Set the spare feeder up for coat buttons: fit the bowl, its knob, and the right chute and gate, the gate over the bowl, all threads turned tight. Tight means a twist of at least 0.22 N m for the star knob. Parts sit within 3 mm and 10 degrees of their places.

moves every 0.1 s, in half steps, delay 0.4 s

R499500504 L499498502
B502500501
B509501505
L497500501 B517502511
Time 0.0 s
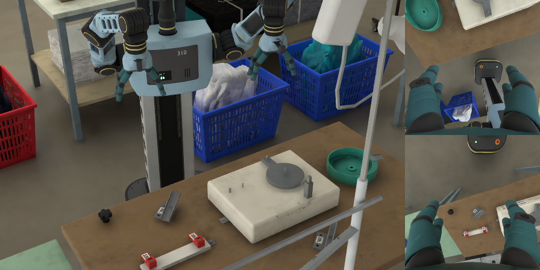C533 R447715649500600500598500522112t519434631i519566631m481566631r481434631e412690709 L549719685500600500402500478112t519566631i519434631m481434631r481566631e559689757

B526504516
R501502496 B534505520
B540506524
B545507528
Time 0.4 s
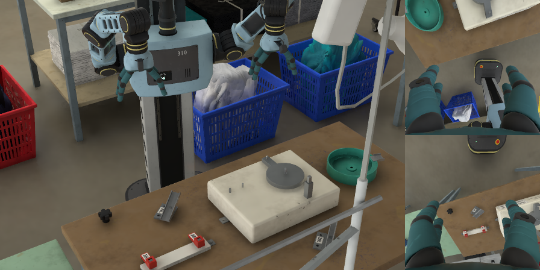C533 R452715644500600500597500524112t519434631i519566631m481566631r481434631e414690705 L552719683500600500403500476112t519566631i519434631m481434631r481566631e560689755

R498498504 B549507530
B552508532
B554508533
B555508533
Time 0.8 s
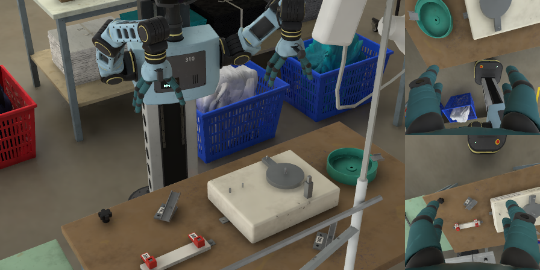C533 R470715626500600500595500532112t519434631i519566631m481566631r481434631e427691686 L567719673500600500405500468112t519566631i519434631m481434631r481566631e569689746

B553508532
B550508531
B546507528
B541506525
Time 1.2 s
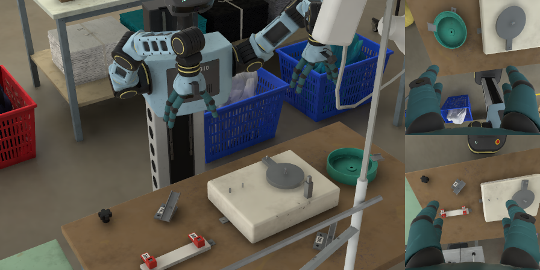C533 R495715606500600500591500541112t519434631i519566631m481566631r481434631e446690661 L587719662500600500409500459112t519566631i519434631m481434631r481566631e581689736

B535505521
B527504516
B519503511
B510501507
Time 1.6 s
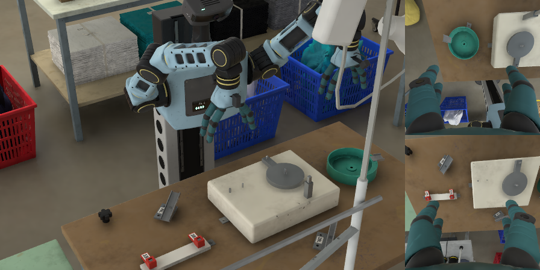C533 R518715592500600500587500549112t519434631i519566631m481566631r481434631e464690642 L605719655500600500413500451112t519566631i519434631m481434631r481566631e593689728

hold
hold
hold
hold
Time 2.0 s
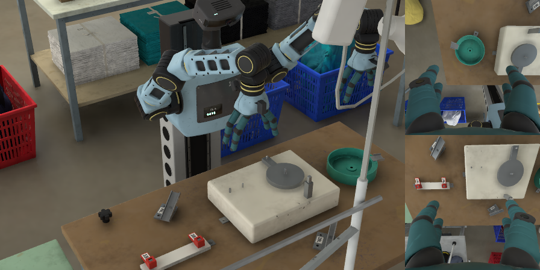C533 R526715587500600500586500551112t519434631i519566631m481566631r481434631e473690634 L612719653500600500414500449112t519566631i519434631m481434631r481566631e599689725

hold
L500500500
hold
hold
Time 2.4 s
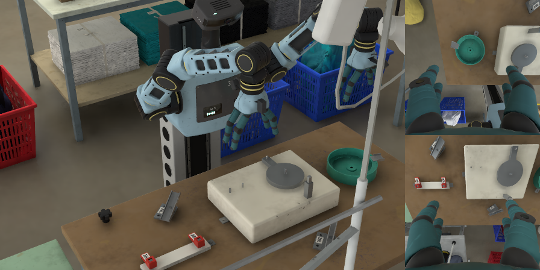C533 R526715587500600500586500551112t519434631i519566631m481566631r481434631e473690634 L611719653500600500414500449112t519566631i519434631m481434631r481566631e598689724

hold
hold
E499501
E486516
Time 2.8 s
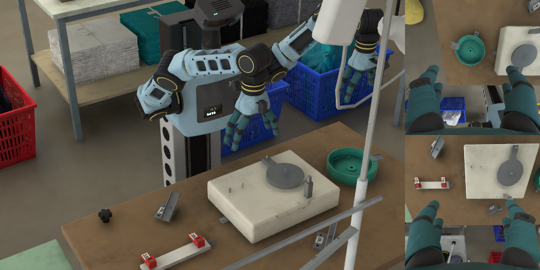C533 R526715587500600500586500551112t519434631i519566631m481566631r481434631e473690634 L611719653500600500414500449112t519566631i519434631m481434631r481566631e598689724

E462544
E438573
E425588
E430581
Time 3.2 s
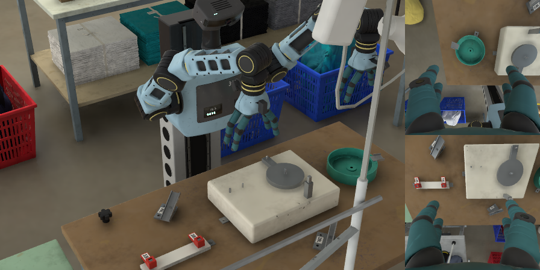C533 R526715587500600500586500551112t519434631i519566631m481566631r481434631e473690634 L611719653500600500414500449112t519566631i519434631m481434631r481566631e598689724

E452555
hold
hold
hold
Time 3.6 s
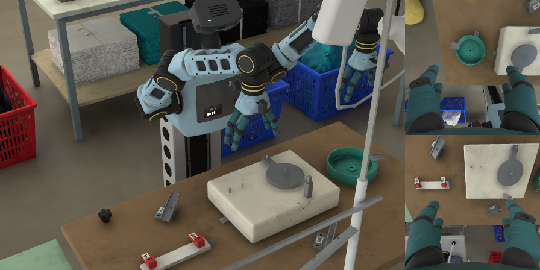C533 R526715587500600500586500551112t519434631i519566631m481566631r481434631e473690634 L611719653500600500414500449112t519566631i519434631m481434631r481566631e598689724

hold
hold
hold
L488530507497466495500t500495500i500505500m500505500r500495500e519514520
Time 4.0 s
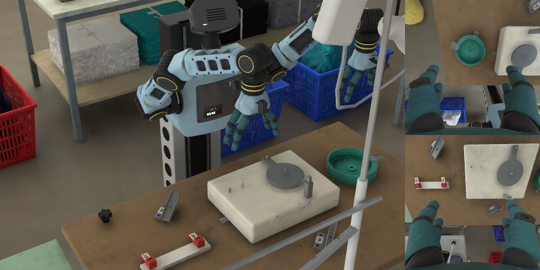C533 R526715587500600500586500551112t519434631i519566631m481566631r481434631e473690634 L611719653500600500414500449112t519566631i519434631m481434631r481566631e598689724

L477562515493430488500t500488500i500512500m500512500r500488500e541532538
L469592521486396484500t500488500i500512500m500512500r500488500e552546552
L465604524480380482500t500489500i500511500m500511500r500489500e552552552
L463612523475370485500t500489500i500511500m500511500r500489500e548556544
L460616524470368488500t500489500i500511500m500511500r500489500e542552534
L460618524466368489500t500489500i500511500m500511500r500489500e536550526
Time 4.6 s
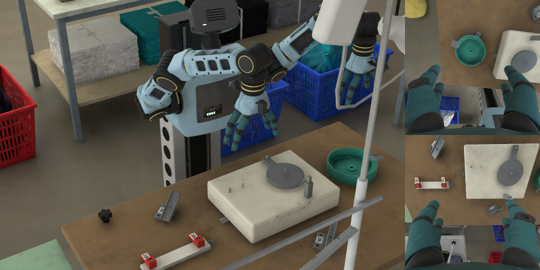C533 R526715587500600500586500551112t519434631i519566631m481566631r481434631e473690634 L609726654504600499429502430101t519558631i519441631m481441631r481559631e604693730

L460618524461368491500t500489500i500511500m500511500r500489500e527542516
L461618522456370494500t500489500i500511500m500511500r500489500e523542506
L463616521454374496500t500488500i500511500m500511500r500489500
L470606519455386498500t500488500i500512500m500512500r500488500
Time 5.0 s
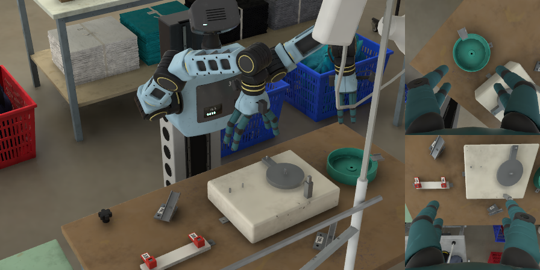C533 R526715587500600500586500551112t519434631i519566631m481566631r481434631e473690634 L604745658518598492496492400074t519544631i519454631m481454631r481546631e611702737

L475592514459404499500t500488500i500512500m500512500r500488500
L485564510471438500500t500494500i500512500m500512500r500488500e511522482
L490538506485468500500t500495500i500506500m500506500r500494500e514524487
Li500502499m500502499r500498499
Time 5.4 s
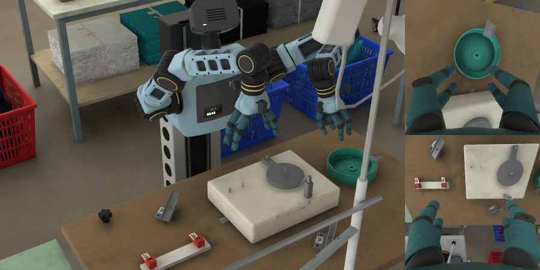C533 R526715587500600500586500551112t519434631i519566631m481566631r481434631e474691634 L598768661533593485569466436045t519529631i519468632m481468632r481532632e614708737

Lt500493498i500508497m500508497r500492497
Lt500499500i500503500m500503500r500497500
hold
hold
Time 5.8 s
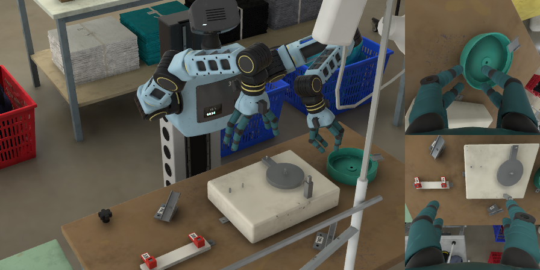C533 R526715587500600500586500551112t519434631i519566631m481566631r481434631e473690634 L596776662537591483583459462027t519521631i519477631m481477631r481523631e616711735

hold
hold
hold
hold
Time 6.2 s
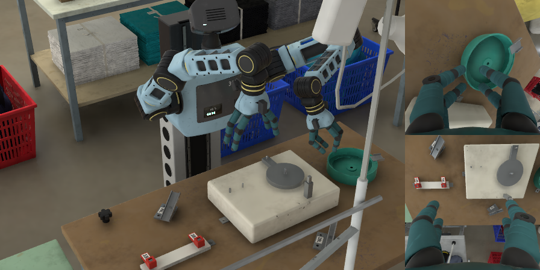C533 R526715587500600500586500551112t519434631i519566631m481566631r481434631e473690634 L596777662537591484583459462023t519520631i519480631m481480631r481520631e616712735

L498498501
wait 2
L498520501
L496542499
L498552499
L498548499
L498538501e512524493
L497528503e510528492
L498514501e509518498
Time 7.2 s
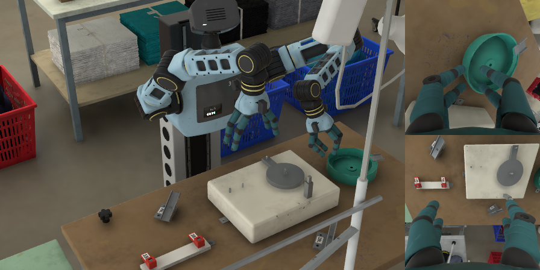C533 R526715587500600500586500551112t519434631i519566631m481566631r481434631e473690634 L596782662537591484583459462023t519520631i519480631m481480631r481520631e617713733

hold
hold
hold
Lt500494500i500506500m500506500r500494500
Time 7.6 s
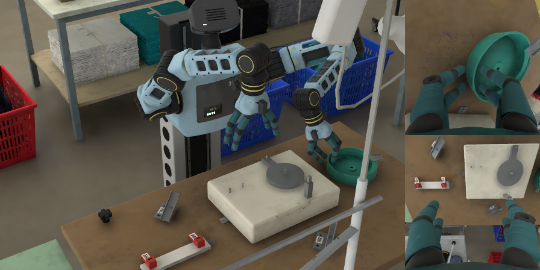C533 R526715587500600500586500551112t519434631i519566631m481566631r481434631e473690634 L596788662537591484583459462023t519520631i519480631m481480631r481520631e618717731

hold
Lt500494500i500506500m500506500r500494500
Lt500494500i500506500m500506500r500494500
Lt500494500i500506500m500506500r500494500
Lt500494500i500506500m500506500r500494500
Lt500494500i500506500m500506500r500494500
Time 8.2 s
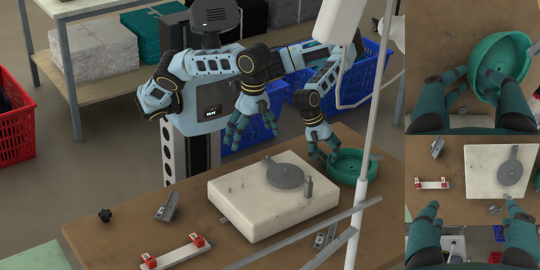C533 R526715587500600500586500551112t519434631i519566631m481566631r481434631e473690634 L596788662537591484583459462014t519515631i519485631m481485631r481515631e618717731

L498500501t500498499
Lt500488493i500517491m500517491r500483491
Lt500478486i500531478m500531478r500469478
Lt500471480i500539467m500539467r500460466
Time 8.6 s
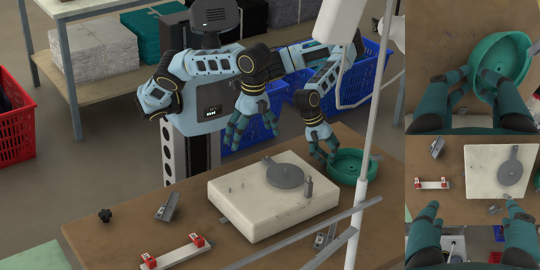C533 R526715587500600500586500551112t519434631i519566631m481566631r481434631e473690634 L596788662537591484583459462002t519509632i519491632m481491632r481509632e618717731

L498498501498500499500i500537469m500537469r500461468
L498490501i500536470m500536470r500462468
L498476501500502500500i500536471m500536471
L499456502506514502500
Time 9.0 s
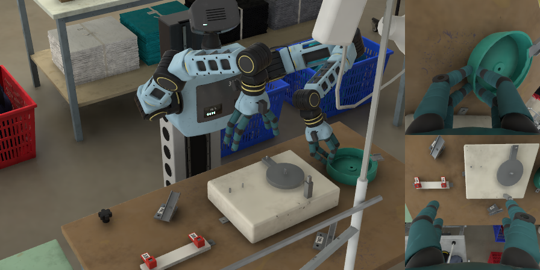C533 R526715587500600500586500551112t519434631i519566631m481566631r481434631e473690634 L596788662537592484583460462000t518507631i519494630m481494630r481507631e618717731

L500438500514534504500
L500420500521556508500
L500408500524570511500
L498400499526578511500
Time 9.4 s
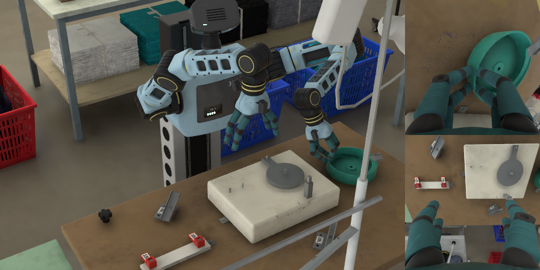C533 R526715587500600500586500551112t519434631i519566631m481566631r481434631e473690634 L596784662535592484582462458000t518507631i519494630m481495630r481507631e618717733

L498398499524582513500e494484515
L499400498519584513500e492482508
L499400496515586514500e493484502
L497400495513586514500e494484492
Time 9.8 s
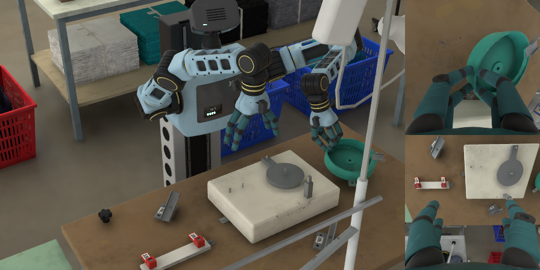C533 R526715587500600500586500551112t519434631i519566631m481566631r481434631e473690634 L596769662522597486560476424000t518507631i519495630m481495630r481507631e618716738

L495400495510586515500e492482483
L494402490506586516500r500461466e492480477
L492404483502586517500e490478468
L484426469499586518500e490482454
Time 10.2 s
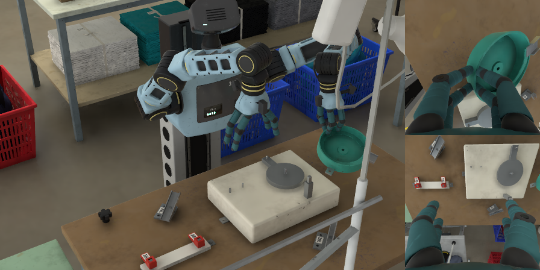C533 R526715587500600500586500551112t519434631i519566631m481566631r481434631e473690634 L596755662508599489523488403000t518507631i519495630m481495630r481507631e617713739

L472464449495586519500e492492440
L463498432492584521500e492504429
L459518422490584522500e492512423
L459526421485584523500e492520421
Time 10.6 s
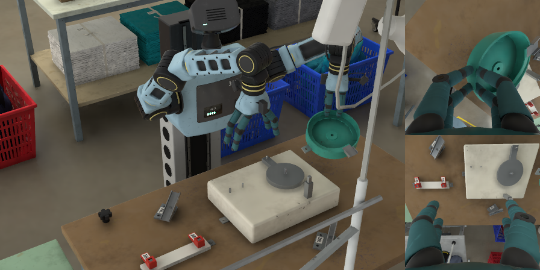C533 R526715587500600500586500551112t519434631i519566631m481566631r481434631e473690634 L594739659493599493474491404000t518507631i519495630m481495630r481507631e615709733

L457530420481582524500e490526421
L457532422479582525500e486530422
L457532420474580526500
L459532421472580528500
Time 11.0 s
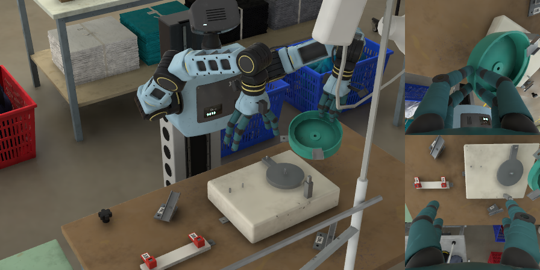C533 R526715587500600500586500551112t519434631i519566631m481566631r481434631e473690634 L588741647477597497432482429000t518507631i519495630m481495630r481507631e613710720

L459532421469578529500
L463540432472566526500
L469550446478546519500
L480552468487526511500
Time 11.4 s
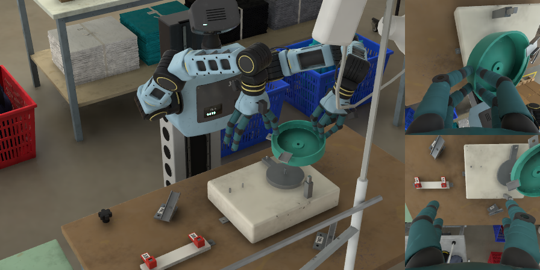C533 R526715587500600500586500551112t519434631i519566631m481566631r481434631e473690634 L581746633462593501411464471000t518507631i519495630m481495630r481507631e610715706

L490540485
L495524496
L498512501
Li500535472m500535472
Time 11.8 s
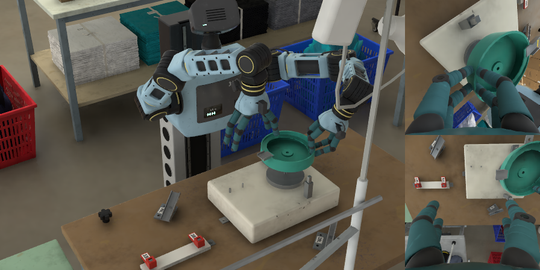C533 R526715587500600500586500551112t519434631i519566631m481566631r481434631e473690634 L575754623452588503412452505000t518507631i519495630m481495630r481507631e606722696

hold
L499498502499500504500
hold
hold
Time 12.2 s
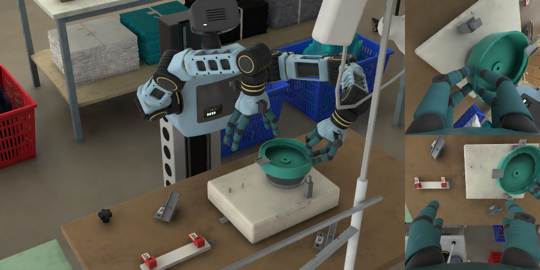C533 R526715587500600500586500551112t519434631i519566631m481566631r481434631e473690634 L574758622452588503412452507000t518507631i519494630m481495630r481507631e606724696

hold
hold
hold
L499496504t501473482r500461465
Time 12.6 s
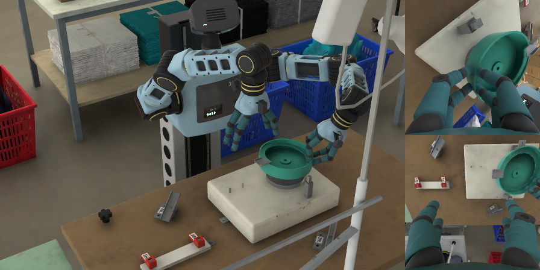C533 R526715587500600500586500551112t519434631i519566631m481566631r481434631e473690634 L575758622452587502413451507000t518507631i519494630m481494630r481507631e607724696

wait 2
L499508504501500498500
L501516502502502494500
L501518502
L499514502
L499510504
L499510504
L499508502
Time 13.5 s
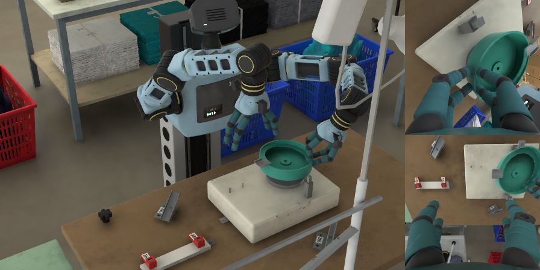C533 R526715587500600500586500551112t519434631i519566631m481566631r481434631e473690634 L575760622454589503411454507000t519507631i519494630m481494630r481507631e607724696

L498508501
L498506501
Lm500535473r500460464
hold
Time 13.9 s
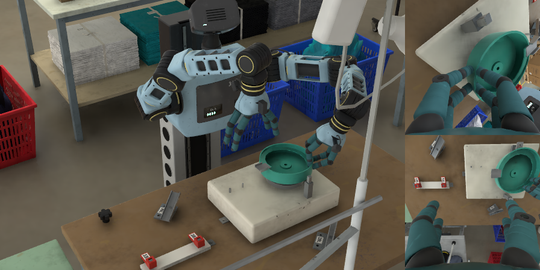C533 R526715587500600500586500551112t519434631i519566631m481566631r481434631e473690634 L575762622455589503411454507000t519507631i519494630m481495630r481507631e607725696

hold
L499502504
L499506502
L499510502
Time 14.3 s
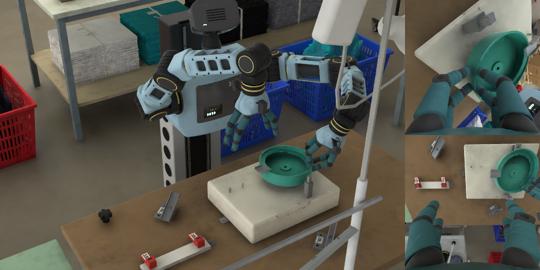C533 R526715587500600500586500551112t519434631i519566631m481566631r481434631e473690634 L575764622455589503411454507000t519507631i519494630m481494630r481507631e607726696

L499510502
L499510502
L499510502
hold
hold
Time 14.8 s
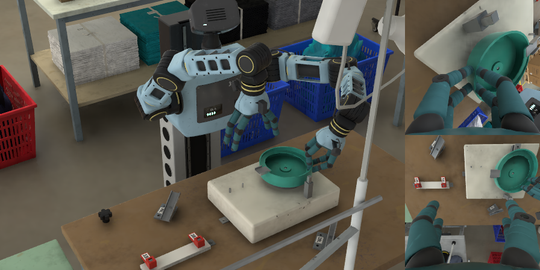C533 R526715587500600500586500551112t519434631i519566631m481566631r481434631e473690634 L575766622455589504411454507000t519507631i519494630m481494630r481507631e608727696

hold
L497500503500500500500t500478487i500528481m500528481r500467474
Lt500492496i500510495m500510495r500487493
Lt500501500i500499500m500499500r500501500
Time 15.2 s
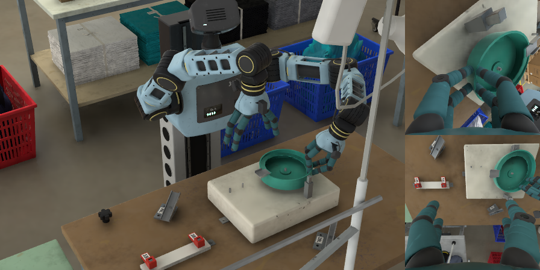C533 R526715587500600500586500551112t519434631i519566631m481566631r481434631e473690634 L575767622454589503411454507000t519507631i519494630m481495630r481507631e608727696

Lt500503500i500497500m500497500r500503500
Lt500505500i500495500m500495500r500504500
Lt500512499i500487500m500487500r500512499
Lt500511500i500486500m500486500
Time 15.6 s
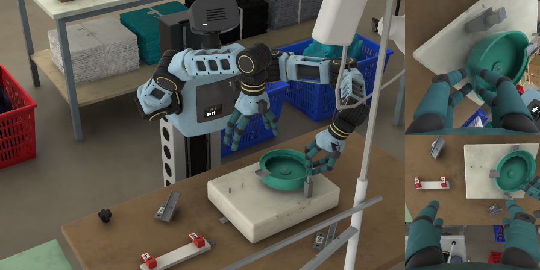C533 R526715587500600500586500551112t519434631i519566631m481566631r481434631e473690634 L575767622455589503411455507000t518509631i519493630m481493630r481509632e608727696

Lt500506500i500491500m500491500r500508499
Li500497501r500502500
hold
hold
hold
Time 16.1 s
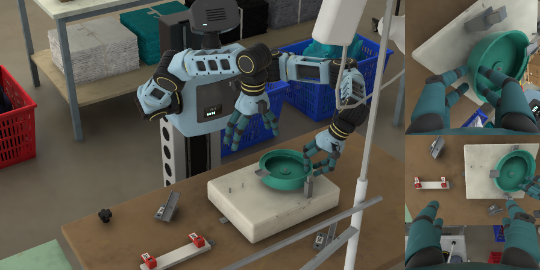C533 R526715587500600500586500551112t519434631i519566631m481566631r481434631e473690634 L575767622454589503411454507025t518521631i519480630m481480630r481520631e608727696

L499498502m500500501e498492501
R497490503e505494497 L499490502e498484499
R497476503e505480497 L499476502e499472498
R497458503e507466498 L499458502e499460498
R497442503e513460497 L498442501e497450497
R499436502e517458498 L498436501e497446497
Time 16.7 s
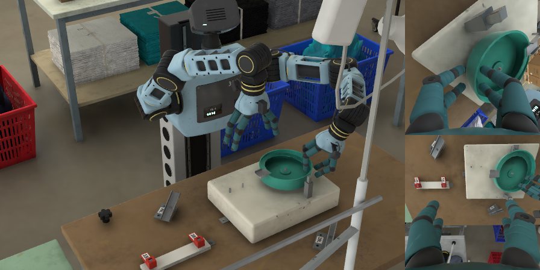C533 R526714587500600500586500551112t519434631i519566631m481566631r481434631e473690634 L575767622454589503411454507024t518520631i519480631m481479631r481520631e608726696

R499438502e515454498 L498438501e497446497
R499444502e509452498 L499442502e499446498
R498446501e504450499 L499444502e499448498
R497446503e504450499 L499446502e499448498
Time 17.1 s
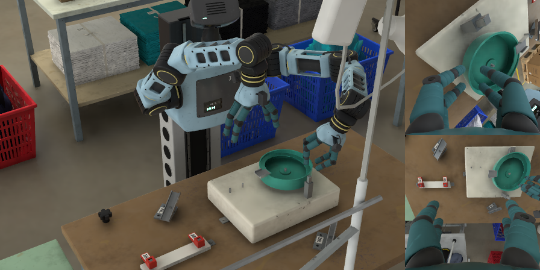C533 R526706587500600500586500551112t519434631i519566631m481566631r481434631e474683634 L575758622454589503411454507024t518520631i519480631m481479631r481520631e607718696

R497448503e502450499 L498448501e499448498
R497454503e497448497 L498454501e499450498
R498468501e493452496 L498466501e501460498
R498482501
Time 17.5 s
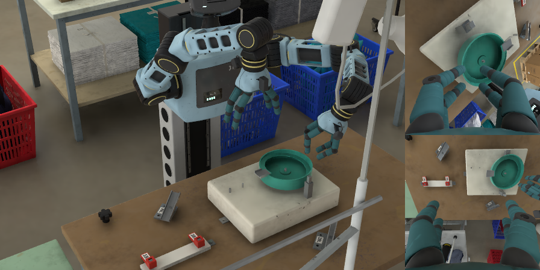C533 R526695587500600500586500551112t519434631i519566631m481566631r481434631e475674634 L575748622454589503411454507024t518520631i519480631m481479631r481520631e607709696

hold
R497498503
hold
hold
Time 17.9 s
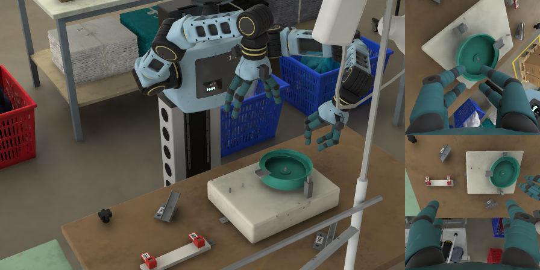C533 R526690587500600500586500551112t519434631i519566631m481566631r481434631e473665634 L575743622454589503411454507024t518520631i519480631m481479631r481520631e608702696

hold
R472518505500504500500t500509500i500491500m500491500r500509500e457494490 L514494526510476492500
R445540506500508500500t500512500i500488500m500488500r500512500e408490479 L529492553521448483500
R412564511500512500500t500511500i500489500m500489500r500511500e360502466 L544488580532420475500
R390576516501514498500t500511499i500490499m500490499r500510499e343522461 L552486597536404473500
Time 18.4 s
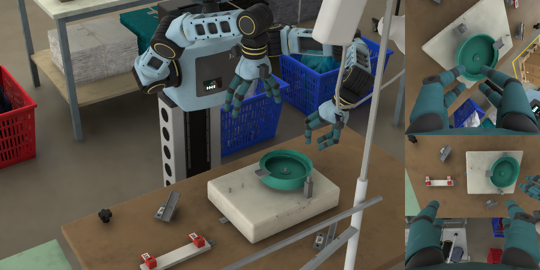C533 R526690587500600500586500551112t519434631i519566631m481566631r481434631e473665634 L575742622454589503411454507024t518520631i519480631m481479631r481520631e608702696

R377586516501514498500t500511500i500489500m500489500r500511500e342542465 L560486606537392471500
R375590516500514500500t500511500i500489500m500489500r500511500e348560471 L563486610535386470500
R374594513500516500500t500512500i500488500m500488500r500512500e359576478 L565488611531382469500
R374594513502516501500t500512500i500489500m500489500r500511500e365590486 L565490611527382470500
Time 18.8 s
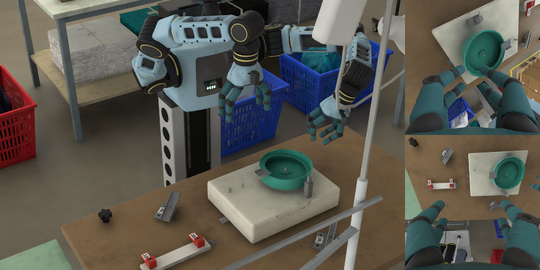C533 R516698588499600500588500547092t519446631i519554632m481554632r481446632e452665630 L580741631463593501410464474024t518520631i519480631m481479631r481520631e614697708

R372596513502516501500t500511500i500489500m500489500r500511500e375602495 L563494610521382470500
R372596513501518502500t500505500i500490500m500490500r500510500e384612506 L560498606514384471500
R372596513501518502500t500504500i500495500m500495500r500505500e394620517 L552510591511398474500
R372596515501518502500t500501500i500499500m500499500r500501500e403630530 L541520569506416479500
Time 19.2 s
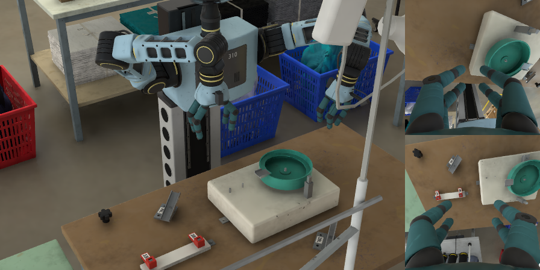C533 R492715590501600499593499537061t519463631i519540631m481540631r481460631e426676626 L593740651481598500451490413024t518520631i519480631m481479631r481520631e618693726

R374596513501516502500t500507498i500492498m500492498r500508498e414632543 L524518542504446486500
R372598513503518503500t500501500i500499500m500499500r500501500 L511510522
R372598513503518503500t500505499i500491498m500491498r500509498 L502504509503490497500
R374600513503518503500t500498501i500501501m500501501r500499501e446610583
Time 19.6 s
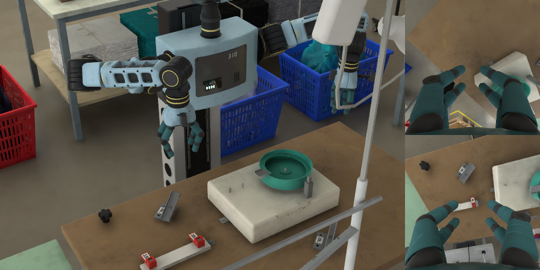C533 R474729592502600499596499529047t519469631i519532631m481532631r481468631e406697629 L602740665495600499505499400024t518520631i519480631m481479631r481520631e619695742

R374600513501516504500i500501500m500501500r500499500e451580597
R374600515501518504500e455544606
R376598514501518504500i500502500m500502500r500498500e462516602
R382596514501516504500e470508595
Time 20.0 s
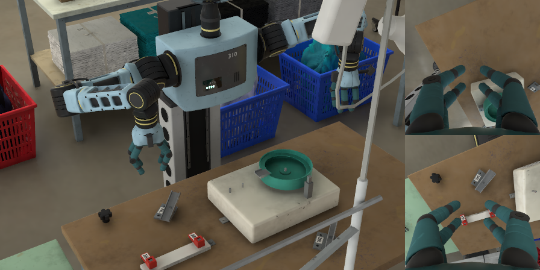C533 R450748594502600499598498518038t519473631i519527630m481527630r481473630e394720640 L604742669500600499522499403024t518520631i519480631m481479631r481520631e619696744

R402588511501514504500e482510572
R425576509501510504500
R455554506501506502500
R478534504
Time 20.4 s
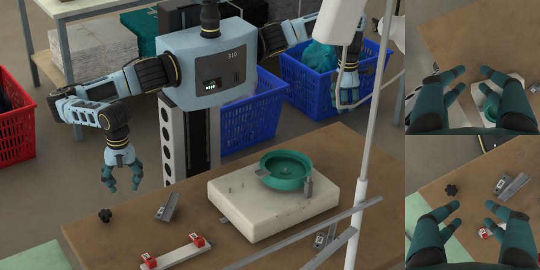C533 R430765596502600500600498508043t519470631i519530631m481530631r481470631e387727658 L604742669500600500522500403024t518520631i519480631m481479631r481520631e619696744

hold
hold
hold
hold
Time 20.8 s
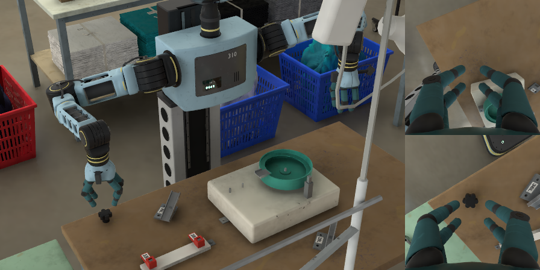C533 R420775597501600500600499503043t519470631i519530631m481530631r481470631e386728665 L604742669500600500522500403024t518520631i519480631m481479631r481520631e619696744

hold
hold
R499498504 L503500503
hold
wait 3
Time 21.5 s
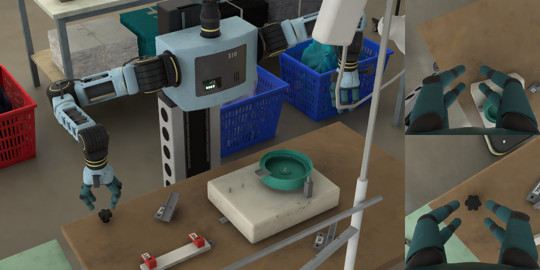C533 R420776597500600500600500503043t519470631i519530631m481530631r481470631e386728665 L605742669500600500522500403024t518520631i519480631m481479631r481520631e619696744

R503520505500504500500
R503542505500508500500
R503552505
R501548502e499502502
R501536502498502501500e502508501
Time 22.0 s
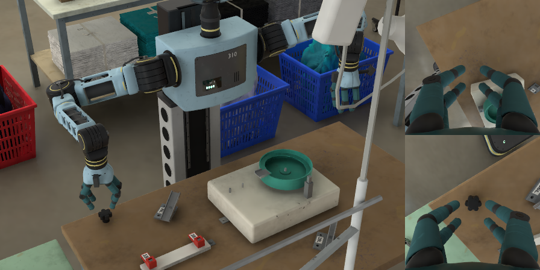C533 R420777597500600500600500503043t519470631i519530631m481530631r481470631e386728666 L605742669500600500522500403024t518520631i519480631m481479631r481520631e619696744

R499526502e502508501
R499514502e499502502
hold
hold
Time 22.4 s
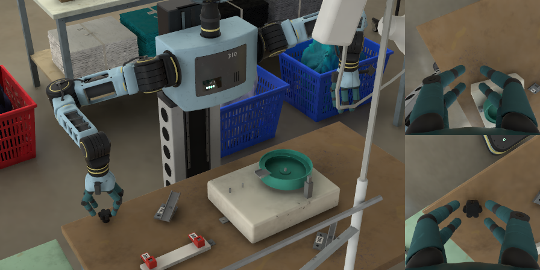C533 R420786597500600500600500500043t519470631i519530631m481530631r481470631e386728666 L605742669500600500522500403024t518520631i519480631m481479631r481520631e619696744

hold
Rt500506500i500494500m500494500r500506500
Rt500512500i500488500m500488500r500512500
Rt500512500
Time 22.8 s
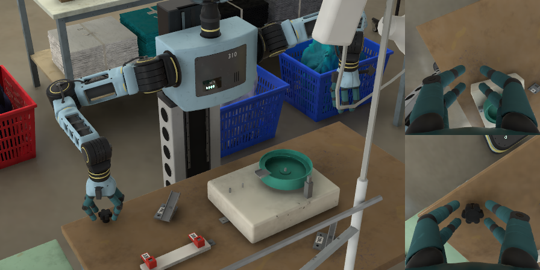C533 R420788597500600499600500499043t519470631i519530631m481530631r481470631e386728666 L605742669500600500522500403024t518520631i519480631m481479631r481520631e619696744

Rt500512500i500488500m500488500r500512500
Rt500506500i500495500m500495500r500505500
Rt500501500i500499500m500499500r500501500
Rt500505497i500493497m500493497r500507497
Rt500509496i500487495m500486495r500513495
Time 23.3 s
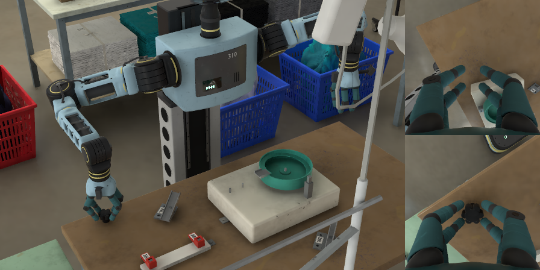C533 R420788597500600499600500499022t519482631i519520631m481520631r481480631e386728666 L605742669500600500522500403024t518520631i519480631m481479631r481520631e619696744

R499498502t500511495i500483493m500483493r500517493
R501486502500494500500
R503470503500484500500r500515494 L499498502
R515452504500458500500
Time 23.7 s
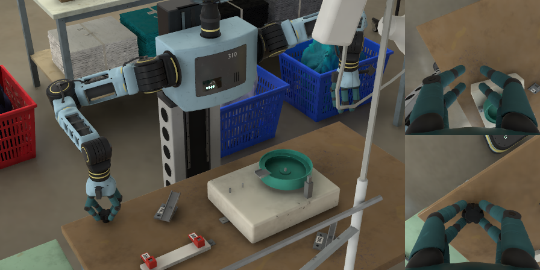C533 R420788597500600500600500499018t519484631i519518631m481518631r481482631e386728666 L605742669500600500522500403024t518520631i519480631m481479631r481520631e619696744

R529440506500430500500e501494488
R553436512500402500500e505492474
R572438516500382500500e505490466
R588444520500372500500e509484453
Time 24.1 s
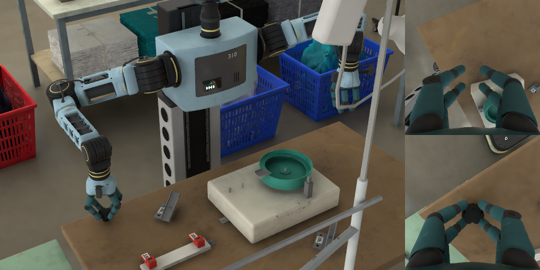C533 R421785598500600500600500505016t519485630i519517631m481517631r481483631e386728666 L605742669500600500522500403024t518520631i519480631m481479631r481520631e619696744

R596450522500368500500e510480447
R599456523502366501500e515474436
R601460523502366501500e521472429
R604464522500366500500e526472426
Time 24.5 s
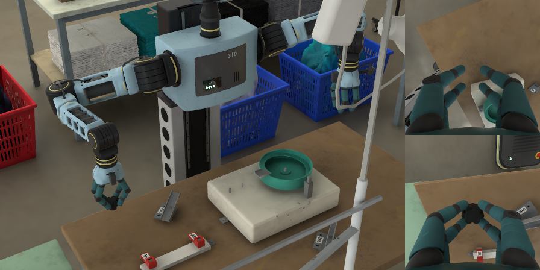C533 R432773599500600499575501567016t519485630i519517631m481517631r481483631e386726661 L605742669500600500522500403024t518520631i519480631m481479631r481520631e619696744

R606466523501366498500
R606468523501366498500
R605470524501366498500
R605472524501366498500
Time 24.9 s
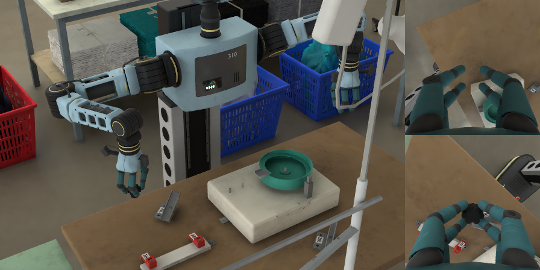C533 R449766603499600500505500600016t519485630i519517631m481517631r481483631e389722649 L605742669500600500522500403024t518520631i519480631m481479631r481520631e619696744

R605474524501366498500 L499500502
R608476523501366498500
R608476523501366498500e584450427
R608476523501366498500
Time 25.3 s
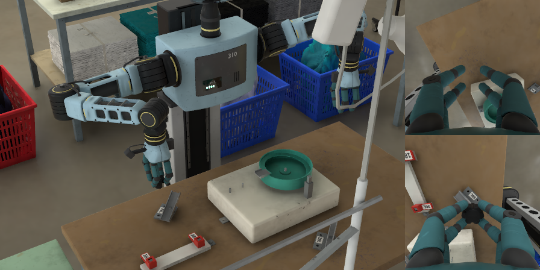C533 R465761606499600499440500580016t519485630i519517631m481517631r481483631e397714635 L605742669500600500522500403024t518520631i519480631m481479631r481520631e619696744

R608476523501366498500
R608478523501366498500t499508497
R610480524501366498500e604464454
R610482524501366498500e606472460
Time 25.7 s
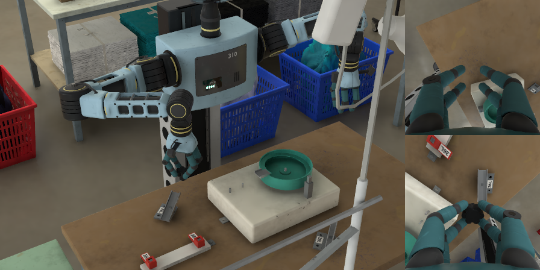C533 R483757609499600500401499513016t519485630i519517631m481517631r481483631e410706622 L605742669500600500522500403024t518520631i519480631m481479631r481520631e619696744

R610480524501366498500e608478467
R610482524501366496500e608484476
R610484524501366496500e609488482
R608486523501366496500e608490490
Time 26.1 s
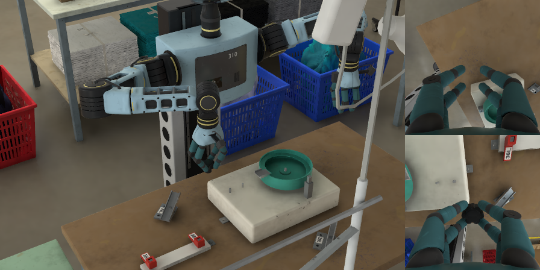C533 R502754613499600500422499438016t519485630i519517630m481517631r481483631e428700614 L605742669500600500522500403024t518520631i519480631m481479631r481520631e619696744

R608488523501366498500e611498495
R610490524501368498500e612506501
R610494522499368496500e612512508
R610502522499366496500e608514515
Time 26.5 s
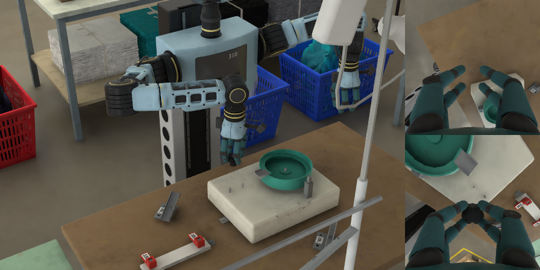C533 R520751617499600500490500401016t519485630i519517630m481517631r481483631e447697610 L605742669500600500522500403024t518520631i519480631m481479631r481520631e619696744

R604510522499368498500
R588526520501378498500
R569538515501394498500
R542538507499428496500
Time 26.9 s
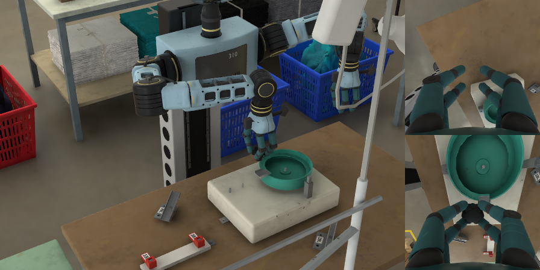C533 R541750621499600500571501429016t519485630i519517630m481517631r481483631e466698611 L605742669500600500522500403024t518520631i519480631m481479631r481520631e619696744

R518530503
R504518501499488498500
R498510499
hold
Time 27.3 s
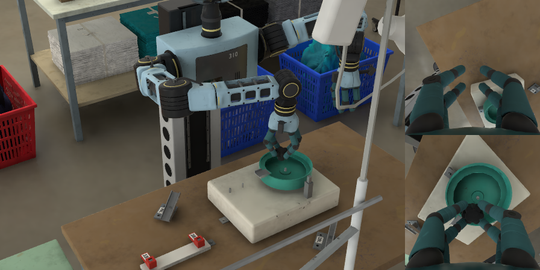C533 R555755623499600500599501486016t519485630i519517630m481517631r481483631e479702614 L605742669500600500522500403024t518520631i519480631m481479631r481520631e619696744

hold
hold
hold
hold
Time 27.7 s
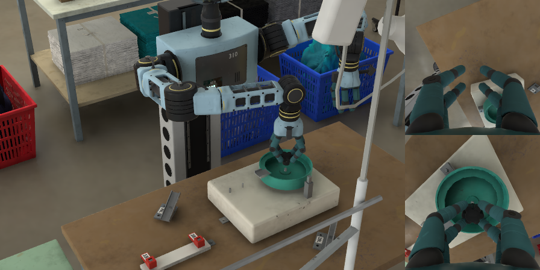C533 R555757623500600500600500491016t519485630i519517630m481517631r481483631e479704614 L605742669500600500522500403024t518520631i519480631m481479631r481520631e619696744

hold
R496498501
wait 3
R496510501
R496520501
R496522501t500508498m500483493r500516494
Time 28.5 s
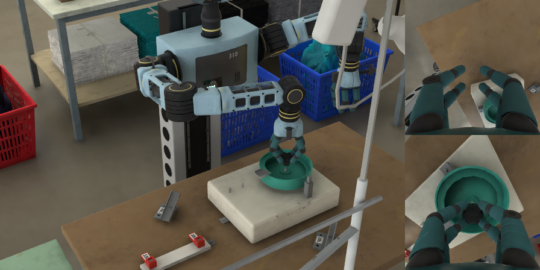C533 R555757623500600500600500491016t519485630i519517630m481517631r481483631e479704614 L605742669500600500522500403024t518520631i519480631m481479631r481520631e619696744

R496518501
R496512501
R496510501
R498508501
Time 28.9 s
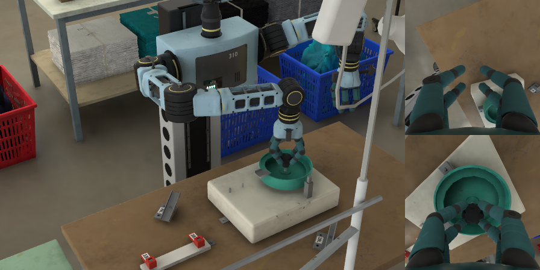C533 R555760623500600500600500491016t519485631i519517630m481517631r481483631e479705613 L605742669500600500522500403024t518520631i519480631m481479631r481520631e619696744

R498508501
hold
hold
hold
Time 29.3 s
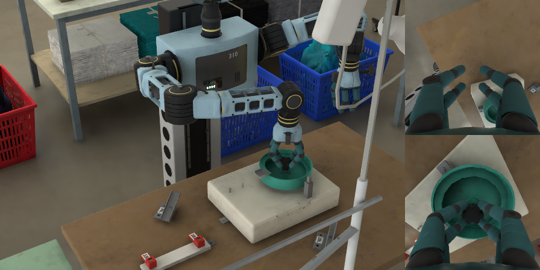C533 R555762623500600500600500491016t519485631i519517630m481517631r481483631e479706613 L605742669500600500522500403024t518520631i519480631m481479631r481520631e619696744

R496500499500550500500
R496500499500598500500
R496500499500634500500e501490502
R496500499500646500500
R496500499500652500500
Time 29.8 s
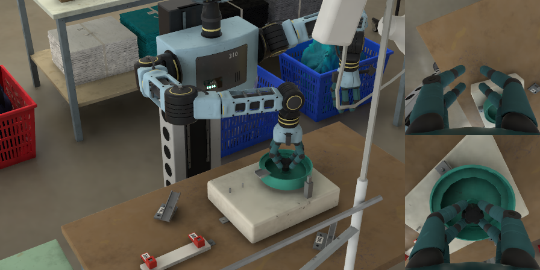C533 R555762623500600500599500490016t519485631i519517630m481517631r481483631e479706613 L605742669500600500522500403024t518520631i519480631m481479631r481520631e619696744

R494502498500652500500
R494500500499652498500
R494500500499652498500e499486502
R494500500500652500500
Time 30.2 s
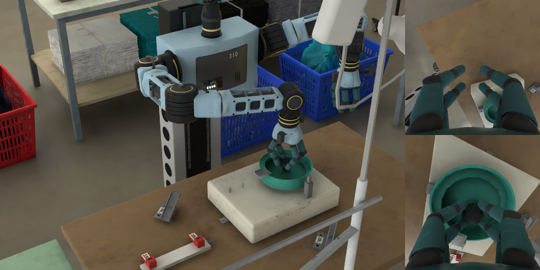C533 R555763623500600500566500425016t519485631i519517630m481517631r481483631e479704614 L605742669500600500522500403024t518520631i519480631m481479631r481520631e619696744

R494502500500652500500
R496500501500652500500
R496500501500652500500e502480507
R496502501500652500500
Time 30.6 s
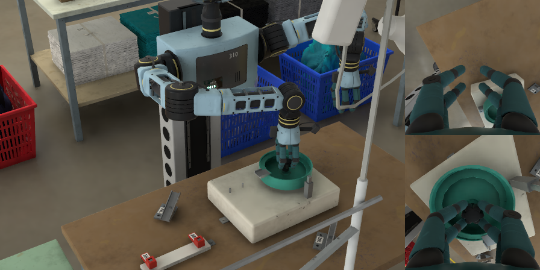C533 R555763623500600500472500404016t519484631i519517630m481517630r481483631e479702614 L605742669500600500522500403024t518520631i519480631m481479631r481520631e619696744

R496500501500652500500
R496500501500652500500
R496502501500652500500
R496502501500650500500
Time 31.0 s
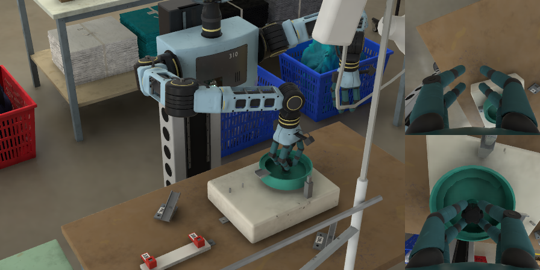C533 R555763623500600500408500461016t519484631i519517630m481517630r481483631e479699615 L605742669500600500522500403024t518520631i519480631m481479631r481520631e619696744

R498500501500650500500
R498500501500650500500
R498502501500650500500
R498502501500650500500e508478510
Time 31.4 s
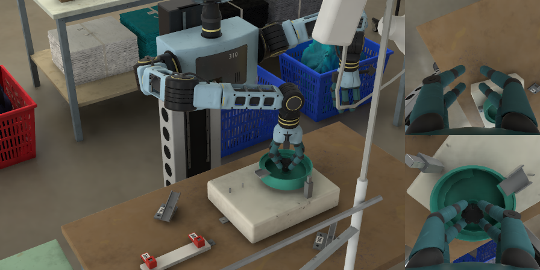C533 R555763623500600500407500538016t519484631i519516630m481517630r481483631e479697616 L605742669500600500522500403024t518520631i519480631m481479631r481520631e619696744

R498500501502650501500
R498500501502650501500
R498502499502652501500i501486495m501484494r501516494
R498500499500652500500
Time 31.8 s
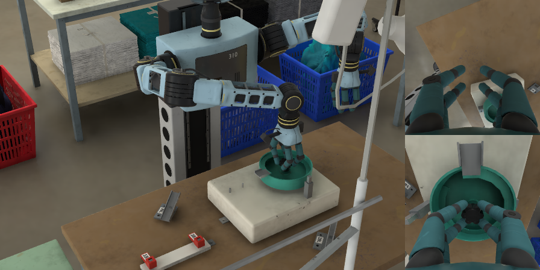C533 R555763623500600499481501598016t519484631i519517630m481517630r481483631e480693617 L605742669500600500522500403024t518520631i519480631m481479631r481520631e619696744

R498500499500642500500
R498500499500600500500
R498502499501554498500
hold
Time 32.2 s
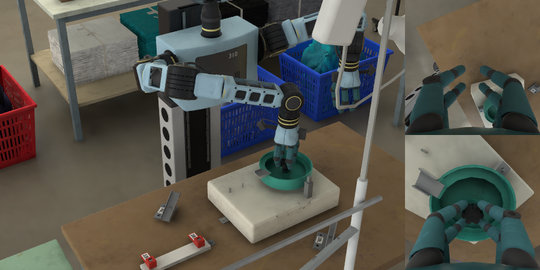C533 R555763623500600500565500576016t519484631i519517630m481517630r481483631e481689619 L605742669500600500522500403024t518520631i519480631m481479631r481520631e619696744

hold
R498500499500500500500
hold
hold
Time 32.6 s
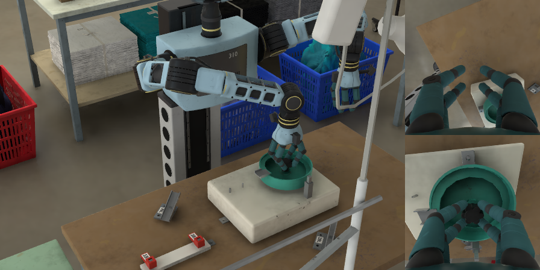C533 R555763623500600500591500542016t519484631i519517631m481517631r481483631e481687620 L605742669500600500522500403024t518520631i519480631m481479631r481520631e619696744

Rt500505498i501492497m501492497r501508497
Rt500501500i500501500m500501500r500501500
Rt500498500i500502500m500502500r500498500
Rt500496500i500504500m500504500r500496500
Rt500492500i500506500m500506500r500493500
Rt500492500i500507500m500506500r500493500
Rt500495500i500503500m500503500r500497500
Rt500499500
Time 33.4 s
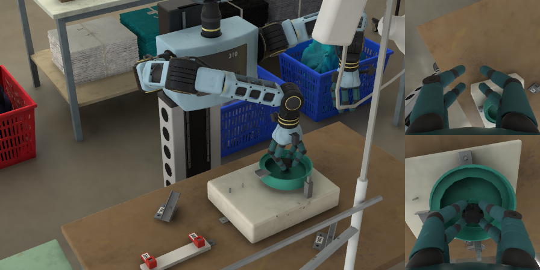C533 R555763623500600500591500540020t519483631i519519631m481519631r481481631e481687620 L605742669500600500522500403024t518520631i519480631m481479631r481520631e619696744

R498498501500474500500
R498500501500428500500
R498500499500386500500
R496500499500364500500e498520491
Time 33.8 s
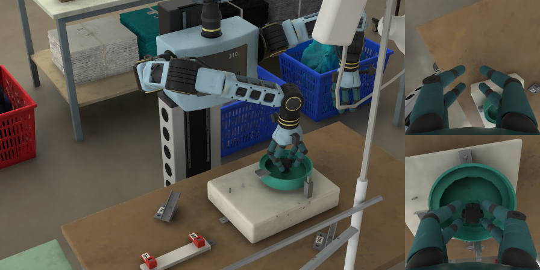C533 R555763623500600500591500541033t519475631i519525631m481525631r481475631e481687620 L605742669500600500522500403024t518520631i519480631m481479631r481520631e619696744

R496498499500356500500
R498498501500354500500
R498500501500354500500
R498500501498354499500
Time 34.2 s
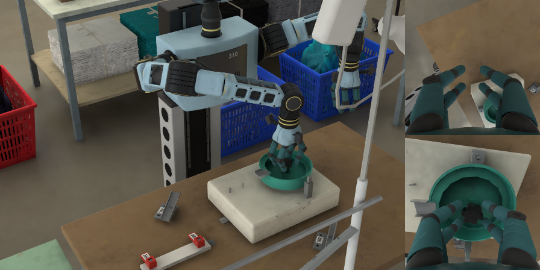C533 R555763623500600500557500582032t519476631i519524631m481525631r481476631e480690619 L605742669500600500522500403024t518520631i519480631m481479631r481520631e619696744

R498500501498354499500
R498498501500354500500
R498498501500354500500
R496500501500354500500
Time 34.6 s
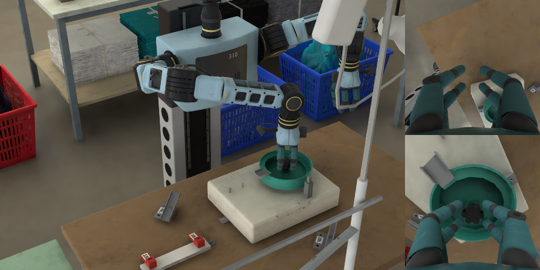C533 R555763623500600500475500597032t519476631i519524631m481525631r481476631e480694617 L605742669500600500522500403024t518520631i519480631m481479631r481520631e619696744

R496500501500354500500e499514496
R496500501500352500500
R498498501501352498500
R498498501501354498500
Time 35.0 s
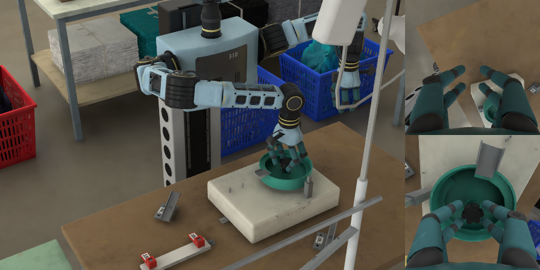C533 R555763623500600500415500553032t519476631i519524631m481525631r481476631e479698616 L605742669500600500522500403024t518520631i519480631m481479631r481520631e619696744

R498498499500354500500
R498500499500354500500
R498498499500354500500
R496500501500354500500e499510498
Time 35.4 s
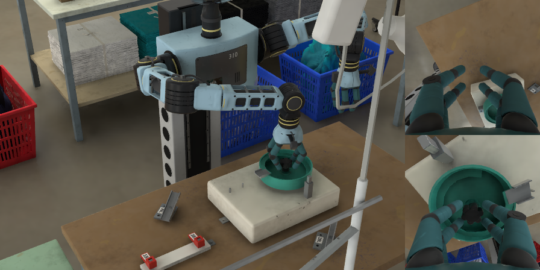C533 R555763623500600500409500459032t519476631i519524631m481525631r481476631e479700615 L605742669500600500522500403024t518520631i519480631m481479631r481520631e619696744

R498498501501354498500
R498498501501352498500
R498498501500352500500
R496500501500354500500
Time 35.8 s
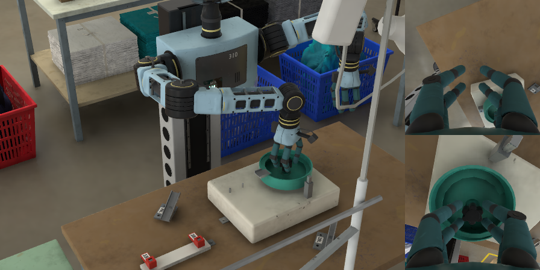C533 R555763623500600500462500408032t519476631i519524631m481525631r481476631e479703614 L605742669500600500522500403024t518520631i519480631m481479631r481520631e619696744

R498500499500380500500
R498500499500426500500
hold
hold
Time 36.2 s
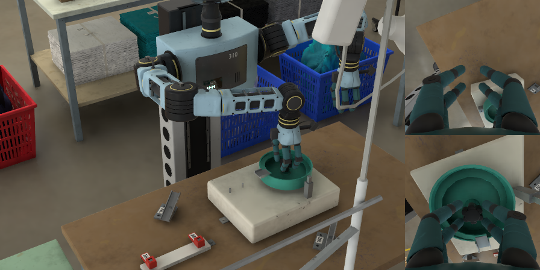C533 R555763623500600500555500417032t519476631i519524631m481525631r481476631e479705614 L605742669500600500522500403024t518520631i519480631m481479631r481520631e619696744

hold
hold
Rt499505500i500495500m500495500r500506500
Ri500490500m500490500r500510500
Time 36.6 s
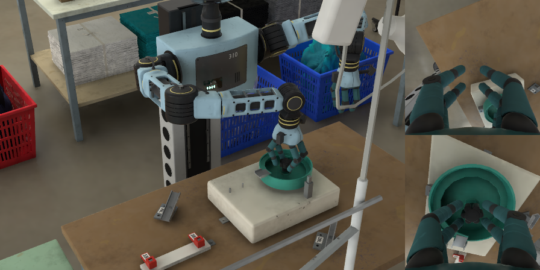C533 R555763623500600500579500438032t519476631i519524631m481525631r481476631e479706614 L605742669500600500522500403024t518520631i519480631m481479631r481520631e619696744

Rt500506500i500496500m500494500r500505500
Rt500506500i500496500m500496500r500505500
Rt500502499i500497499m500498499r500503499
Rt500506497i500489496m500490496r500511496
Rt500508496i500485494m500485494r500515494
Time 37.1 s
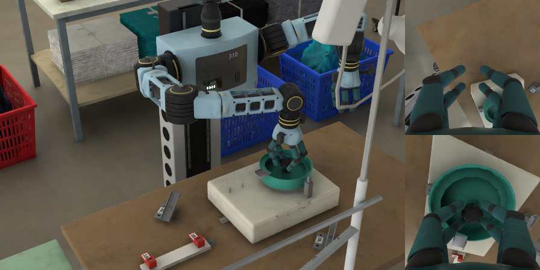C533 R555763623500600500579500438023t518480631i519519631m481519631r481481631e479706614 L605742669500600500522500403024t518520631i519480631m481479631r481520631e619696744

Ri500486495m500486495
R498498501500506500500m500488496
R498498501500548500500
R498498501500594500500i500488496e499488502
R498498501501628498500r500513495
R498498501501642498500t500509497i500486495m500486495r500515494
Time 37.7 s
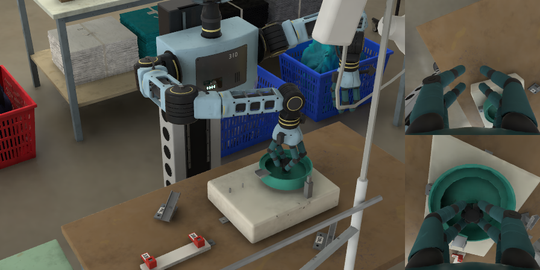C533 R555763623500600500578500438018t519482630i519517630m481516630r481483631e479706614 L605742669500600500522500403024t518520631i519480631m481479631r481520631e619696744

R498498501500646500500t500510497i500484494m500484494r500517494
R498498501500646500500t500511496i500482493m500482493r500519492
R498498501500646500500
R498498501500648500500e501484504
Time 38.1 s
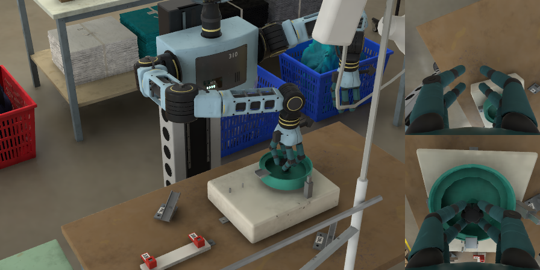C533 R555763623500600500536500407018t519482630i519517630m481517630r481483631e479704614 L605742669500600500522500403024t518520631i519480631m481479631r481520631e619696744

R498498501500648500500
R498498501498648499500
R498498499498646499500
R498498499500646500500
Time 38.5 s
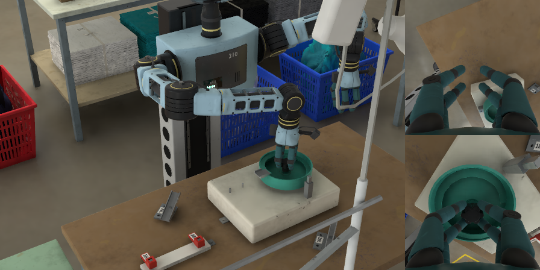C533 R555763623500600500453500412017t519483630i519516630m481516630r481483631e479702614 L605742669500600500522500403024t518520631i519480631m481479631r481520631e619696744

R498498499500646500500
R498500499500648500500e504480507
R498500499500648500500
R498498499500648500500
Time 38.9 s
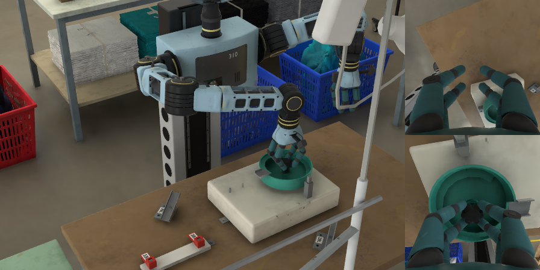C533 R555763623500600500402500479017t519483630i519516630m481516630r481483631e479699615 L605742669500600500522500403024t518520631i519480631m481479631r481520631e619696744

R498500499500646500500
R498500499500646500500
R496500499500648500500
R496500499500648500500
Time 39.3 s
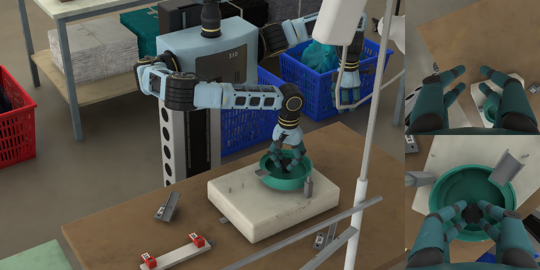C533 R555763623500600500421500562017t519483630i519516630m481516630r481483630e480696616 L605742669500600500522500403024t518520631i519480631m481479631r481520631e619696744

R496500499500648500500
R496500499500646500500e508474515
R496500501500646500500
R496500501500640500500
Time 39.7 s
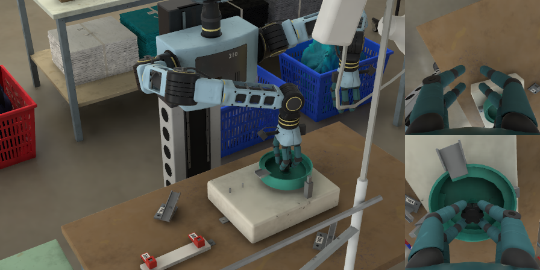C533 R555763623500600500507500600017t519483630i519516630m481516630r481484630e480693617 L605742669500600500522500403024t518520631i519480631m481479631r481520631e619696744

R496500501500600500500
hold
hold
hold
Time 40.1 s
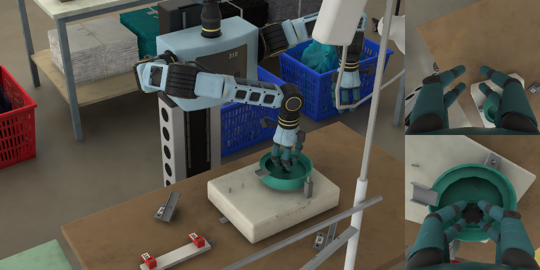C533 R555763623500600500574500568017t519483630i519516630m481516630r481484630e481688620 L605742669500600500522500403024t518520631i519480631m481479631r481520631e619696744

hold
hold
Rt500505499i500491497m500491497r500510497
Rt500499500i500499500m500501500r500501500
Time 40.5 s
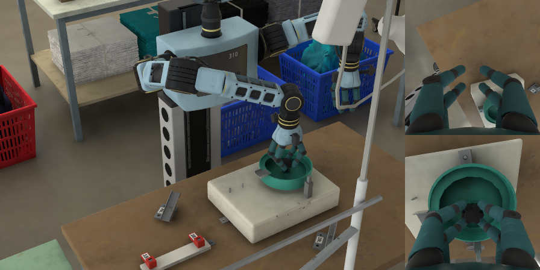C533 R555763623500600500592500540017t519483630i519517630m481516630r481483630e481687620 L605742669500600500522500403024t518520631i519480631m481479631r481520631e619696744

Rt500498500i500502500m500502500r500498500
Rt500496500i500504500m500504500r500496500
Rt500496500r500496500
Rt500498500i500503500
hold
Rt500499500i500502500m500502500r500498500
R498498499500474500500i500502500m500502500r500498500
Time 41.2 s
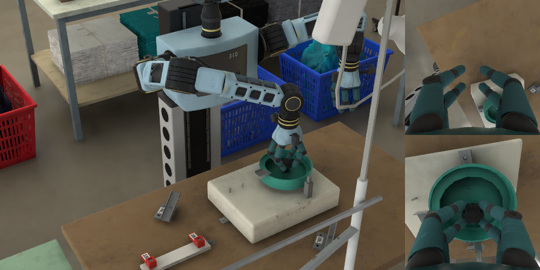C533 R555763623500600500592500540024t519480630i519520631m481520631r481481631e481687620 L605742669500600500522500403024t518520631i519480631m481479631r481520631e619696744

R498498499500428500500t500498500m500502500r500498500
R498498499500386500500
R498500501500364500500m500501500
R498500501500356500500
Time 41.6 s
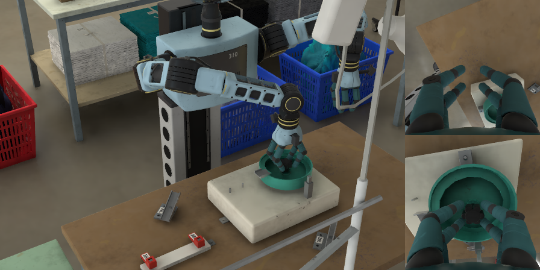C533 R555763623500600500588500548029t519478630i519523631m481522631r481477631e481688620 L605742669500600500522500403024t518520631i519480631m481479631r481520631e619696744

R498498501500354500500
R498498499500352500500
R498498501500352500500
R498500501500352500500
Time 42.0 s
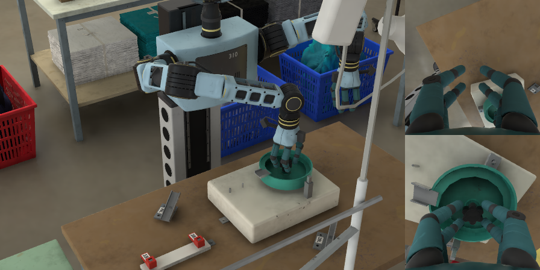C533 R555763623500600500539500592031t519476630i519524631m481523631r481476631e480692618 L605742669500600500522500403024t518520631i519480631m481479631r481520631e619696744

R496500501501352498500e498516493
R496500499501352498500
R498498501501352498500
R498498501498352499500
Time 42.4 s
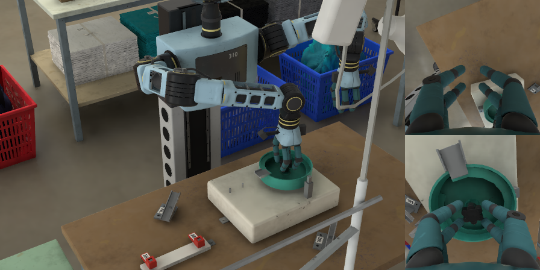C533 R555763623500600500445500583031t519476630i519524631m481524631r481476631e480696616 L605742669500600500522500403024t518520631i519480631m481479631r481520631e619696744

R498498501498352499500
R498498501500352500500
R496500501500352500500
R496500501501352498500
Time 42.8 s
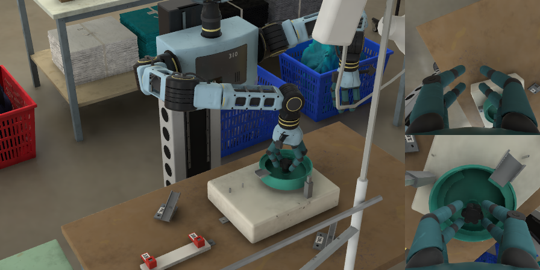C533 R555763623500600500402500522031t519476630i519524631m481524631r481476631e479698615 L605742669500600500522500403024t518520631i519480631m481479631r481520631e619696744

R498500499501352498500
R498498499500352500500e501512498
R498498499500352500500
R498498501500352500500
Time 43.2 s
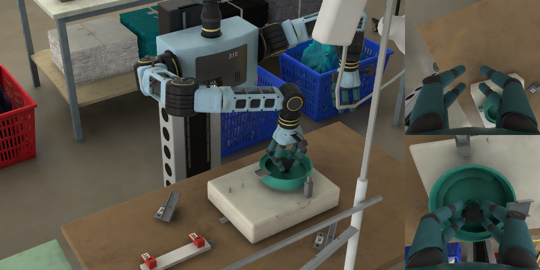C533 R555763623500600500421500439031t519476630i519524631m481524631r481476631e479701614 L605742669500600500522500403024t518520631i519480631m481479631r481520631e619696744

R498500501501352498500
R496500501501352498500
R496498499500352500500
R496498501500378500500e502504501
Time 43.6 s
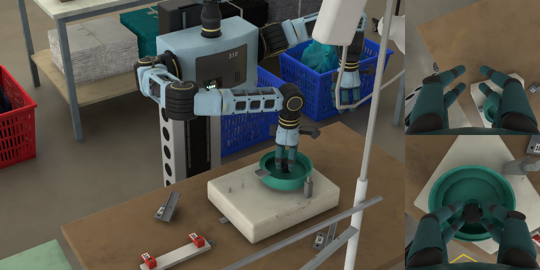C533 R555763623500600500496500400031t519476630i519524631m481524631r481476631e479704614 L605742669500600500522500403024t518520631i519480631m481479631r481520631e619696744

R498498501500424500500
hold
hold
hold
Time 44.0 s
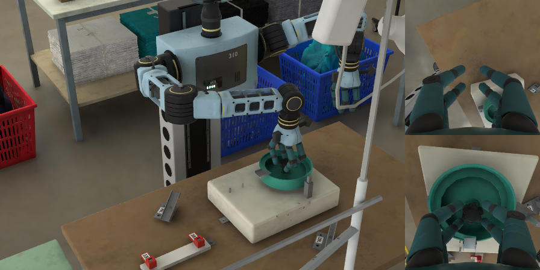C533 R555763623500600500572500431031t519476630i519524631m481524631r481476631e479706613 L605742669500600500522500403024t518520631i519480631m481479631r481520631e619696744

hold
Rt500505500i500496500m500496500r500505500
Rt500509500
Rt500504500i500496500
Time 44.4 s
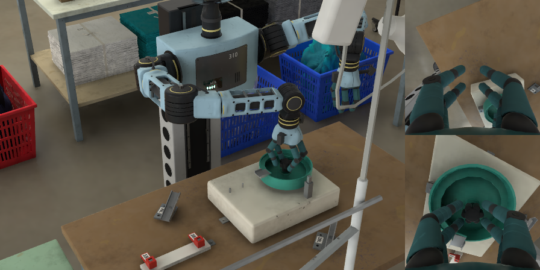C533 R555763623500600500582500442031t519476630i519524631m481524631r481476631e479705614 L605742669500600500522500403024t518520631i519480631m481479631r481520631e619696744

Rt500504500i500496500m500496500r500505500
Rt500498500i500496500m500496500r500505500
Ri500501500
Rt500502500i500497499m500497499r500504499
Rt500508498i500489497m500490497r500511496
R498500501500508500500t500510497i500486495m500487495r500514494
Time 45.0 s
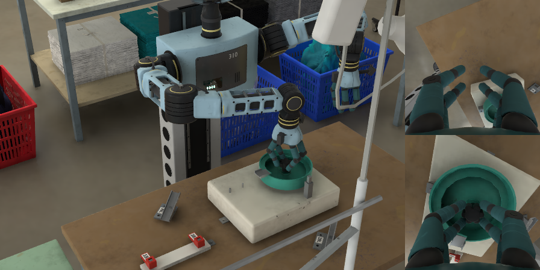C533 R555763623500600500581500442022t519481631i519519631m481519631r481482631e479705614 L605742669500600500522500403024t518520631i519480631m481479631r481520631e619696744

R498500499500548500500
R498500499500596500500
R498500499500630500500
R498500501500644500500t499509497i500486495m500486495r500515494
R498500499500646500500t499510496i500484494m500484494r500517493
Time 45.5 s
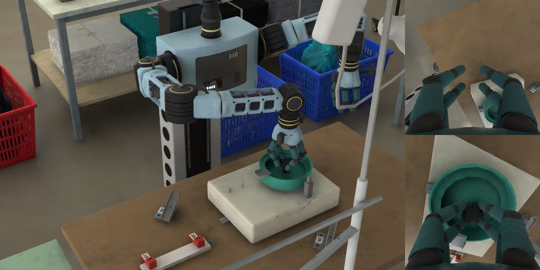C533 R555763623500600500577500436018t519483630i519517631m481517630r481484631e479705614 L605742669500600500522500403024t518520631i519480631m481479631r481520631e619696744

R498500499498648499500t500511496i500482493m500483493r500519492e501482504
R498500499498648499500
R498500499500648500500i500483493
R498500499500648500500
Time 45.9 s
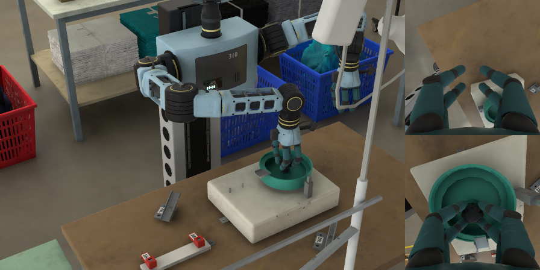C533 R555763623500600500497500400017t519483630i519517630m481517630r481484631e479704614 L605742669500600500522500403024t518520631i519480631m481479631r481520631e619696744

R498500499500648500500
R498500499500648500500
R498500499500648500500
R496500499500650500500
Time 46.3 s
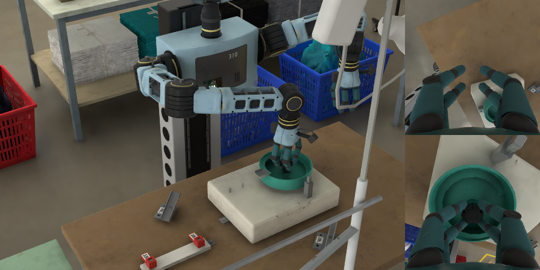C533 R555763623500600500421500438017t519484630i519517630m481517630r481484631e479701614 L605742669500600500522500403024t518520631i519480631m481479631r481520631e619696744

R496500499500650500500e502478507
R496500499500648500500
R496500501500648500500
R496500501500648500500
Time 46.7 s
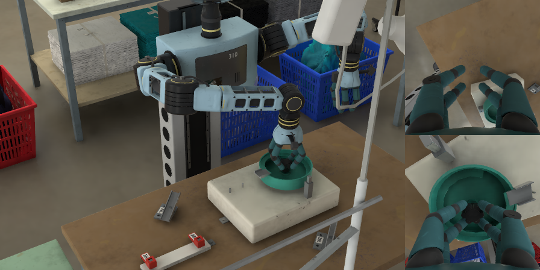C533 R555763623500600500401500510017t519484630i519517630m481517630r481484631e479699615 L605742669500600500522500403024t518520631i519480631m481479631r481520631e619696744

R496500501500648500500
R496500501500648500500
R496500501502648501500
R496502501502648501500
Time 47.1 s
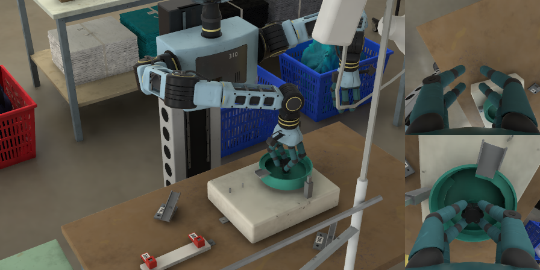C533 R555763623500600500454500589017t519484630i519517630m481517630r481484631e479696616 L605742669500600500522500403024t518520631i519480631m481479631r481520631e619696744

R498502501502648501500
R498502501500648500500
R498502501500640500500e508474515
R498500501500600500500
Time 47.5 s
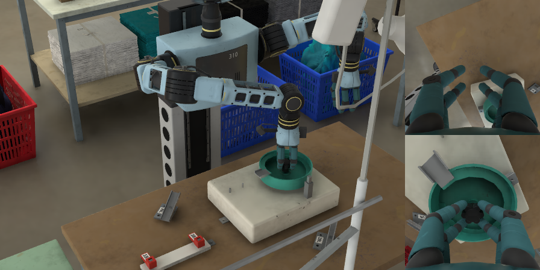C533 R555763623500600500538500592017t519484630i519517630m481517630r481484631e480692617 L605742669500600500522500403024t518520631i519480631m481479631r481520631e619696744

R498500501500554500500
hold
hold
hold
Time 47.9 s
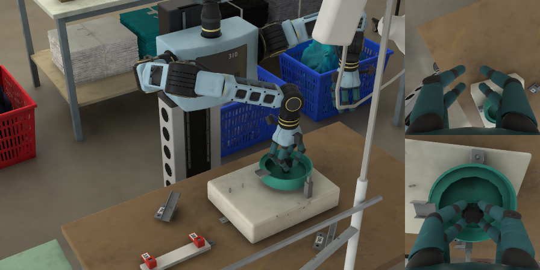C533 R555763623500600500588500547017t519484630i519517630m481517630r481484631e481688620 L605742669500600500522500403024t518520631i519480631m481479631r481520631e619696744

hold
Rt500506498i500491497m500491497r500509497
Rt500501500i500501500m500501500r500501500
Rt500498500i500502500m500502500r500498500
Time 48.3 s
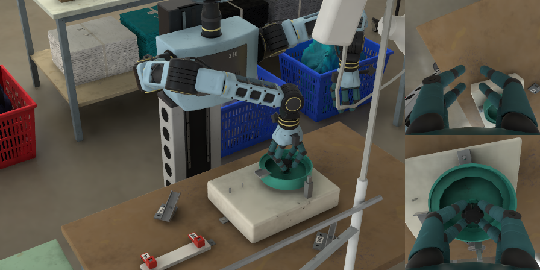C533 R555763623500600500592500539019t519483630i519518631m481518630r481483631e481688620 L605742669500600500522500403024t518520631i519480631m481479631r481520631e619696744

Rt500496500i500504500m500504500r500496500
R498502501t500495500i500504500m500504500r500496500
hold
Rr500497500
Rt500499500r500497500
R498498501500474500500t499499500i500501500m500501500
R498498501500428500500m500501500
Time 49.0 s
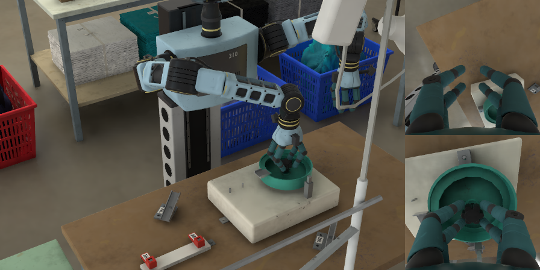C533 R555764623500600500592500539027t519478631i519522631m481522631r481479631e481688620 L605742669500600500522500403024t518520631i519480631m481479631r481520631e619696744

R498498499500386500500t500499500i500501500m500501500
R496500499500362500500
R496498499500354500500
R498498501500352500500
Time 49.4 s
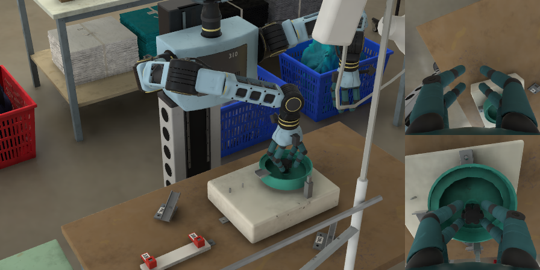C533 R555764623500600500580500560030t518477631i519523631m481523631r481477631e481689619 L605742669500600500522500403024t518520631i519480631m481479631r481520631e619696744

R498498501500352500500m500501500
R498500501501354498500
R498500501501354498500
R498500501501352498500
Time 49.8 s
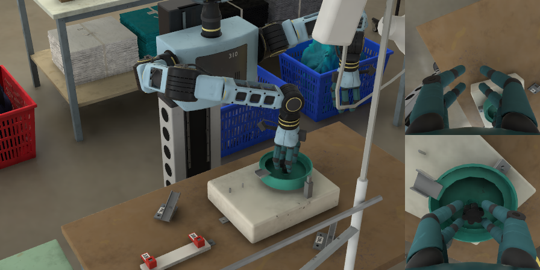C533 R555763623500600500518500598031t519476631i519524631m481523631r481476631e480693617 L605742669500600500522500403024t518520631i519480631m481479631r481520631e619696744

R496500501498352499500e499514496
R498498501498352499500
R498498501498352499500
R498498501500352500500
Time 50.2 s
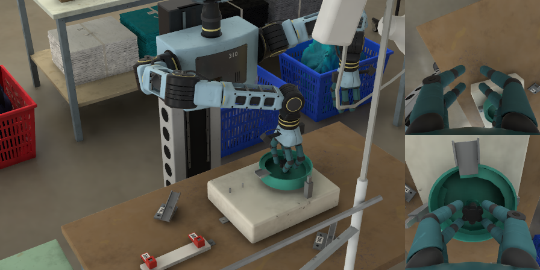C533 R555764623500600501428500570031t519476631i519524631m481524631r481476631e479697616 L605742669500600500522500403024t518520631i519480631m481479631r481520631e619696744

R496498499500352500500
R496500499500352500500
R496500499501352498500
R498500501501352498500
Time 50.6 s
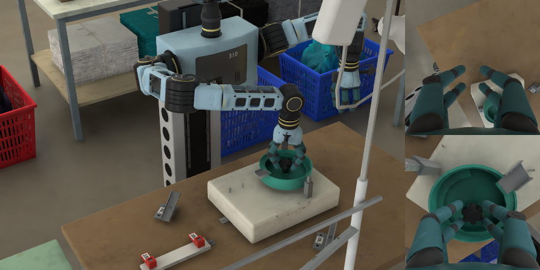C533 R555763623500600500400500501031t519476631i519524631m481524631r481476631e479699615 L605742669500600500522500403024t518520631i519480631m481479631r481520631e619696744

R498498501500352500500
R498498501500352500500e500506500
R498498501500354500500
R498498501500354500500
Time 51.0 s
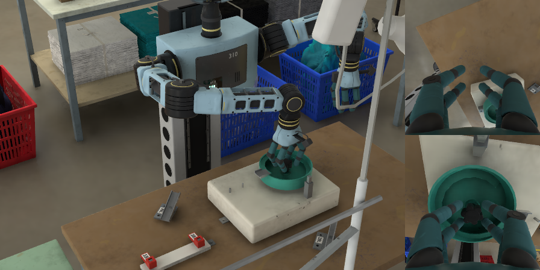C533 R555764623500600500435500424031t519476631i519524631m481524631r481476631e479703614 L605742669500600500522500403024t518520631i519480631m481479631r481520631e619696744

R498498501501352498500
R496500499500352500500
R496500499500378500500
R498500501500424500500
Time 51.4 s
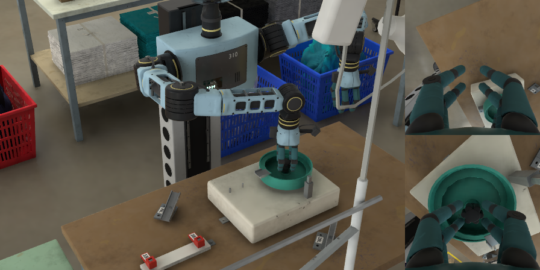C533 R555763623500600500517500401031t519476631i519524631m481524631r481476631e479704614 L605742669500600500522500403024t518520631i519480631m481479631r481520631e619696744

hold
hold
hold
hold
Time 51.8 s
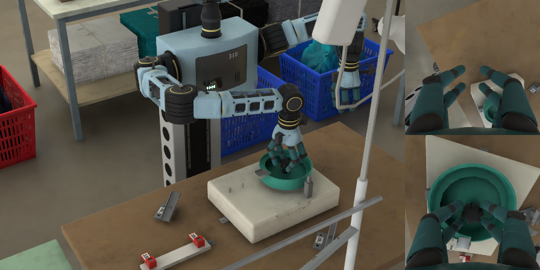C533 R555763623500600500578500437031t519476631i519524631m481524631r481476631e479706613 L605742669500600500522500403024t518520631i519480631m481479631r481520631e619696744

Rt499505500i500496500m500495500r500505500
Rt499509500m500490500
Rt500504500i500496500m500494500r500505500
Rt500504500i500496500m500496500r500505500
Rt500499500i500496500m500501500r500505500
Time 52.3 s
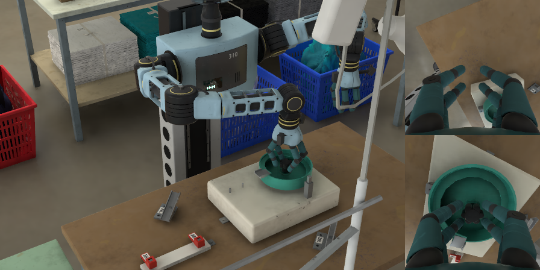C533 R555763623500600500581500441030t519477631i519523631m481524631r481477631e479706613 L605742669500600500522500403024t518520631i519480631m481479631r481520631e619696744

Ri500496500r500501500
Rt500503499i500497499m500495498r500505498
Rt500508497i500489496m500487496r500512495
Rt500513496i500482493m500481493r500519492
Rt500512495i500481492m500481492r500520491
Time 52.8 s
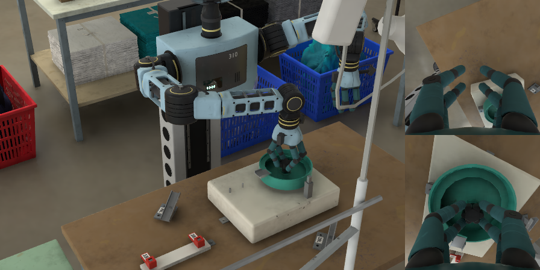C533 R555763623500600500581500441020t518482631i519518631m481518631r481482631e479706613 L605742669500600500522500403024t518520631i519480631m481479631r481520631e619696744

R498498499500508500500m500482493r500519492
R498498499500548500500t500511496
R498498499500594500500
R498498499500628500500i500483493e499488502
R496498501500644500500
R496498501500648500500
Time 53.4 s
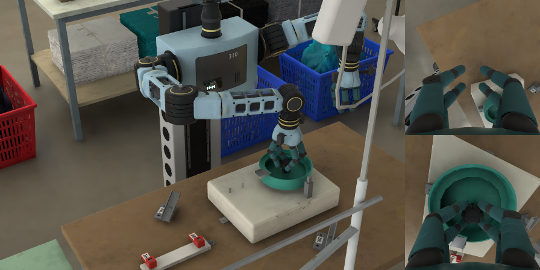C533 R555763623500600500576500435017t519484630i519517630m481517630r481483631e479706614 L605742669500600500522500403024t518520631i519480631m481479631r481520631e619696744

R498498501500648500500
R498498501500648500500
R498498501500648500500
R498500501500648500500e501484504
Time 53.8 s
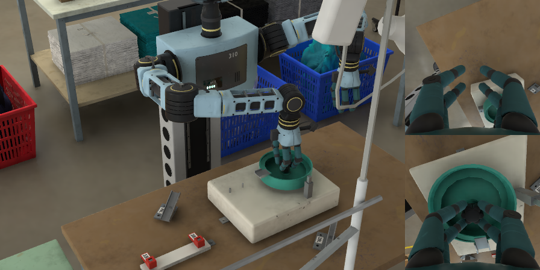C533 R555764623500600500496500400017t519484630i519517630m481516630r481483631e479704614 L605742669500600500522500403024t518520631i519480631m481479631r481520631e619696744

R498500501498648499500
R496500501498648499500
R498500499500648500500
R498500499500648500500
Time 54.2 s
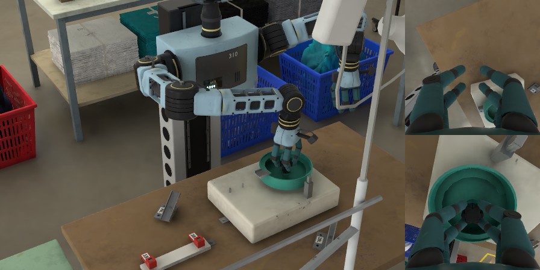C533 R555764623500600501428500431017t519484630i519517630m481517630r481483631e479702614 L605742669500600500522500403024t518520631i519480631m481479631r481520631e619696744

R498500499500648500500
R498500501500648500500e502480507
R498500501500648500500
R498500501500648500500
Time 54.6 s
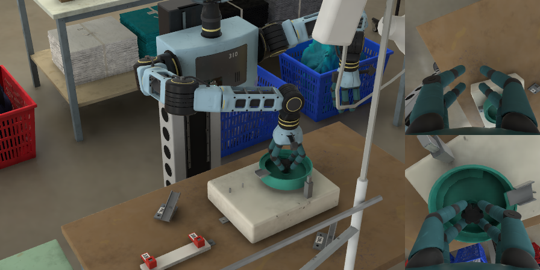C533 R555764623500600500401500511017t519484630i519517630m481517630r481483631e479699615 L605742669500600500522500403024t518520631i519480631m481479631r481520631e619696744

R498500499500648500500
R496500499500648500500
R498500499500648500500
R498500501500648500500
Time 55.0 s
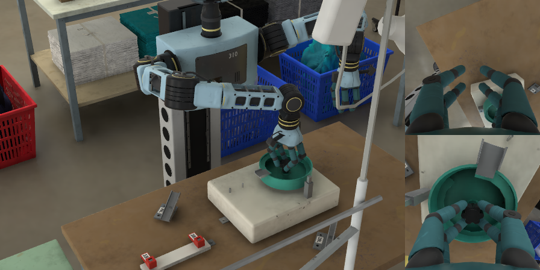C533 R555764623500600500454500589017t519484630i519517630m481517630r481483631e480696616 L605742669500600500522500403024t518520631i519480631m481479631r481520631e619696744

R498500501500646500500e506474514
R498500501500646500500
R498500499500640500500
R498500499500600500500
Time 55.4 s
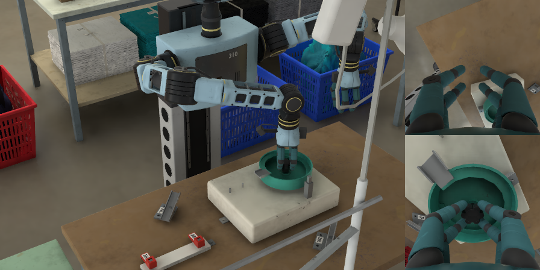C533 R555764623500600500539500592017t519484630i519517630m481517630r481483631e480693617 L605742669500600500522500403024t518520631i519480631m481479631r481520631e619696744

R496500499501554498500
hold
hold
hold
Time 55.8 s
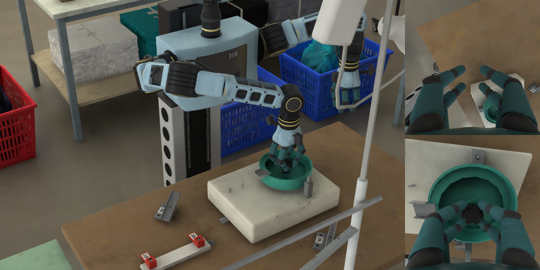C533 R555764623500600500588500547017t519484630i519517630m481517630r481483631e481689620 L605742669500600500522500403024t518520631i519480631m481479631r481520631e619696744

hold
Rt500506498i500491497m500491497r500509497
Rt500499500i500499500m500501500r500501500
Rt500498500i500502500m500502500r500498500
Rt500496500i500504500m500504500r500496500
Rt500496500i500504500r500496500
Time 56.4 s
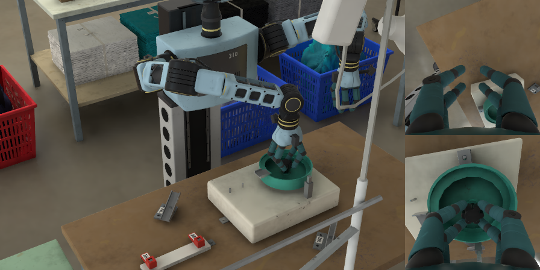C533 R555764623501600500592499540019t519483630i519518631m481518631r481483631e481688619 L605742669500600500522500403024t518520631i519480631m481479631r481520631e619696744

R498500501m500503500
hold
Rt500499500i500501500m500502500r500498500
R498498501500474500500t500498500i500501500r500498500
R498498501500426500500t500498501i500501500r500498500
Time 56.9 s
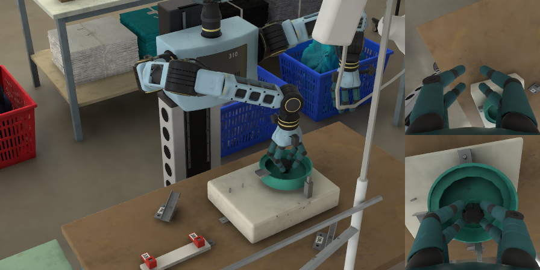C533 R555764623500600500592500540027t519479630i519522631m481522631r481479631e481688619 L605742669500600500522500403024t518520631i519480631m481479631r481520631e619696744

R498500499500384500500i500501500m500501500
R498500501500360500500i500501500
R498500501500354500500
R498498501498350499500
R498498501498350499500
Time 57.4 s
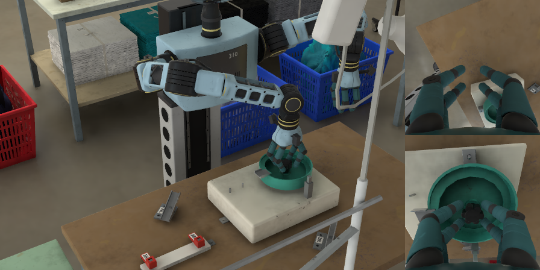C533 R555764623500600500573500568030t519476631i519523631m481523631r481477631e480690619 L605742669500600500522500403024t518520631i519480631m481479631r481520631e619696744

R498498501498350499500
R496500499500350500500
R498500499500350500500
R496500501500350500500e499516496
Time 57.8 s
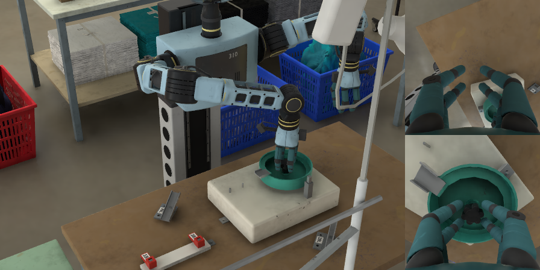C533 R555764623500600500505500600031t519476631i519524631m481524631r481476631e480695617 L605742669500600500522500403024t518520631i519480631m481479631r481520631e619696744

R498498501501350498500
R498498501501350498500
R498498501501350498500
R498500501498350499500
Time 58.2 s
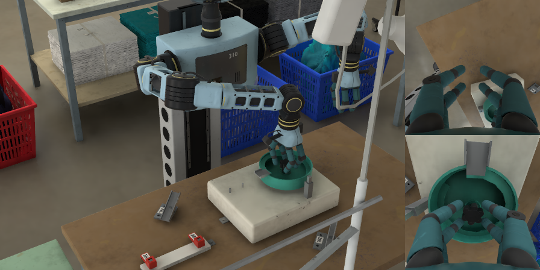C533 R555764623500600500426500567031t519476631i519524631m481524631r481476631e479698615 L605742669500600500522500403024t518520631i519480631m481479631r481520631e619696744

R496498501498350499500
R496498501498350499500
R498498501501352498500e497508497
R498500499500352500500
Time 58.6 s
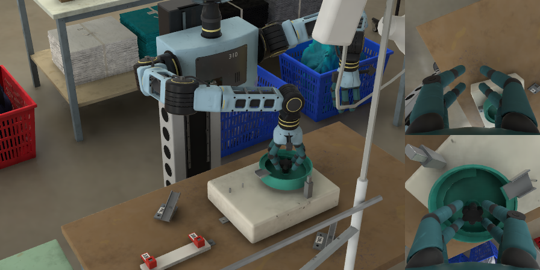C533 R555764623500600501401500485031t519476631i519524631m481524631r481476631e479701614 L605742669500600500522500403024t518520631i519480631m481479631r481520631e619696744

R498500499500350500500
R498500499500350500500
R498498501501350498500
R496498501501350498500
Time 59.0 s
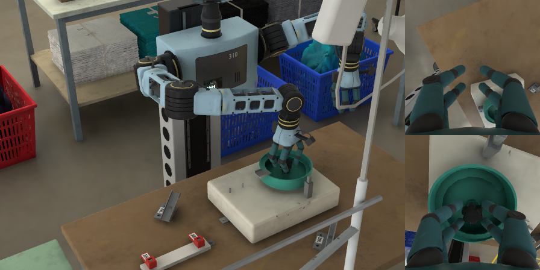C533 R555764623500600500458500409031t519476631i519524631m481524631r481476631e479703614 L605742669500600500522500403024t518520631i519480631m481479631r481520631e619696744

R496498501500350500500
R498500501500350500500
R498500501498350499500
R498498499498376499500
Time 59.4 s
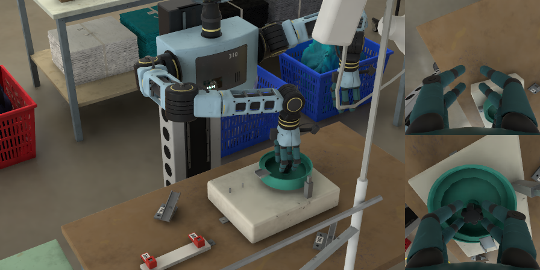C533 R555764623500600500544500410031t519476631i519524631m481524631r481476631e479705613 L605742669500600500522500403024t518520631i519480631m481479631r481520631e619696744

R498498501500424500500
R498498501500466500500
hold
hold
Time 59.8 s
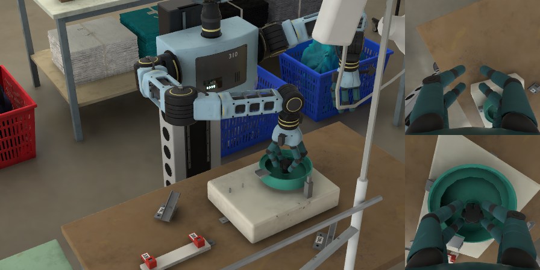C533 R555764623500600500597500475031t519476631i519524631m481524631r481476631e479707613 L605742669500600500522500403024t518520631i519480631m481479631r481520631e619696744

hold
Rt499506500i500494500m500495500r500506500
Rt499512500i500488500m500489500r500512500
Rt500512500m500489500r500512500
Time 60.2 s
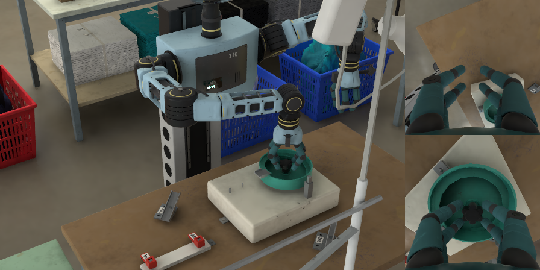C533 R555764623500600500599500489031t519476631i519524631m481524631r481476631e479707613 L605742669500600500522500403024t518520631i519480631m481479631r481520631e619696744

Rt500502499i500497499m500497499r500503499
R498500499t500508495i500487494m500486494r500513494
Rt500513493i500479489m500478489r500521489
R498500499500508500500t500513494i500480490m500479490
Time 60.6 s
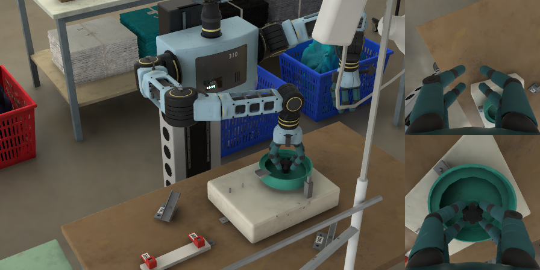C533 R555763623500600500599500489017t519484632i519517632m481518632r481483632e479707613 L605742669500600500522500403024t518520631i519480631m481479631r481520631e619696744

R496498501500546500500t499514495i500480491m500480491r500520491e498488501
R496496501500590500500t499512495i500479490m500483492r500521490
R496496501500624500500t499510496i500484493m500486494r500518492
R498498501501636498500t499511495i500480490m500482491r500520489
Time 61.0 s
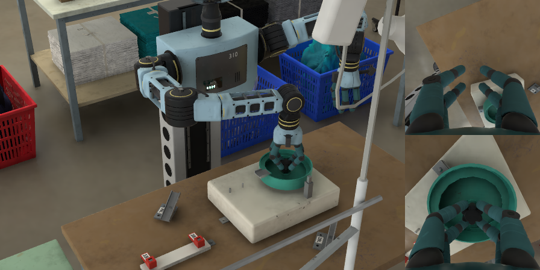C533 R555764623500600500599500488007t519489628i519512629m481510628r481488629e479708613 L605743669500600500522500403024t518520631i519480631m481479631r481520631e619696744

R498498501501640498500t499513494i500477488m500479489r500523487
R498498501501642498500t499515492i500475485m500476486r500526484
R498498501502642501500
R498498501500642500500m500477487
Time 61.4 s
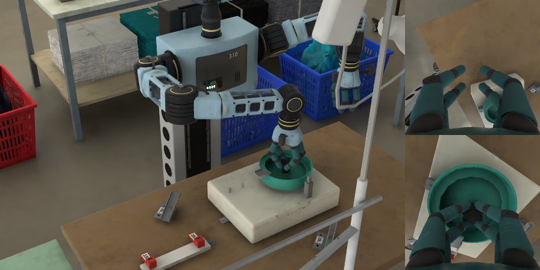C533 R555764623500600500567500426005t519490628i519511629m481510628r481489629e479705613 L605742669500600500522500403024t518520631i519480631m481479631r481520631e619696744

R498498501500640500500
R498498501500640500500e501482504
R498498499500642500500
R498498499500642500500
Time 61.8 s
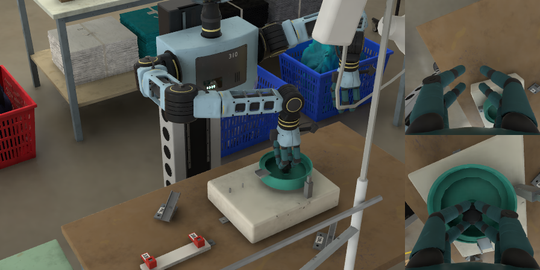C533 R555764623500600500490500401004t519490628i519511629m481510628r481489629e479704614 L605742669500600500522500403024t518520631i519480631m481479631r481520631e619696744

R498498499500642500500
R498498499500642500500
R498498499500642500500
R498498499500642500500
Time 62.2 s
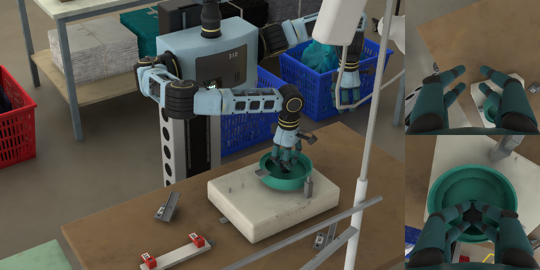C533 R555764623500600500426500433004t519490628i519511629m481510628r481490629e479702614 L605742669500600500522500403024t518520631i519480631m481479631r481520631e619696744

R498498499500640500500
R498500499500640500500
R498500499500640500500
R498500499500642500500e504480507
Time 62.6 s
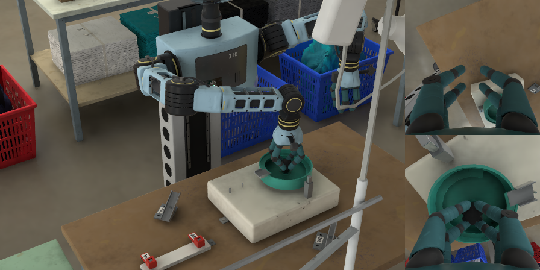C533 R555764623500600500400500510004t519490628i519511629m481510628r481490629e479700615 L605742669500600500522500403024t518520631i519480631m481479631r481520631e619696744

R498500499500642500500
R496500501500642500500
R496500501500642500500
R498500499500634500500
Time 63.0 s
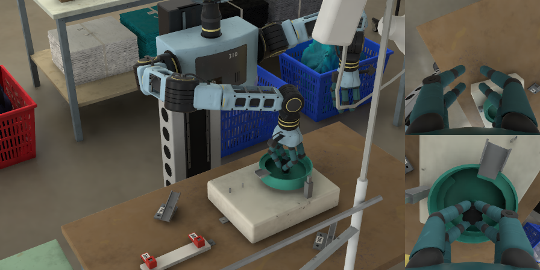C533 R555764623500600500440500580004t519490628i519511629m481510628r481490629e479697615 L605742669500600500522500403024t518520631i519480631m481479631r481520631e619696744

R498500499500596500500t499510496i500483491m500484492r500519490
Rt499511495i500482491m500482491r500520489
Rt500513494i500479489m500478489r500522487
Rt500516492i500476486m500475486r500524485
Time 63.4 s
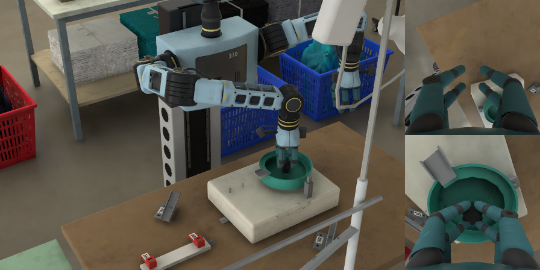C533 R555764623500600500526500597004t519490628i519510628m481511628r481490629e480694617 L605742669500600500522500403024t518520631i519480631m481479631r481520631e619696744

hold
hold
Rt500508497i500488494m500487494r500513494
Rt500499500i500499500m500501500r500499500
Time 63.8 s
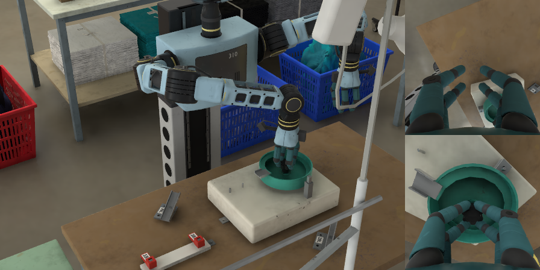C533 R555764623500600500538500592006t520488629i519510629m481512629r481490628e480693617 L605742669500600500522500403024t518520631i519480631m481479631r481520631e619696744

R498500501500504500500t500498500i500502500m500502500r500498500
Rt500496500i500504500m500504500r500496500
Rt500490501i500512501m500510501r500488501
Rt499486502i500516502m500514502r500483502
Rt499485502i500520503m500517503r500480503
R498498501t499493502i500521504m500518503r500478504
Rt500499501i500522504m500512502r500484503
Ri500507501m500501500r500498501
Ri500497500m500496500r500505500
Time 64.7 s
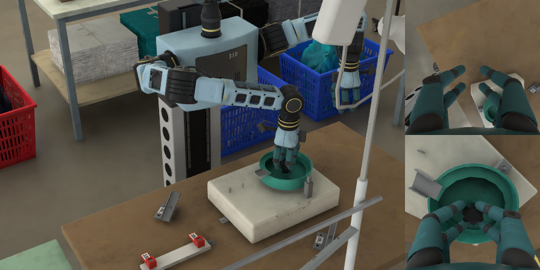C533 R555764623500600500539500592030t519473630i519520629m481525630r481477630e480693617 L605742669500600500522500403024t518520631i519480631m481479631r481520631e619696744

Rt500501500i500493500m500494500
Ri500494500
hold
hold
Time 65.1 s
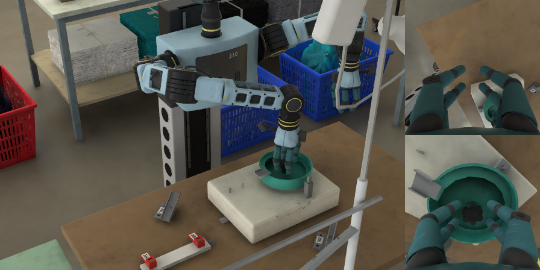C533 R555764623500600500539500592040t519474631i519530631m481529631r481471631e480693617 L605742669500600500522500403024t518520631i519480631m481479631r481520631e619696744

hold
R498486501t500493500i500506500m500506500r500494500
R496470501501498498500
R490450499502490499500m500506500
R480440497504480499500t500498500
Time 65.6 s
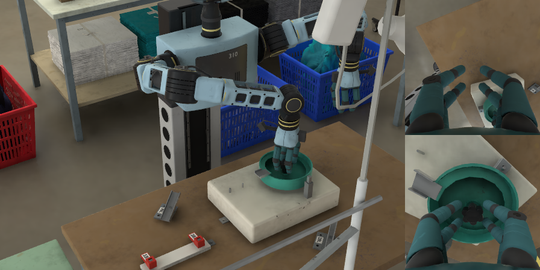C533 R555764623500600500540500592035t519474631i519526631m481526631r481474631e480693617 L605742669500600500522500403024t518520631i519480631m481479631r481520631e619696744

R453442489507466498500
R422452481509454496500
R391472474510444492500
R368490468513436491500
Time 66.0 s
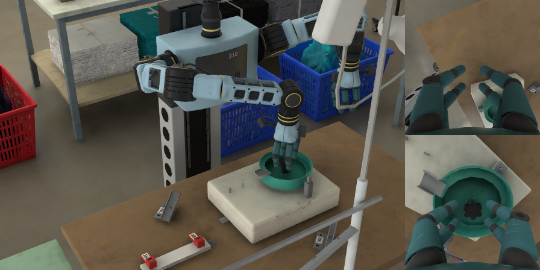C533 R554757623501600501535499594047t519468631i519532631m481531631r481468631e478691617 L605742669500600500522500403024t518520631i519480631m481479631r481520631e619696744

R356508467513430491500e354528479
R352522466511428491500
R354530466511428489500
R356536467510428486500
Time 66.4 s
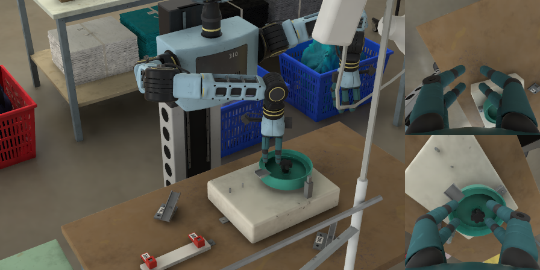C533 R536752618504600508500492600048t519468631i519532631m481532631r481468631e460691612 L605742669500600500522500403024t518520631i519480631m481479631r481520631e619696744

R356540467511428484500
R354542466511428484500
R354544466509428482500
R356546467507428481500
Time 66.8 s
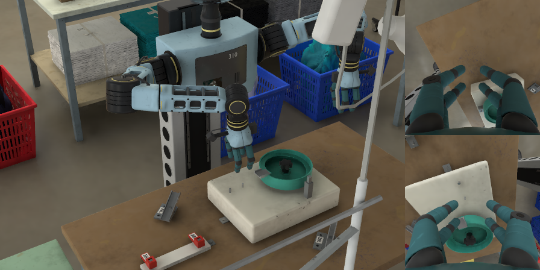C533 R511757613507598516458488590048t519468631i519532631m481532631r481468631e434698612 L605742669500600500522500403024t518520631i519480631m481479631r481520631e619696744

R361550470508432479500
R371552473506436479500
R392552477505444483500
R418550482504454486500
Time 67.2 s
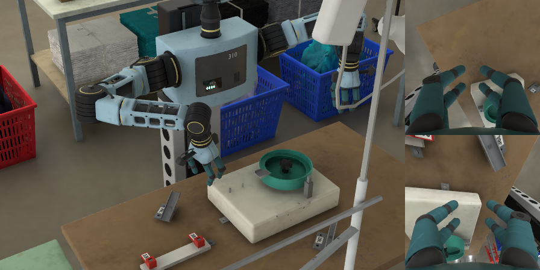C533 R490763608510597524427491568048t519468631i519532631m481532631r481468631e412709621 L605742669500600500522500403024t518520631i519480631m481479631r481520631e619696744

R451540489502472492500
R476526496501486496500
R492514500
hold
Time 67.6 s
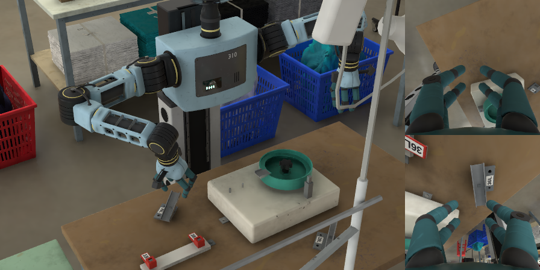C533 R470773603512594532407499537048t519468631i519532631m481532631r481468631e401714630 L605742669500600500522500403024t518520631i519480631m481479631r481520631e619696744

hold
hold
hold
hold
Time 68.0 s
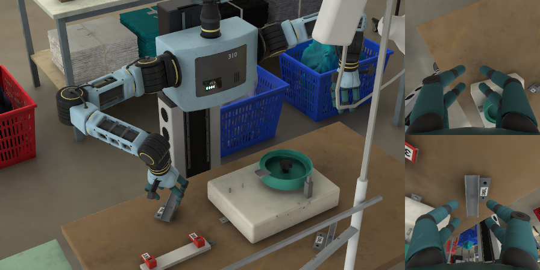C533 R468775603512594532406500534048t519468631i519532631m481532631r481468631e401715631 L605742669500600500522500403024t518520631i519480631m481479631r481520631e619696744

R501498502
R503498505
hold
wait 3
R499520502
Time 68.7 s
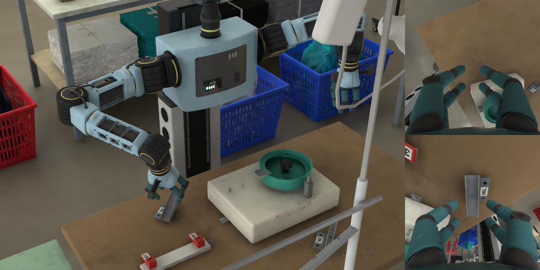C533 R468775603512594532406500534048t519468631i519532631m481532631r481468631e401715631 L605742669500600500522500403024t518520631i519480631m481479631r481520631e619696744

R499540502
R499550502
R499546502
R499536502
R499526502
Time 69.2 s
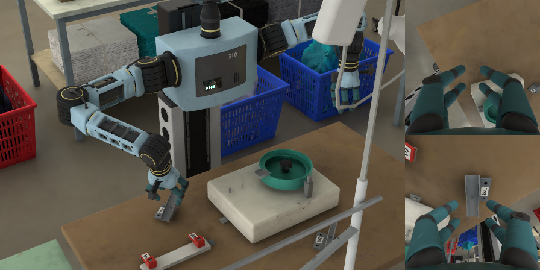C533 R468779603512594533406500534048t519468631i519532631m481532631r481468631e401716631 L605742669500600500522500403024t518520631i519480631m481479631r481520631e619696744

R499514502
hold
hold
hold
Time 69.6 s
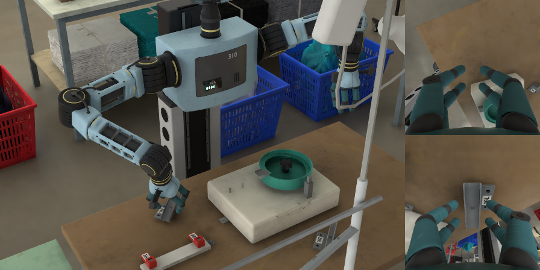C533 R468785603512594533406500534048t519468631i519532631m481532631r481468631e402716630 L605742669500600500522500403024t518520631i519480631m481479631r481520631e619696744

Rt500506500i500494500m500494500r500506500
Rt500512500i500488500m500488500r500512500
Rt500512500i500488500m500488500r500512500
Rt500511500i500488500m500488500r500512500
Rt500505499i500491498m500492498r500508498
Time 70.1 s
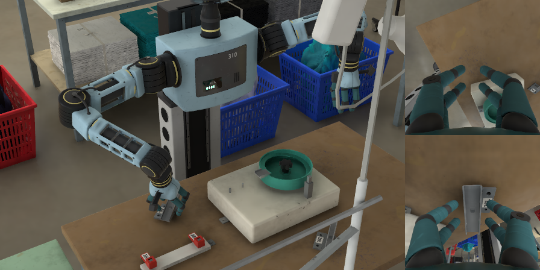C533 R468786603512594532406500534046t519469631i519531631m481531631r481469631e402716630 L605742669500600500522500403024t518520631i519480631m481479631r481520631e619696744

Rt500512495i500481492m500481492r500518493
Rt500519491i500470485m500470485r500528486
Rt500521491i500469484m500470485r500530485
R499496502t500520491
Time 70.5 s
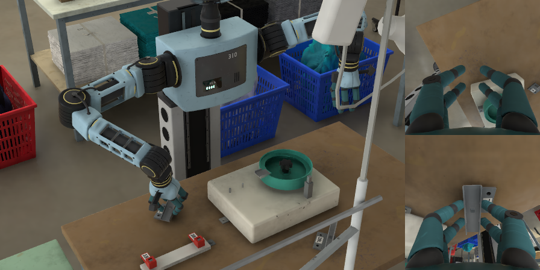C533 R468786603512594532406500534024t519480631i519520631m481520631r481480631e402716630 L605742669500600500522500403024t518520631i519480631m481479631r481520631e619696744

R499484502
R501468502498504499500
R508448502498510499500t500519492
R518432503498518501500
R543422503499526502500e513482489
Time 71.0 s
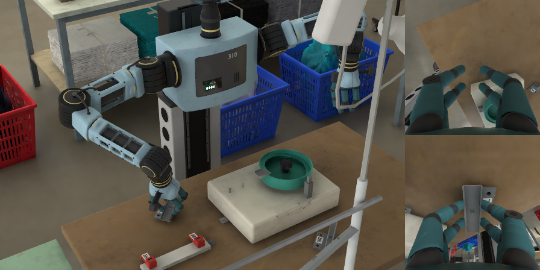C533 R468785603512594532406500534023t519481630i519520631m481520631r481481631e402716630 L605742669500600500522500403024t518520631i519480631m481479631r481520631e619696744

R568418502499534502500e527474476
R597420502500538500500e545468458
R619428503500542500500
R636440504500546500500
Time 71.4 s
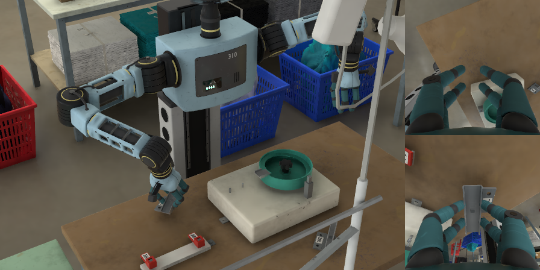C533 R473774603515594529411500545023t519481630i519520631m481520631r481481631e401715630 L605742669500600500522500403024t518520631i519480631m481479631r481520631e619696744

R646450504501548498500
R648460505501548498500
R642470505501544496500e597464454
R621488506501538496500
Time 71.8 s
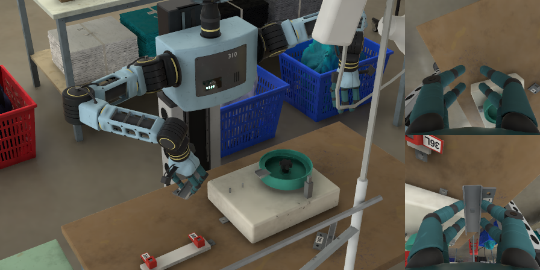C533 R490763603520595525422500563023t519481630i519520631m481520631r481481631e410709622 L605742669500600500522500403024t518520631i519480631m481479631r481520631e619696744

R595504503501532496500
R557514503
R527516501499510496500
R506514502
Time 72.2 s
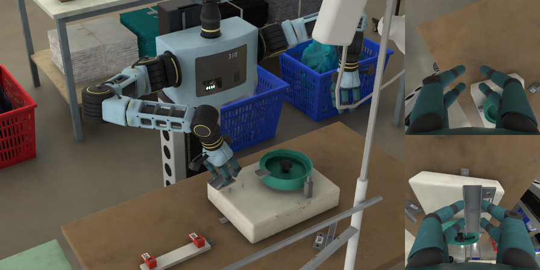C533 R516758603527594519443499582023t519481630i519520631m481520631r481481631e426704614 L605742669500600500522500403024t518520631i519480631m481479631r481520631e619696744

hold
R498504501
hold
hold
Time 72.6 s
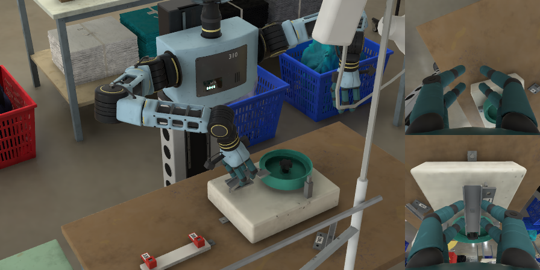C533 R522761603529594518448500586023t519481630i519520631m481520631r481481631e431703612 L605742669500600500522500403024t518520631i519480631m481479631r481520631e619696744

hold
R498506499502500501500
R498514499503498503500
R498516499
R498514501
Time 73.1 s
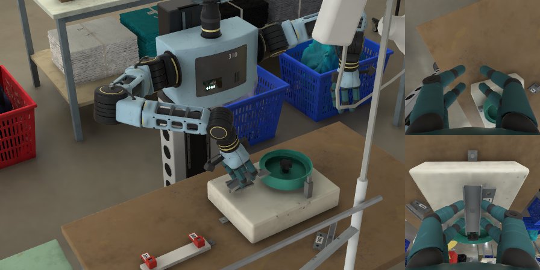C533 R522761603530594517448500586023t519481630i519520631m481520631r481481631e431704612 L605742669500600500522500403024t518520631i519480631m481479631r481520631e619696744

R498512501
R498510501
R498510501
R498508501
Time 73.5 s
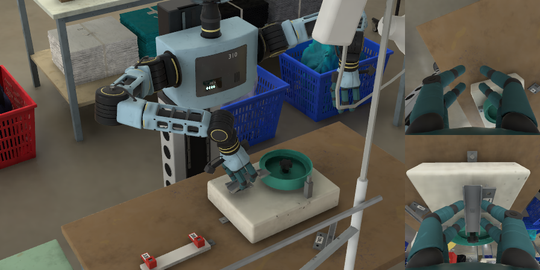C533 R522764603528594519448498585023t519481630i519520631m481520631r481481631e432704611 L605742669500600500522500403024t518520631i519480631m481479631r481520631e619696744

R499506502
hold
hold
hold
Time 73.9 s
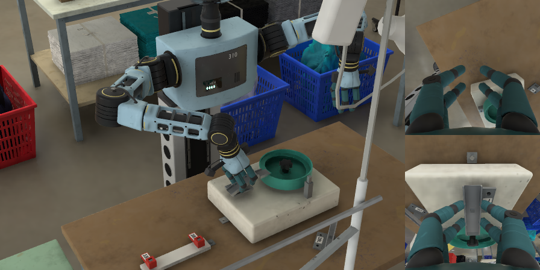C533 R522766603528594519448498585023t519481630i519520631m481520631r481481631e432705611 L605742669500600500522500403024t518520631i519480631m481479631r481520631e619696744

R498502501
R498504501
R498506501
R498508501
R499508502
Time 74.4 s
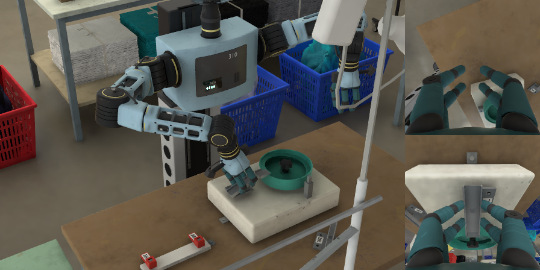C533 R522766603528594519448498585023t519481630i519520631m481520631r481481631e432705611 L605742669500600500522500403024t518520631i519480631m481479631r481520631e619696744

R500508500
hold
hold
Rt500518493i500469484m500470485
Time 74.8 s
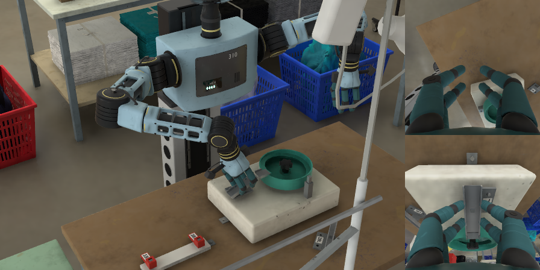C533 R522768603528594519448498585023t519481630i519520631m481520631r481481631e432706611 L605742669500600500522500403024t518520631i519480631m481479631r481520631e619696744

hold
hold
Rt500509497i500483494m500484494r500516494
Rt499500500i500501500m500501500r500501500
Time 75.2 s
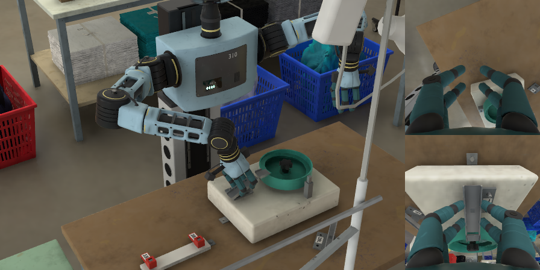C533 R522769603528594519448498585023t519481630i519520631m481520631r481481631e433706611 L605742669500600500522500403024t518520631i519480631m481479631r481520631e619696744

Rt500498500i500502500m500502500r500498500
Rt500496500i500504500m500504500r500496500
Rt500493500i500506500m500506500r500493500
Ri500506500m500506500r500493500
Ri500504500m500504500r500495500
R497500503t500498501i500501500m500501500
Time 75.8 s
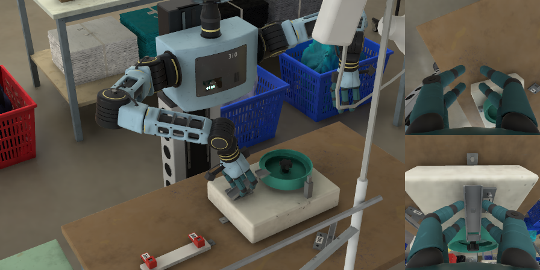C533 R522769603528594519448498585030t519478630i519524631m481524631r481478631e433706611 L605742669500600500522500403024t518520631i519480631m481479631r481520631e619696744

hold
hold
hold
hold
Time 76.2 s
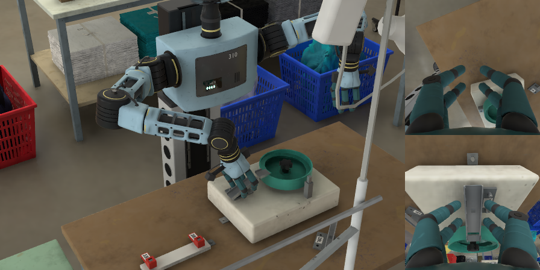C533 R522769603528594519448498585040t519473631i519528631m481528631r481472631e433706611 L605742669500600500522500403024t518520631i519480631m481479631r481520631e619696744

hold
R499486502
R498472499500498500500
R493458496492488500500
R483452487484474498500
R462462471472452497500
R443480451463432498500
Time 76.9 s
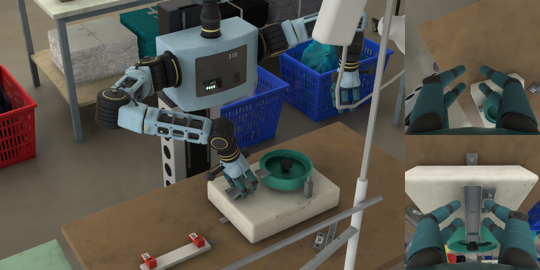C533 R522768603528594519448498585040t519472631i519528631m481528631r481472631e432706611 L605742669500600500522500403024t518520631i519480631m481479631r481520631e619696744

R424502436454414500500e458502516
R413520424449404505500
R406532420446396508500
R404540418446392514500
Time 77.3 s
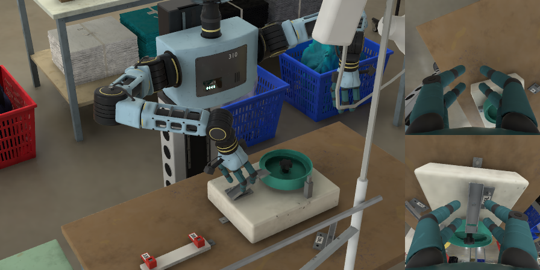C533 R517761598526596512429510570040t519472631i519528631m481528631r481472631e428704613 L605742669500600500522500403024t518520631i519480631m481479631r481520631e619696744

R408546421447392519500
R414550427451398522500
R429552441458412524500
R448550457467428522500
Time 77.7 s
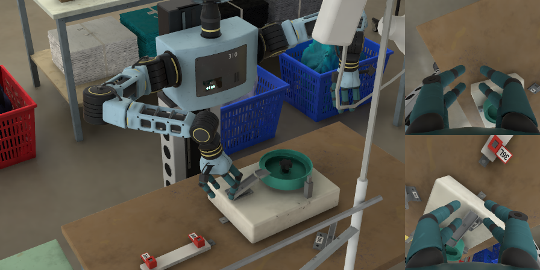C533 R503764586521598499405521522040t519472631i519528631m481528631r481472631e420707616 L605742669500600500522500403024t518520631i519480631m481479631r481520631e619696744

R469540475479454515500
R486528490
hold
hold
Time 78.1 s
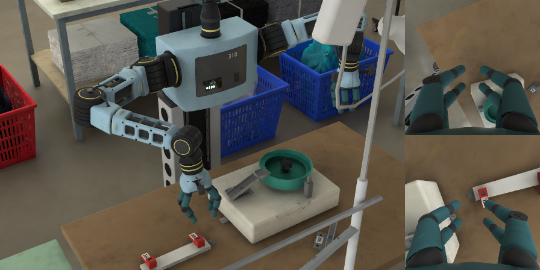C533 R490773574514597482408507462040t519472631i519528631m481528631r481472631e414711619 L605742669500600500522500403024t518520631i519480631m481479631r481520631e619696744

hold
hold
R499522502e507496496
R499544502
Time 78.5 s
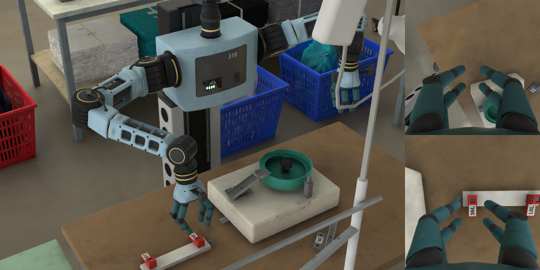C533 R487777572513597478414500449040t519472631i519528631m481528631r481472631e413712620 L605742669500600500522500403024t518520631i519480631m481479631r481520631e619696744

R499552502
R499548504
R499536504
R498526501
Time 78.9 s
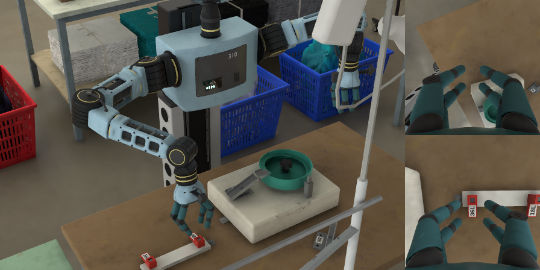C533 R487781572512597478414499449040t519472631i519528631m481528631r481472631e414711619 L605742669500600500522500403024t518520631i519480631m481479631r481520631e619696744

R499516502
hold
hold
hold
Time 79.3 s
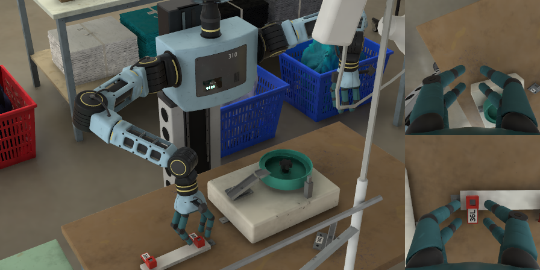C533 R487788572512597478414499449040t519472631i519528631m481528631r481472631e415713618 L605742669500600500522500403024t518520631i519480631m481479631r481520631e619696744

hold
Rt500513500i500487500m500488500r500512500
hold
Rt500513500i500487500m500488500r500512500
Rm500494500r500505500
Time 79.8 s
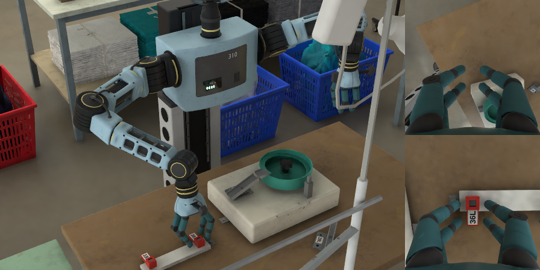C533 R487789572512597478414500449039t519472631i519528631m481528631r481472631e415713618 L605742669500600500522500403024t518520631i519480631m481479631r481520631e619696744

Rt500502499i500497499m500498500r500501500
Rt500510496i500485494m500487495r500512496
Rt500517492i500474487m500476488r500524489
Rt500522489i500467482m500469483r500531484
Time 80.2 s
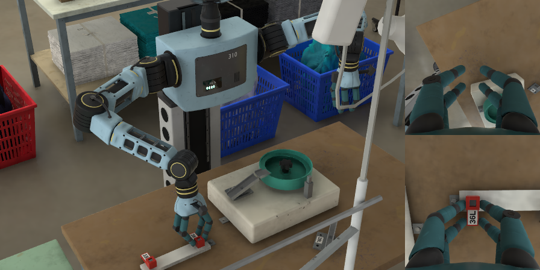C533 R487789572513597478414500449018t519483632i519518632m481518632r481482631e415713618 L605742669500600500522500403024t518520631i519480631m481479631r481520631e619696744

R499490502i500468482r500530484
R499478502i500468482
R499458502r500529484
R501442502
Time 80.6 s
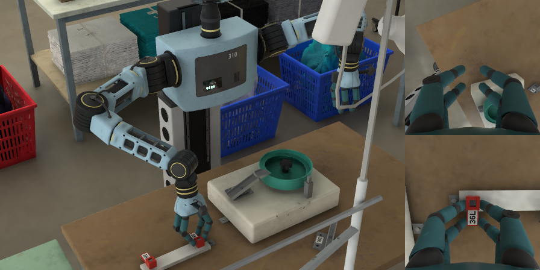C533 R487789572512597478414500449015t519485631i519517631m481516631r481484631e415713618 L605742669500600500522500403024t518520631i519480631m481479631r481520631e619696744

R512426508
R533416517
R561414529
R587416538
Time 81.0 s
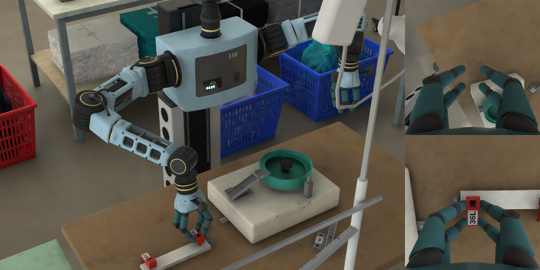C533 R487782572513597478414500449015t519485631i519517631m481516631r481484631e414712619 L605742669500600500522500403024t518520631i519480631m481479631r481520631e619696744

R609424548501500502500e582454464
R622434554
R627444557
R631452560
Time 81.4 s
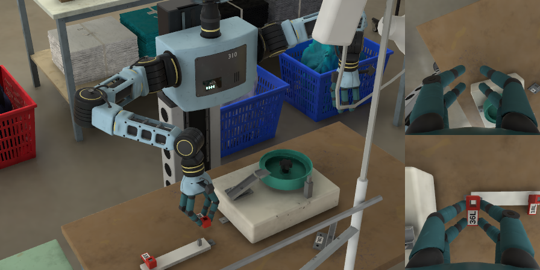C533 R496769575513597478414499449015t519485631i519517631m481516631r481484631e418708617 L605742669500600500522500403024t518520631i519480631m481479631r481520631e619696744

R633458561502498499500
R635462561
R635466561e630472502
R637468562501500498500
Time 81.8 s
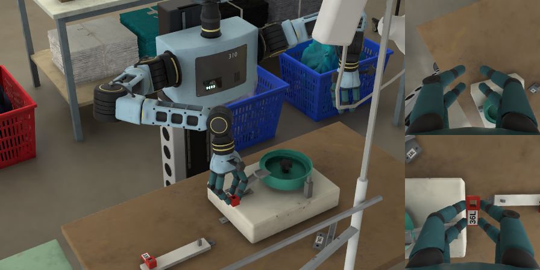C533 R517759584511597478414498449015t519485631i519517631m481516631r481484631e436701611 L605742669500600500522500403024t518520631i519480631m481479631r481520631e619696744

R635470561501500498500
R631474560
R616486554501500498500
R596500543501500498500
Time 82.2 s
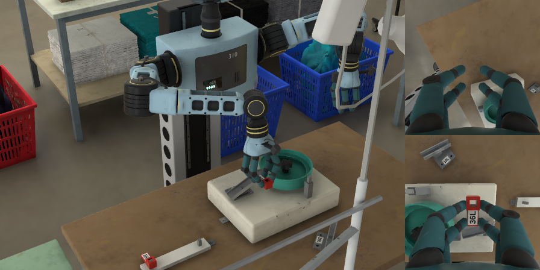C533 R544752596511597480414499449015t519485631i519517631m481516631r481484631e458696610 L605742669500600500522500403024t518520631i519480631m481479631r481520631e619696744

R564510530
R533516515
R511514505
R500510500
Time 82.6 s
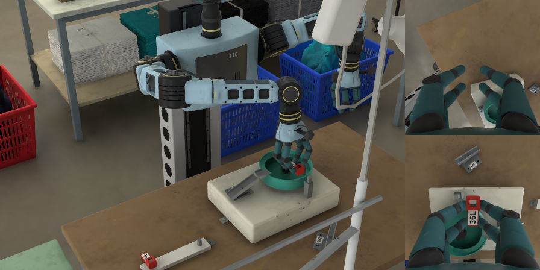C533 R562750604510598481414499449015t519485631i519517631m481516631r481484631e479695616 L605742669500600500522500403024t518520631i519480631m481479631r481520631e619696744

R496506499
hold
hold
hold
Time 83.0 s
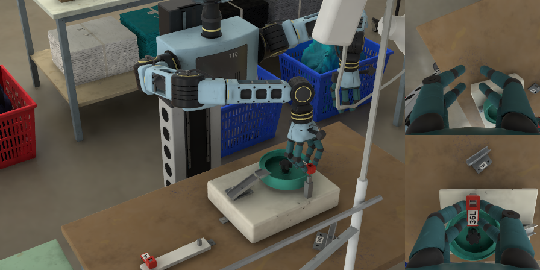C533 R566753605511598481414500449015t519485631i519517631m481516631r481484631e483697618 L605742669500600500522500403024t518520631i519480631m481479631r481520631e619696744

hold
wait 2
R496498501
R494498500
hold
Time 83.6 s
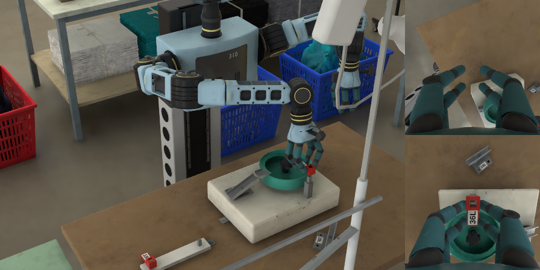C533 R566753605511597481414500449015t519485631i519517631m481516631r481484631e483697617 L605742669500600500522500403024t518520631i519480631m481479631r481520631e619696744

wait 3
R500506500499498502500
R501512498499496504500
R500514500
R498512499498498501500
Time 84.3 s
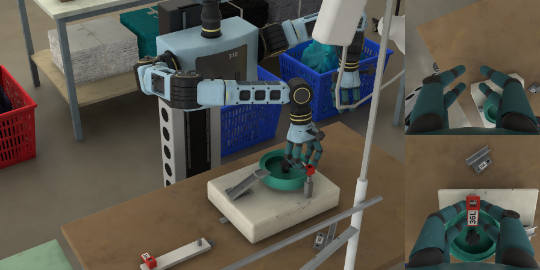C533 R566753605511597481414500449015t519485631i519517631m481516631r481484631e483697617 L605742669500600500522500403024t518520631i519480631m481479631r481520631e619696744

R498510501
R496510501
R496510501
R496510501
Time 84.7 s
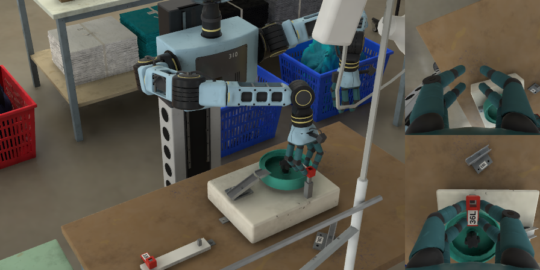C533 R566755605510598480415498447015t519485631i519517631m481516631r481484631e484698618 L605742669500600500522500403024t518520631i519480631m481479631r481520631e619696744

hold
hold
hold
hold
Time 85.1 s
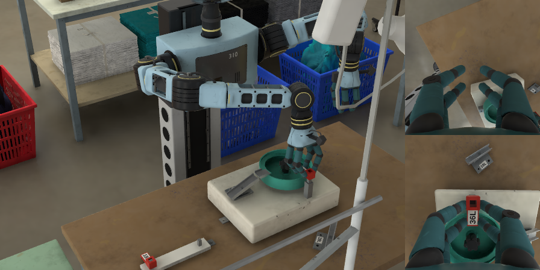C533 R566757605510597480415497447015t519485631i519517631m481516631r481484631e484699617 L605742669500600500522500403024t518520631i519480631m481479631r481520631e619696744

R498504499t500520491m500470483
R498508499
R498512501
R498514501
R498514501
R498512501
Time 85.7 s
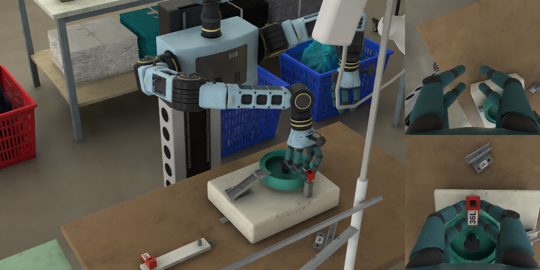C533 R566758605510597480415498447015t519485631i519517631m481516631r481484631e484699617 L605742669500600500522500403024t518520631i519480631m481479631r481520631e619696744

hold
hold
hold
Rt500510496i500482492m500484493r500516493
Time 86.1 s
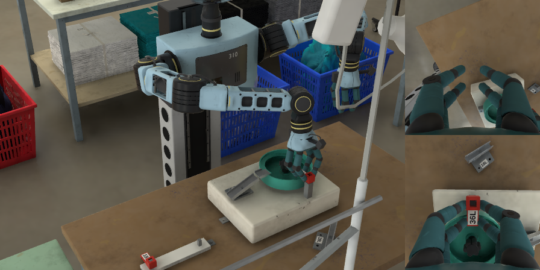C533 R566760605510597480415498447015t519485631i519517631m481516631r481484631e484700617 L605742669500600500522500403024t518520631i519480631m481479631r481520631e619696744

Rt499500500i500501500m500501500r500501500
Rt500498500i500502500m500502500r500498500
Rt500496500i500504500m500503500r500496500
Rt500493500i500506500m500505500r500492500
Rt500493500i500506499m500506500r500491500
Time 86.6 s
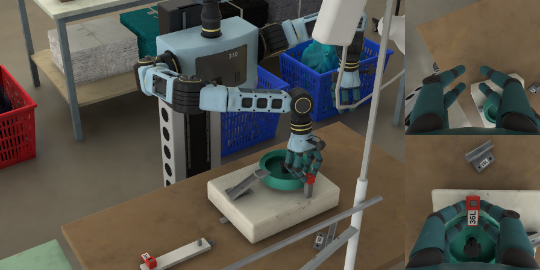C533 R566761605510597480415498447016t519485631i519517632m481517631r481484631e484700617 L605742669500600500522500403024t518520631i519480631m481479631r481520631e619696744

Rt500496500i500503500m500506500r500491501
Rm500505500r500492501
Ri500499500m500504500
Rr500494501
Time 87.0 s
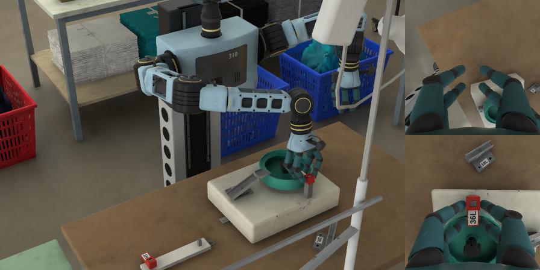C533 R566761605510597480415498447027t518479631i519522632m481521631r481480630e484700617 L605742669500600500522500403024t518520631i519480631m481479631r481520631e619696744

hold
R498502499
Rm500499500
Rm500498500
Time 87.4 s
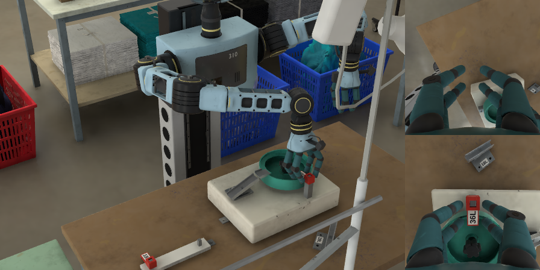C533 R566761605510597480415498447031t518476631i519524631m481526631r481475630e484700617 L605742669500600500522500403024t518520631i519480631m481479631r481520631e619696744

R498498499t500493500i500507500m500505500r500488501
R498486499t500486500i500514500m500515500r500478500
R498470501t500487500m500513500r500477500
R493448502m500508500r500486500
R482428505500498500500r500501500
R460414510499494502500r500507500
R438406516499492502500
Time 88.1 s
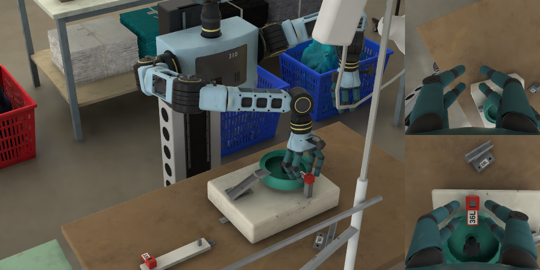C533 R566759605510597480415498447052t518465631i519534632m481536631r481459631e484700617 L605743669500600500522500403024t518520631i519480631m481479631r481520631e619696744

R412404520499490502500
R396410524499490502500r500502500e408452487
R400436525
R416466521501494504500r500501500
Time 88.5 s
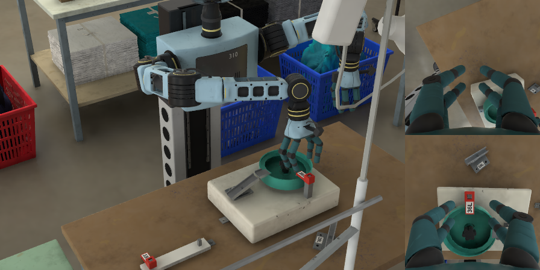C533 R561746606510597480417497445059t518462631i519537631m481538631r481460631e479693616 L605742669500600500522500403024t518520631i519480631m481479631r481520631e619696744

R446488514
hold
hold
hold
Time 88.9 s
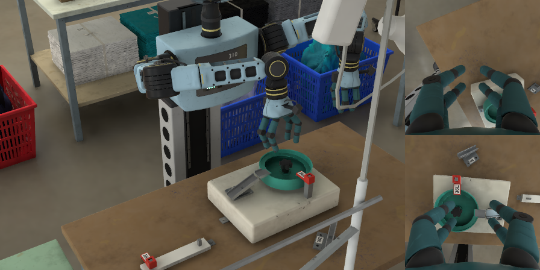C533 R544734610511597479420496441059t518462631i519537631m481538631r481461631e463687614 L605742669500600500522500403024t518520631i519480631m481479631r481520631e619696744

R496500501500500500500
hold
hold
hold
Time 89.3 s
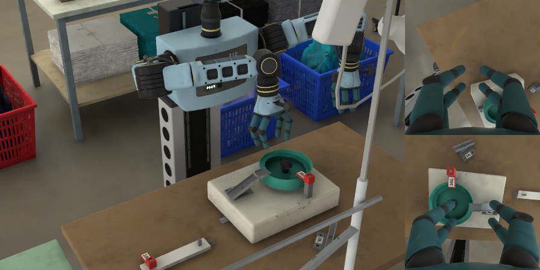C533 R542734611510597480420496440059t518462631i519537631m481538631r481461631e461687614 L605742669500600500522500403024t518520631i519480631m481479631r481520631e619696744

R498498501
hold
hold
hold
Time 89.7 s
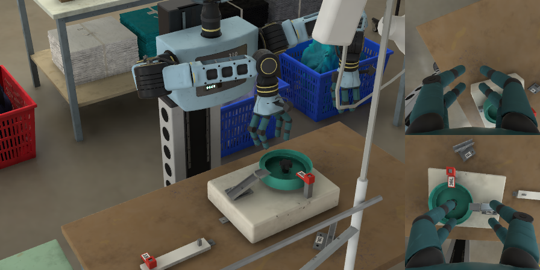C533 R542734611510597480420496440059t518462631i519537631m481538631r481461631e461687614 L605742669500600500522500403024t518520631i519480631m481479631r481520631e619696744

R498500501
hold
hold
hold
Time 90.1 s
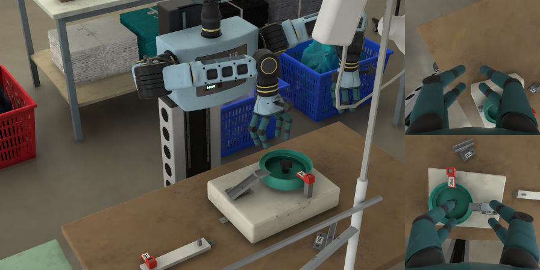C533 R542734611510597480420496440059t518462631i519537631m481538631r481461631e461687614 L605742669500600500522500403024t518520631i519480631m481479631r481520631e619696744

hold
hold
hold
hold
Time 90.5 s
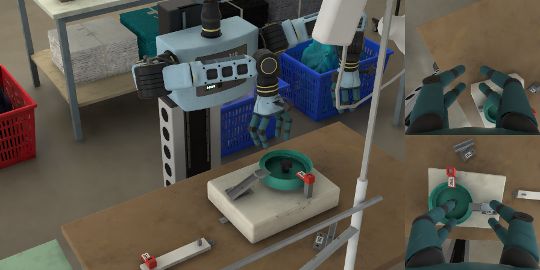C533 R542734611510597480420496440059t518462631i519537631m481538631r481461631e461687614 L605742669500600500522500403024t518520631i519480631m481479631r481520631e619696744

done
